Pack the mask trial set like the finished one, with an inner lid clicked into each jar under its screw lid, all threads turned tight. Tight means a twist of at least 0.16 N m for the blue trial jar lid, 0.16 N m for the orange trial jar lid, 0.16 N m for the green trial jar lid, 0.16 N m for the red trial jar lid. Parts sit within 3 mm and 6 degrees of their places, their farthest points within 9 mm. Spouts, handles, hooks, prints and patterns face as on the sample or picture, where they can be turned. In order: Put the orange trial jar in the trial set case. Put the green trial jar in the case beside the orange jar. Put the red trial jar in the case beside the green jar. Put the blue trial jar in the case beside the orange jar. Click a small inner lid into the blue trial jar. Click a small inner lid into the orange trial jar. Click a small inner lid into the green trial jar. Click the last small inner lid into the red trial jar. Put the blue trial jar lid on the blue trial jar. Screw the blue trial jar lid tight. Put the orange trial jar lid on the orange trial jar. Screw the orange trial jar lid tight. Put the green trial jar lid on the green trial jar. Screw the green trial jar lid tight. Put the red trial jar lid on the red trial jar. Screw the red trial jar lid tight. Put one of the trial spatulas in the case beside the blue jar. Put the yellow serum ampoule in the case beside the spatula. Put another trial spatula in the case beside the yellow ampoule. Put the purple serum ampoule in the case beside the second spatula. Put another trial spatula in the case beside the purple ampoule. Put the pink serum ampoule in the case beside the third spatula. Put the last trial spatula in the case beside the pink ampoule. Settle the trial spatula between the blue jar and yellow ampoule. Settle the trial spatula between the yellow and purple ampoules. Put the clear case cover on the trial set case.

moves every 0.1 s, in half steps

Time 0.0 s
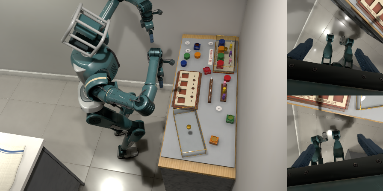C555 R486808488500600500520500402110e469762416 L476788563499600500519500402110e432746622

hold
B501499498
B503495491
B506490483
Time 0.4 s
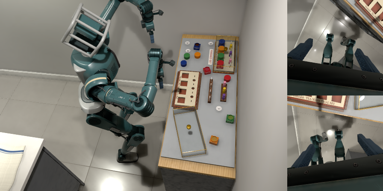C555 R486807486500600500518500402110e468762414 L478788561499600500517500402110e434746621

B509485474
B512480467
B514476460
B516472453
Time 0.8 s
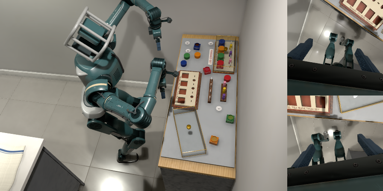C555 R490808466500600500507500400110e465762399 L490788542499600500506500400110e450746608

B518469447
B520467443
B520465441
B521463438
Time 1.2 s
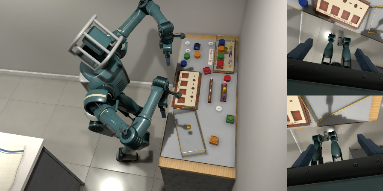C555 R491808435499600500489500401110e454762374 L504788509499600500489500401110e477746582

B521462437
B521463437
B520464439
B520465441
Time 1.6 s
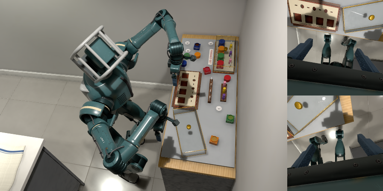C555 R485808401500600500471500404110e438762348 L513788471499600501470500405110e500746548

B519467444
B517470449
B515473455
B513478462
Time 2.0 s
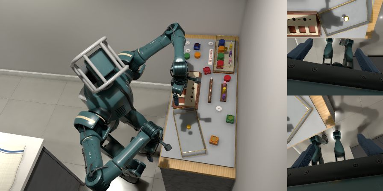C555 R476808375500600500456500410110e421762330 L514788441499600501456501410110e514746517

B511482469
B509486476
B506491484
hold
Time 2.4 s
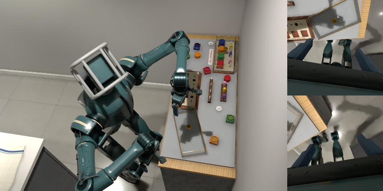C555 R472808365500600500451500413110e412762322 L514788428500600501450501413110e519746502

hold
hold
hold
hold
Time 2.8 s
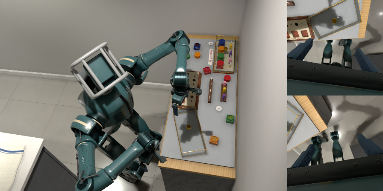C555 R472808366500600500451500413110e412762322 L514788428500600501450500413110e519746502

R486500499 L506516498500498500460
R467500499 L515538496500498500460
R449500495 L525560489500498500460
R434500493 L535578486500496500464
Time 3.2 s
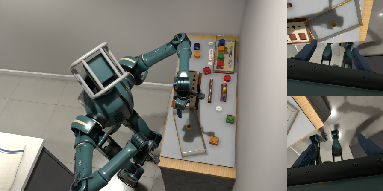C555 R463808365500600500451500413110e406763320 L518798427499600501452500413084e521750501

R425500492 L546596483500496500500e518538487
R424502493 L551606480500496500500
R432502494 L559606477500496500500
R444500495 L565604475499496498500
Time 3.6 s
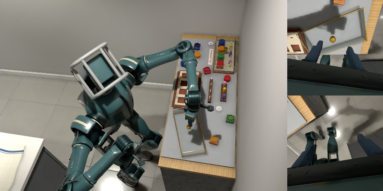C555 R448808364500600500451500413110e391767319 L530821422499600501454501411061e525760497

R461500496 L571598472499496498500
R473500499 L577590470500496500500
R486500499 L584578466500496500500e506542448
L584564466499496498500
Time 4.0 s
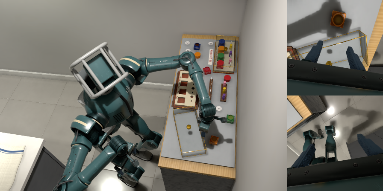C555 R443808363500600500451500413110e385769319 L547841415498600502457501410061e528771487

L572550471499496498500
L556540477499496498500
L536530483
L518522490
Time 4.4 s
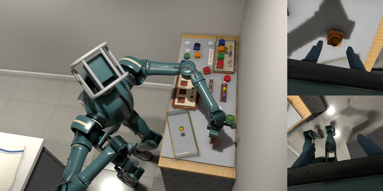C555 R443808363500600500451500413110e385768319 L557849411499600501459501409061e527778477

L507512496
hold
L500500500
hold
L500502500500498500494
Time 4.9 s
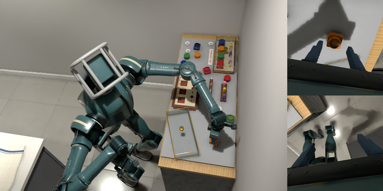C555 R443808363499600500451500413110e385768319 L558850411499600501459500409061e527779476

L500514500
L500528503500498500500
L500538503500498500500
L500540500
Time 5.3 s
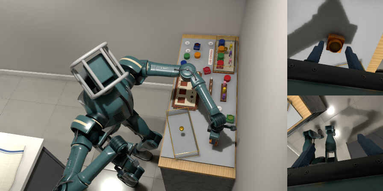C555 R443808363499600500451500413110e385768319 L558857411499600501461500408055e527782476

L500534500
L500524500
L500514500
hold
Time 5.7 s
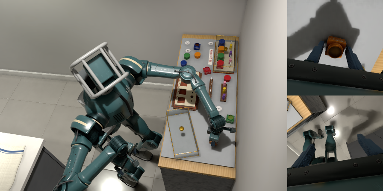C555 R443808363500600500451500413110e385768319 L558861411499600501461500408055e527785475

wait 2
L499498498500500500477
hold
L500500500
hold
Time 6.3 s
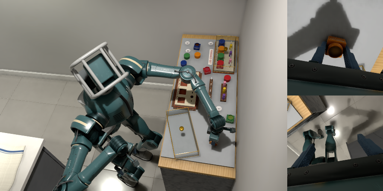C555 R443808363500600500451500413110e385768319 L558861411499600501461500408043e527785475

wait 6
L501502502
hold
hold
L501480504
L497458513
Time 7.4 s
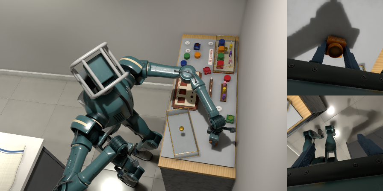C555 R443808363499600500451500413110e385769319 L558860412499600501461501408042e527784476

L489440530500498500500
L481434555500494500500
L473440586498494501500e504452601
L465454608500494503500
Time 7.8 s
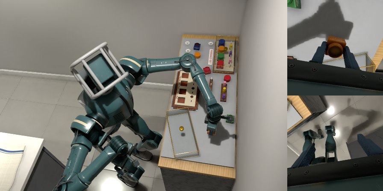C555 R443808363499600500451500413110e385769319 L554847423500600500463500407042e528775492

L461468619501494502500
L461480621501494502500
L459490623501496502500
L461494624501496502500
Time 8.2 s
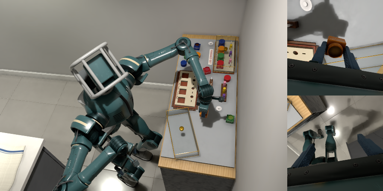C555 R443808363499600500451500413110e385769319 L546841450499600500467500406042e524772520

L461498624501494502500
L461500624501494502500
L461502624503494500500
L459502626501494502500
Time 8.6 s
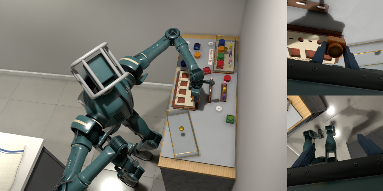C555 R443808363499600500451500413110e385769319 L537841477499600500471500404042e509777545

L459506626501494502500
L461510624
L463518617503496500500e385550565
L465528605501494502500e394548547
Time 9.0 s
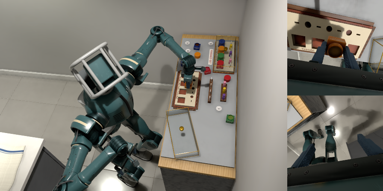C555 R443808363499600500451500413110e385769319 L529843503499600500475500403042e485787563

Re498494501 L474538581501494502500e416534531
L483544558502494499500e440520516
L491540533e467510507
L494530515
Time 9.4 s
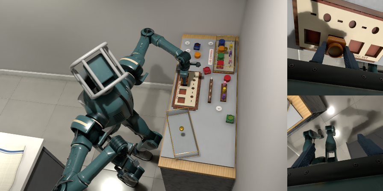C555 R443808364500600500451500413110e384768319 L525851517499600500479500402042e471793568

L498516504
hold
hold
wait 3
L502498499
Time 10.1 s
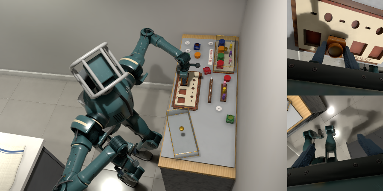C555 R443808363499600500451500413110e384768319 L525854517499600500479500402042e471793568

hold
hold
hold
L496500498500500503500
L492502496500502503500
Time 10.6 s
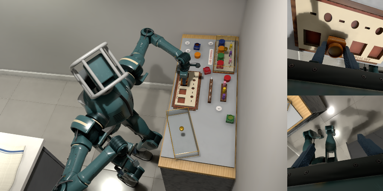C555 R443808363500600500451500413110e384768319 L524853517499600500479500402042e471792568

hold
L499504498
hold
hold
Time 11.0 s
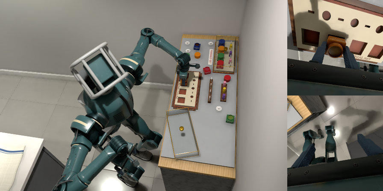C555 R443808363500600500451500413110e384768319 L524854516498600500478500402042e471792568

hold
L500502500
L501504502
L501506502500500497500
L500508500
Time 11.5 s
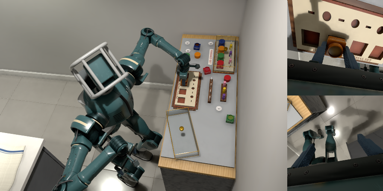C555 R443808363499600500451500413110e384768319 L524855517499600500478500402042e471792568

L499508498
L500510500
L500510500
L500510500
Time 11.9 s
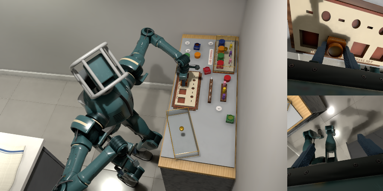C555 R443808363500600500451500413110e384768319 L524857517499600501478500403042e471792568

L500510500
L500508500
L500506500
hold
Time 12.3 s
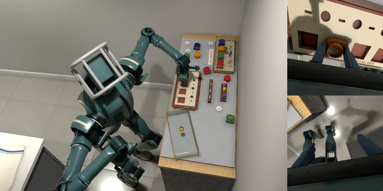C555 R443808363500600500451500413110e384768319 L524859517499600500478500402042e471792568

hold
L500502500500500500519
hold
hold
hold
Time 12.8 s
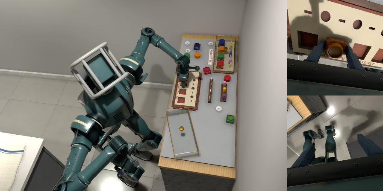C555 R443808363499600500451500413110e384768319 L524859517499600500478500402061e472792568

hold
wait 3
L500496500
L500482500
L505466496
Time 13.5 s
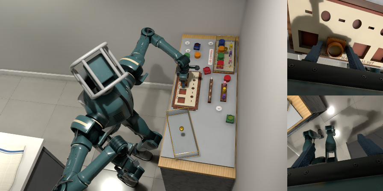C555 R443808363499600500451500413110e384768319 L524857517499600500478500403061e471792568

L519458476e530496493
L541458453e567486480
L562470430500502500500
L574486414498504501500
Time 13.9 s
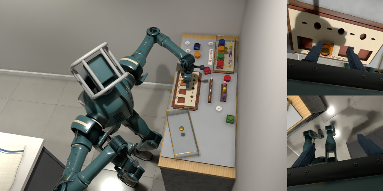C555 R443807363500600500451500413110e384768319 L532849507500600500477500403061e484788564

L578496409500504503500
L578498409500504500500
L576498407499504498500e594458413
L579500408499504498500e587462404
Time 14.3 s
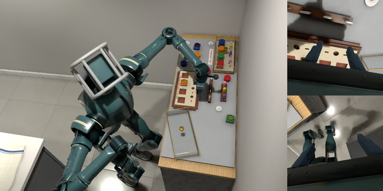C555 R443808363500600500451500413110e384768319 L549849487498600500474500403061e508778546

L580498409e576474400
L578500409500504500500e566486395
L578500409e555496394
L578500409499504498500e547502388
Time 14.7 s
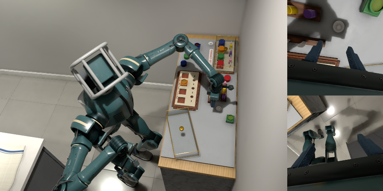C555 R443808363500600500451500413110e384768319 L566849466498600501472500404061e523774523

L574500414499504498500
L569502421499504498500
L558506436500504500500
L547512450500504500500
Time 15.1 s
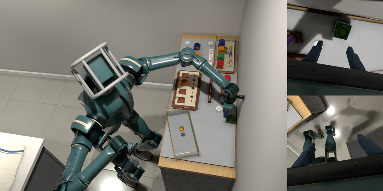C555 R443808363500600500451500413110e384768319 L581849448498600501470500405061e529778498

L530516470
L516518484
L508512494
hold
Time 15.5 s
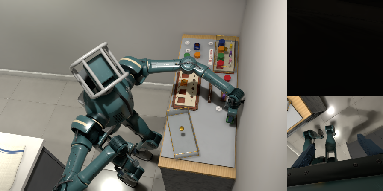C555 R443808363500600500451500413110e384768319 L585852443498600501469500405061e529782489

L501500502
hold
hold
hold
L501500502
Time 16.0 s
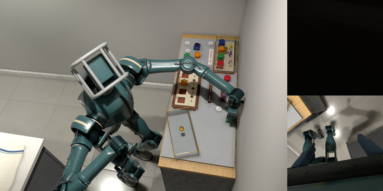C555 R443808363500600500451500413110e384768319 L585852443498600501469500405061e529782489

hold
hold
hold
L503512503500504500494
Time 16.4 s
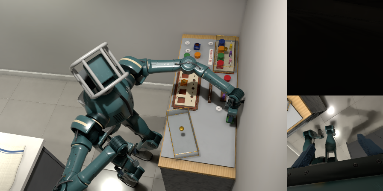C555 R443808363500600500451500413110e384768319 L585852444498600501468500405061e529782489

L507524505500508497500
L505532503
L501532502500502500500
L500528500
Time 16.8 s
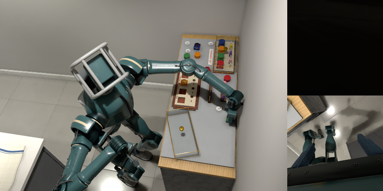C555 R443808363500600500451500413110e384768319 L586859444499600501465500406055e529785488

L499522498
L499510498
hold
hold
L500500500500500500477
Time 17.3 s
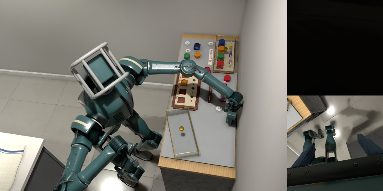C555 R443808363500600500451500413110e384768319 L586861444499600501465500406055e529787487

hold
hold
hold
hold
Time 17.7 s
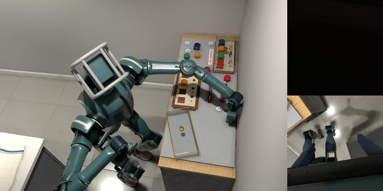C555 R443808363500600500451500413110e384768319 L586861444499600501465500406043e529787487

hold
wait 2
L497480503
L489460509
L469448528500496500500
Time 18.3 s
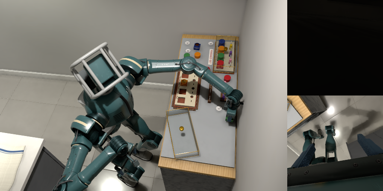C555 R443808363499600500451500413110e384768319 L584856446499600501465500406043e529784490

L446450548
L423462564498496501500e481452618
L408474574498494501500
L402486579501494502500
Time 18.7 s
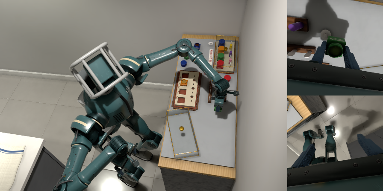C555 R443808363499600500451500413110e384768319 L567848460500600500469500405043e525774515

L402494582501496502500
L402500582501496502500
L402502582500494503500
L402500582500494503500
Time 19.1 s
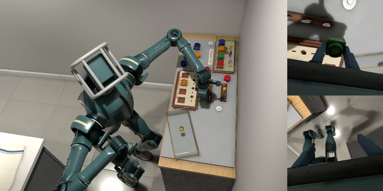C555 R443808363499600500451500413110e384768319 L546848478499600500473500404043e513776540

L403500581501496502500
L406504578501496502500
L414508572501494502500
L429514559500494500500
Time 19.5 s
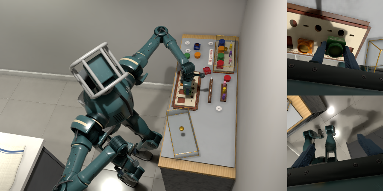C555 R443808363499600500451500413110e384768319 L526849495499600500476500403043e494784559

L445522546500496500500
L468524530501498502500e456524519
L484524516501498502500
L495514504
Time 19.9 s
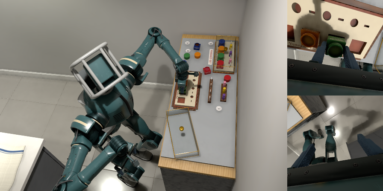C555 R443808363500600500451500413110e384768319 L520854500499600500478500402043e483789564

hold
L500500500
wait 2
L500502500
L500504500
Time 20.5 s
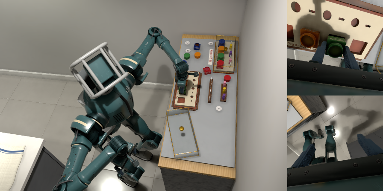C555 R443808363499600500451500413110e384768319 L520854500499600500478500402043e483789564

L502508499
L502510499
L500510500
L500510500502500499500
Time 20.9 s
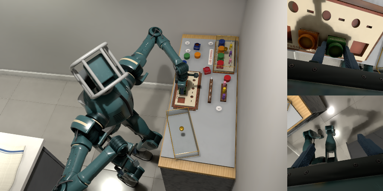C555 R443808363500600500451500413110e384768319 L520856500499600500478500402043e483789564

L500510500
L500510500
L500510500
L500510500
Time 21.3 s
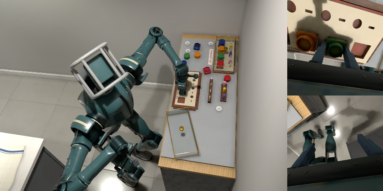C555 R443808363500600500451500413110e384768319 L520858500499600501478501402043e484788564

hold
hold
L500502500500500500519
hold
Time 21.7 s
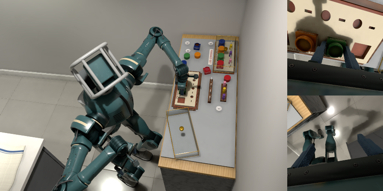C555 R443808363500600500451500413110e384768319 L520859500499600501478500402050e484788564

hold
hold
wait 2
L500498500
L500484500
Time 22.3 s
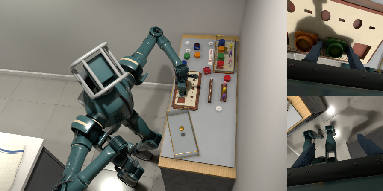C555 R443808363500600500451500413110e384768319 L520859500499600501478500402062e484788564

L503466503
L516454516500496500500
L533454530500492500500
L555472550500486500500
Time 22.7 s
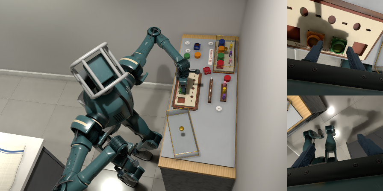C555 R443808363500600500451500413110e384768319 L524850504499600501481500402062e482789565

L575490568500482500500
L583498577500482500500
L583500577500482500500
L583500577500480500500
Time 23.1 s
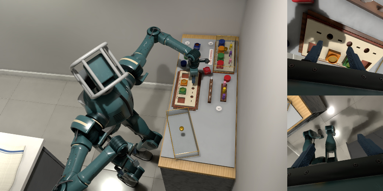C555 R443808363500600500451500413110e384768319 L541849519499600500495500400062e482788565

L583500577500480500500
L579500572502480499500
L574500566502480499500
L563504557502482499500
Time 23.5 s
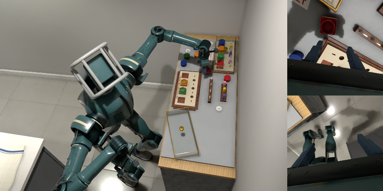C555 R443808363500600500451500413110e384768319 L558849535498600499510500401062e490785561

L550508544502486499500
L528516524
L509520508
L501514502
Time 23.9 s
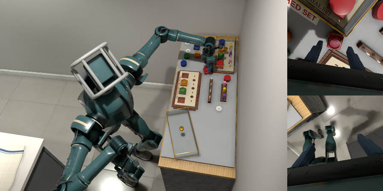C555 R443808363500600500451500413110e384768319 L565852541499600500517500401062e494784558

L500504500500500500500
L500500500
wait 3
L499500498
hold
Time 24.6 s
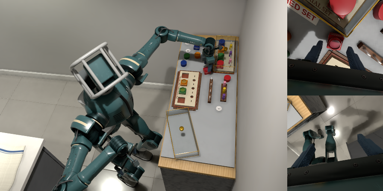C555 R443808363500600500451500413110e384768319 L565852541499600500517500401062e494784558

hold
hold
L499512498500500500494
L499524498500502500500
L500530500
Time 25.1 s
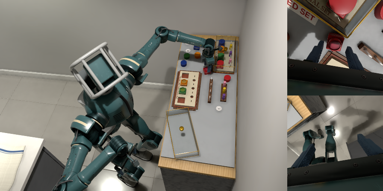C555 R443808363500600500451500413110e384768319 L565855541499600500516500401056e495784558

L500532500
L500528500
L498520501
L500510500
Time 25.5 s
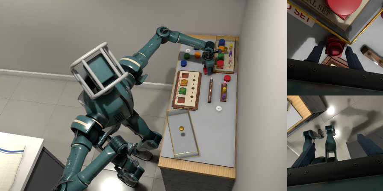C555 R443808363500600500451500413110e384768319 L565861541499600500516500401056e496784557

hold
hold
L500500500500500500477
hold
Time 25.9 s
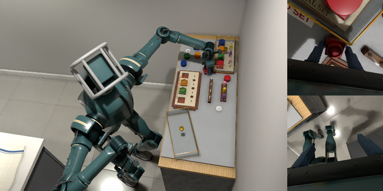C555 R443808363500600500451500413110e384768319 L565861541499600500516500401050e496784557

hold
hold
hold
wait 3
L497482497
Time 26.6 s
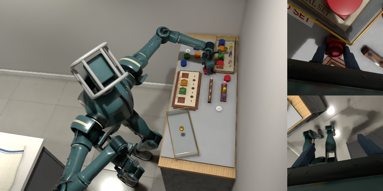C555 R443808363500600500451500413110e384768319 L565861541499600500516500401042e496784557

L494462492500504500500
L479448475502508499500
L461446454500512500500
L445454434500514500500
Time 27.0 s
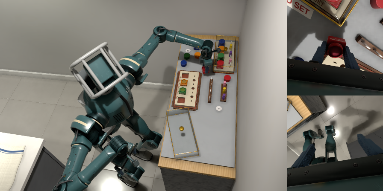C555 R443808363499600500451500413110e384768319 L560851535499600500510500401042e491785560

L433468420500514500500e472512513
L428480414501514502500e478512508
L426488411500516503500e488508505
L427496410498516501500e498502501
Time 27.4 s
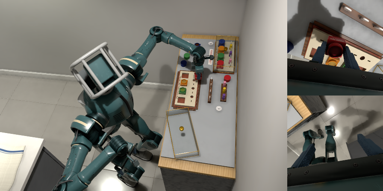C555 R443808363500600500451500413110e384768319 L545846517500600501499501400042e486787563

L426500411498514501500
L426500408498514501500
L427502410498514501500
L431508414500514503500
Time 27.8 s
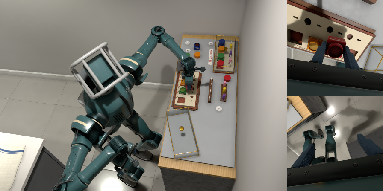C555 R443808363499600500451500413110e384768319 L528845498500600501488501401042e490785561

L435514422500514503500
L449526439498512501500
L466534456498510501500
L482534476
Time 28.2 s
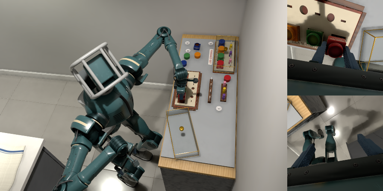C555 R443808363500600500451500413110e384768319 L517850484499600501479501402042e499783555

L494526492
L500514500
hold
hold
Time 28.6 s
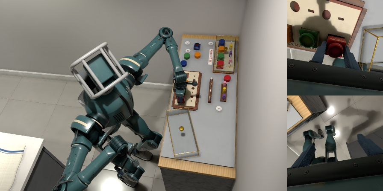C555 R443808363500600500451500413110e384768319 L516854483499600501478501402042e500783554

hold
L501502502
L503504503
L501506502
L500508500
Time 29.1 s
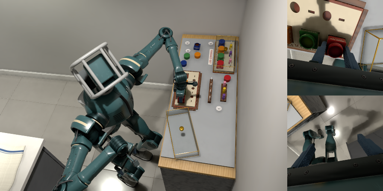C555 R443808363500600500451500413110e384768319 L517855484499600501478501402042e500783554

L500510500
L500510500
L500510500
L500510500
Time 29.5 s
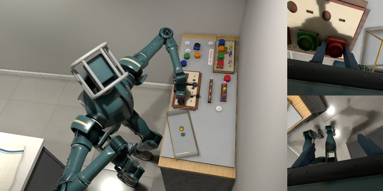C555 R443808363500600500451500413110e384768319 L516857484499600501478501402042e500784554

L500510500
L502510499
L500508500
hold
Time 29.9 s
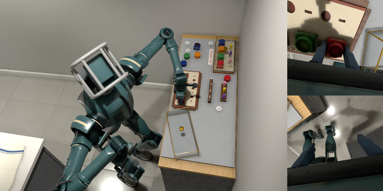C555 R443808363500600500451500413110e384768319 L517859484499600501478501402042e501784553

L500500500
L500500500500500500500
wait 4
L500500500500500500513
hold
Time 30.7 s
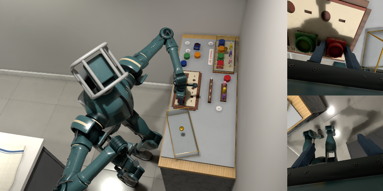C555 R443808363500600500451500413110e384768319 L517859484499600501478500402053e501784554

hold
hold
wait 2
L500490500
L498474501
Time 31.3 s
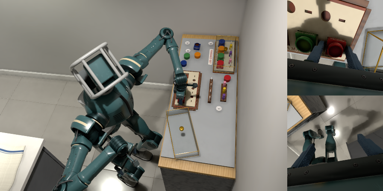C555 R443808363499600500451500413110e384768319 L517858484499600501478500402055e500784554

L498454501
L500434500
L500428500
L500434500
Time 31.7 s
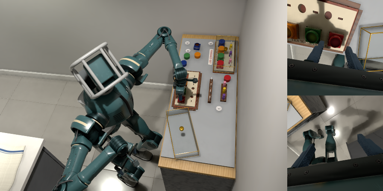C555 R443808363499600500451500413110e384768319 L517845484499600500478500402055e498783556

L500448500
L500462500
L498476501
hold
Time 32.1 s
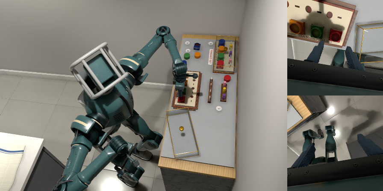C555 R443808363499600500451500413110e384768319 L516836484499600501478500402055e498782556

hold
hold
hold
hold
B499503500
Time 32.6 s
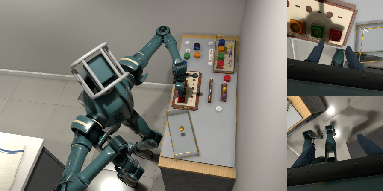C555 R443808363500600500451500413110e384768319 L516836484499600501478500402055e498782556

B497509501
B496515502
B494520503
B492525503
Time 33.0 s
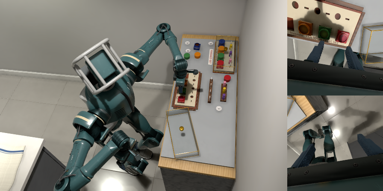C555 R445808371499600500451500413110e386768325 L518836492499600501479501402055e499782562

B491529504
B491532504
B490533504
B489534504
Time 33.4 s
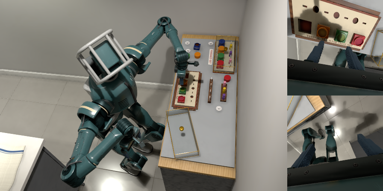C555 R449808386499600500452500412110e391768338 L521836508499600501480500402055e500782577

B489534504
B490533504
B491531504
B492528504
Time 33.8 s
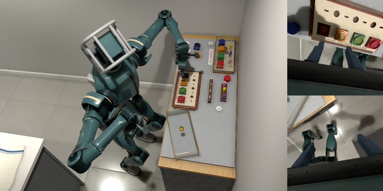C555 R453808401499600500454500411110e396768353 L523836524499600501481500402055e502782594

B493523503
B494518502
B496513502
B498507501
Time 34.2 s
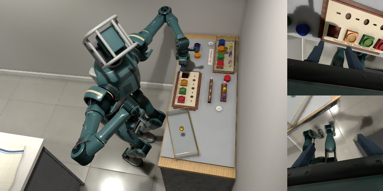C555 R455808409499600500454500411110e399768362 L524836532499600500482500402055e503782603

hold
hold
hold
hold
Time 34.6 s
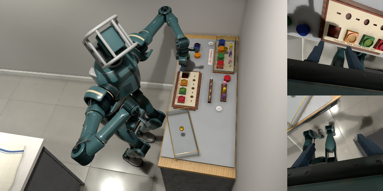C555 R455808409499600500454500411110e399768362 L525836532499600501482500402055e503782603

hold
hold
L502486506500494500506
L508472519500486500500
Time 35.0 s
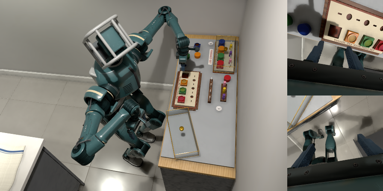C555 R455808409499600500454500411110e399768362 L525834533499600501485501401061e503782604

L519474544500470500500
L529482569500454500500
L542490590500446500500
L546498602500446500500
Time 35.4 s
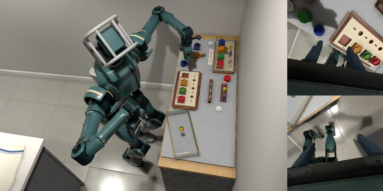C555 R455808409500600500454500411110e399768362 L533830550499600500520500402061e493785610

L547504606500448500500
L547506606500448500500e459518513
L547510606500448500500e466518510
L547516606502448499500e478510505
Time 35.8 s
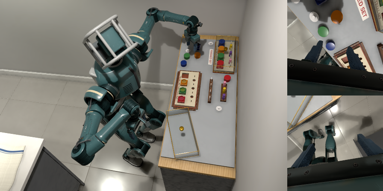C555 R455807409500600500454500411110e399768362 L543832573498600499557500418061e483789613

L548524604502446499500e487504503
L545532601500446500500e496502501
L542544590500448500500e504498499
L537554579502450499500e509496498
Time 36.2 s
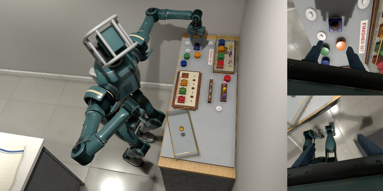C555 R455808409500600500454500411110e399768362 L553840594498600498585500447061e481789614

L528558555502456499500e509496498
L517556533502464499500e509496498
L510544515502480499500e506502498
L504528505502494499500e504500499
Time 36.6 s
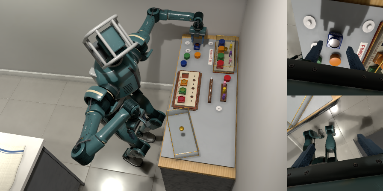C555 R455808409500600500454500411110e399768362 L556851601499600499594500467061e483789613

L503514500e504498499
hold
hold
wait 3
L500500497
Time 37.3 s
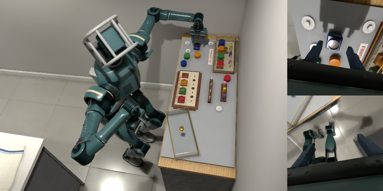C555 R455808409499600500454500411110e399768362 L556852601499600499594500467061e483789613

hold
hold
hold
L497510500500500500494
L493522501501498502500
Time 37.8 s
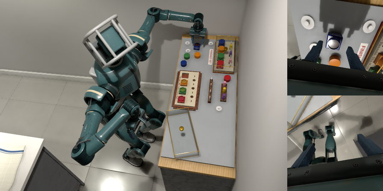C555 R455808409499600500454500411110e399768362 L556853600499600499594500466058e483789613

L494532499
L497534500
L500526500
L500518500
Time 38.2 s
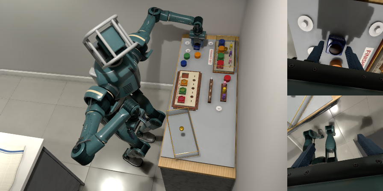C555 R455808409499600500454500411110e399768362 L555859600499600500595501467055e484788613

L500510500
L500504500
hold
hold
L500500500500500500477
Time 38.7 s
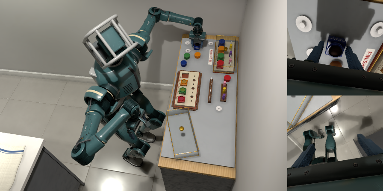C555 R455808409499600500454500411110e399768362 L555861600499600500595501467055e484788613

hold
hold
hold
hold
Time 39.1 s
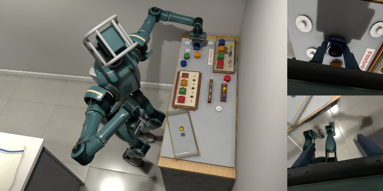C555 R455808409499600500454500411110e399768362 L555861600499600500595501467042e484788613

hold
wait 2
L500480500
L498458494500504500500
L486452465500518500500
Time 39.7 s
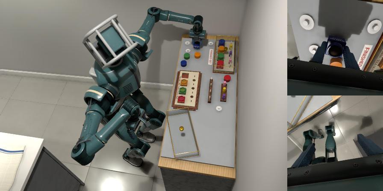C555 R455808409499600500454500411110e399768362 L555855599499600500593501464042e483788613

L472460432500536500500e483508504
L462474404500552500500e487508503
L456488388500562500500e500502500
L454496382500566500500e513494497
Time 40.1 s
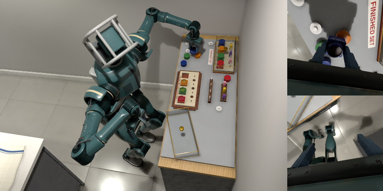C555 R455808409499600500454500411110e399768362 L546850577499600501571501430042e481789614

L452500381498568501500e525494492
L452500381498568501500e537494488
L454500382500568500500
L456502385500568500500
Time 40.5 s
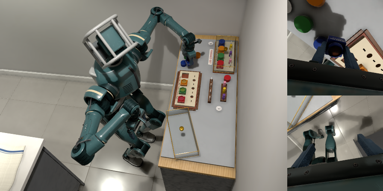C555 R455808409499600500454500411110e399768362 L535850552500600501527501404042e489787611

L457502393498568501500
L464504410498566501500
L473506431498562501500
L485514460498538501500
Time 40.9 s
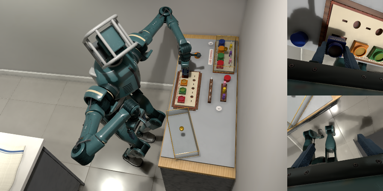C555 R455808409499600500454500411110e399768362 L528851534499600501480500402042e502783604

L493520485500514500500
L499516498
hold
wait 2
L500500500
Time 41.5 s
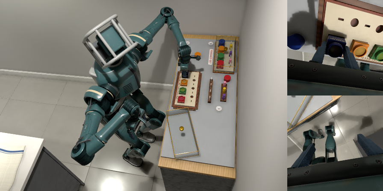C555 R455808409499600500454500411110e399768362 L527854533500600501477501403042e504783603

L500502500498498501500
L500506500
L500510500
L500510500
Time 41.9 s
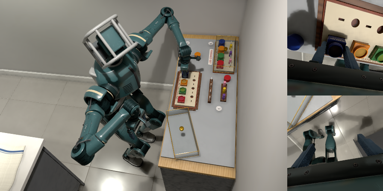C555 R455808409499600500454500411110e399768362 L527855533499600500478500402042e504783603

L500510500
L500510500
L500510500
L500510500
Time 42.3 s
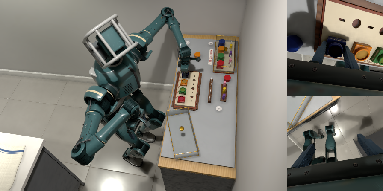C555 R455808409499600500454500411110e399768362 L527858534499600500478500402042e505784602

L500510500
L500508500
hold
hold
L500500500
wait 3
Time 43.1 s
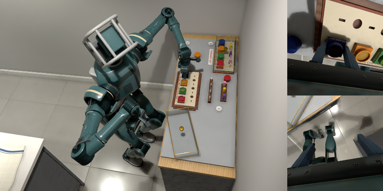C555 R455808409499600500454500411110e399768362 L527859533499600500478500402042e505784602

L500500500500500500513
hold
hold
hold
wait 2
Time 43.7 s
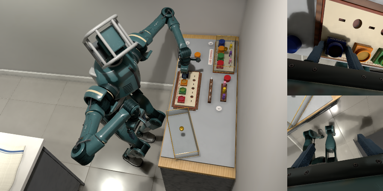C555 R455808409499600500454500411110e399768362 L527859533499600500478500402055e505784602

L500494500
L500478500
L506462508500498500500
L519448526500492500500
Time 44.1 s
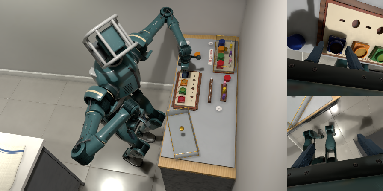C555 R455808409499600500454500411110e399768362 L529853535499600500479500402055e504783603

L535446549500486500500
L550458573501482502500
L562474589501480502500
L568486594500478500500
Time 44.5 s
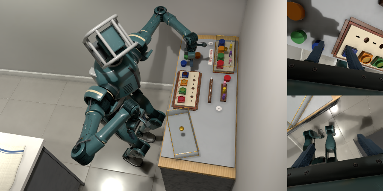C555 R455808409500600500454500411110e399768362 L541844551498600500494500400055e495784608

L570494596500476500500
L569500598502476499500
L568502597502478499500
L570500596502478499500
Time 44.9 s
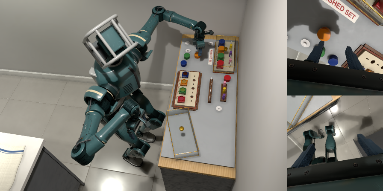C555 R455808409500600500454500411110e399768362 L556844572498600499511500401055e492785610

L570500596502478499500
L571502597502478499500
L571500594502476499500
L566500588503476500500
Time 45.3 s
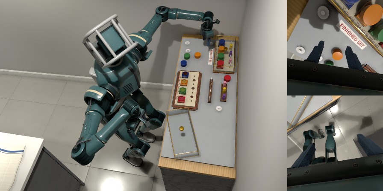C555 R455808409500600500454500411110e399768362 L571844593498600499529500404055e498784607

L560502581503478500500
Re500502500 L550502565502478499500e547488469
L540504550502480499500
L528502534502486499500
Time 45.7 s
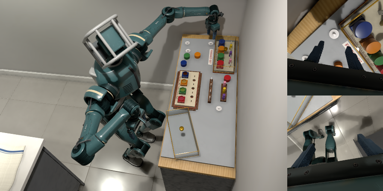C555 R455808409500600500454500411110e399768362 L581844607498600499543500410055e507781600

L515508518502490499500
L509504508
hold
hold
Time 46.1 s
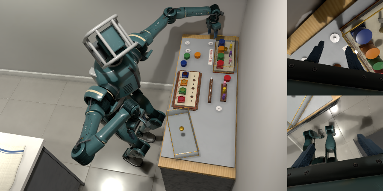C555 R455808409499600500454500411110e399768362 L583845608499600500546500411055e510781598

L495530497500500500463
L492560496502502499500
L493578498
L490610506
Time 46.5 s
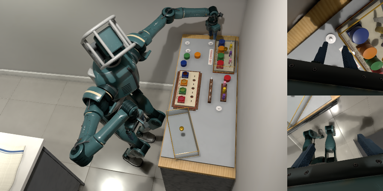C555 R454808408500600501454501411110e399768362 L584847606506600497546494411033e509782599

L509514505500500503500
L507512505498500501511
hold
hold
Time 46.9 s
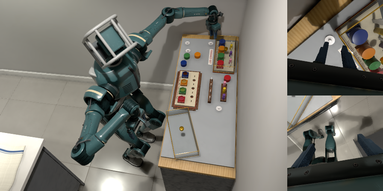C555 R455808409500600500454500411110e399768362 L585847607508600494547492412037e507783600

L501510494
hold
L502508493
L502506493
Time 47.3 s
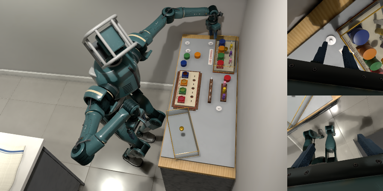C555 R455808409500600500454500411110e399768362 L585847607507600495547493412039e508782600

L502504493
L502504493
L501502494
L502502496
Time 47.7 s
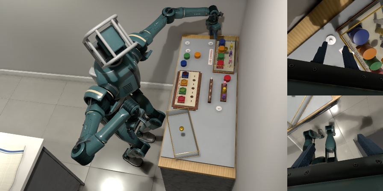C555 R455808409500600500454500411110e399768362 L585847607506600495546493412039e508782600

L500500497501502502486
L502494499
L497488500501500502500
L486490502505500509500
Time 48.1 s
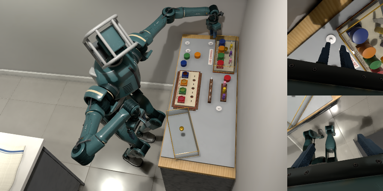C555 R455808409499600500454500411110e399768362 L584846607504600497546495411025e508782600

L480498504507502515500
L488500502506502510500
L494504499
L499518498
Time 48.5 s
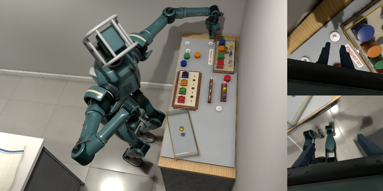C555 R455808409500600500454500411110e399768362 L582846607498600500545501411025e509782599

L500534500
L500542500
L500544500
L500536500
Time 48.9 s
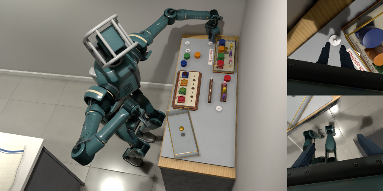C555 R455808409500600500454500411110e399768362 L582855607498600500545501411025e510783598

L500526500
L500514500
hold
hold
L500500500500500500493
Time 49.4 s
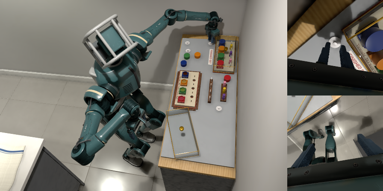C555 R455808409499600500454500411110e399768362 L581858607498600500545501411025e510784598

L501508502499498498500
L501518502
L501524502
L500526500
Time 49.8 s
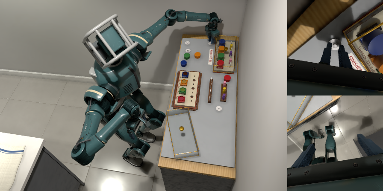C555 R455808409499600500454500411110e399768362 L582861608499600500546500411018e511785597

L500520500
L500512500
hold
L500504500
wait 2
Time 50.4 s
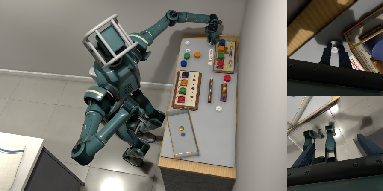C555 R455808409500600500454500411110e399768362 L582864608499600500546500411018e512786596

L500504500500500500481
hold
hold
hold
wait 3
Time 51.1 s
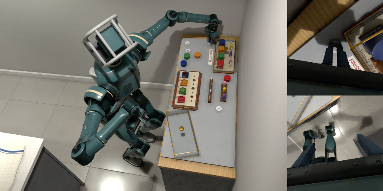C555 R455808409500600500454500411110e399768362 L582863608499600500546501411010e512786596

hold
hold
hold
L499486496
L495466491498502501500
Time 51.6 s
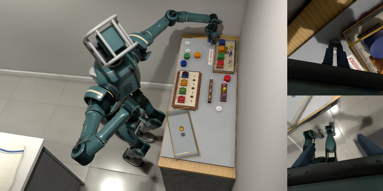C555 R455808409499600500454500411110e399768362 L582861607499600500546500411010e511785597

L481450474500510500500
L465446451500518500500
L451454432500522500500
L441466417498522501500
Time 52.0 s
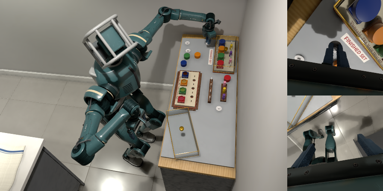C555 R455808409499600500454500411110e399768362 L573851595500600500533500406010e502784605

L434478409498522501500
L433488407498522501500
L433496405498522501500
L433500405500520503500
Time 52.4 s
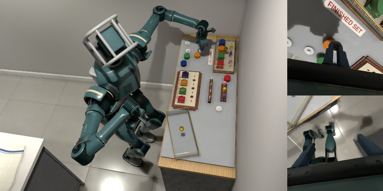C555 R455808409499600500454500411110e399768362 L558848575500600500517500401010e493784609

L432502406500520503500
L433502405498522501500
L433502405498522501500
L435502406498522501500
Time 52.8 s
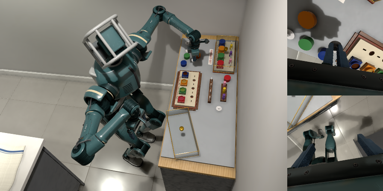C555 R455808409499600500454500411110e399768362 L543848555499600500501500400010e493784609

L437502409498522501500
L441502417500522503500
L449502430500522503500
L461502444498520501500
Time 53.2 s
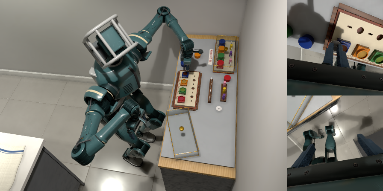C555 R455808409499600500454500411110e399768362 L531849538499600501484500401010e500784606

L472504461500516500500e526496484
L482506476500510500500e518494490
Re498498501 L493506488e509494495
L497504497498502501500
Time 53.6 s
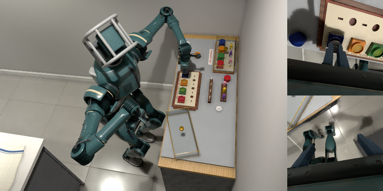C555 R455808409499600500454500411110e399767362 L528850533499600500478500402010e504783603

hold
hold
L503504500502500499500
L504508499
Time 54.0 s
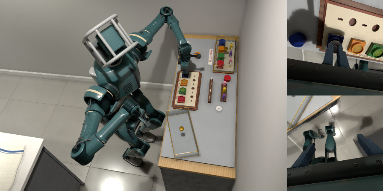C555 R455808409500600500454500411110e399767362 L528850533499600501478500403010e504783603

L503510500
L501510502
L500510500
L500512500
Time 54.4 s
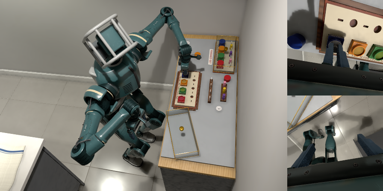C555 R455808409500600500454500411110e399767362 L528852533499600501478500403010e505783602

L500514500
L500514500
L500520500
L500526500
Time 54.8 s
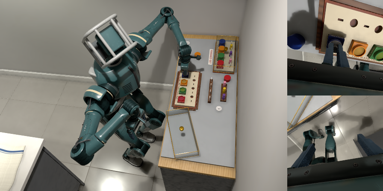C555 R455808409500600500454500411110e399767362 L528853533499600501478501403010e505783602

hold
hold
L501512502
L501502502
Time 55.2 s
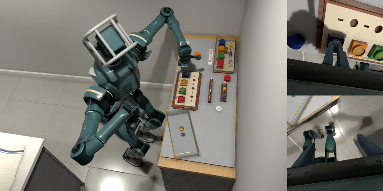C555 R455808409500600500454500411110e399767362 L528853533499600501478500403010e505783602

L500500500
hold
hold
hold
L500500500500500500516
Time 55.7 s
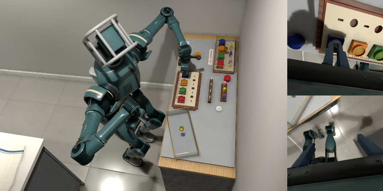C555 R455808409500600500454500411110e399767362 L528853533499600501478500403010e505783602

hold
hold
hold
hold
hold
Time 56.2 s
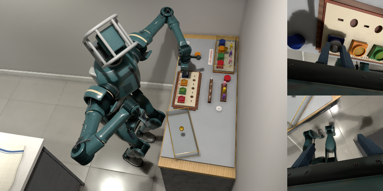C555 R455808409499600500454500411110e399767362 L528853533499600501478500403026e505783602

L501490502
L501474502
L502468522500496500500
L508478559500490500500
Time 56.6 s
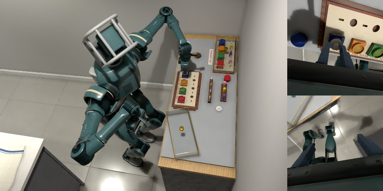C555 R455808409499600500454500411110e399767362 L528848535499600501479500402026e502783604

L513488591500486500500e417514544
L516496612501482502500e404520544
L515500621501480502500e406520534
L516502622500480500500e411520525
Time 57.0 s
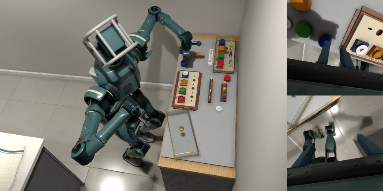C555 R455808409500600500454500411110e399768362 L532847558498600500492500400026e482787613

L516502622502480499500e423516517
L516502622502480499500e438512510
L515500623503480500500e453510506
L516502622501480502500e469506503
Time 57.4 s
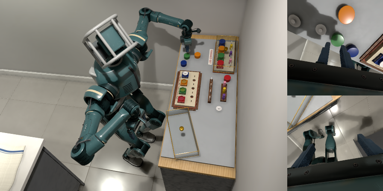C555 R455808409500600500454500411110e399768362 L535847585499600500507500400026e468790616

L515510618500480500500
L514516611502480499500
L513524593502480499500
L512534571502480499500e507504499
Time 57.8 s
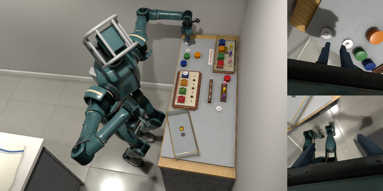C555 R455808409500600500454500411110e399768362 L538850609498600499522500403026e465789617

L510538544503484500500e512510498
L507532520503492500500e507502499
L501520507502496499500e500500500
L498508501
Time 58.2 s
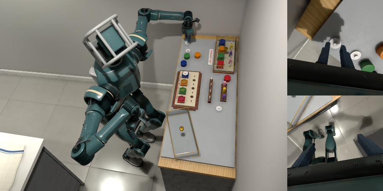C555 R455808409499600500454500411110e399768362 L540857615498600500530501405026e467790616

L500502500500500500500
hold
hold
L499510496500500500493
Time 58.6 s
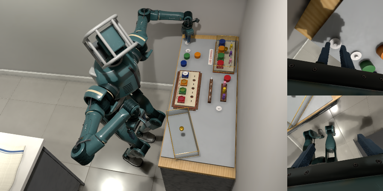C555 R455808409500600500454500411110e399768362 L540858615498600500530501405026e467790616

L498520494499502498500
L497524497
L499524498500500500500
L500518500
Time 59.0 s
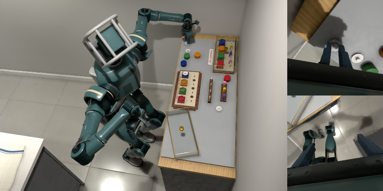C555 R455808409500600500454500411110e399768362 L539862615499600500529500404019e467790616

L500512500
hold
L500504500
hold
hold
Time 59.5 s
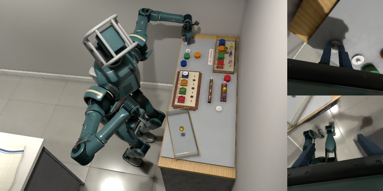C555 R455808409500600500454500411110e399768362 L539863615499600500530500404019e467790616

L500504500500500500481
hold
hold
hold
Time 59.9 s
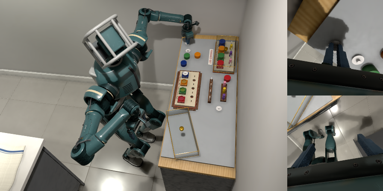C555 R455808409500600500454500411110e399768362 L539863615499600500529500404010e467790616

hold
hold
L499484498
L497462490500502500500
L495444465500508500500e490502501
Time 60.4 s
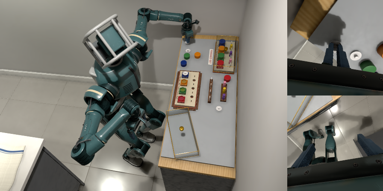C555 R455808409499600500454500411110e399768362 L539858613499600500528500404010e466790617

L491438437500514500500e487504500
L490448410500516500500e493498501
L484462391498516501500e506494501
L482476379498516501500e520496499
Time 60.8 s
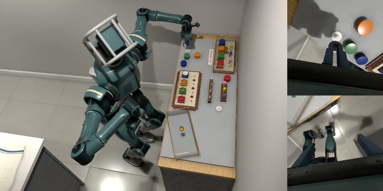C555 R455808409499600500454500411110e399768362 L536848592499600500516500401010e465790617

L483484376498516501500e530496498
L483492376498516501500e547494494
L484498375498516501500e559492492
L483500374498516501500e575486487
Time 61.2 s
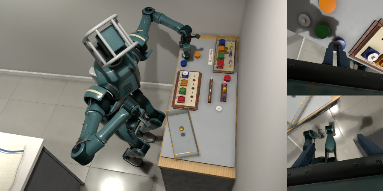C555 R455808409499600500454500411110e399767362 L531846565499600501504501400010e475788615

L483498374498516501500e587484477
L481500375498516501500
L484500375499516498500
L484502381498518501500
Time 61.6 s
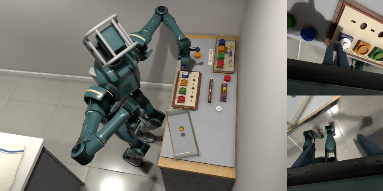C555 R455808409499600500454500411110e399767362 L527846537499600501491501400010e496784608

L486500389498518501500
L487506407498516501500
L488510427497514500500
L493514454497510500500
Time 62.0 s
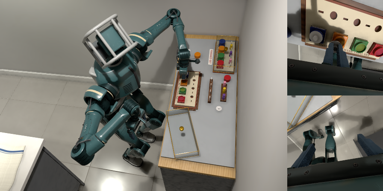C555 R455808409499600500454500411110e399767362 L524847519498600500480500402010e515780593

L498516476499506498500
L499512490
hold
hold
hold
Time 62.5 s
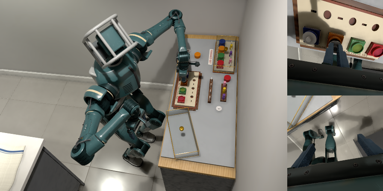C555 R455808409500600500454500411110e399767362 L524849517499600500478500402010e518781590

hold
L503504500501502502500
L506508501
L503510500
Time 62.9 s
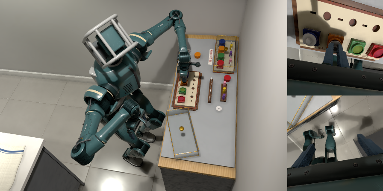C555 R455808409499600500454500411110e399767362 L524851517498600501477500403010e518781590

L500512500
L500512500
L500512500
L500512500
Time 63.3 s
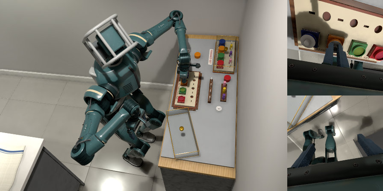C555 R455808409500600500454500411110e399767362 L524853517498600501477500403010e519781589

L500514500
L500520500
L500526500
hold
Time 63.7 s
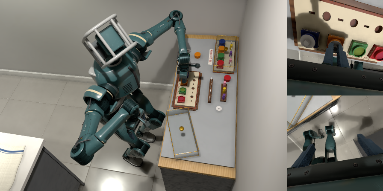C555 R455808409500600500454500411110e399767362 L524853517499600501477501403010e519782589

L501522502
L501512502
L501502502
L500500500
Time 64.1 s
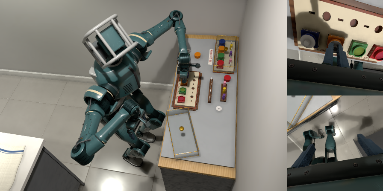C555 R455808409499600500454500411110e399768362 L524853517498600501477500403010e519782589

hold
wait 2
L500500500500500500516
hold
hold
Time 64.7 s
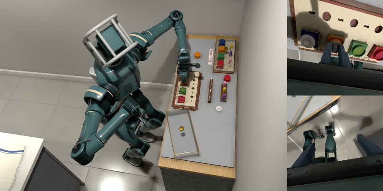C555 R455808409500600500454500411110e399767362 L524853517498600501478500403022e519782589

hold
hold
hold
L501492502
L501476502
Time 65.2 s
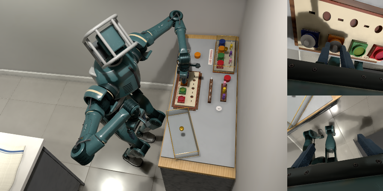C555 R455808409499600500454500411110e399767362 L524852517498600501477500403026e519782589

L504468520500496500500
L509476555500488500500
L513488588500480500500
L516496606500476500500
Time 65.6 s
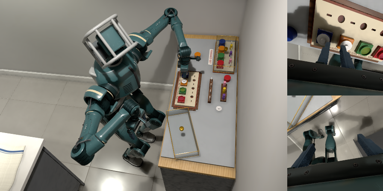C555 R455808409499600500454500411110e399767362 L526847528498600500486500401026e508782599

L520500614500474500500
L519500617502472499500e396520553
L518500615502472499500e403526540
L518500615500474500500
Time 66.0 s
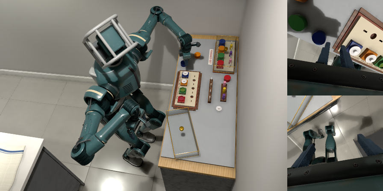C555 R455808409500600500454500411110e399768362 L531847553499600500507500400026e486786612

L518502615501474502500
L519506617503472500500
L518510612502472499500e451512507
L518516605502472499500
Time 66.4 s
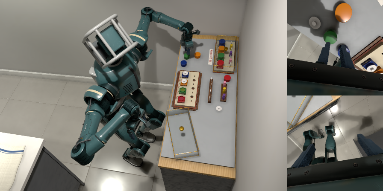C555 R455808409499600500454500411110e399768362 L535848578498600500527500404026e471789616

L515526589502474499500
L511534566502474499500
L506536542501478502500
L504530520
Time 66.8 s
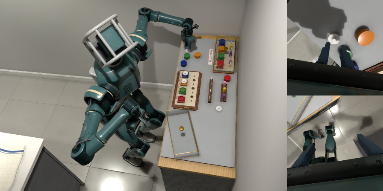C555 R455808409500600500454500411110e399768362 L538855594498600500545501411026e468789616

L502520506502498499500e500504500
L501508502e497508500
L500502500
hold
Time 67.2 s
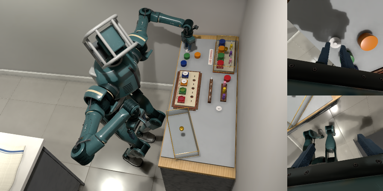C555 R455808409500600500454500411110e399768362 L538858595499600500546501411026e468790616

hold
R500500500 L502510499498500501493
L502518499
L500524500
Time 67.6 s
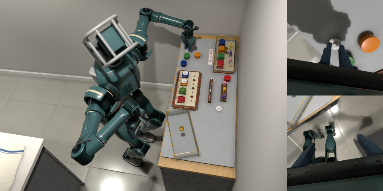C555 R455808409499600500454500411110e399768362 L538860595498600500546500411019e469790616

L500524500
L500518500
L500512500
hold
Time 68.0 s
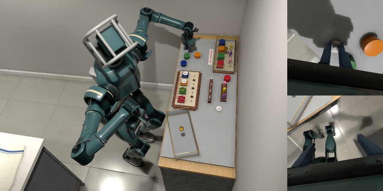C555 R455808409500600500454500411110e399768362 L538863595498600500546501411019e470789616

hold
hold
L500504500500500500481
hold
hold
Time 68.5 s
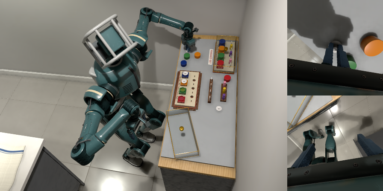C555 R455808409500600500454500411110e399768362 L538863595498600500546501411010e470789616

hold
hold
hold
L500484497
L498464488500502500500
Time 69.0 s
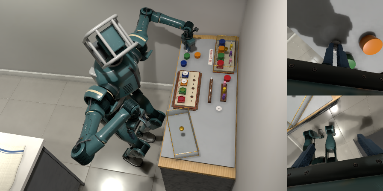C555 R455808409499600500454500411110e399768362 L538861594498600500546500411010e470789616

L493446467500510500500e493502501
L490440441500518500500e500504500
L485448413500522500500e514500498
L481460393500522500500e529496497
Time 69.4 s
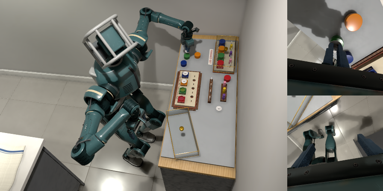C555 R455808409500600500454500411110e399768362 L535849579499600500534501406010e470789616

L479474385498522501500e545492494
L479484382498522501500e561490488
L478492380498522501500
L480496379498522501500
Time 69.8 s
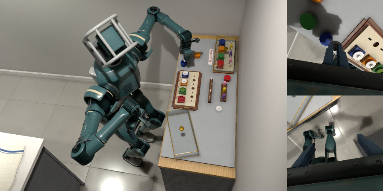C555 R455808409499600500454500411110e399767362 L530846553499600500517501401010e483787613

L478500380498522501500
L480500379500522500500
L480500379500522500500
L478500380497522500500
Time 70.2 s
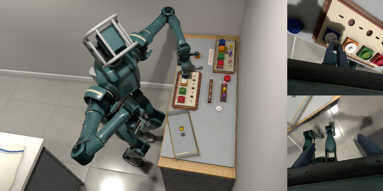C555 R455808409499600500454500411110e399767362 L525846527499600501500501400010e507782601

L479500385497522500500e596478406
L481502393498522501500e585476403
L485504411498522501500
L489508431497520500500
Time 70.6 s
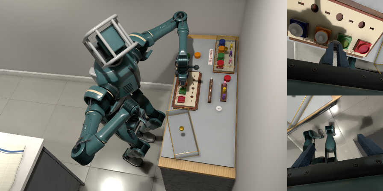C555 R455808409499600500454500411110e399767362 L521847505498600501483501401010e525777580

L494514455499514498500
L496518477500508500500
L498512491
hold
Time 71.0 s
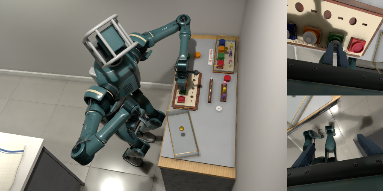C555 R455808409500600500454500411110e399767362 L520849500499600501478500402010e529778573

L500500500
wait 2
L503504500
L504508499500500497500
L503510500
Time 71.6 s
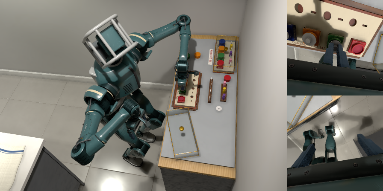C555 R455808409499600500454500411110e399768362 L521851500500600501478501402010e529778572

L500512500
L500512500
L502512499
L500512500
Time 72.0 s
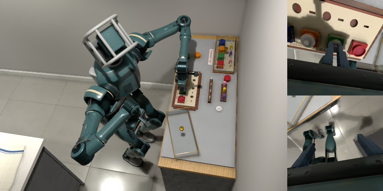C555 R455808409500600500454500411110e399767362 L521853500500600501478501402010e530779572

L500516500
L500522500
L500524500
hold
hold
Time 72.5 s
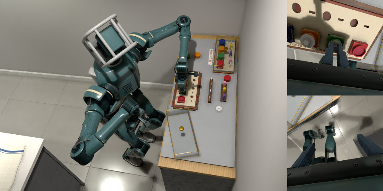C555 R455808409500600500454500411110e399767362 L521853500500600501478501402010e530780572

L500514500
L500504500
L500502500
hold
hold
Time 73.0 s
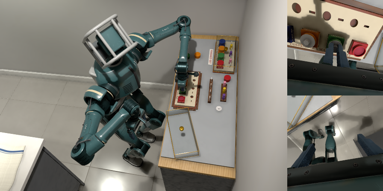C555 R455808409500600500454500411110e399768362 L521853500500600501478501402010e530780572

hold
L500502500500502500516
hold
hold
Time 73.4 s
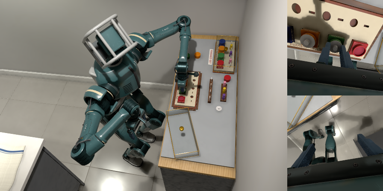C555 R455808409500600500454500411110e399767362 L521853500500600501477501403026e530780572

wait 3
L502498499
L507486496
L515474490
L538476476
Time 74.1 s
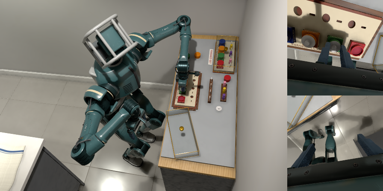C555 R455808409499600500454500411110e399767362 L522850499500600501477501403026e530779572

L562482461
L580490449e519486451
L590496443
L595498442498500501500
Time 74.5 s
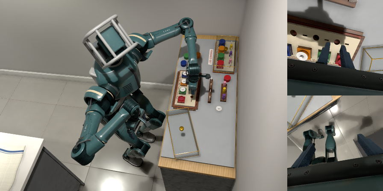C555 R455808409500600500454500411110e399768362 L539848489500600501477501403026e533777561

L595498442
L595502442500500500500
L595504442
L590510446
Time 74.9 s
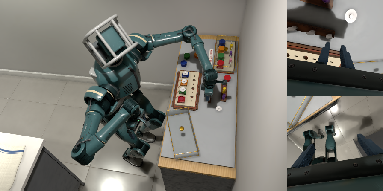C555 R455808409500600500454500411110e399768362 L560848475498600501477501403026e536779544

L583518449
L562530461
L539540475
L521538488
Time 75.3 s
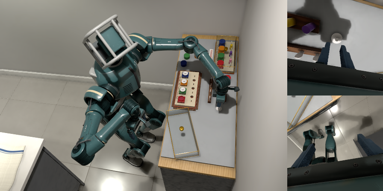C555 R455808409500600500454500411110e399768362 L573854466498600501477500403026e536784529

L507528496
L501514502
hold
hold
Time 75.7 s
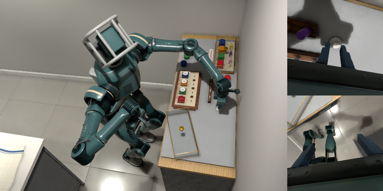C555 R455808409500600500454500411110e399768362 L574857466499600501477500403026e536786528

hold
L499512498500498500493
L497522497
L497526497500498500500
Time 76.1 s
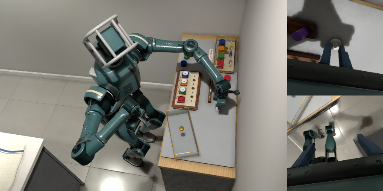C555 R455808409499600500454500411110e399768362 L574860466499600501478500402019e536788527

L499524498
L498520501
L500514500
hold
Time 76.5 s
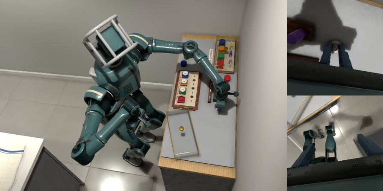C555 R455808409500600500454500411110e399768362 L574864466499600501479500402019e535790527

hold
hold
L500504500500500500481
hold
hold
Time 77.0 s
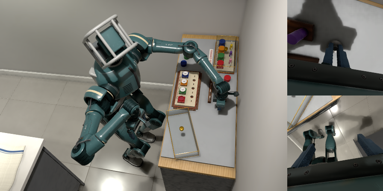C555 R455808409500600500454500411110e399768362 L574864466499600501479501402010e535790526

hold
hold
hold
L497484500
L488462502e503470516
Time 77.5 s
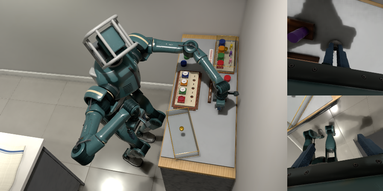C555 R456808409499600500454500411110e399768362 L573861466499600501479501402010e535789527

L464446510
L434444521
L409454529
L390466534
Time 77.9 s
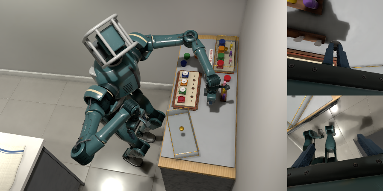C555 R455808409499600500454500411110e399767362 L557851471500600500479500402010e537780539

L382482536500502503500
L379490536
L383496535e493486542
L392500533
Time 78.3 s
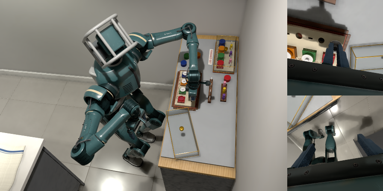C555 R455808409499600500454500411110e399767362 L532848479499600500478500402010e536777551

L409502529
L427502522
L450504515
L469506510
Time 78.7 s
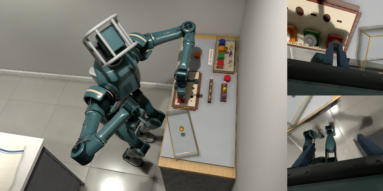C555 R455808409500600500454500411110e399767362 L518849484499600500478500402010e535777554

L485504504
L496502501
hold
hold
L503504500
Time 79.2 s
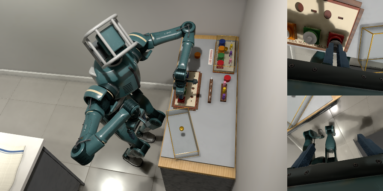C555 R455808409499600500454500411110e399767362 L517849484498600500478500402010e535777555

L504510499502500499500
L504512499
L503512500
L500510500
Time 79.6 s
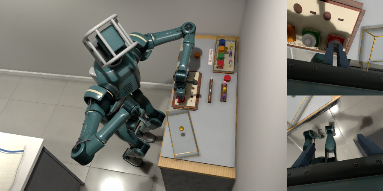C555 R455808409499600500454500411110e399767362 L517852484499600501478501402010e535778554

L500512500
L500514500
L500516500
L500522500
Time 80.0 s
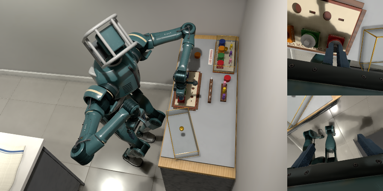C555 R455807409500600500454500411110e399767362 L517853484499600501478501402010e535779554

L502524499
hold
hold
L500514500
L500504500
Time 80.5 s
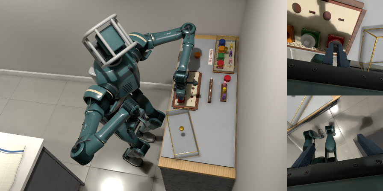C555 R455808409500600500454500411110e399767362 L517853484499600501478501402010e535779554

L500502500
hold
hold
hold
L500502500500500500540
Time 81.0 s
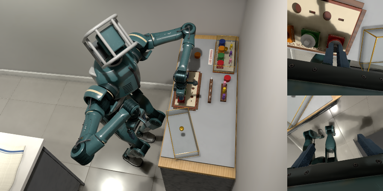C555 R455808409500600500454500411110e399767362 L517853484499600501478501402010e535779554

L500502500500500500540
L500502500500502500540
L500502500500502500539
L500502500500500500500
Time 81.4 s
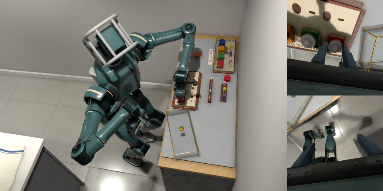C555 R455808409500600500454500411110e399767362 L517853484499600501477501403041e535779554

Le500492500
hold
hold
hold
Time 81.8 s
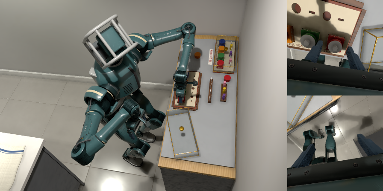C555 R455807409500600500454500411110e399768362 L517853484499600501478501403062e535778553

hold
L500498500
L500488503500496500500
L502480509500488500500
L507478528500454500500
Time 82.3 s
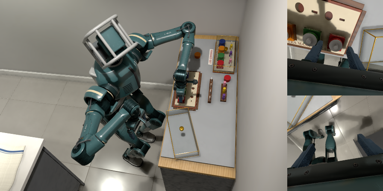C555 R455808409500600500454500411110e399768362 L517851485499600501482501402062e535777555

L511480548500420500500
L513486565498404501500
L513494575498402501500e467500588
L514498577500402500500e461502585
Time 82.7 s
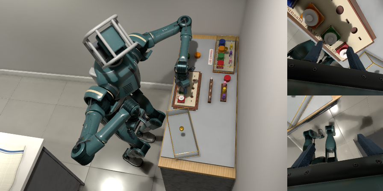C555 R455807409499600500454500411110e399768362 L520848498499600500547500412062e530777571

L514500577500402500500e454506585
L514502579501402502500e449508582
L514500579501402502500
L511500579500402500500
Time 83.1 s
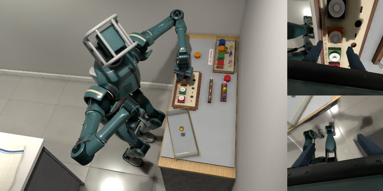C555 R455807409500600500454500411110e399767362 L523848515499600499595501468062e519779589

L511500579500402500500
L509500579500404500500
L509502579500404500500
L509502579500402500500
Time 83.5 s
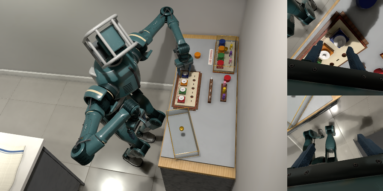C555 R455808409499600500454500411110e399768362 L526848533500600499591501541062e502783604

L507500580500402500500
L504502580500404500500e420516535
L504508580500402500500e423518530
L506512573498402501500e434516521
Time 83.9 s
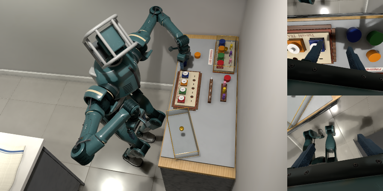C555 R455808409500600500454500411110e399768362 L527848550501600499538501592062e485786613

L504516567498406501500e443514513
L502522553500418500500e460510508
L502526537500434500500
L501526520501462502500
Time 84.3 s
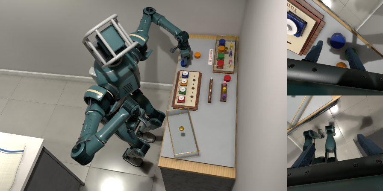C555 R455808409500600500454500411110e399767362 L528853562501600499476501597062e475788615

L501518507
L501510502502498499500
hold
hold
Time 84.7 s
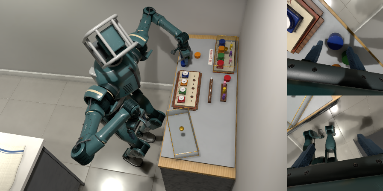C555 R455808409499600500454500411110e399767362 L528856563501600500470500595062e475788615

hold
L496508498500500503494
L495520497
L497526497
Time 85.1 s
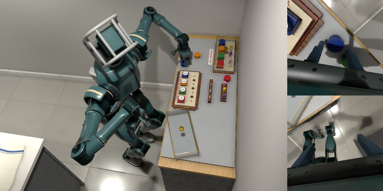C555 R455808409499600500454500411110e399767362 L527859563500600500470500595056e476788615

L499526498
L500522500
L500516500
L500508500
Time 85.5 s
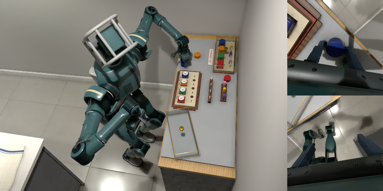C555 R455808409499600500454500411110e399767362 L527863563500600500470500595056e478787615

hold
hold
L500500500500500500477
hold
hold
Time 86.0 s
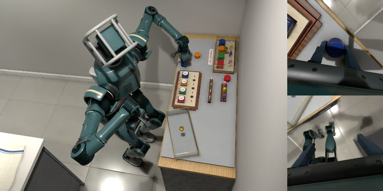C555 R455808409499600500454500411110e399767362 L527863563500600500470500595043e478787615

hold
hold
hold
L500484500500498500500
L500464497500490500500
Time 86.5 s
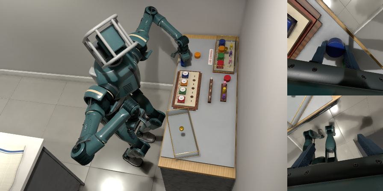C555 R455808409499600500454500411110e399767362 L527862563500600500470500595042e477787615

L500444484498464501500e497510500
L500434469498438501500e515508496
L501438445498426501500e541498489
L503450422500424503500e571492479
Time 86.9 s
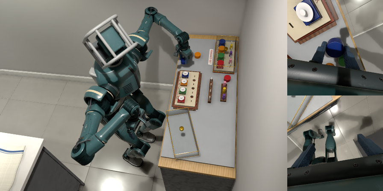C555 R455808409500600500454500411110e399768362 L527849556500600499435500576042e480788614

L504470411498424501500
L504490411498424501500
L501510426498422501500
L500524448498426501500
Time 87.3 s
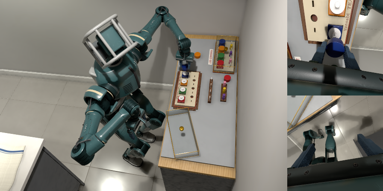C555 R455808409499600500454500411110e399767362 L528845537500600500404500527042e499783606

L503528472498446501500
L501522489500470500500
L500512497499488498500
hold
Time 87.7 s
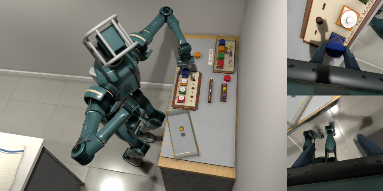C555 R455808409499600500454500411110e399768362 L528850533500600499400500501042e503783603

hold
hold
L499502498503498500500
L499502498504498502500
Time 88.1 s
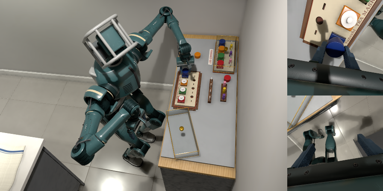C555 R455808409500600500454500411110e399768362 L528850533500600500400500500042e504783603

L497504500
L498506501
L500510500
L502510499
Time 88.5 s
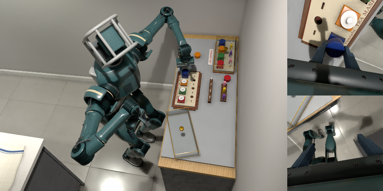C555 R455808409500600500454500411110e399768362 L527852533499600501400499500042e504783603

hold
hold
hold
L500502500500522500500
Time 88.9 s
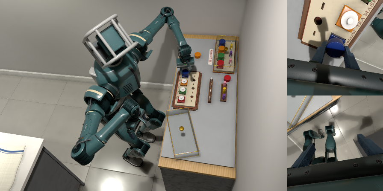C555 R455808409499600500454500411110e399768362 L528852533499600501400499502042e505783602

L500504500500548500500
L500502500500574500500
L500502500500596500500
L500502500500606500500
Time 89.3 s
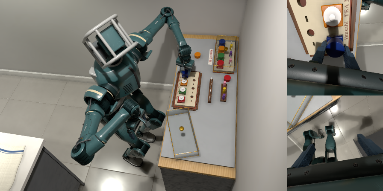C555 R455808409500600500454500411110e399768362 L528853533500600501420499559042e505783602

L500502500500610500500
L500502500500610500500
L500502500501610502500
L500502500501610502500
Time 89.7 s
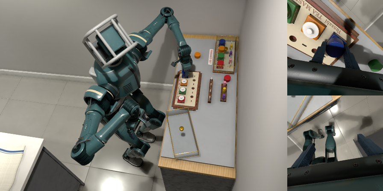C555 R455808409500600500454500411110e399768362 L528853533500600501490499600042e505783602

L500502500501608502500
L500502500500608500500
L500502500500610500500e500494500
L500502500500610500500
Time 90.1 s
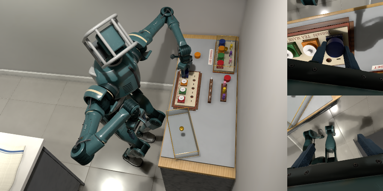C555 R455807409499600500454500411110e399767362 L528853533500600501567500574042e505783602

L500502500501610502500
L500502500501608502500
L500502500500608500500
L500502500500610500500
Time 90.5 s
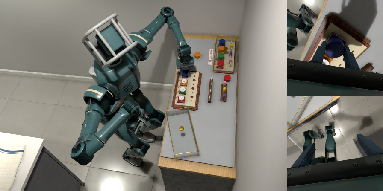C555 R455808409499600500454500411110e399767362 L527853533499600501600501501042e505783602

L500502500500610500500
L500502500500610500500
L500502500500610500500
L500502500500610500500
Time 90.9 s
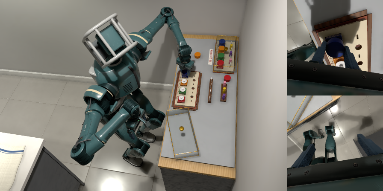C555 R455808409500600500454500411110e399767362 L527853533499600501568501426042e505783602

L500502500500610500500
L502502499500608500500
L502502499500608500500
Re498500501 L502502499500610500500e502494499
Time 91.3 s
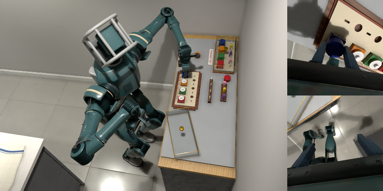C555 R455808409500600500454500411110e399767362 L527853533499600501492501400042e505783602

L502502499500610500500
L502502499500610500500
L502502499499606498500
L502502499499586498500
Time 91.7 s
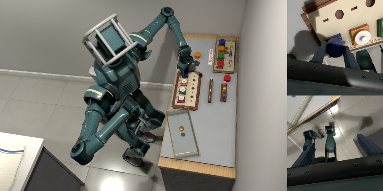C555 R455808409500600500454500411110e399767362 L527853533499600501423500437042e505783602

L502502499500562500500
L502502499500534500500
hold
hold
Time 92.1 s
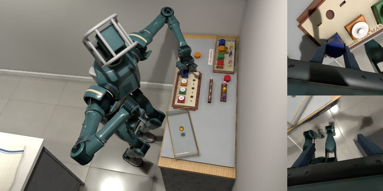C555 R455808409500600500454500411110e399767362 L527853533499600502411500455042e505783602

L502502499499484498511
L502502499499462498500
L500500500500430500500
L500498500500404500500
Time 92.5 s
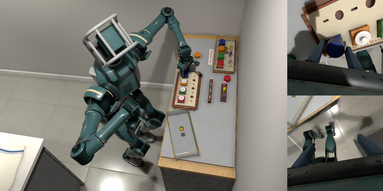C555 R455808409499600500454500411110e399767362 L528854533499600502435501424053e505783602

L500500500499394498500
L500500500500392497500
L500500500500390500500
L500500500499390498500
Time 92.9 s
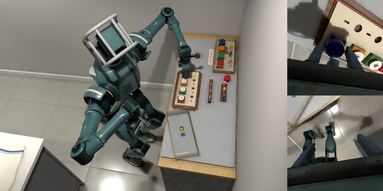C555 R455808409499600500454500411110e399767362 L528854533500600502512502401053e505783602

L500500500500390497500
L500500500500390500500
L500500500500390500500
L500500500499390498500
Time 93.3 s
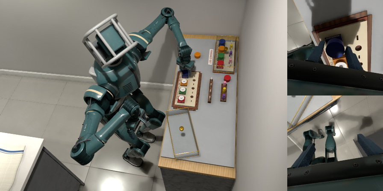C555 R455808409499600500454500411110e399767362 L528854533499600502582502443053e505784602

L500500500500392497500
Re500502500 L498500501502392499500e503494497
L500500500500390500500
L502500499499390498500
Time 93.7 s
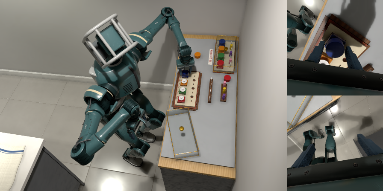C555 R455808409499600500454500411110e399767362 L528854533499600502598501522053e505783602

L500502500500390497500
L500500500500392497500
L499498498500392500500
L497500500500392500500
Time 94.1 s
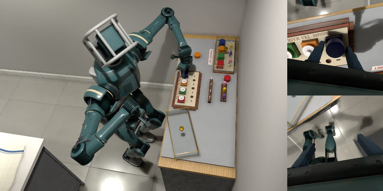C555 R455808409499600500454500411110e399767362 L527853533498600502550499587053e505783602

L500500500502402499500
L500500500500418497500
L500500500499452498500
hold
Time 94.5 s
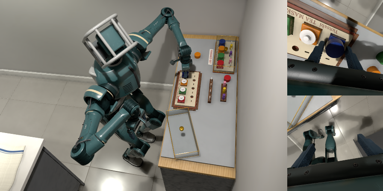C555 R455808409499600500454500411110e399767362 L527853533499600502503498600053e505784602

hold
L500500500500500500484
hold
hold
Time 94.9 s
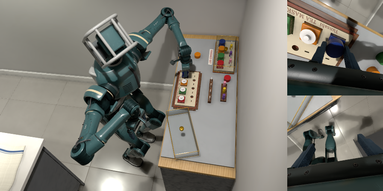C555 R455808409499600500454500411110e399767362 L527853533499600502502498600043e505784602

hold
L500500500501506502500
L500502500501534502500
L500502500500564500500
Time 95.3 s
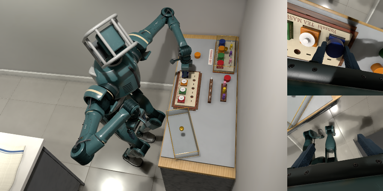C555 R455808409500600500454500411110e399767362 L527853533498600502520498598043e505784602

L500502500498588501500
L500502500498604501500
Re500502500 L500502500500610503500e502494499
L500502500501610502500
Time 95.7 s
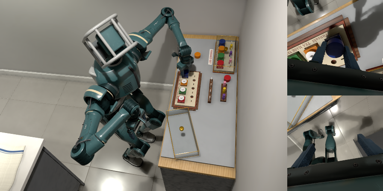C555 R455808409500600500454500411110e399767362 L527854533499600502583500555043e505783602

L500502500500610503500
L500502500500610503500
L500502500498610501500
L500502500498612501500
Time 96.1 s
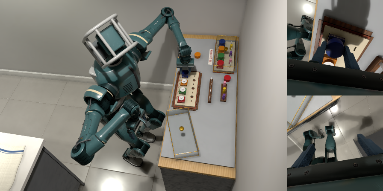C555 R455808409499600500454500411110e399767362 L528854533499600502597501475043e505783602

L499502498501612502500
L499502498501610502500
L500502500500610503500
L500502500500610503500
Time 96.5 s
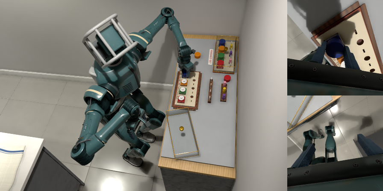C555 R455808409499600500454500411110e399767362 L528854533499600502546502411043e505784602

L498502501501610502500
L498502501501612502500
L500502500500610503500e504494499
L500502500500606503500
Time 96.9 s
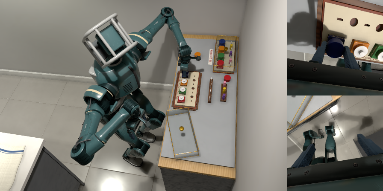C555 R455807409500600500454500411110e399767362 L528854533499600501465501406043e505783602

L500502500501588502500
L500502500501564502500
L500502500500536500500
hold
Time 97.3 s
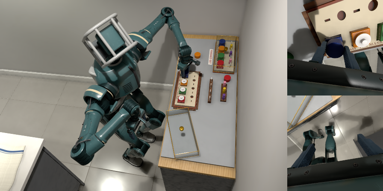C555 R455808409499600500454500411110e399767362 L528854533499600501433500426043e505783602

hold
L498502501500504500519
hold
L500500500
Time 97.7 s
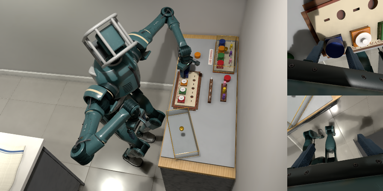C555 R455808409499600500454500411110e399767362 L527854533499600501431500427062e505783602

hold
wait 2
L500498500
L500490500
L501480502500498500500
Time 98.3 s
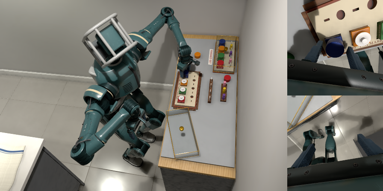C555 R455808409499600500454500411110e399767362 L527853533499600501431500427062e505783602

L504470507500486500500
L510466518500470500500
L518472534500442500500
L525484549500416500500
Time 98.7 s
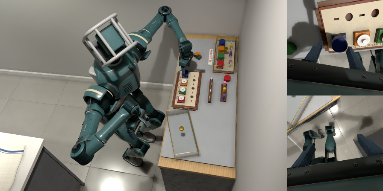C555 R455808409499600500454500411110e399767362 L530847538499600501451501413062e501782605

L531492555498406501500
L531498555498404501500
L531500555500404500500
L531500555500402500500
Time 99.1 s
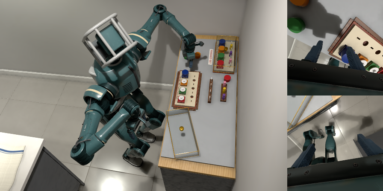C555 R455808409499600500454500411110e399767362 L537846550498600500522500403062e493781609

L532500557500402500500
L530500558500404500500e478502511
L529502557500404500500e481504511
L531506555498404501500e485502507
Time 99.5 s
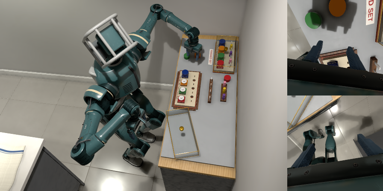C555 R455808409499600500454500411110e399767362 L543846562499600499583501444062e488781611

L531510555499404498500e490500506
L529512554500402500500e491500505
L528518549500402500500e497500503
L526524543500406500500e501500502
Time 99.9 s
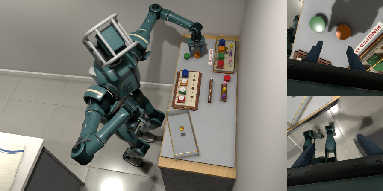C555 R455808409500600500454500411110e399767362 L550849574500600498599501515062e487781612

L520526533500420500500e503500500
L511526522500436500500e503500500
L506522510502464499500e503500500
L503516503502488499500e503500500
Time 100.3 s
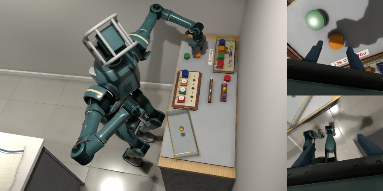C555 R455808409500600500454500411110e399767362 L553854579501600499581500559062e488782612

L500508500e501500502
Le498500501
L500500500
hold
L500502500500500500494
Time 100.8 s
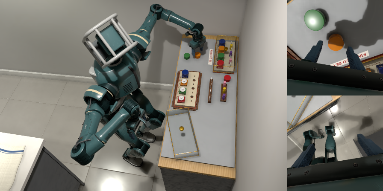C555 R455808409499600500454500411110e399767362 L553855579501600499580500560062e488782612

L501510502500498503500
L503520503
L503526500
L500528500
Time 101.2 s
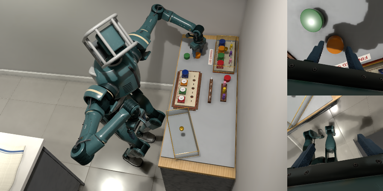C555 R455808409499600500454500411110e399767362 L554860579500600499580501560056e490782611

L500524500
L500516500
L500508500
hold
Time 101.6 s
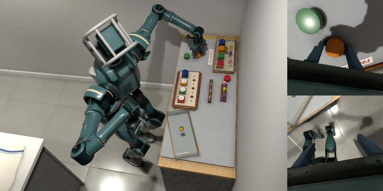C555 R455808409500600500454500411110e399767362 L554863580500600499580501560056e491782610

hold
L500500500500500500477
hold
hold
hold
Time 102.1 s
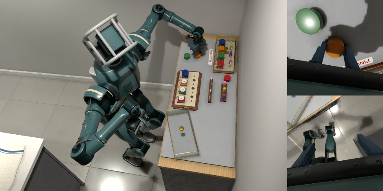C555 R455808409499600500454500411110e399767362 L554863580500600499580501560043e491782610

hold
hold
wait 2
L499484498500496500500
L496464493500488500500
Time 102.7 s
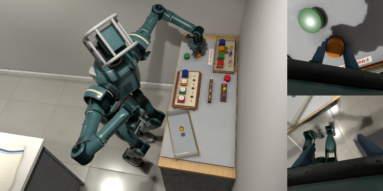C555 R455808409499600500454500411110e399767362 L553861579500600499578501562043e490782611

L488448476498460501500
L480440457500428503500
L470446433500414503500
L462458417498412501500
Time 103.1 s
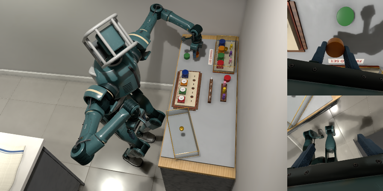C555 R455808409499600500454500411110e399767362 L548849568500600499536501593043e488781611

L457470408498410501500
L456480404498410501500
L455488402498410501500
L455494402498410501500
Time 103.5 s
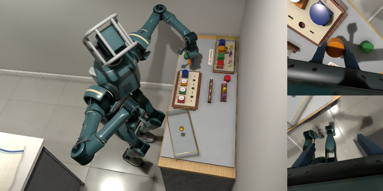C555 R455808409499600500454500411110e399767362 L538844547501600499469501595043e494781609

L456496404498412501500
L457498405497414503500e564502462
Re497494500 L458502410497412503500e566496455
L459506414498412501500e570496449
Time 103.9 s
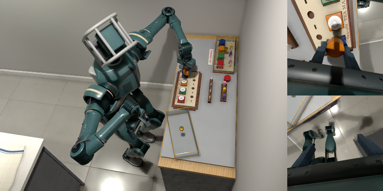C555 R455808409500600500454500411110e399766362 L528845526501600499417501556043e507782600

L467512429498426501500
L476520447498444501500
L487524472498466501500
L496524493
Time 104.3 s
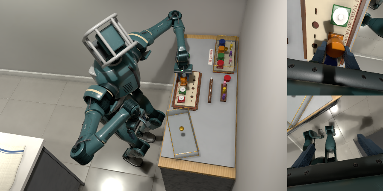C555 R455808409500600500454500411110e399766362 L524849517501600500403501524043e517783591

L500516500
hold
hold
hold
L503500500501500502500
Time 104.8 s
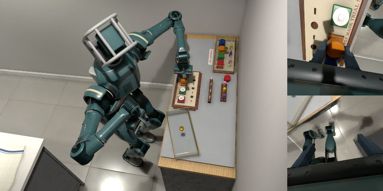C555 R455808409500600500454500411110e399766362 L524850517501600499403501524043e517784591

L504502499504500502500
L502504499
L500506500
L500508500
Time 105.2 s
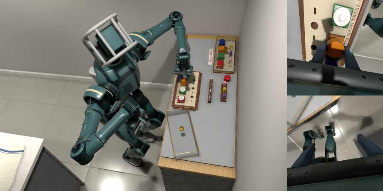C555 R455808409499600500454500411110e399766362 L524851517500600501403500524043e518784590

L500510500
L500506500
hold
hold
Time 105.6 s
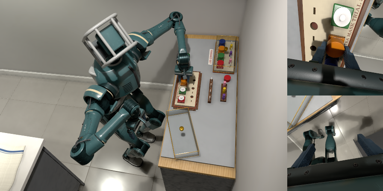C555 R455808409499600500454500411110e399766362 L524852517500600501403500524043e518784590

L500502500500522500500
L500504500500548500500
L500502500501576502500
L500502500501598502500
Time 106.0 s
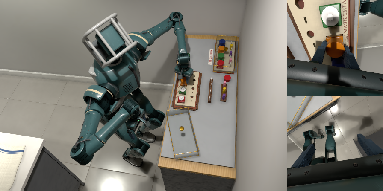C555 R455808409500600500454500411110e399766362 L524853517499600502423499563043e518784590

L500502500500606500500e502492499
L500502500500608500500
L500502500500610500500
L500502500500610500500
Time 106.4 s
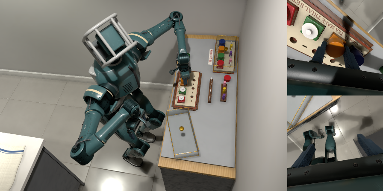C555 R455808409500600500454500411110e399766362 L524853517500600501494499600043e518784590

L500502500501610502500
L500502500501610502500
L500502500502610499500e502496499
L501502502502608499500
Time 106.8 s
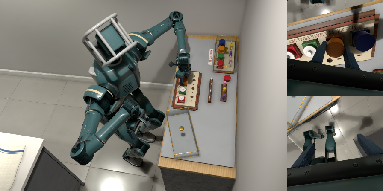C555 R455808409500600500454500411110e399766362 L524853517501600501570499571043e518783590

L501502502501608502500
L503502500501610502500
L503502500502610499500e503494497
L503502500502608499500
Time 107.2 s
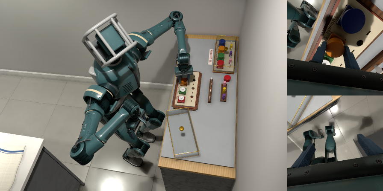C555 R455808409500600500454500411110e399766362 L524853517500600501600500496043e519783589

L503502500502608499500
L503502500502610499500
L503502500502610499500e503494500
L503502500502610499500
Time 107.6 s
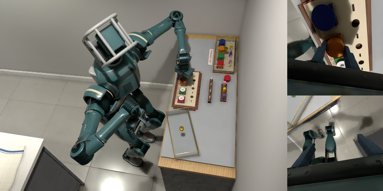C555 R455808409500600500454500411110e399767362 L524853517499600501565501424043e519782589

L503502500500610497500
L503502500499608498500
L504502499500608500500
L504502499502610499500e504494499
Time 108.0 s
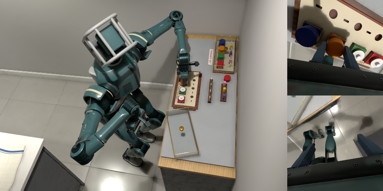C555 R455808409500600500454500411110e399767362 L524853517499600501487501401043e519782589

L504502499500610497500
L502502499500610497500
L502502499499610498500
L502502499500606500500e502494499
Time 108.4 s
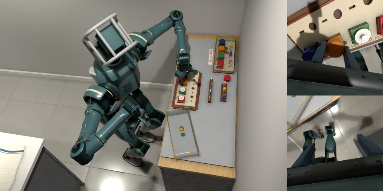C555 R455808409500600500454500411110e399766362 L524853517499600501418500443043e519782589

L502502499500586500500
L502502499500562500500
L502502499499534498500
hold
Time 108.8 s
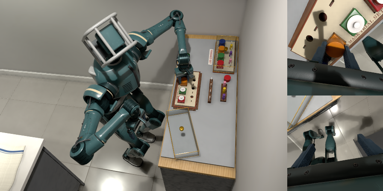C555 R455808409499600500454500411110e398766362 L524853517500600501402500479043e519781589

hold
L502502499500482500511
L502502499499462498500
L500500500499430498500
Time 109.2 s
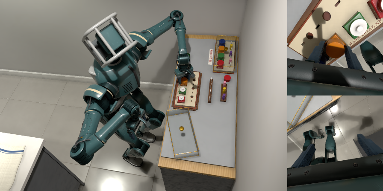C555 R455808409499600500454500411110e398766362 L524854517500600501409500459054e519781589

L500498500499404498500
Re498500501 L500500500500392500500e502498499
L500500500500390500500
L500500500499392498500
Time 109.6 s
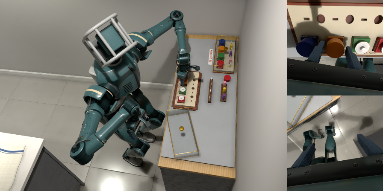C555 R455808409499600500454500411110e398766362 L524853517500600501467501406054e519781589

L500500500500392500500
L500500500500390500500e503498500
L500500500500390500500
L500500500499390498500
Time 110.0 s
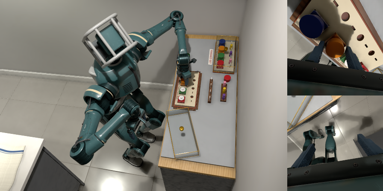C555 R455808409500600500454500411110e398766362 L524854517500600502548502412054e519782589

L500500500499390498500
L500500500500392500500
L500500500500390500500e502498499
Re502504499 L500500500499390498500
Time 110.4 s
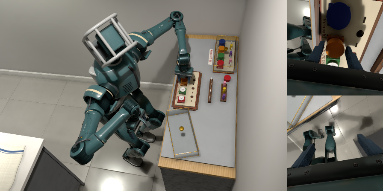C555 R455808409499600500454500411110e398766362 L524854517499600502597501477054e519783589

L500500500499390498500
L500500500500390500500
L500500500500392500500
L500500500500392500500e500498503
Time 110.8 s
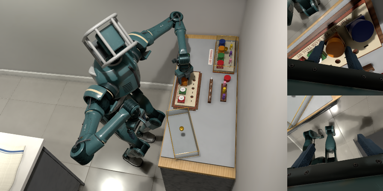C555 R455808409499600500454500411110e399766362 L524854517499600502583500556054e519784589

L500500500499392498500
L500500500499402498500
L498500501500418500500
L500500500500452500500
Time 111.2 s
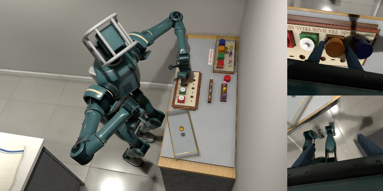C555 R455808409500600500454500411110e399766362 L524853517499600501530499595054e518784590

hold
hold
hold
L500500500500500500484
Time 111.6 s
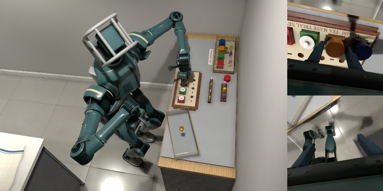C555 R455808409499600500454500411110e399766362 L524854517499600501527499596052e518784590

hold
hold
hold
L500500500500518500500
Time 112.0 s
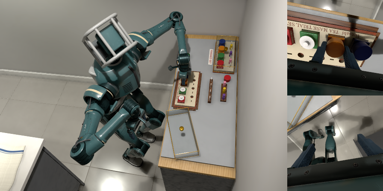C555 R455808409499600500454500411110e399766362 L524854517499600501529499596043e518784590

L500500500500550500500
L500500500500578500500e502494499
L500502500500596500500
L502502499500606500500
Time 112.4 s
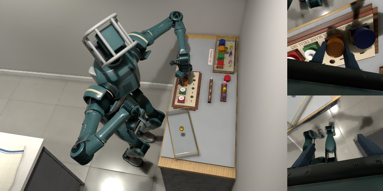C555 R455808409500600500454500411110e399766362 L524854517499600501579500561043e519783589

L502500499500610500500
L502502499500610500500
L500502500500610500500e502494499
L500502500500610500500
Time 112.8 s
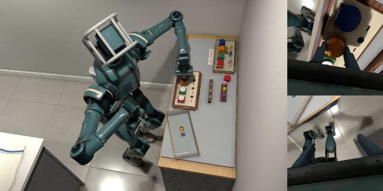C555 R455807409500600500454500411110e399766362 L524854517499600501598501482043e519783589

L500502500500610500500
L501502502500610500500
L503502500500610500500e501496502
L502500499500610500500
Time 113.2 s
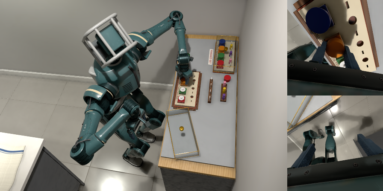C555 R455808409500600500454500411110e398766362 L524854517499600501552501415043e519782589

L502500499502610499500
L502502499500612497500
L501502502500612500500e503492500
L503502500500610500500
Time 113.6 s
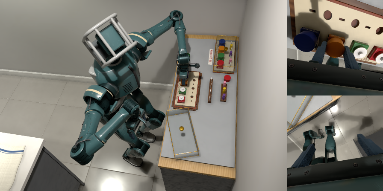C555 R455807409500600500454500411110e399766362 L524854517499600501471500404043e519782589

L502500499500610500500
L502500499500598500500
L502502499499576498500
L502500499499548498500
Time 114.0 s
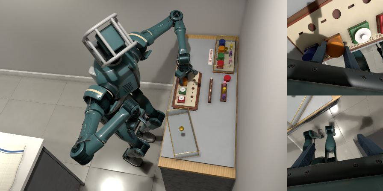C555 R455808409500600500454500411110e399766362 L524854517499600500420500440043e519782589

L502500499499522498500
L500500500500510500500
hold
hold
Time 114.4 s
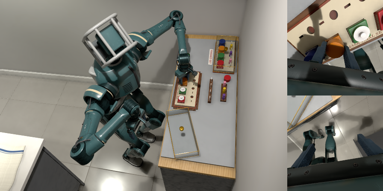C555 R455808409499600500454500411110e399766362 L524854517499600500417499445043e519782589

L500500500500504500519
hold
hold
hold
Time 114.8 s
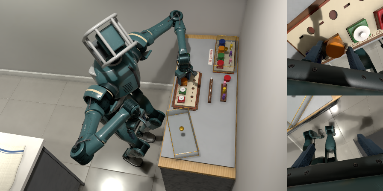C555 R455808409500600500454500411110e399766362 L524854517499600500416499446062e519782589

hold
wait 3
L500494500
L500482500
L502470512500488500500
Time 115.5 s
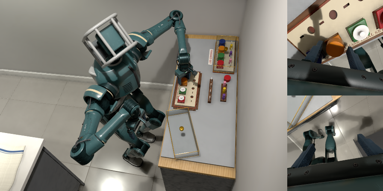C555 R455808409499600500454500411110e399766362 L524852517499600500416499446062e518781590

L503464529500470500500
L507470549500446500500
L511482569500420500500
L513492581500406500500
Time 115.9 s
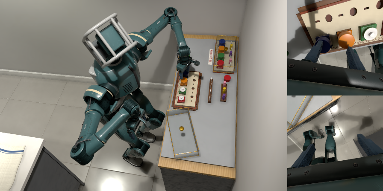C555 R455808409499600500454500411110e399766362 L526846527500600500444500417062e509781599

L512498586501404502500
L512500586500404503500
L512500583498402501500e421510537
L512500583500402500500e426514530
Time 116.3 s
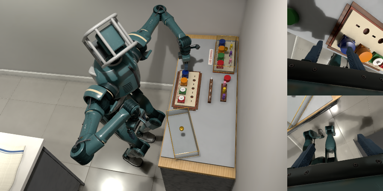C555 R455808409499600500454500411110e398767362 L529846546499600499515499401062e491783610

L512502583500404500500e431514524
L514504585501404502500e436516520
L514508585501402502500
L513514581500402500500
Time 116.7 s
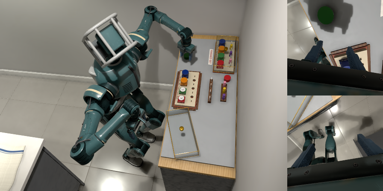C555 R455808409500600500454500411110e398766362 L532846564499600499579500438062e477786615

L510520575500404500500
L510524562500410500500e468506506
L509530545500422500500e481510503
L506530526500448500500
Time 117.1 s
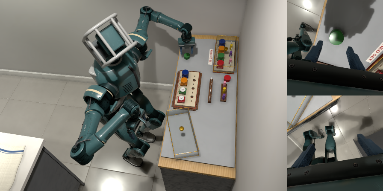C555 R455808409499600500454500411110e398767362 L534852578500600498600500501062e470787616

L502524512500478500500
L500514503
L498506501
L500502500
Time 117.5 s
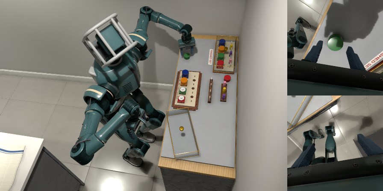C555 R455808409500600500454500411110e399767362 L534855580500600498599500511062e470787616

L500500500500500500500
hold
Re501510502 L502504499500498500494e500514497
L502514499503498500500
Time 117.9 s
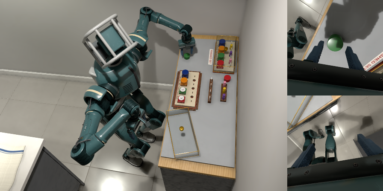C555 R455808409499600500454500411110e399767362 L534857579500600499599500512056e470788616

L502522499503498500500
L500526500
L498526501
L500522500
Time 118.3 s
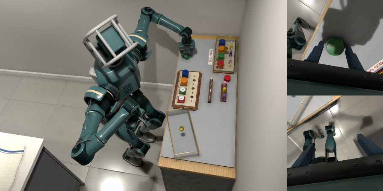C555 R455808409500600500454500411110e399768362 L534862579500600500599500513056e472788616

L500514500
hold
hold
hold
L500500500500500500477
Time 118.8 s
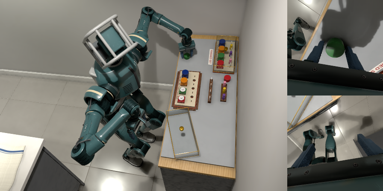C555 R455808409499600500454500411110e399768362 L534863580500600500599500513055e472788616

hold
hold
hold
hold
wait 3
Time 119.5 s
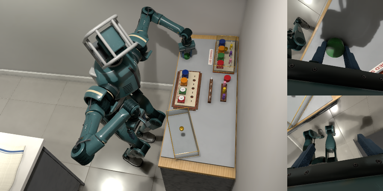C555 R455808409499600500454500411110e399768362 L534863580500600500599500513043e472788616

L500480497500494500500
L499458490498482501500
L496444467498450501500e502510499
L491440442498418501500e513512497
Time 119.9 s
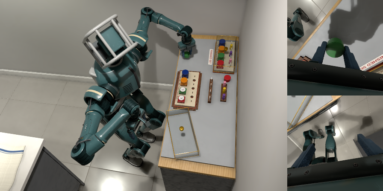C555 R455807409500600500454500411110e399768362 L534853574500600499592501540043e472789616

L486448421500410500500
L484460406498412501500
L483474399498412501500
L484484396498412501500
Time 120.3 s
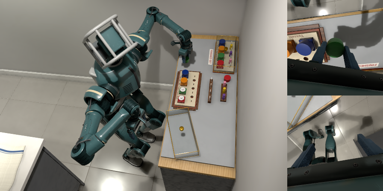C555 R455808409499600500454500411110e399768362 L530846554500600500547500588043e482787614

L482490395498412501500
L482492395497412500500
L482496395497414500500
L482498395498412501500
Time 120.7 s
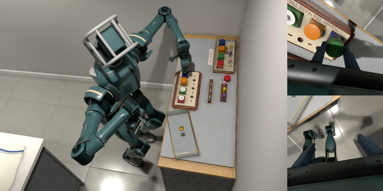C555 R455808409499600500454500411110e399768362 L526844531501600500484500599043e502783604

L482500395498412501500e598474421
L482500395497410500500e592472410
L482502398497406500500e580476409
L484510412498414501500
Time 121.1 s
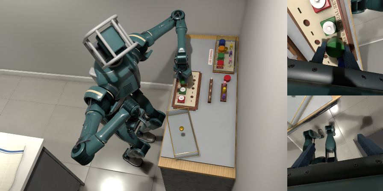C555 R455808409499600500454500411110e399768362 L522845508501600500425501566043e522778584

L488518429498430501500
L494524455497456500500
L499526483497482500500
L499518498
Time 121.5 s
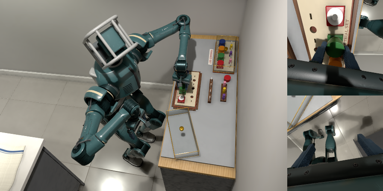C555 R455808409500600500454500411110e399768362 L520850500501600500410501544043e529779573

hold
hold
L503502500501500502500
L502502499503500503500
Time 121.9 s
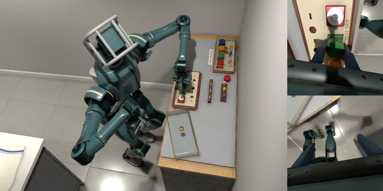C555 R455808409499600500454500411110e399768362 L521850500500600500410500543043e529779573

L500504500
L500508500
L500510500
L500508500
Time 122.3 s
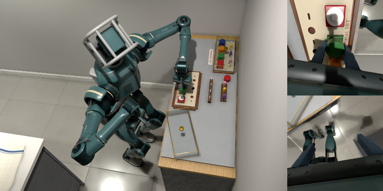C555 R455808409499600500454500411110e399768362 L520852500500600501410499544043e529780572

L502506499
hold
L500500500
hold
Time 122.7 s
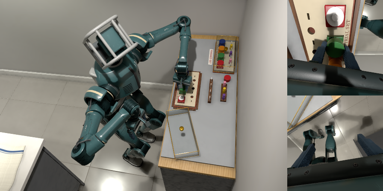C555 R455808409499600500454500411110e399768362 L520853500500600501410499544043e530780572

L500498500500504500500
L500500500500522500500
L500502500500546500500
L502504499500574500500e502492496
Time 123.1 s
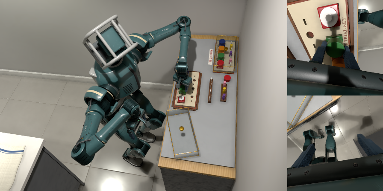C555 R455808409500600500454500411110e399768362 L520853500500600501424499565043e530780572

L502502499500596500500
L502502499499606498500
L500502500500610500500
L500502500500610500500e500492500
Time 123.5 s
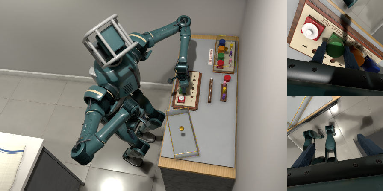C555 R455808409499600500454500411110e399767362 L521853500500600501494499600043e530779572

L500502500500610500500
L500502500500610500500
L500502500500608500500
L500502500500608500500e500494503
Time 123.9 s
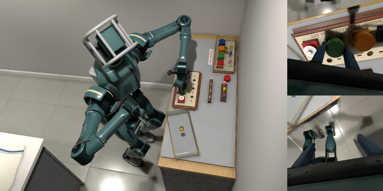C555 R455808409500600500454500411110e399767362 L521853500500600501570499572043e530778571

L500502500500610500500
L500502500500610500500
L500502500501608502500
L500502500501608502500e502490499
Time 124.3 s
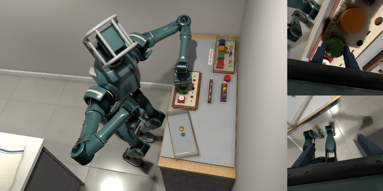C555 R455808409500600500454500411110e399767362 L521853500500600501600500497043e530778571

L500502500500610500500
L500502500500610500500
L500502500501610502500
L500502500501608502500
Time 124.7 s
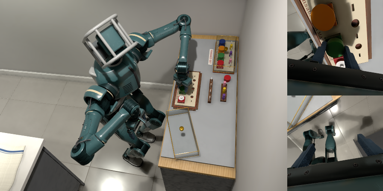C555 R455808409499600500454500411110e399767362 L521853500499600501565501424043e530777571

L500502500500608500500e500490497
L500502500500610500500
L500502500502610499500
L500502500502610499500
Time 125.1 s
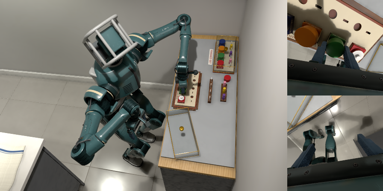C555 R455808409500600500454500411110e399768362 L520853500499600501488501401043e530776571

L500502500500608500500e501494494
L500502500500608500500
L500502500502610499500
L500502500502610499500
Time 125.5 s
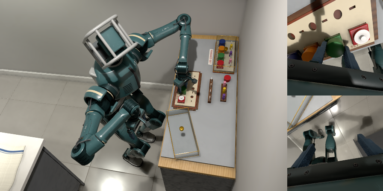C555 R455808409500600500454500411110e399768362 L520853500499600501418500442043e530775570

L500502500500606500500e501494494
L500502500500586500500
L502502499502562499500
L502502499500534500500
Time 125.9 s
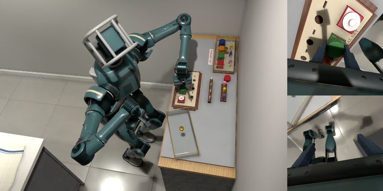C555 R455808409500600500454500411110e399768362 L520853500500600502400500496043e530774570

hold
hold
hold
L500502500500484497511
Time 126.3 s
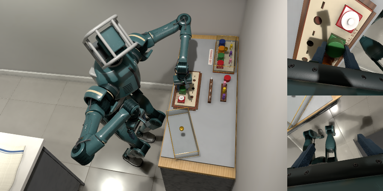C555 R455808409500600500454500411110e399768362 L520854500499600501400499497043e530774570

L500502500500462497500
L500500500500430500500
L500498500500404500500e500500497
L500500500500392500500
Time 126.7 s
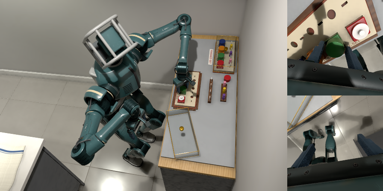C555 R455808409499600500454500411110e399768362 L520854500500600502418501442054e530775570

L502500499500390500500
L500500500500390500500e500502500
L500500500502390499500
L500500500502392499500
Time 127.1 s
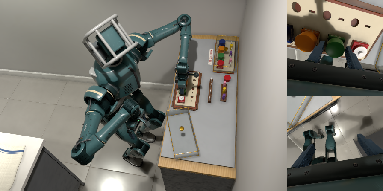C555 R455808409500600500454500411110e399767362 L520854500499600502488502401054e530775570

L500500500500390500500e498502501
L500500500499390498500
L500500500500390497500
L498500501500390500500
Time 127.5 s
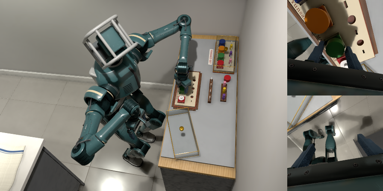C555 R455808409500600500454500411110e399768362 L520854500499600502566502425054e530776570

L500500500500390500500e499500506
L500500500500392500500
L500500500500392500500
L500500500500390500500e499502498
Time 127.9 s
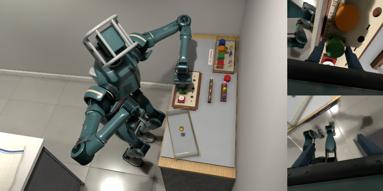C555 R455808409499600500454500411110e399768362 L520854500498600501600502498054e530777571

L500500500502390499500
L500500500502390499500
L500502500500392500500
L500500500500402500500e500498503
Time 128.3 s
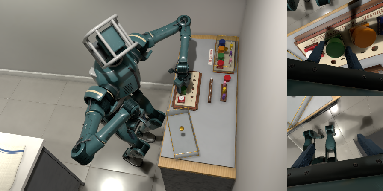C555 R455808409500600500454500411110e399768362 L520854500498600501569501572054e530778571

L500500500500418500500
L500500497500454500500
L500500500500484500500
hold
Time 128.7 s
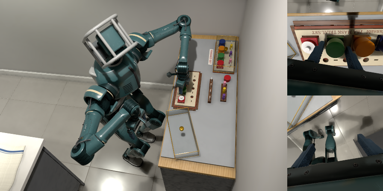C555 R455808409499600500454500411110e399767362 L520854500498600500545500589054e530778571

L500500500
L500500500500502500484
hold
hold
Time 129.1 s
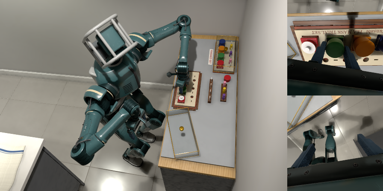C555 R455808409499600500454500411110e399767362 L520854500498600500546500589043e530778572

hold
L500500500500504500500
L500500500500532500500
L500500500499564498500
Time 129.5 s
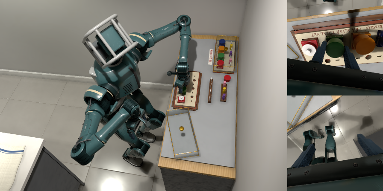C555 R455808409500600500454500411110e399767362 L520854500498600501560501580043e530778572

L502500499499590498500
L502500499499604498500e500492500
L500502497499610498500
L500502497497610500500
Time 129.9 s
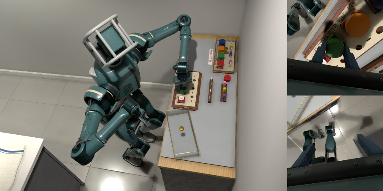C555 R455808409500600500454500411110e399768362 L520854500499600501599501514043e530777571

L502500499497610500500
L499500498497610500500e499496498
L499502498497610500500
L499502498497610500500e500494500
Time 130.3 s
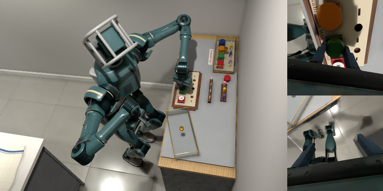C555 R455808409500600500454500411110e399768362 L520854500499600500577501436043e530777571

L499500498498612501500
L499502498498612501500
L500502500497610500500
L500502500497610500500e499494498
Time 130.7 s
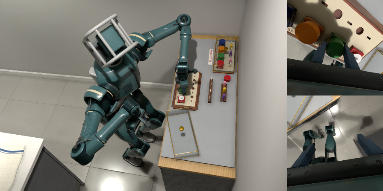C555 R455808409499600500454500411110e399767362 L520854500498600500503500400042e530776571

L499502498498610501500
L499502498500610500500
L499502498497612500500
L500502500497608500500e499494498
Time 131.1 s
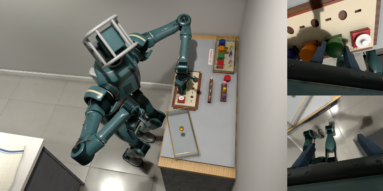C555 R455808409500600500454500411110e399768362 L520854500498600501428499431042e530776571

L499502498498588501500
L499502498498564501500
L499500498498536501500
hold
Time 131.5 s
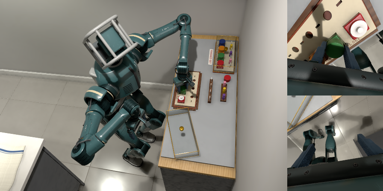C555 R455808409500600500454500411110e399768362 L520854500498600501407498463043e530775570

hold
L500500500500504500519
hold
hold
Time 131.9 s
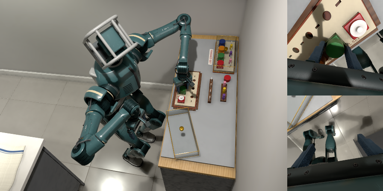C555 R455808409500600500454500411110e399768362 L520854500498600501407498464056e530775570

hold
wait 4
L500498500
L500484500
L503470500500498500500
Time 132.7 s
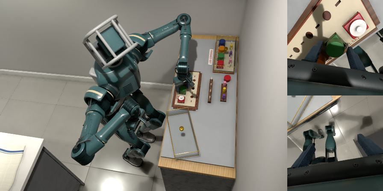C555 R455808409499600500454500411110e399768362 L520853500498600501407498464062e530774571

L518460506500486500500
L539458512500470500500
L568472519500446500500
L593490527500424500500e488498523
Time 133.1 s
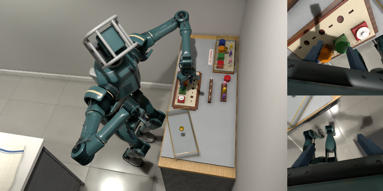C555 R455808409500600500454500411110e399768362 L529845503498600500418498443062e527772575

L602498529500412500500e491498518
L602500529500410500500e496502508
L602500529500412500500e502506499
L604500531500412500500e503502495
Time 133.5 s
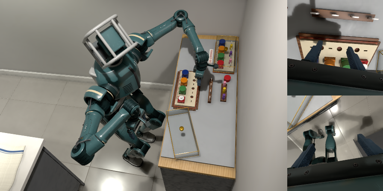C555 R455808409500600500454500411110e399768362 L552845509498600499472499404062e526773577

L602500529500412500500e508500485
L602500529500412500500e512498477
L602504529502414499500
L602508529502414499500
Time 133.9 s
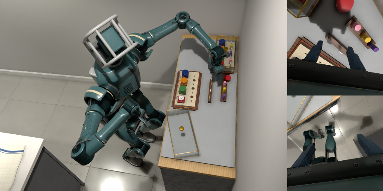C555 R455808409500600500454500411110e399768362 L575845515498600499538500408062e529773572

L596514527499412498500
L587522523499412498500
L568532519500412500500
L547538513500418500500
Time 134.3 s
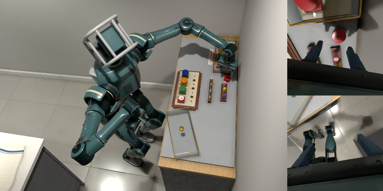C555 R455808409500600500454500411110e399768362 L594850520499600498588500452062e533777562

L526534507502446499500
L510526502502478499500
L503514500499494498500
L500504500
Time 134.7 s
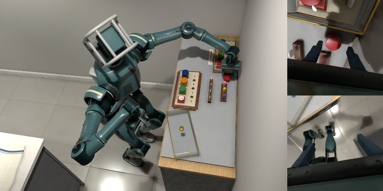C555 R455808409500600500454500411110e399768362 L597855521500600498597500477062e534781558

hold
hold
L496510501503500500494
L493520501504498502500
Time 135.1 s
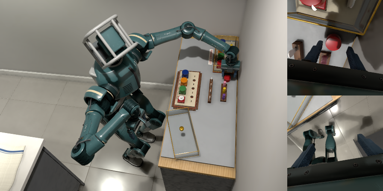C555 R455808409499600500454500411110e399768362 L597856521500600499597500477058e534781558

L494528499
L498530501
L500524500
L500518500
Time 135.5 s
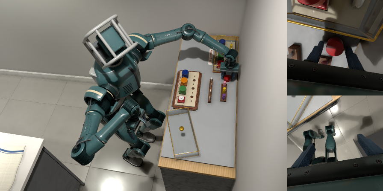C555 R455808409499600500454500411110e399768362 L596862521499600500597501477056e535784557

L500510500
hold
hold
L500500500500500500477
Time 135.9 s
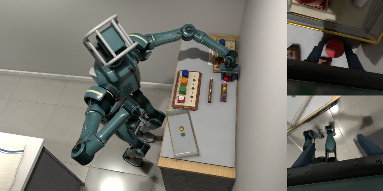C555 R455808409499600500454500411110e399768362 L596863521500600500597500477056e535784557

hold
hold
hold
hold
hold
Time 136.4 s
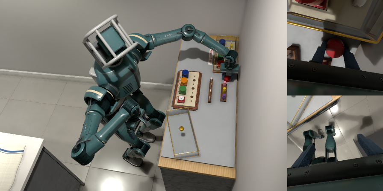C555 R455808409499600500454500411110e399768362 L596863521500600500597500477043e535784557

L500480500
L496460498500496500500e499472506
L479442491500478500500
L461434481500456500500
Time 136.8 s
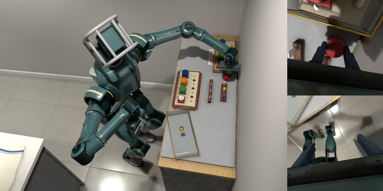C555 R455808409499600500454500411110e399768362 L594856520500600500599500485043e534779559

L435442469500434503500
L416458458500420503500
L406474453498412501500
L402482452498410501500
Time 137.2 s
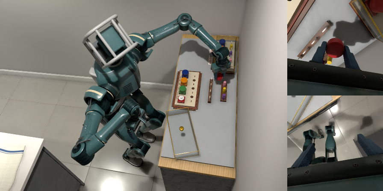C555 R455808409499600500454500411110e399768362 L577846512500600500591500540043e530771568

L401490453498410501500e491474511
L401496450498410501500e494474499
L401500450497410503500e498480494
L401502450498412504500
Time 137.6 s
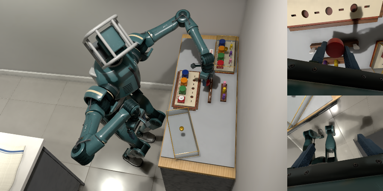C555 R455808409499600500454500411110e399768362 L555844502500600499546501589043e529766569

L401500450500412503500
L401500450498410501500
L403502453498410501500e508476457
L409506456498410501500e509476445
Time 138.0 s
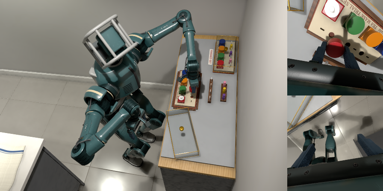C555 R455808409499600500454500411110e399768362 L533844491501600499480501598043e530761561

L418510459498408501500e509482443
L433518467500406503500e509490445
L452522477500420503500
L474524488498448501500
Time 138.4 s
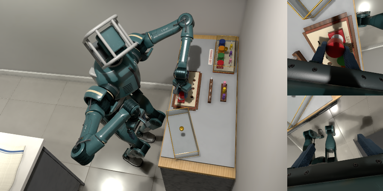C555 R455808409499600500454500411110e399768362 L518848484501600500424501565043e532758549

L489520493498474501500
L497510497500490500500
hold
hold
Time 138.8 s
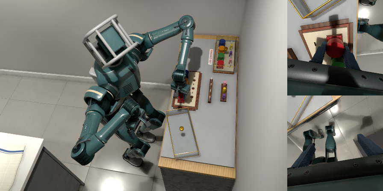C555 R455808409500600500454500411110e399768362 L517851484501600500417501556043e533759547

hold
L502500499501500502500
L502504499
L500508500
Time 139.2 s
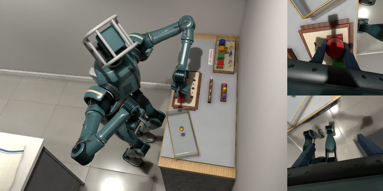C555 R455808409499600500454500411110e399768362 L517851483500600501417500556043e533760547

L500510500
L500508500
L500508500
hold
L500508500498500501500
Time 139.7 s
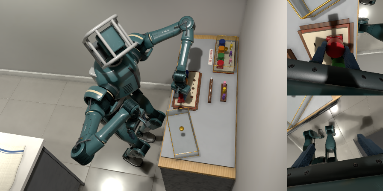C555 R455808409500600500454500411110e399768362 L517852483501600501417500556043e533760546

hold
L500508500498502501500
L500508500500518500500
L500508500500540500500
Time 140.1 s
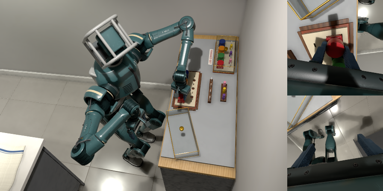C555 R455808409500600500454500411110e399768362 L517852483500600501420499560043e533760546

L501508502500566500500
L500508500500586503500e501504502
L500506500500596503500e500504497
L500502500500596500500
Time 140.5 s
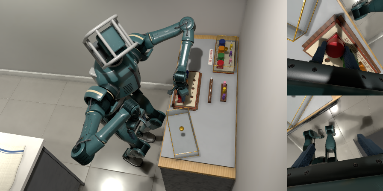C555 R455808409499600500454500411110e399768362 L517853484499600501468498595043e533761547

L502502499502596499500
L502502499502594499500
L502502499500580500500e500500500
L502502499499560498500
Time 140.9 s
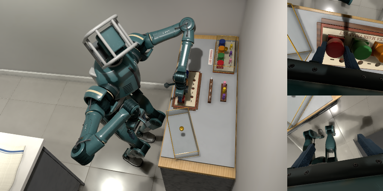C555 R455808409499600500454500411110e399768362 L517853484499600502535498594043e534762547

L502502499499532498500
hold
L502502499500502500500
hold
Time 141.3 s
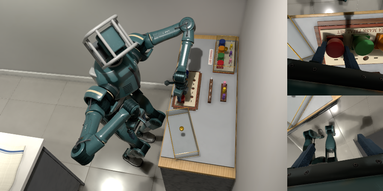C555 R455808409500600500454500411110e399768362 L517853484499600502548499587043e534763547

hold
L502502499499532498500
L502502499499566498500
L502502499500590500500e500498497
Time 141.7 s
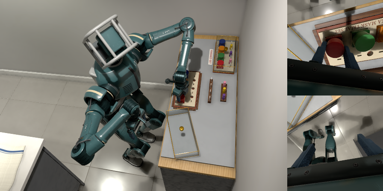C555 R455808409500600500454500411110e399768362 L517853484500600502568499573043e534763547

L502502499500604500500
L502502499498610501500
L500502497498612501500
L500502497498612501500e500500500
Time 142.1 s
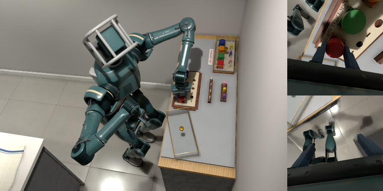C555 R455808409499600500454500411110e399768362 L517853484500600502600500500043e534764547

L499502498498610501500
L499502498498610501500
L499502498498612501500
L499500498500612503500e500500500
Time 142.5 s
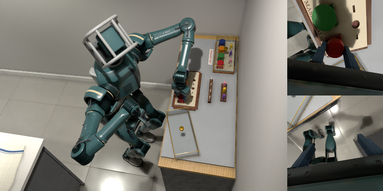C555 R455808409499600500454500411110e399768362 L517853484500600501566501425043e534765548

L499500498500612503500
L499502498500612503500
L500502500500610503500
L500502500501610502500e500500497
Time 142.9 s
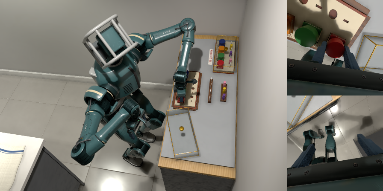C555 R455808409500600500454500411110e399768362 L517853484499600501488501401043e534766548

L500502500500612500500
L498502501501612502500
L498502501501612502500e502504499
L500502500501612502500
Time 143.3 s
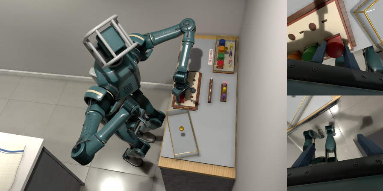C555 R455807409500600500454500411110e399768362 L517853484499600502417500444043e534766548

L500502500501606502500e500498497
L500500500501586502500
L500500500500562500500
L500500500500534500500
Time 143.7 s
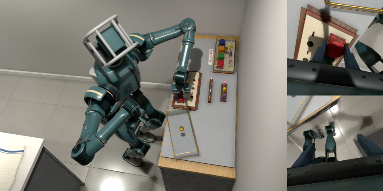C555 R455808409499600500454500411110e399768362 L517853484499600502400499506043e534766548

hold
hold
L500500500500484500511
L500500500500462500500
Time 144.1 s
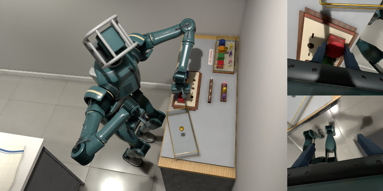C555 R455808409500600500454500411110e399768362 L517853484499600502400499506046e534766548

L500500500502432499500e500496497
L500500500502406499500
L500500500499394498500e499496498
L500500500499390498500
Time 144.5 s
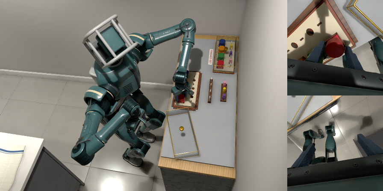C555 R455808409499600500454500411110e399768362 L517854484499600502417501444054e534766548

L500500500500390500500
L500502500500392500500e499496498
L500500500502392499500
L500500500502390499500
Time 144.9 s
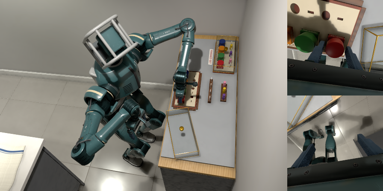C555 R455808409499600500454500411110e399768362 L517854484499600502485502401054e534765547

L500500500499390498500
L501500502499392498500e498492501
L500500500500392500500
L499500498502390499500
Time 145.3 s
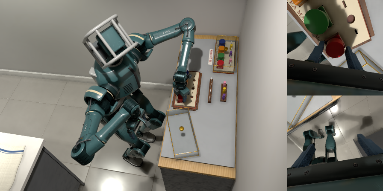C555 R455808409500600500454500411110e399768362 L517854484499600502563502422054e534764547

L500500500500390497500
L500500500499392498500e497492497
L500500500500392500500
L500500500502390499500
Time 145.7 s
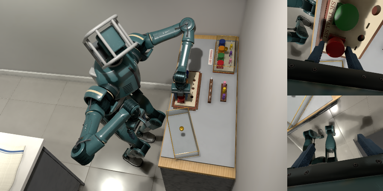C555 R455808409499600500454500411110e399768362 L517854484499600502600501494054e534763547

L500500500500390497500
L501500502499392498500e499496498
L501500502499392498500
L500500500502390499500
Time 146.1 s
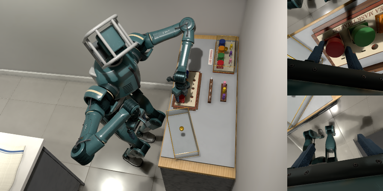C555 R455807409500600500454500411110e399767362 L517853484500600501571499570054e534763547

L499500498500390500500e499496496
L500500500499390498500
L500500500502392499500
L500500500502394499500e499492496
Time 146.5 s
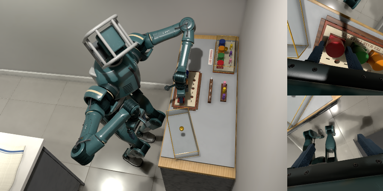C555 R455808409499600500454500411110e399768362 L517854484500600502496498600054e534762546

L500500500499402498500
L500500500499418498500
L500500500500452500500
hold
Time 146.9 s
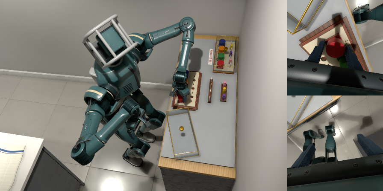C555 R455808409499600500454500411110e399768362 L517854484500600502441498581054e533762546

L500500500
hold
L500500500500500500484
hold
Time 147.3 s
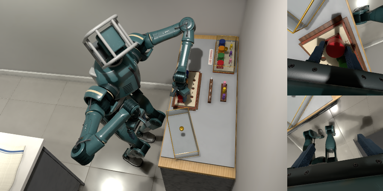C555 R455808409499600500454500411110e399768362 L517854484500600502441498580047e533762546

hold
hold
L500500500500506500500
L500500500500532500500
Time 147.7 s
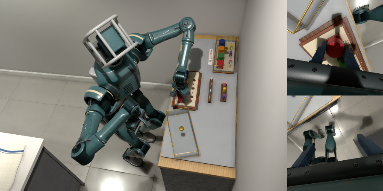C555 R455808409499600500454500411110e399768362 L517854484500600502445498583043e533762546

L500500500501562502500e500498497
L500500500501586502500
L500502500500602500500
L500502500498606501500
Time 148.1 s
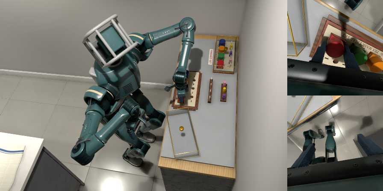C555 R455808409500600500454500411110e399768362 L517854484500600502510498600043e534762546

L500502500498608501500e498502501
L500502500500608500500
L502500499500608500500
L502500499501606502500
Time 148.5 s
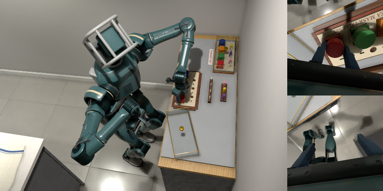C555 R455808409499600500454500411110e399768362 L517854484500600502579499561043e534763547

L502502499501606502500e502500499
L500502500498608501500
L500502500498608501500
L499502498500608500500e500502500
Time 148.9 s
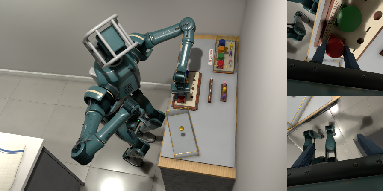C555 R455808409499600500454500411110e399768362 L517854484500600501599500484043e534764548

L499502498501608502500
L499502498501608502500
L500502500500606503500e501502502
L500502500498608501500
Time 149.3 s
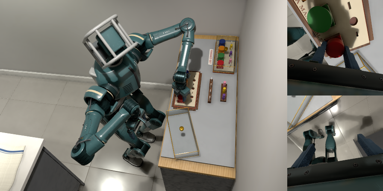C555 R455807409500600500454500411110e399768362 L517854484499600501556501417043e534764547

L500502500500608500500
L499502498501608502500e500502497
L500502500501608502500
L500502500498608501500
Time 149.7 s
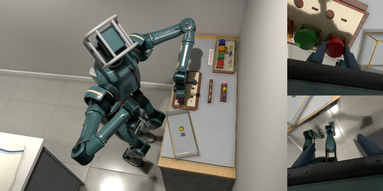C555 R455808409500600500454500411110e399768362 L517854484499600501478501402043e534765548

L500502500498604501500e500500500
L500502500500586500500
L499500498500566500500
L499500498500538500500
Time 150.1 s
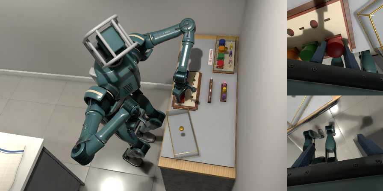C555 R455808409499600500454500411110e399768362 L517854484499600501429500429043e534765548

hold
hold
L500500500500502500513
hold
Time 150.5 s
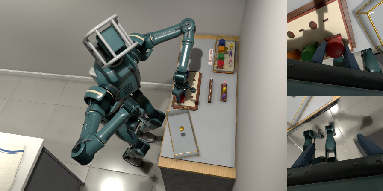C555 R455808409499600500454500411110e399768362 L517854484499600502428501431048e534765548

hold
hold
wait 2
L500498500
L500490500
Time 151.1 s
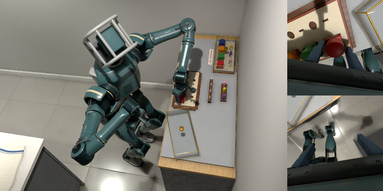C555 R455808409499600500454500411110e399768362 L517854484499600502427500432056e534765548

L502480499500498500500
L512468498500484500500
L526462499500466500500
L546470498500440500500
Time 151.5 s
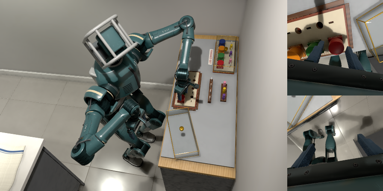C555 R455808409500600500454500411110e399768362 L521847483499600501441500419056e533763550

L561484498498416501500e495490509
L570492496498406501500
L573496497500406500500
L571500498500404500500
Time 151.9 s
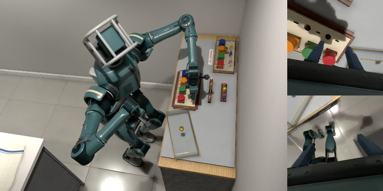C555 R455808409500600500454500411110e399768362 L536845482498600500509501400056e533762552

L571500498500404500500e501498494
L571500498500406500500e501498489
L571500495499406498500e503500487
L568502498499406498500e503502485
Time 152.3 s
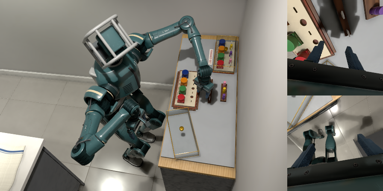C555 R455807409500600500454500411110e399768362 L552845482499600499573500432056e533762549

L562502500499408498500e503502482
L548506499500426500500e503504485
L534510497500448500500e505514488
L517514499500472500500e506522498
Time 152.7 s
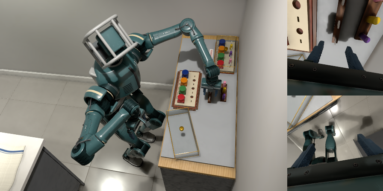C555 R455808409500600500454500411110e399768362 L561847481499600499597501475056e534764546

L506516501e504518502
Le503512503
L500502500499500498500
hold
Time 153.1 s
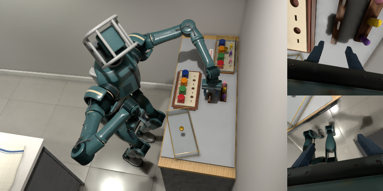C555 R455808409499600500454500411110e399768362 L562849481500600498597500477056e535767547

hold
L499510498503500500460
L496520498503500500460
L496528498503500500465
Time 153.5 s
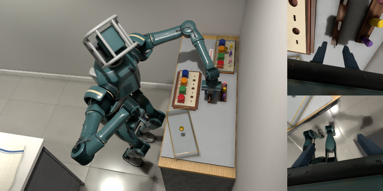C555 R455808409499600500454500411110e399768362 L561852481500600500597500477036e535768546

L499528498
L500524500
L500518500
L500510500
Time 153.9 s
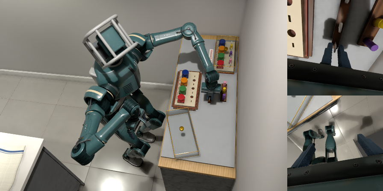C555 R455808409499600500454500411110e399768362 L561856481500600500597501477015e536770544

hold
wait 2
L500500500500500500485
hold
hold
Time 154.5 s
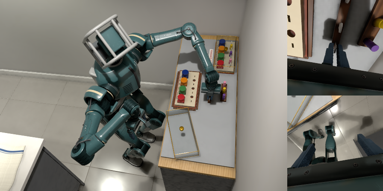C555 R455808409499600500454500411110e399768362 L561857481500600500597500477005e536770544

hold
hold
hold
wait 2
L500486500
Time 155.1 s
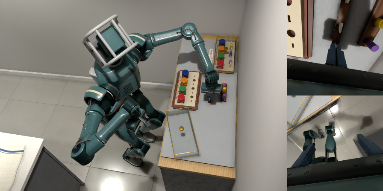C555 R455808409499600500454500411110e399768362 L561857481500600500597501477001e536770544

L500470500
L498450501
L496438508
L485452544e486468551
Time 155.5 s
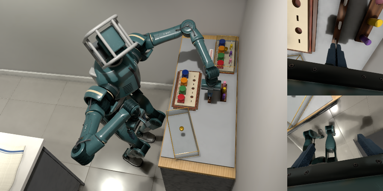C555 R455808409499600500454500411110e399768362 L561847482500600500597500477001e534766547

L470478583e478478583
L463494599e474502603
L463498602501498502500e467522611
L463500602e459526607
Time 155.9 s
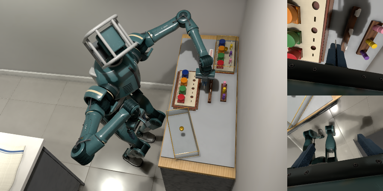C555 R455808409500600500454500411110e399768362 L554843502500600500597500478001e529765569

L463502602e451536604
L464502598
L468506589
L475514570
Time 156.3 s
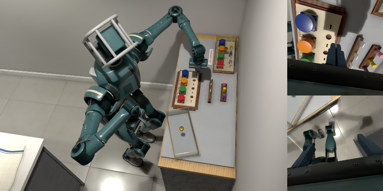C555 R455808409499600500454500411110e399768362 L546844523500600500598500478001e517773590

L483522551
L489526527
L496524508e497516505
L500514500
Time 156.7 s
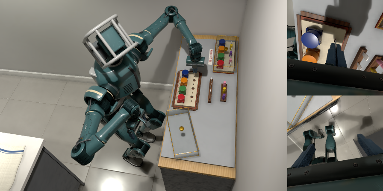C555 R455808409499600500454500411110e399768362 L543849530499600500597501478001e512778596

hold
hold
hold
L500502497
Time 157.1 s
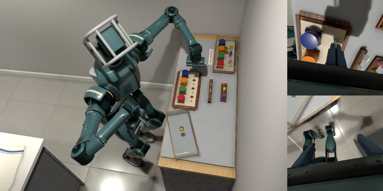C555 R455808409499600500454500411110e399768362 L543849530499600501598501478001e512778596

L499506496497500500500
L497508497
L499510498
L500510500501500502500
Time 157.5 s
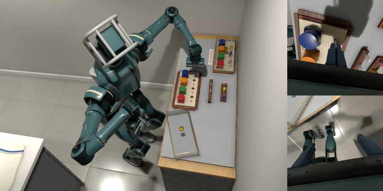C555 R455808409500600500454500411110e399768362 L543851529499600500598501478001e513778596

L503510500501500504500
L503510500501500504500
L502510499501500504500
L502510499501500504500
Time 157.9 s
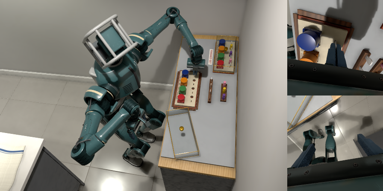C555 R455808409500600500454500411110e399768362 L543853529495600501597505478001e514778594

L503510500501500504500
hold
L502502499
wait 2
L502502499499500498534
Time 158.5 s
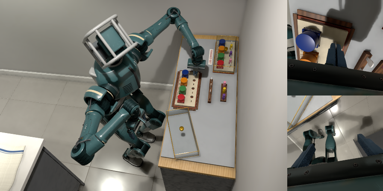C555 R455808409500600500454500411110e399768362 L543854529494600501597506478001e515778593

hold
hold
hold
hold
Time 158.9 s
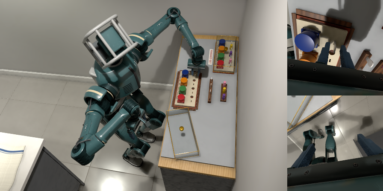C555 R455808409499600500454500411110e399768362 L544855529494600501597506478031e515778593

hold
hold
hold
L500490500
L500472500
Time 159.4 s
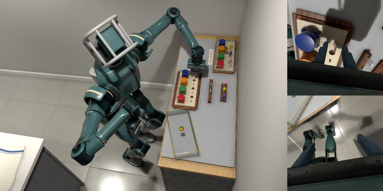C555 R455808409499600500454500411110e399768362 L544854529494600501597506478035e515778593

L512458490
L537452472
L561458451
L578474435500500497500e555470425
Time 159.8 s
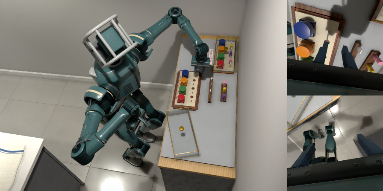C555 R455808409500600500454500411110e399768362 L551844523494600501597506478035e519775588

L589488426e558474410
L595496423499502496500e554486403
L592502423
L587504427499500496500
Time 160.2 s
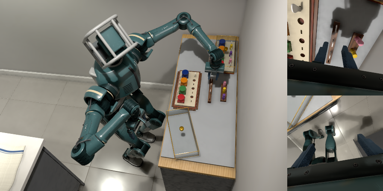C555 R455808409500600500454500411110e399768362 L571843507496600501597504477035e531771566

L576510439
L562520453499500496500
L543524467
L524526482
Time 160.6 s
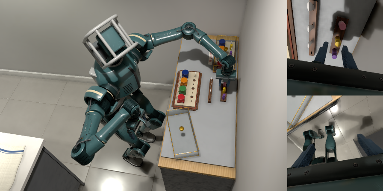C555 R455808409499600500454500411110e399768362 L585846495498600500597502477035e536775549

L510520494500500497500
hold
hold
hold
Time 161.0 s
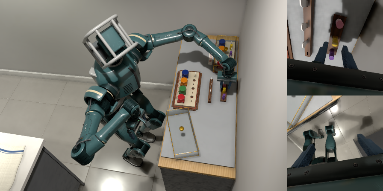C555 R455808409500600500454500411110e399768362 L586849494499600500597501477035e536777547

L501514502500500500494
L501528504
L500536503500498500500
L501536502
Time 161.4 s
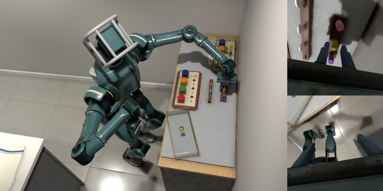C555 R455808409499600500454500411110e399768362 L586854495499600500598501478029e536779547

L500530500
L500522500
L500512500
hold
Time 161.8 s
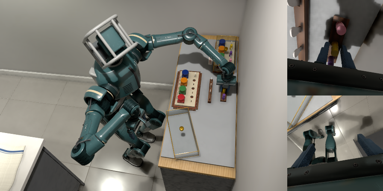C555 R455808409499600500454500411110e399768362 L586859495499600500598501478029e536782546

hold
L500500500500500500479
hold
hold
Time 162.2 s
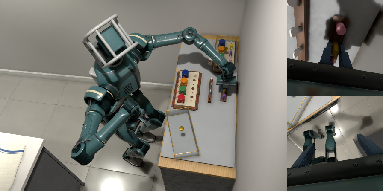C555 R455808409499600500454500411110e399768362 L586859495499600500598501478017e536782546

hold
hold
hold
L500486500
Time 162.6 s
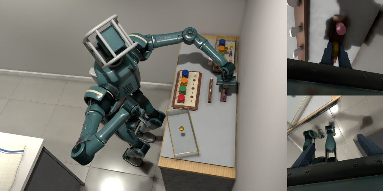C555 R455808409499600500454500411110e399768362 L586859495499600500598501478016e536782546

L500470500
L496450501
L485438507e494460524
L459438526
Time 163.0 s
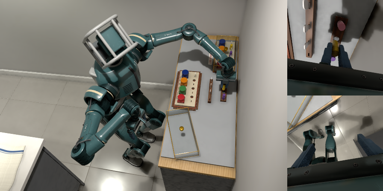C555 R455808409499600500454500411110e399768362 L584847496500600500598500478016e536776549

L429452543
L412470553
L406486555
L407500557
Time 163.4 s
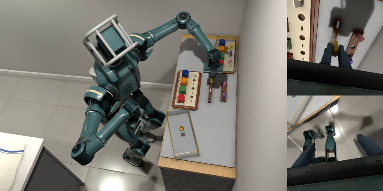C555 R455808409499600500454500411110e399768362 L565841508500600500598500478016e530770569

L407506557e457504580
L410514554e455506574
L418524548
L437534537
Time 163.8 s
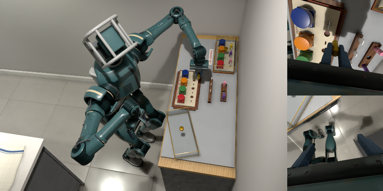C555 R455808409500600500454500411110e399768362 L546845519500600500598500478016e520773586

L457540526
L477534514
L491526505
L497514503
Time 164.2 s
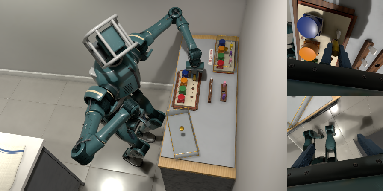C555 R455808409499600500454500411110e399768362 L542852522499600500598501478016e518776590

L500504500
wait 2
L499502498
L499504498501502502500
L499506498
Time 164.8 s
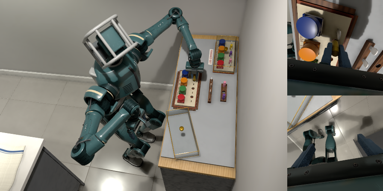C555 R455808409499600500454500411110e399768362 L542852522499600500597501478016e518776589

L500508500
L500510500
L500510500
L500510500
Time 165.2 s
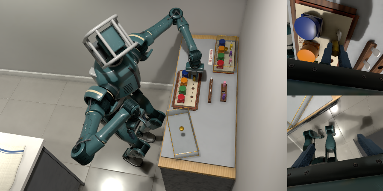C555 R455808409499600500454500411110e399768362 L541854522499600501597502477016e519776589

L500510500
L500510500
L500510500
hold
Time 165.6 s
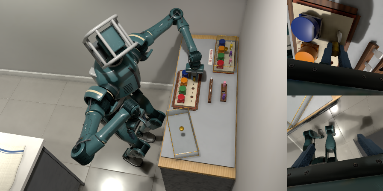C555 R455808409499600500454500411110e399768362 L541857522499600501597501477016e519777588

L500502500
hold
hold
L500502500500500500512
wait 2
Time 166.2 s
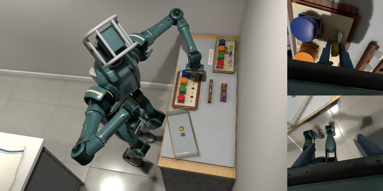C555 R455808409499600500454500411110e399768362 L541857522499600501597501477027e519777588

hold
hold
hold
L500490500
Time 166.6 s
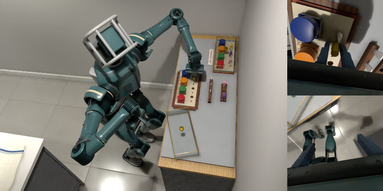C555 R455808409499600500454500411110e399768362 L541857522499600501597501477028e519777588

L500472500
L503450497
L509432489
L527436464e520470471
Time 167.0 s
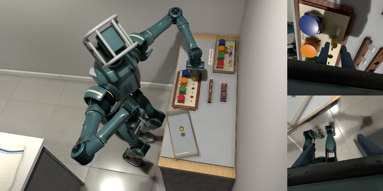C555 R455808409499600500454500411110e399768362 L542847521499600500597501477028e518775589

L553462429e547464429
L571486410e558472404
L572502408500498500500e553486401
L560514422e541498411
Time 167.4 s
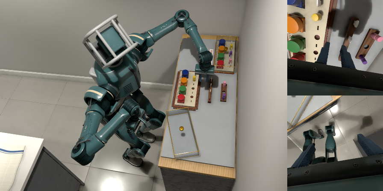C555 R456808409500600500454500411110e399768362 L556842503499600501598502478028e529769570

L547524437499500498500
L533530459
L519530479
L508522494
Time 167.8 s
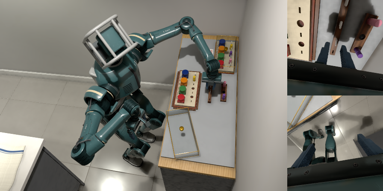C555 R455808409499600500454500411110e399768362 L563848493499600501598501478028e534772558

hold
L500502500
hold
hold
L501510502500500500486
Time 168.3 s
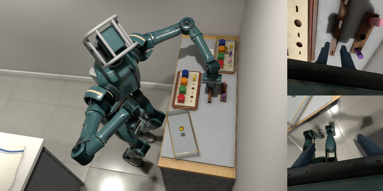C555 R455808409499600500454500411110e399768362 L563849493499600500598501478028e534772558

L503520503
L501526502
L500528500
L500524500
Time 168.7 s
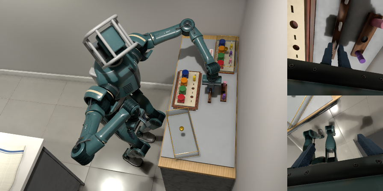C555 R455808409499600500454500411110e399768362 L564854493499600500598501478014e534774557

L500518500
hold
L500502500
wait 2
L500500500500500500485
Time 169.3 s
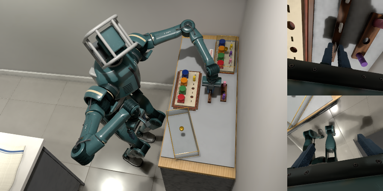C555 R455808409499600500454500411110e399768362 L564856493499600500598501478014e534776557

hold
hold
hold
hold
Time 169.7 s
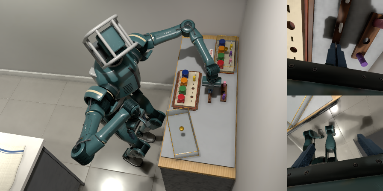C555 R455808409499600500454500411110e399768362 L564856493499600500598501478001e534776557

hold
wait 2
L500486500
L500470500
L498446501
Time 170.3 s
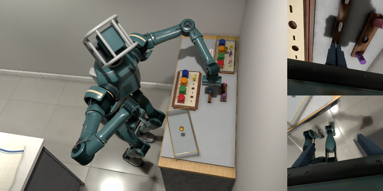C555 R455808409499600500454500411110e399768362 L564853493499600500598501478001e534774557

L491430508
L460442533e478468552
L428468560
L416492571
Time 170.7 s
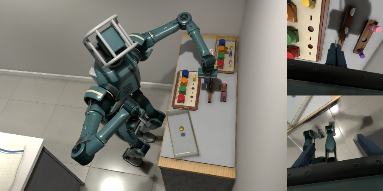C555 R455808409499600500454500411110e399768362 L555842500500600500598500478001e530769568

L420510567
L436526551
L453534537
L474534522
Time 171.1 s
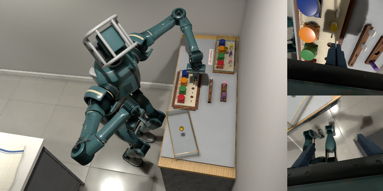C555 R455808409499600500454500411110e399768362 L541846512499600500598501478001e523772582

L488528510
L497516503
L500504500
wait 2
L500502500
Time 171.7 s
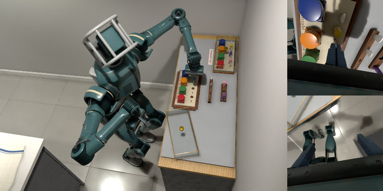C555 R455808409499600500454500411110e399768362 L540849513499600500598501478001e523774583

L499504498
L499506498
L500508500e502496496
L500510500
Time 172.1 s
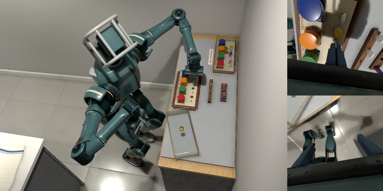C555 R455808409499600500454500411110e399768362 L540851513499600500598501478001e523774583

L502510499501500502500
L503510500501500504500
L503510500499500506500
L502510499501500504500
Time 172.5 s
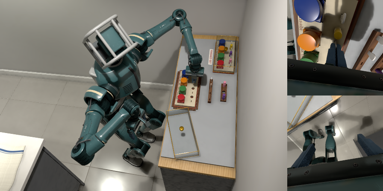C555 R455808409500600500454500411110e399768362 L540853513496600501597504478001e524774582

L502510499
L503508500501500502500
hold
hold
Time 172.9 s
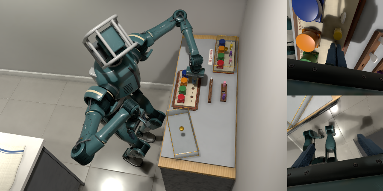C555 R455808409500600500454500411110e399768362 L540854513494600502597506478001e525774580

L503502500500500500534
hold
hold
hold
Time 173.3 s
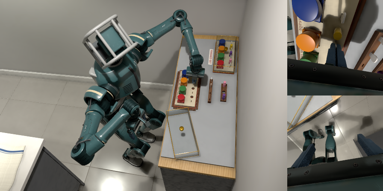C555 R455808409500600500454500411110e399768362 L540854513494600502597507478001e525775580

hold
hold
hold
hold
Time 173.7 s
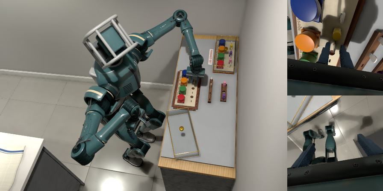C555 R455808409499600500454500411110e399768362 L540855513494600502597506478029e525775580

hold
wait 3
L500498500
L498482501
L502466499
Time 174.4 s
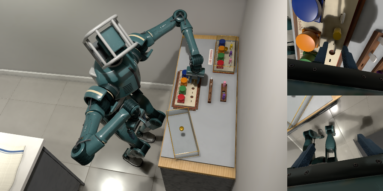C555 R455808409499600500454500411110e399768362 L540853513494600502597506478035e524774581

L518458485499500498500
L541458471
L567474452e529480444
L586492438500500497500e538486421
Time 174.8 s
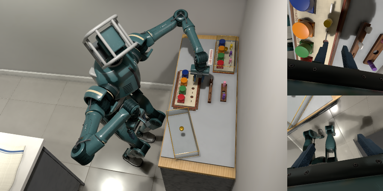C555 R455808409500600500454500411110e399768362 L549845507495600501597505478035e527771574

L596500430e540496407
L596500430499502496500e534504406
L591502434e526512410
L585504439497500497500e521518412
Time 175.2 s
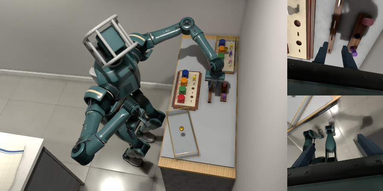C555 R455808409500600500454500411110e399768362 L569845492497600501597503477035e535771554

L573508450499500496500e513518422
L556512461499500496500
L536518475499500496500
L519520489
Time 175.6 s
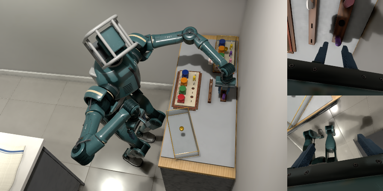C555 R455808409499600500454500411110e399768362 L582848482499600500597501477035e536776539

L507512496
hold
hold
L501500502
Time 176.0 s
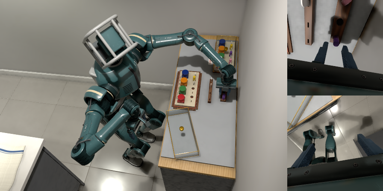C555 R455808409500600500454500411110e399768362 L583849482499600500597501477035e536777538

L501502502500500500494
L503514503
L505526503500498500500
L504534502
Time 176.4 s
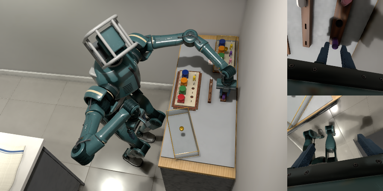C555 R455808409499600500454500411110e399768362 L583853482499600500598501478029e537778538

L501536502
L500530500
L500522500
L500512500
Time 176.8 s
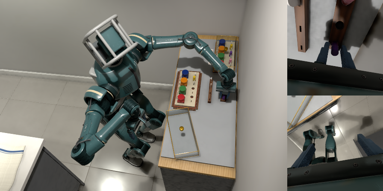C555 R455808409499600500454500411110e399768362 L583859483499600500598501478029e537782537

hold
hold
L500500500500500500479
hold
hold
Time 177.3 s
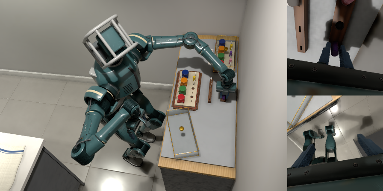C555 R455808409499600500454500411110e399768362 L583859483499600500598501478018e537782537

hold
hold
hold
hold
hold
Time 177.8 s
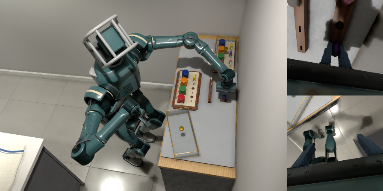C555 R455808409499600500454500411110e399768362 L583859483499600500598501478016e537782537

L500486500
L498468501
L487450506
L469446516
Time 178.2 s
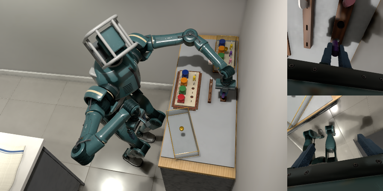C555 R455808409499600500454500411110e399768362 L581851484500600500598500478016e537778539

L436460533
L406480547e485462588
L393494553501498502500
L390500553
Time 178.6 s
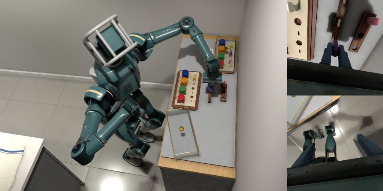C555 R455808409499600500454500411110e399768362 L561847494500600500598500479016e534770557

L396504550
L404506547
L418512540
L438518531
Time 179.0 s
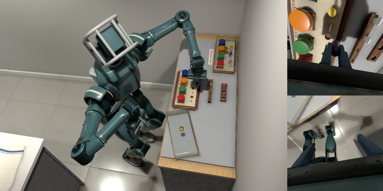C555 R455808409499600500454500411110e399768362 L542848504500600500598500479016e528771573

L461522519
L481520508e498502501
L494512502
hold
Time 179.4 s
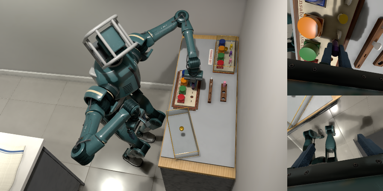C555 R455808409499600500454500411110e399768362 L538852505499600501598501479016e527772575

L500502500
hold
hold
hold
L501500502509502498500
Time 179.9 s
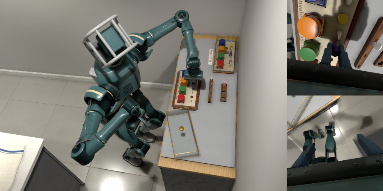C555 R455808409500600500454500411110e399768362 L538852505499600501598501479016e527772575

L500500503516502497500
hold
hold
hold
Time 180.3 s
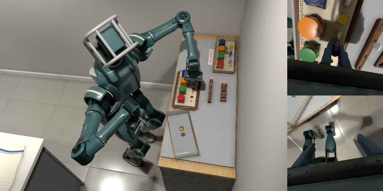C555 R455808409499600500454500411110e399768362 L538852506501600508598501478016e529771571

hold
hold
L500502500500502500500
L500504500
L500506500
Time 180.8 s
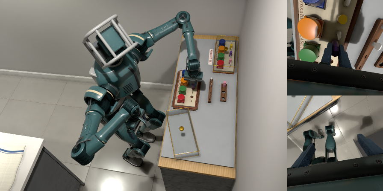C555 R455808409499600500454500411110e399768362 L538852506501600507597501477016e529771571

L500508500502500499500
L500510500
L500510500
L500500500
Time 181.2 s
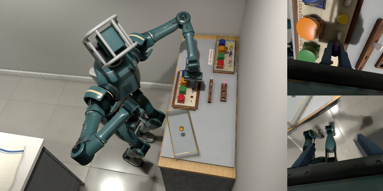C555 R455808409500600500454500411110e399768362 L538853506502600508597500477016e529771571

hold
hold
hold
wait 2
L500496500
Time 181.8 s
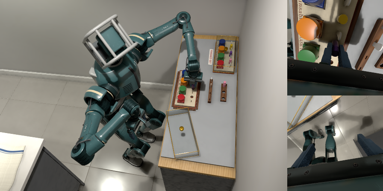C555 R455808409499600500454500411110e399768362 L538853506501600508597501477016e529771571

L500494500
L500494500
hold
hold
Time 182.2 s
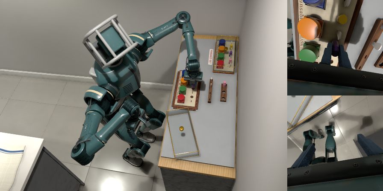C555 R455808409499600500454500411110e399768362 L538852506501600508597501477016e529771571

hold
L500502500
L502504499500500503500
L502506499
L499508498
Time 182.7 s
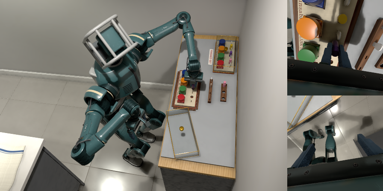C555 R455808409499600500454500411110e399768362 L538853506500600508597502477016e529771571

L499510498
L500512500
L500500500
hold
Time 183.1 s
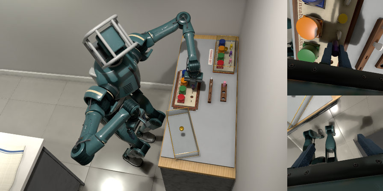C555 R455808409499600500454500411110e399768362 L538853506500600508597502477016e529771570

hold
hold
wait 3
L498504501
L498506501
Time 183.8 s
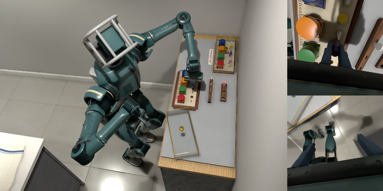C555 R455808409500600500454500411110e399768362 L538853506500600508597502477016e529772571

L500508500
hold
hold
L498508501
L500508503
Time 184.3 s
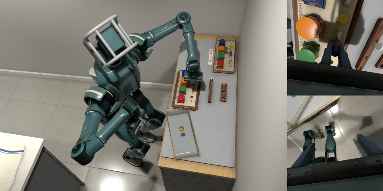C555 R455808409500600500454500411110e399768362 L538853506501600508597501477016e529772570

L501506502
L502506499
L500508500
L497508500
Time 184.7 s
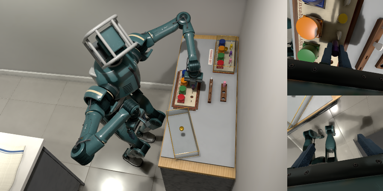C555 R455808409500600500454500411110e399768362 L538853506500600508597502477016e529772570

L497506500
hold
L497506503
hold
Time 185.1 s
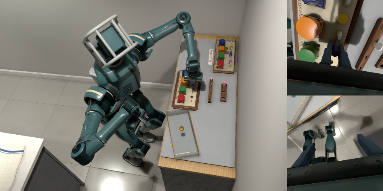C555 R455808409500600500454500411110e399768362 L538853506501600508597501477016e529772571

L497508505
L498508504
L499506506
L501508504501500502500
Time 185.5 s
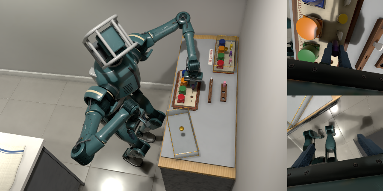C555 R455808409500600500454500411110e399768362 L538853506501600507597501477016e529772571

L502508506
L504508505
L504508502
hold
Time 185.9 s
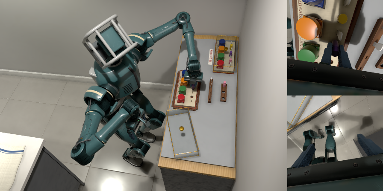C555 R455808409500600500454500411110e399768362 L538853506500600508597502477016e529772571

L506508501
L504508499
L503506497
hold
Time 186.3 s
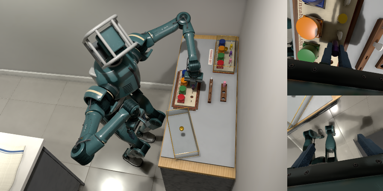C555 R455808409500600500454500411110e399768362 L538853506500600509597502477016e529772570

L502506496
L501506494
L497506497
L496506498
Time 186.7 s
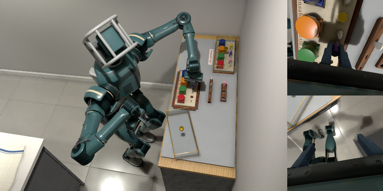C555 R455808409500600500454500411110e399768362 L538854505501600509597501477016e530772570

L494506499
L493506504
L498504501
L500504500
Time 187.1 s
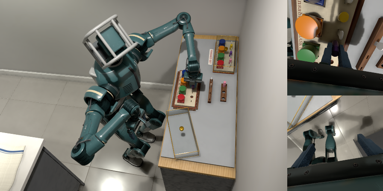C555 R455808409499600500454500411110e399768362 L537854505501600508597501477016e529772570

L502504499500500500500
L500504500
L500504500
L502506499
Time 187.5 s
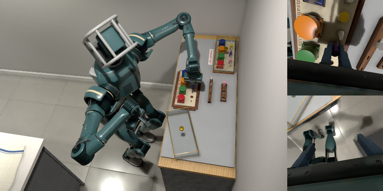C555 R455808409500600500454500411110e399768362 L537855505501600507597501477016e530773570

L502506499
L500506500
L500506500
L500508500
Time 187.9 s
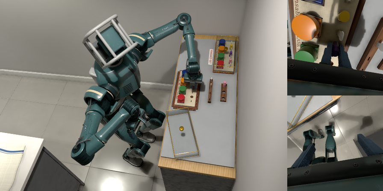C555 R455808409500600500454500411110e399768362 L538857505501600507597501477016e530773570

L500508500
L498510501
hold
hold
L500508503
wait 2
L500500500500500500500
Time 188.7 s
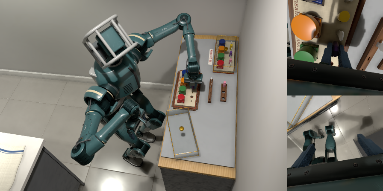C555 R455808409500600500454500411110e399768362 L538857505501600507597501477016e530773570

hold
hold
hold
hold
L500500500500500500512
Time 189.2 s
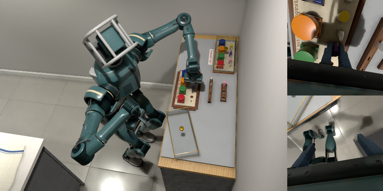C555 R455808409500600500454500411110e399768362 L538857505501600507597501477016e530773570

hold
hold
hold
hold
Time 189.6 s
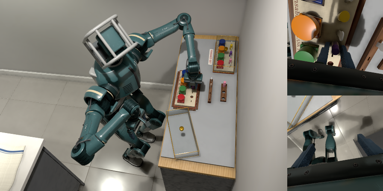C555 R455808409499600500454500411110e399768362 L538857505501600507597501477028e530773570

hold
hold
L500492500
L500476500
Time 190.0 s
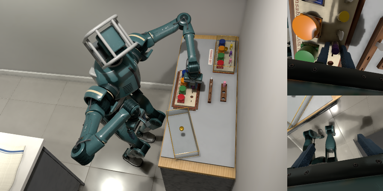C555 R455808409499600500454500411110e399768362 L538855505501600507597501477028e530773570

L503456500
L506438501
L533446501498500501500
L572472502496500501500
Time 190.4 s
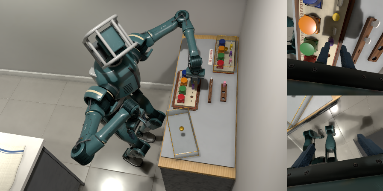C555 R455808409500600500454500411110e399768362 L543844505501600506597501477028e528770573

L593492503496500501500
L593502503496500501500e510502478
L579510501496500501500
L564516501496500501500
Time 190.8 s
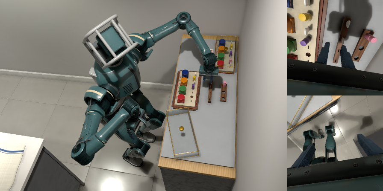C555 R455808409500600500454500411110e399768362 L562845505499600502597502477028e530771569

L543520501
L521520500497500500500
L508514501
L503506500
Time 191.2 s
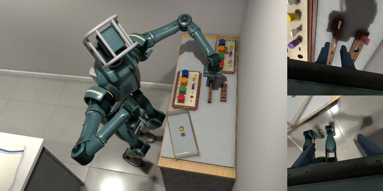C555 R455808409500600500454500411110e399768362 L567849505499600501597502477028e531773567

hold
hold
L500502500499500498486
L500510500499498498500
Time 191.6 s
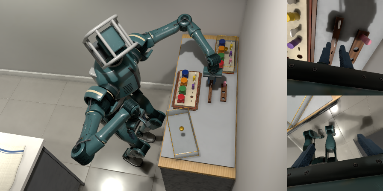C555 R455808409499600500454500411110e399768362 L567849505499600500597501477018e531773567

L500520503
L501526502
L500528500
L500524500
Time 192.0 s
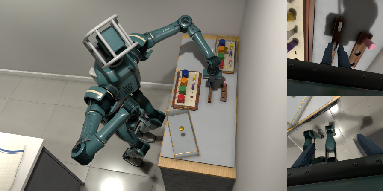C555 R455808409499600500454500411110e399768362 L566855505499600500598501478014e531775567

L500518500
hold
hold
hold
L500500500500500500485
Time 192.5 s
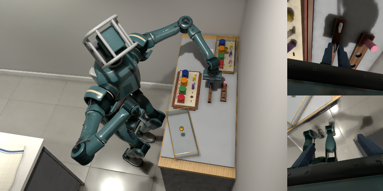C555 R455808409499600500454500411110e399768362 L566856505499600500598501478014e532776566

hold
hold
hold
hold
hold
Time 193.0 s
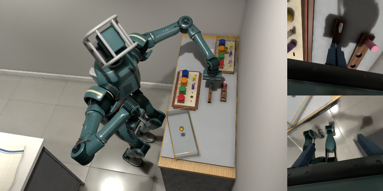C555 R455808409499600500454500411110e399768362 L566857505499600500598501478001e532776566

L502486499
L500470500
L499448498
L489436496e492470509
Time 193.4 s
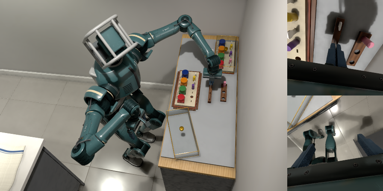C555 R455808409499600500454500411110e399768362 L566850505499600500598501478001e531774568

L452452486e490472513
L411480475e492484512
L398498471e495492507
L404506473e498494501
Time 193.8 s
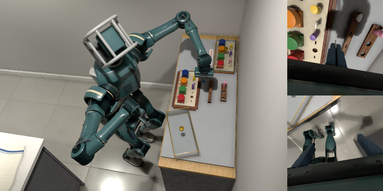C555 R455808409499600500454500411110e399768362 L550844501500600500598500478001e529770570

L420516479
L439522483
L463524490
L484522493
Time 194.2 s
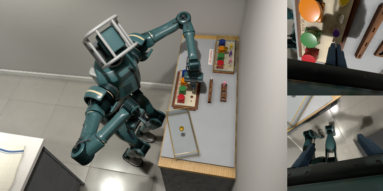C555 R455808409499600500454500411110e399768362 L537848497500600500598500478001e530770568

L495514497
hold
hold
hold
hold
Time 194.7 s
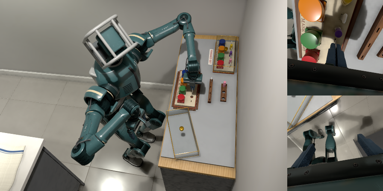C555 R455808409499600500454500411110e399768362 L536850497499600500598501478001e530771568

L500504500
L500506500
L500508500
L500510500
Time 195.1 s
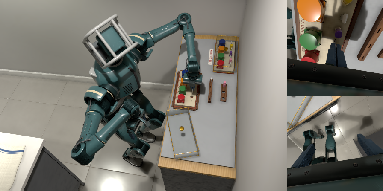C555 R455808409499600500454500411110e399768362 L536851497499600500598501478001e531771568

L500512500501500502500
L503510500501500504500
L503510500501500507500
L502510499
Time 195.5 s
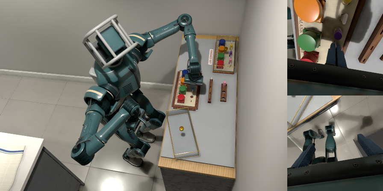C555 R455808409500600500454500411110e399768362 L536853497496600501597504478001e531773567

L502510499501502504500
L503508500
hold
hold
L500500500500500500500
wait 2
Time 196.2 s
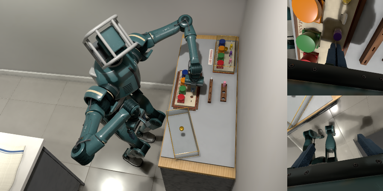C555 R455808409499600500454500411110e399768362 L536854497494600502597507477001e531773566

hold
L500500500500500500534
hold
hold
hold
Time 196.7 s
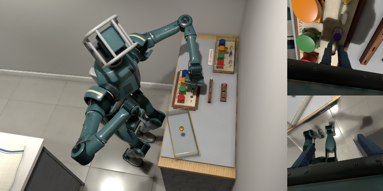C555 R455808409499600500454500411110e399768362 L536854497494600502597507477020e531773566

hold
hold
hold
hold
L500494500
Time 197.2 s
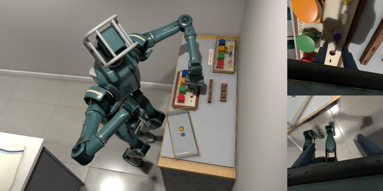C555 R455808409499600500454500411110e399768362 L536854497494600502597507477035e531773566

L500478500
L511464501500500497500
L538454508
L567456514
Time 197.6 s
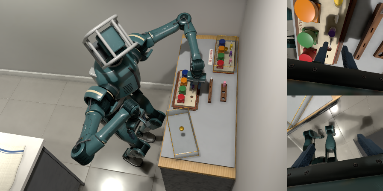C555 R455808409500600500454500411110e399768362 L542846498495600502597505477035e531771567

L594470518500498497500
L610486523
L614496524500500497500
L613500523e511504473
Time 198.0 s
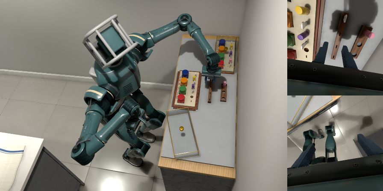C555 R455808409500600500454500411110e399768362 L566843503496600501597504478035e531772566

L609504521499500496500e513506466
L599510519e513514463
L578516515499500496500e513518466
L556522511501500494500e511514470
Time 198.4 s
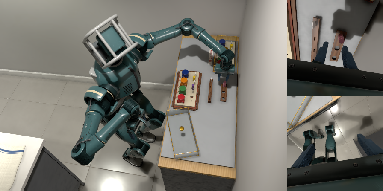C555 R455808409499600500454500411110e399768362 L585846506498600501598502478035e534774558

L532524504
L515520503
L506512501
L502504499499500498500
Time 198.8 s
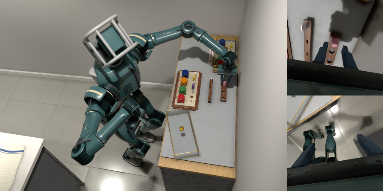C555 R455808409499600500454500411110e399768362 L589849507500600501598501478035e535776555

hold
hold
L500512503500500500494
L500524503
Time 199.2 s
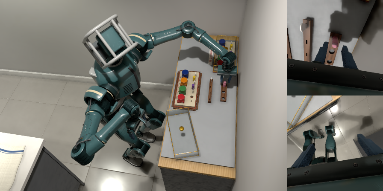C555 R455808409499600500454500411110e399768362 L588851507500600500598500478030e535777555

L501534502
L502536499
L500530500
L500522500
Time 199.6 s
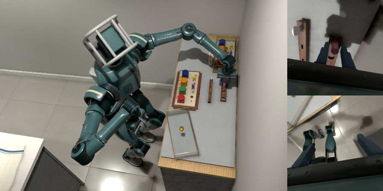C555 R455808409499600500454500411110e399768362 L589858507500600501598500478029e535780554

L500510500
hold
hold
L500500500
L500500500498502501479
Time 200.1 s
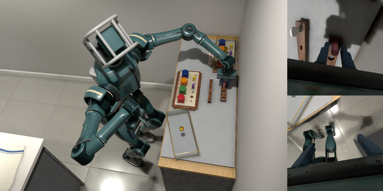C555 R455808409499600500454500411110e399768362 L589859507500600500598500478029e535781554

hold
L500500500500500500500
hold
hold
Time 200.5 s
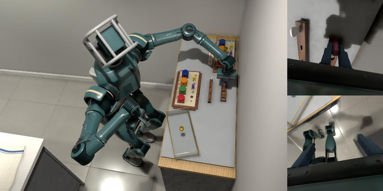C555 R455808409499600500454500411110e399768362 L589859507499600500597501477016e535781554

hold
L500488500
L497472500
L490452498
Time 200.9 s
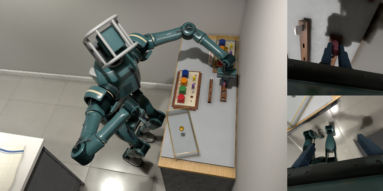C555 R455808409499600500454500411110e399768362 L588854507500600500597500477016e535780555

L477440491
L442452481501500502500
L409472469
L394488464
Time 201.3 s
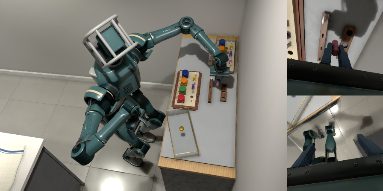C555 R455808409499600500454500411110e399768362 L573845502500600501597500477016e533773561

L393498462e491482518
L393502462e493482511
L391502463
L397502464
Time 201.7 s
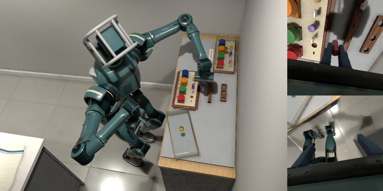C555 R455808409499600500454500411110e399768362 L549845494500600501597500477016e532770564

L404504466
L423514473
L445522481
L470526489
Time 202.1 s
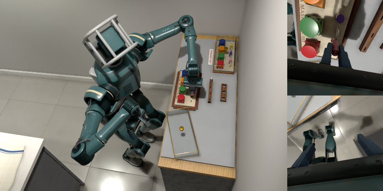C555 R455808409499600500454500411110e399768362 L534849489499600501597501477016e533770560

L492524496
L500516500
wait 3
L500500500
L502502499
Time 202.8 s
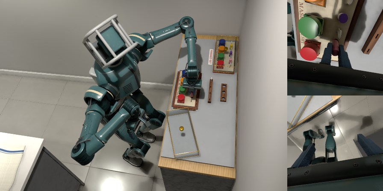C555 R455808409499600500454500411110e399768362 L534851489499600501597501477016e533772559

L502506499
L502510499
L500510500
L500510500
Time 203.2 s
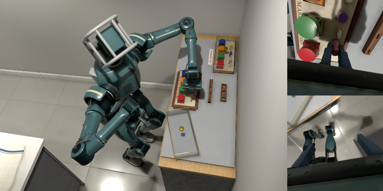C555 R455808409499600500454500411110e399768362 L534853489499600501597501477016e534772559

L500510500
L500510500
L500510500
L500510500e501496494
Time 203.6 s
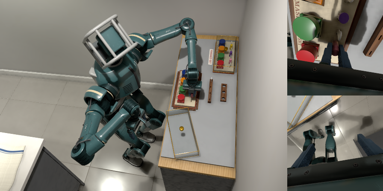C555 R455808409499600500454500411110e399768362 L534855489499600501597501477016e534774558

L500508500e500496497
hold
hold
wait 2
L498502501
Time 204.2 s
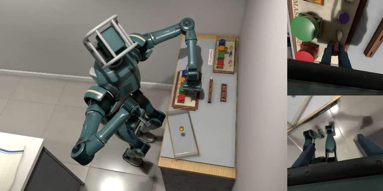C555 R455808409500600500454500411110e399768362 L534856488499600500597501477016e534773558

L500502503
hold
hold
hold
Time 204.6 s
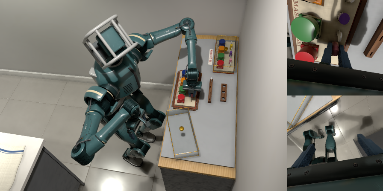C555 R455808409500600500454500411110e399768362 L534856489499600500597501477016e534773558

L500504500500498500512
hold
hold
L500498500
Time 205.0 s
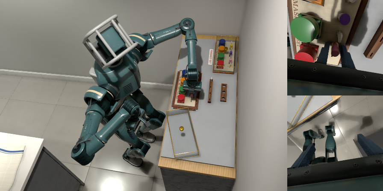C555 R455808409499600500454500411110e399768362 L534857489499600500598501478028e534773558

hold
hold
L500492500
L500476500
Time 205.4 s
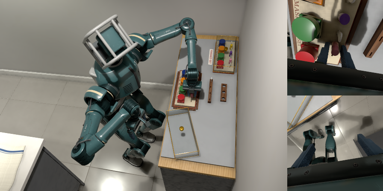C555 R455808409499600500454500411110e399768362 L534855489499600500598501478028e534773558

L503456503
L509438508
L529444525
L558470551
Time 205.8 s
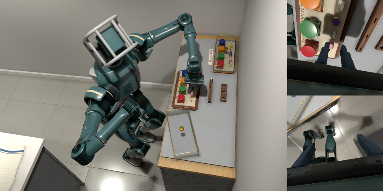C555 R455808409500600500454500411110e399768362 L539844493499600500598501478028e532769563

L581492568e481504549
L587500573
L585500570502500499500
L578504568
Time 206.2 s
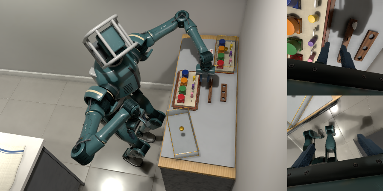C555 R455808409500600500454500411110e399768362 L558844508499600500598501478028e528771573

L569508557
L555514548
L537520532
L521522516
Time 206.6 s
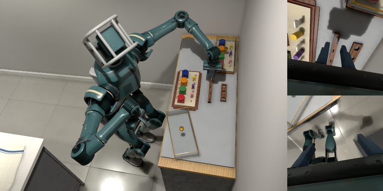C555 R455808409499600500454500411110e399768362 L568847517499600500598501478028e527774576

L511516507
L503508503
hold
hold
hold
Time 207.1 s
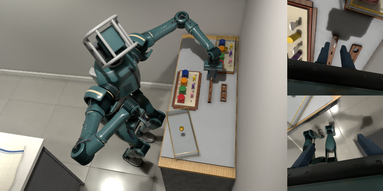C555 R455808409499600500454500411110e399768362 L569849518499600501598501478028e527775576

hold
hold
L500498497
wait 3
L498510501500500500486
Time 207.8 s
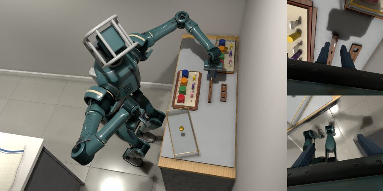C555 R455808409499600500454500411110e399768362 L569849517499600501598501478028e527774576

L498520501
L501528502e502500496
L500528500
L500522500
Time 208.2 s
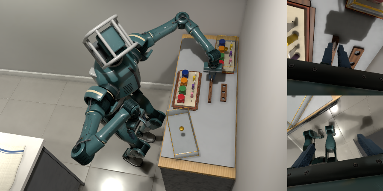C555 R455808409499600500454500411110e399768362 L569854518499600501598501478014e528775575

L500518500
hold
hold
hold
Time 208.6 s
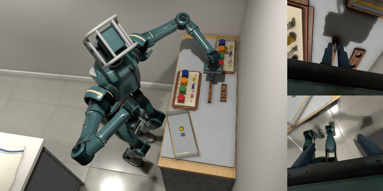C555 R455808409500600500454500411110e399768362 L569856518499600501598501478014e528776575

L500500500500500500485
hold
hold
hold
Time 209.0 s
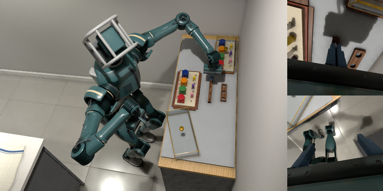C555 R455808409499600500454500411110e399768362 L569856518499600501598501478002e528776575

hold
hold
L500484500
L500466500
L499444498
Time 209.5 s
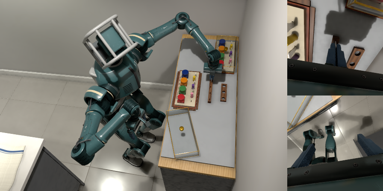C555 R455808409499600500454500411110e399768362 L569853518499600501598501478001e528775575

L492428491
L465430464
L436444436500500503500
L422466419e511472467
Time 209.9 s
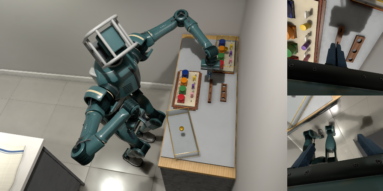C555 R455808409499600500454500411110e399768362 L562838510499600500598501478001e527770575

L416484412
L413496411
L413502411
L418510415498502501500
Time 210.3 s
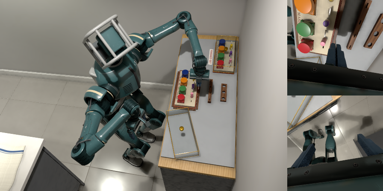C555 R455808409499600500454500411110e399768362 L542836491499600501598501478001e531766563

L427522425e518492431
L457542455
L486556483
L499552498
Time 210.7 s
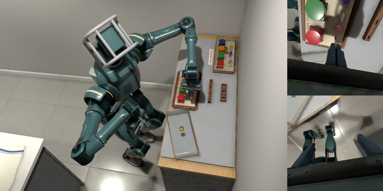C555 R455808409500600500454500411110e399768362 L532845480498600501597502477001e534767552

L501534502
L501516502
hold
hold
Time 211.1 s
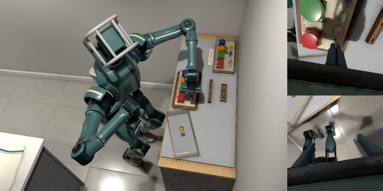C555 R455808409499600500454500411110e399768362 L532849481499600500597501477001e535769551

hold
L500500500
L502504499502498499500
L502506499
L500508500
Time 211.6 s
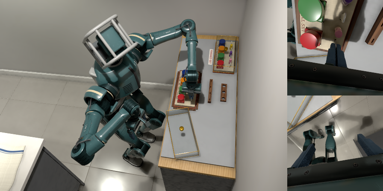C555 R455808409499600500454500411110e399768362 L532850480499600501598501478001e535770550

L500510500
L503510500
L503510500500500503500
L502510499501500507500
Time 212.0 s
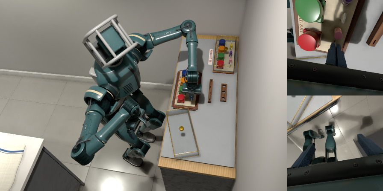C555 R455808409500600500454500411110e399768362 L533853481497600501598503478001e535771550

L502510499
L502510499501500504500
L503508500
hold
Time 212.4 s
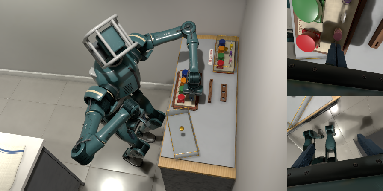C555 R455808409500600500454500411110e399768362 L533854480494600502597506478001e535773549

hold
L500502500500500500520
hold
L500502500
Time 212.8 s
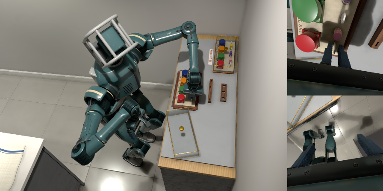C555 R455808409499600500454500411110e399768362 L533855480494600502597506478019e535773549

hold
L500500500
hold
L500496500
L500482500
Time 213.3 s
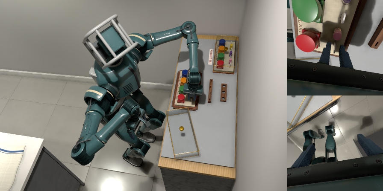C555 R455808409499600500454500411110e399768362 L533854480494600502597506478021e535773549

L501468504
L505460522
L509458545500500497500
L516472575e478486576
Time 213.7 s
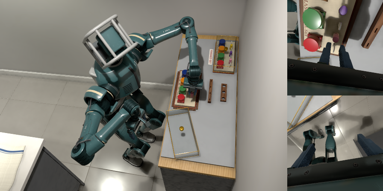C555 R455808409499600500454500411110e399768362 L534845487495600502597505478021e534769556

L521492600500500497500e467496598
L523500611
L523500611500502497500
L522500604
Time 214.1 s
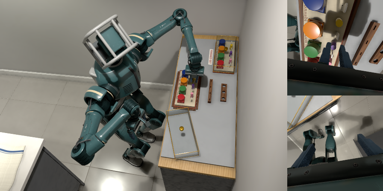C555 R455808409500600500454500411110e399768362 L540845511497600501597503477021e525771579

L520502598500500497500
L517502582
L514504564500500497500
L510508544
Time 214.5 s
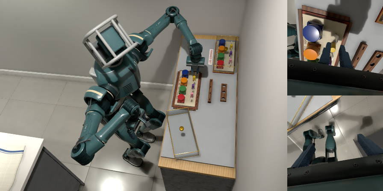C555 R455808409500600500454500411110e399768362 L543846528499600500597501477021e514777594

L506510526500500497500
L502508512
hold
hold
hold
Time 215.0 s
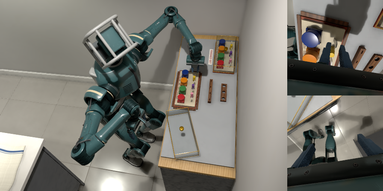C555 R455808409499600500454500411110e399768362 L544847530500600500597500477021e512778596

L499510498501500502500
L496520498
L497524497
L499526498
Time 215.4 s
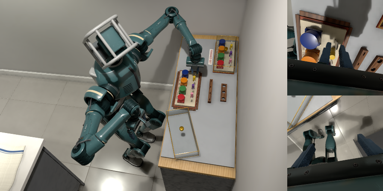C555 R455808409499600500454500411110e399768362 L543850530499600501597501477021e513778595

L500524500500498500500e503494497
L501516502e503498497
L500506500e502502499
L500504500e500498500
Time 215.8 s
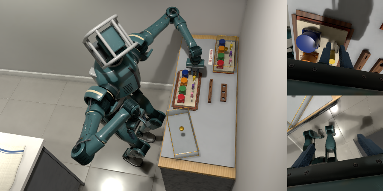C555 R455807409500600500454500411110e399768362 L543854530499600501598501478021e513778595

hold
hold
L500498500500500500478
hold
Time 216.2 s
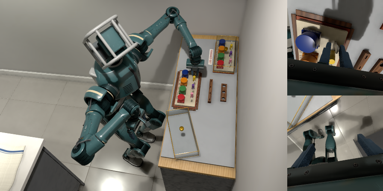C555 R455808409500600500454500411110e399768362 L543854530499600501598501478017e514778595

L500500500
hold
hold
hold
hold
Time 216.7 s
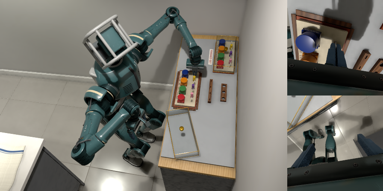C555 R455808409499600500454500411110e399768362 L543854530499600501598501478001e513778595

L500496500501502504500
L502492499501502507500
L502490499
L500492500499500498500
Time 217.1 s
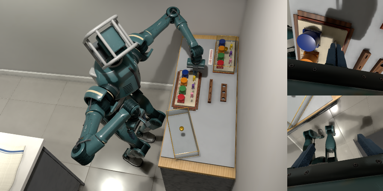C555 R455808409499600500454500411110e399768362 L543853530496600501597504477001e514777594

L500498500499500498500
L501504502500500503500
L503510500501500504500
L502512499501500504500
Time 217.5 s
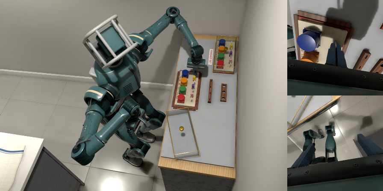C555 R455808409499600500454500411110e399768362 L543854530495600501597505477001e514778594

hold
hold
hold
L500502500500500500520
hold
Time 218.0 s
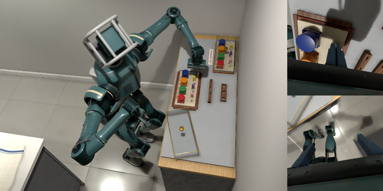C555 R455808409500600500454500411110e399768362 L543854530494600501597506477002e515778593

hold
hold
hold
hold
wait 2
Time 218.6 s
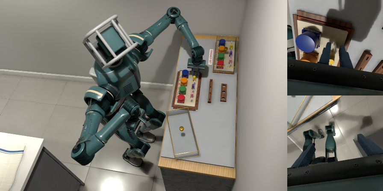C555 R455808409499600500454500411110e399768362 L544855530494600501597506477021e515778593

L500494500
L500478500
L498464488
L490462464500500497500
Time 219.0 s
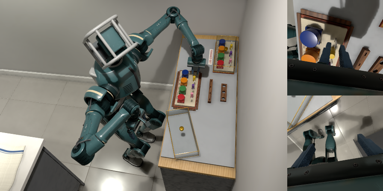C555 R455808409499600500454500411110e399768362 L543849528494600501597506477021e515777593

L485468442499500496500
L485482435499500496500
L487496443499500496500
L489506462499498496500
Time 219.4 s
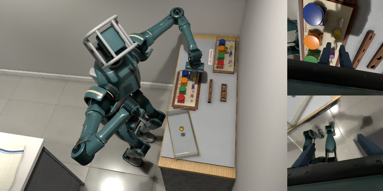C555 R455808409499600500454500411110e399768362 L540846515498600501597502478021e521773585

L494506477
L497504490499500498500
L500502497
hold
hold
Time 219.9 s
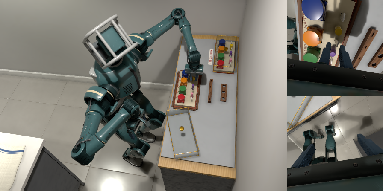C555 R455808409499600500454500411110e399768362 L539847513499600501598501478021e522773583

L501510502
L501520502
L501526502e505500493
L503526500
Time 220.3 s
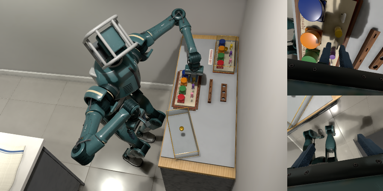C555 R455808409500600500454500411110e399768362 L539851513499600501598501478021e523774583

L500522500
L500518500
hold
L500502500
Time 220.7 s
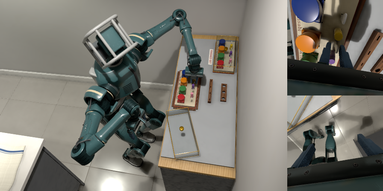C555 R455808409499600500454500411110e399768362 L540854513499600501598501478021e524774582

hold
hold
L500500500500500500478
hold
hold
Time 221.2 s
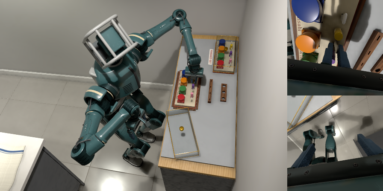C555 R455808409499600500454500411110e399768362 L540854513499600501598501478008e524774582

hold
hold
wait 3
L500498500
L503494500501500504500
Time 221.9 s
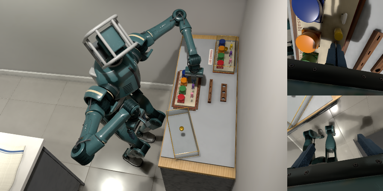C555 R455808409499600500454500411110e399768362 L540854513499600501598501478001e524774582

L503490500
L502490499500500500500
hold
L502502499500500500500
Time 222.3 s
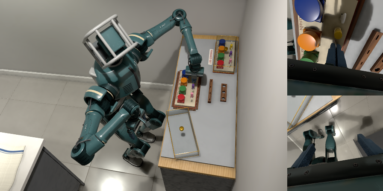C555 R455808409500600500454500411110e399768362 L540852513497600501598503478001e524774582

L503508500500500503500
L503512500501500504500
L503510500
hold
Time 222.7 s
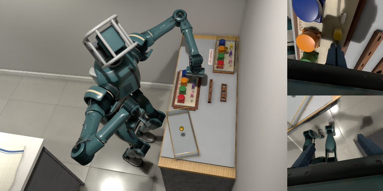C555 R455808409500600500454500411110e399768362 L540854513494600502597506478001e524774581

hold
L502502499500500500540
L502502499500500500540
L502502499500500500540
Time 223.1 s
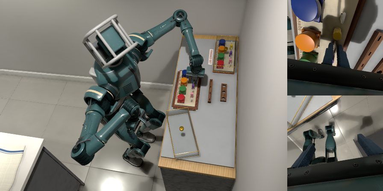C555 R455808409499600500454500411110e399768362 L540855513494600502597506478015e525775580

L500500500500500500533
hold
hold
hold
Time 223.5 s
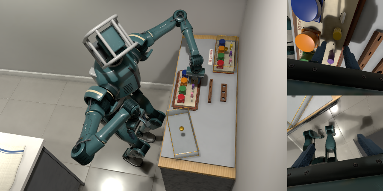C555 R455808409499600500454500411110e399768362 L540854513494600502597506478044e525775580

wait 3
L500498500
L499486498
L498468494500502500500
L492454475499516498500
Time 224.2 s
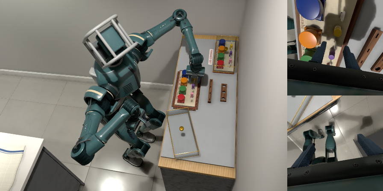C555 R455808409499600500454500411110e399768362 L540850512494600502597506476044e524774581

L485446450500530497500
L476452424502536499500e528462437
L469464404500538500500
L468476394499538498500
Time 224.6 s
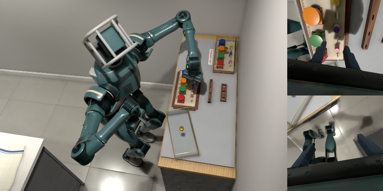C555 R455808409499600500454500411110e399768362 L534840494496600503586505450044e530767568

L466484390499538498500
L466492390499538498500
L467498389499538498500e514492389
L467500389497538500500e506496388
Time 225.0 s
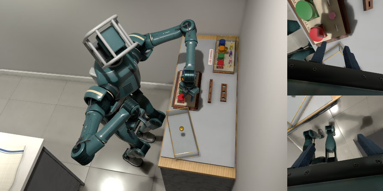C555 R455808409499600500454500411110e399768362 L526839470498600503568503427044e534764543

L464500389497538500500
L464500389499538498500
L466500390499538498500
L468500396497538500500
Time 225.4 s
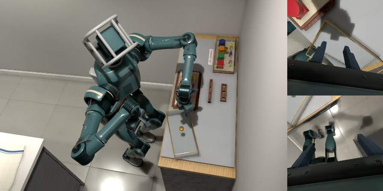C555 R455808409499600500454500411110e399768362 L518839445499600503544503410044e532766518

L470500402497538500500
L476500416496538498500
L480500433496536498500
L488504455499528498500
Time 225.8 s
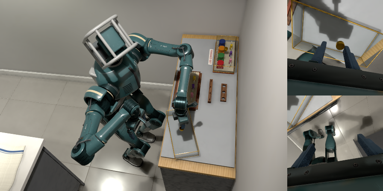C555 R455808409499600500454500411110e399768362 L513839428500600501517501402044e525770502

L493506472499520498500
L496504485
hold
L500500500500500500500
hold
L501502502500500500494
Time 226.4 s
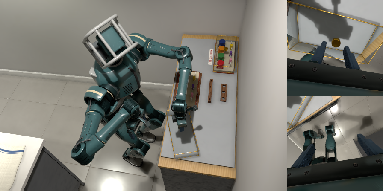C555 R455808409499600500454500411110e399768362 L512839425501600501511501401044e524771498

L504510499500500503500
L506520498
L503528497
L502530499500502500500
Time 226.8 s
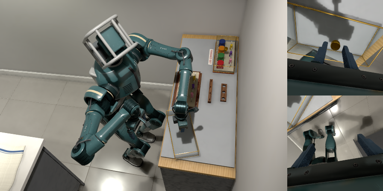C555 R455808409499600500454500411110e399768362 L513843425499600501511501401038e524774498

L500526500
L500520500
L500512500
hold
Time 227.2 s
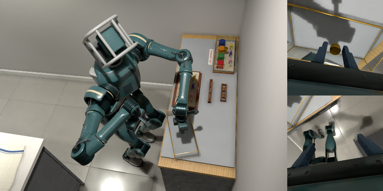C555 R455808409499600500454500411110e399768362 L513848425499600501510501401038e524776497

hold
hold
L500500500500500500476
hold
hold
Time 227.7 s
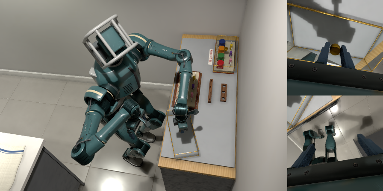C555 R455808409499600500454500411110e399768362 L513848425499600501510501401025e524776497

hold
hold
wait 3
L500486500e498486501
L501472502
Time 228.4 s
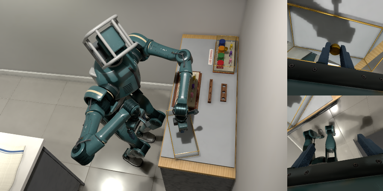C555 R455808409499600500454500411110e399768362 L513847425499600501510501401025e524775497

L502448509
L504430523500502500500
L507430546500506500500
L511442566500510500500
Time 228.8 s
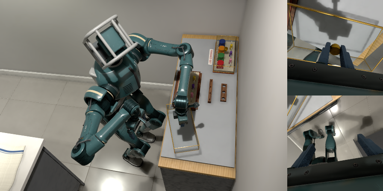C555 R455808409500600500454500411110e399768362 L514834431499600501508501400025e526768503

L514458579500510500500
L515468587500510500500
L516478591501510502500
L516484594501510502500e516486591
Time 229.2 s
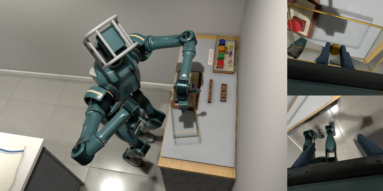C555 R455808409500600500454500411110e399768362 L517827449499600500500500400025e532763522

L516490594500510500500e510488593
L516492594502510499500e506496594
L517496592503510500500e500500594
L519498594501510502500
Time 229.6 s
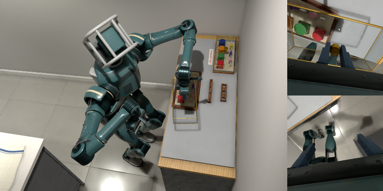C555 R455808409499600500454500411110e399768362 L521826470499600500492500400025e534762543

L517498595500510500500
L516500594502508499500
L517504592502508499500
L517510592503510500500
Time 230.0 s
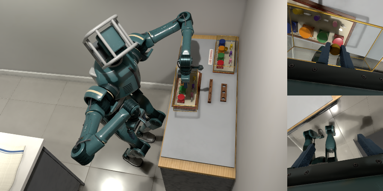C555 R455808409500600500454500411110e399768362 L525826490500600500484500401025e530766565

L516522588501510502500e467526585
L513536578500508500500e465526574
L508546550500506500500
L504550520
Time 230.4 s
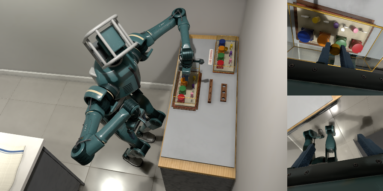C555 R455808409499600500454500411110e399768362 L528834507499600500478500403025e524772581

L501538504
L500524500
hold
L500500500
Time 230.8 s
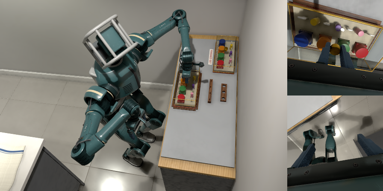C555 R455808409499600500454500411110e399768362 L528840507499600501478500403025e524774581

hold
hold
L502498499
L503502500
L503504500500502500500
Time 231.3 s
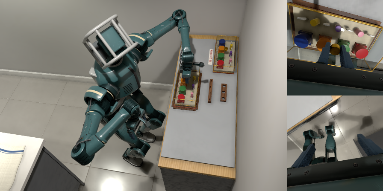C555 R455808409499600500454500411110e399768362 L529841507499600501477500403025e524774581

L500506500
L499508498
L498510501
L500508500
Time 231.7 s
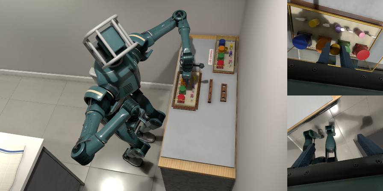C555 R455808409499600500454500411110e399768362 L529843507499600501477500403025e524775581

L500508500
L500508500
L500508500
L500508500
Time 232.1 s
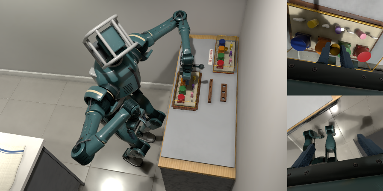C555 R455808409499600500454500411110e399768362 L529845507499600501477500403025e525776580

L500508500
L500506500
hold
hold
L500498500
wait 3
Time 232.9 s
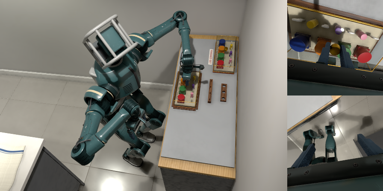C555 R455808409499600500454500411110e399768362 L529846507499600501477500403025e525776580

L500500500500500500519
hold
hold
hold
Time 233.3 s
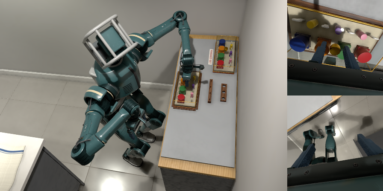C555 R455808409500600500454500411110e399768362 L529846507499600501477500403044e525776580

hold
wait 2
L500488500
L498470501
L496446501
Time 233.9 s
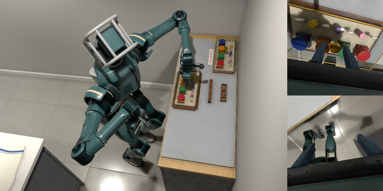C555 R455808409499600500454500411110e399768362 L529843507499600501477500403044e524775581

L491428502
L475436505
L460458508
L458480509
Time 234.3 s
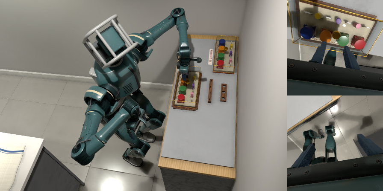C555 R455808409499600500454500411110e399768362 L524830508499600501477500403044e522772583

L467492507
L480498504
hold
hold
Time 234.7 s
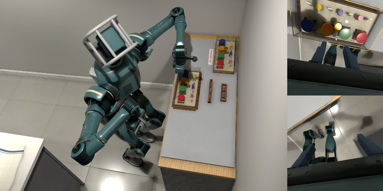C555 R455808409499600500454500411110e399768362 L519829509499600501477500403044e522772584

hold
hold
hold
hold
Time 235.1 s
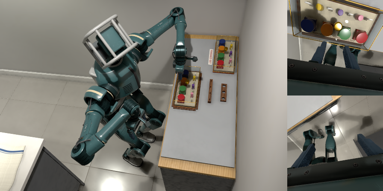C555 R455808409499600500454500411110e399768362 L519829509499600501477500403044e522772584

hold
hold
hold
hold
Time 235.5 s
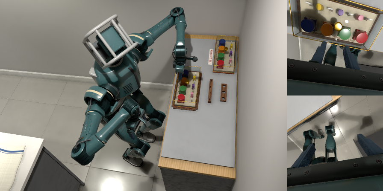C555 R455808409499600500454500411110e399768362 L519829509499600501477500403044e522772584

done
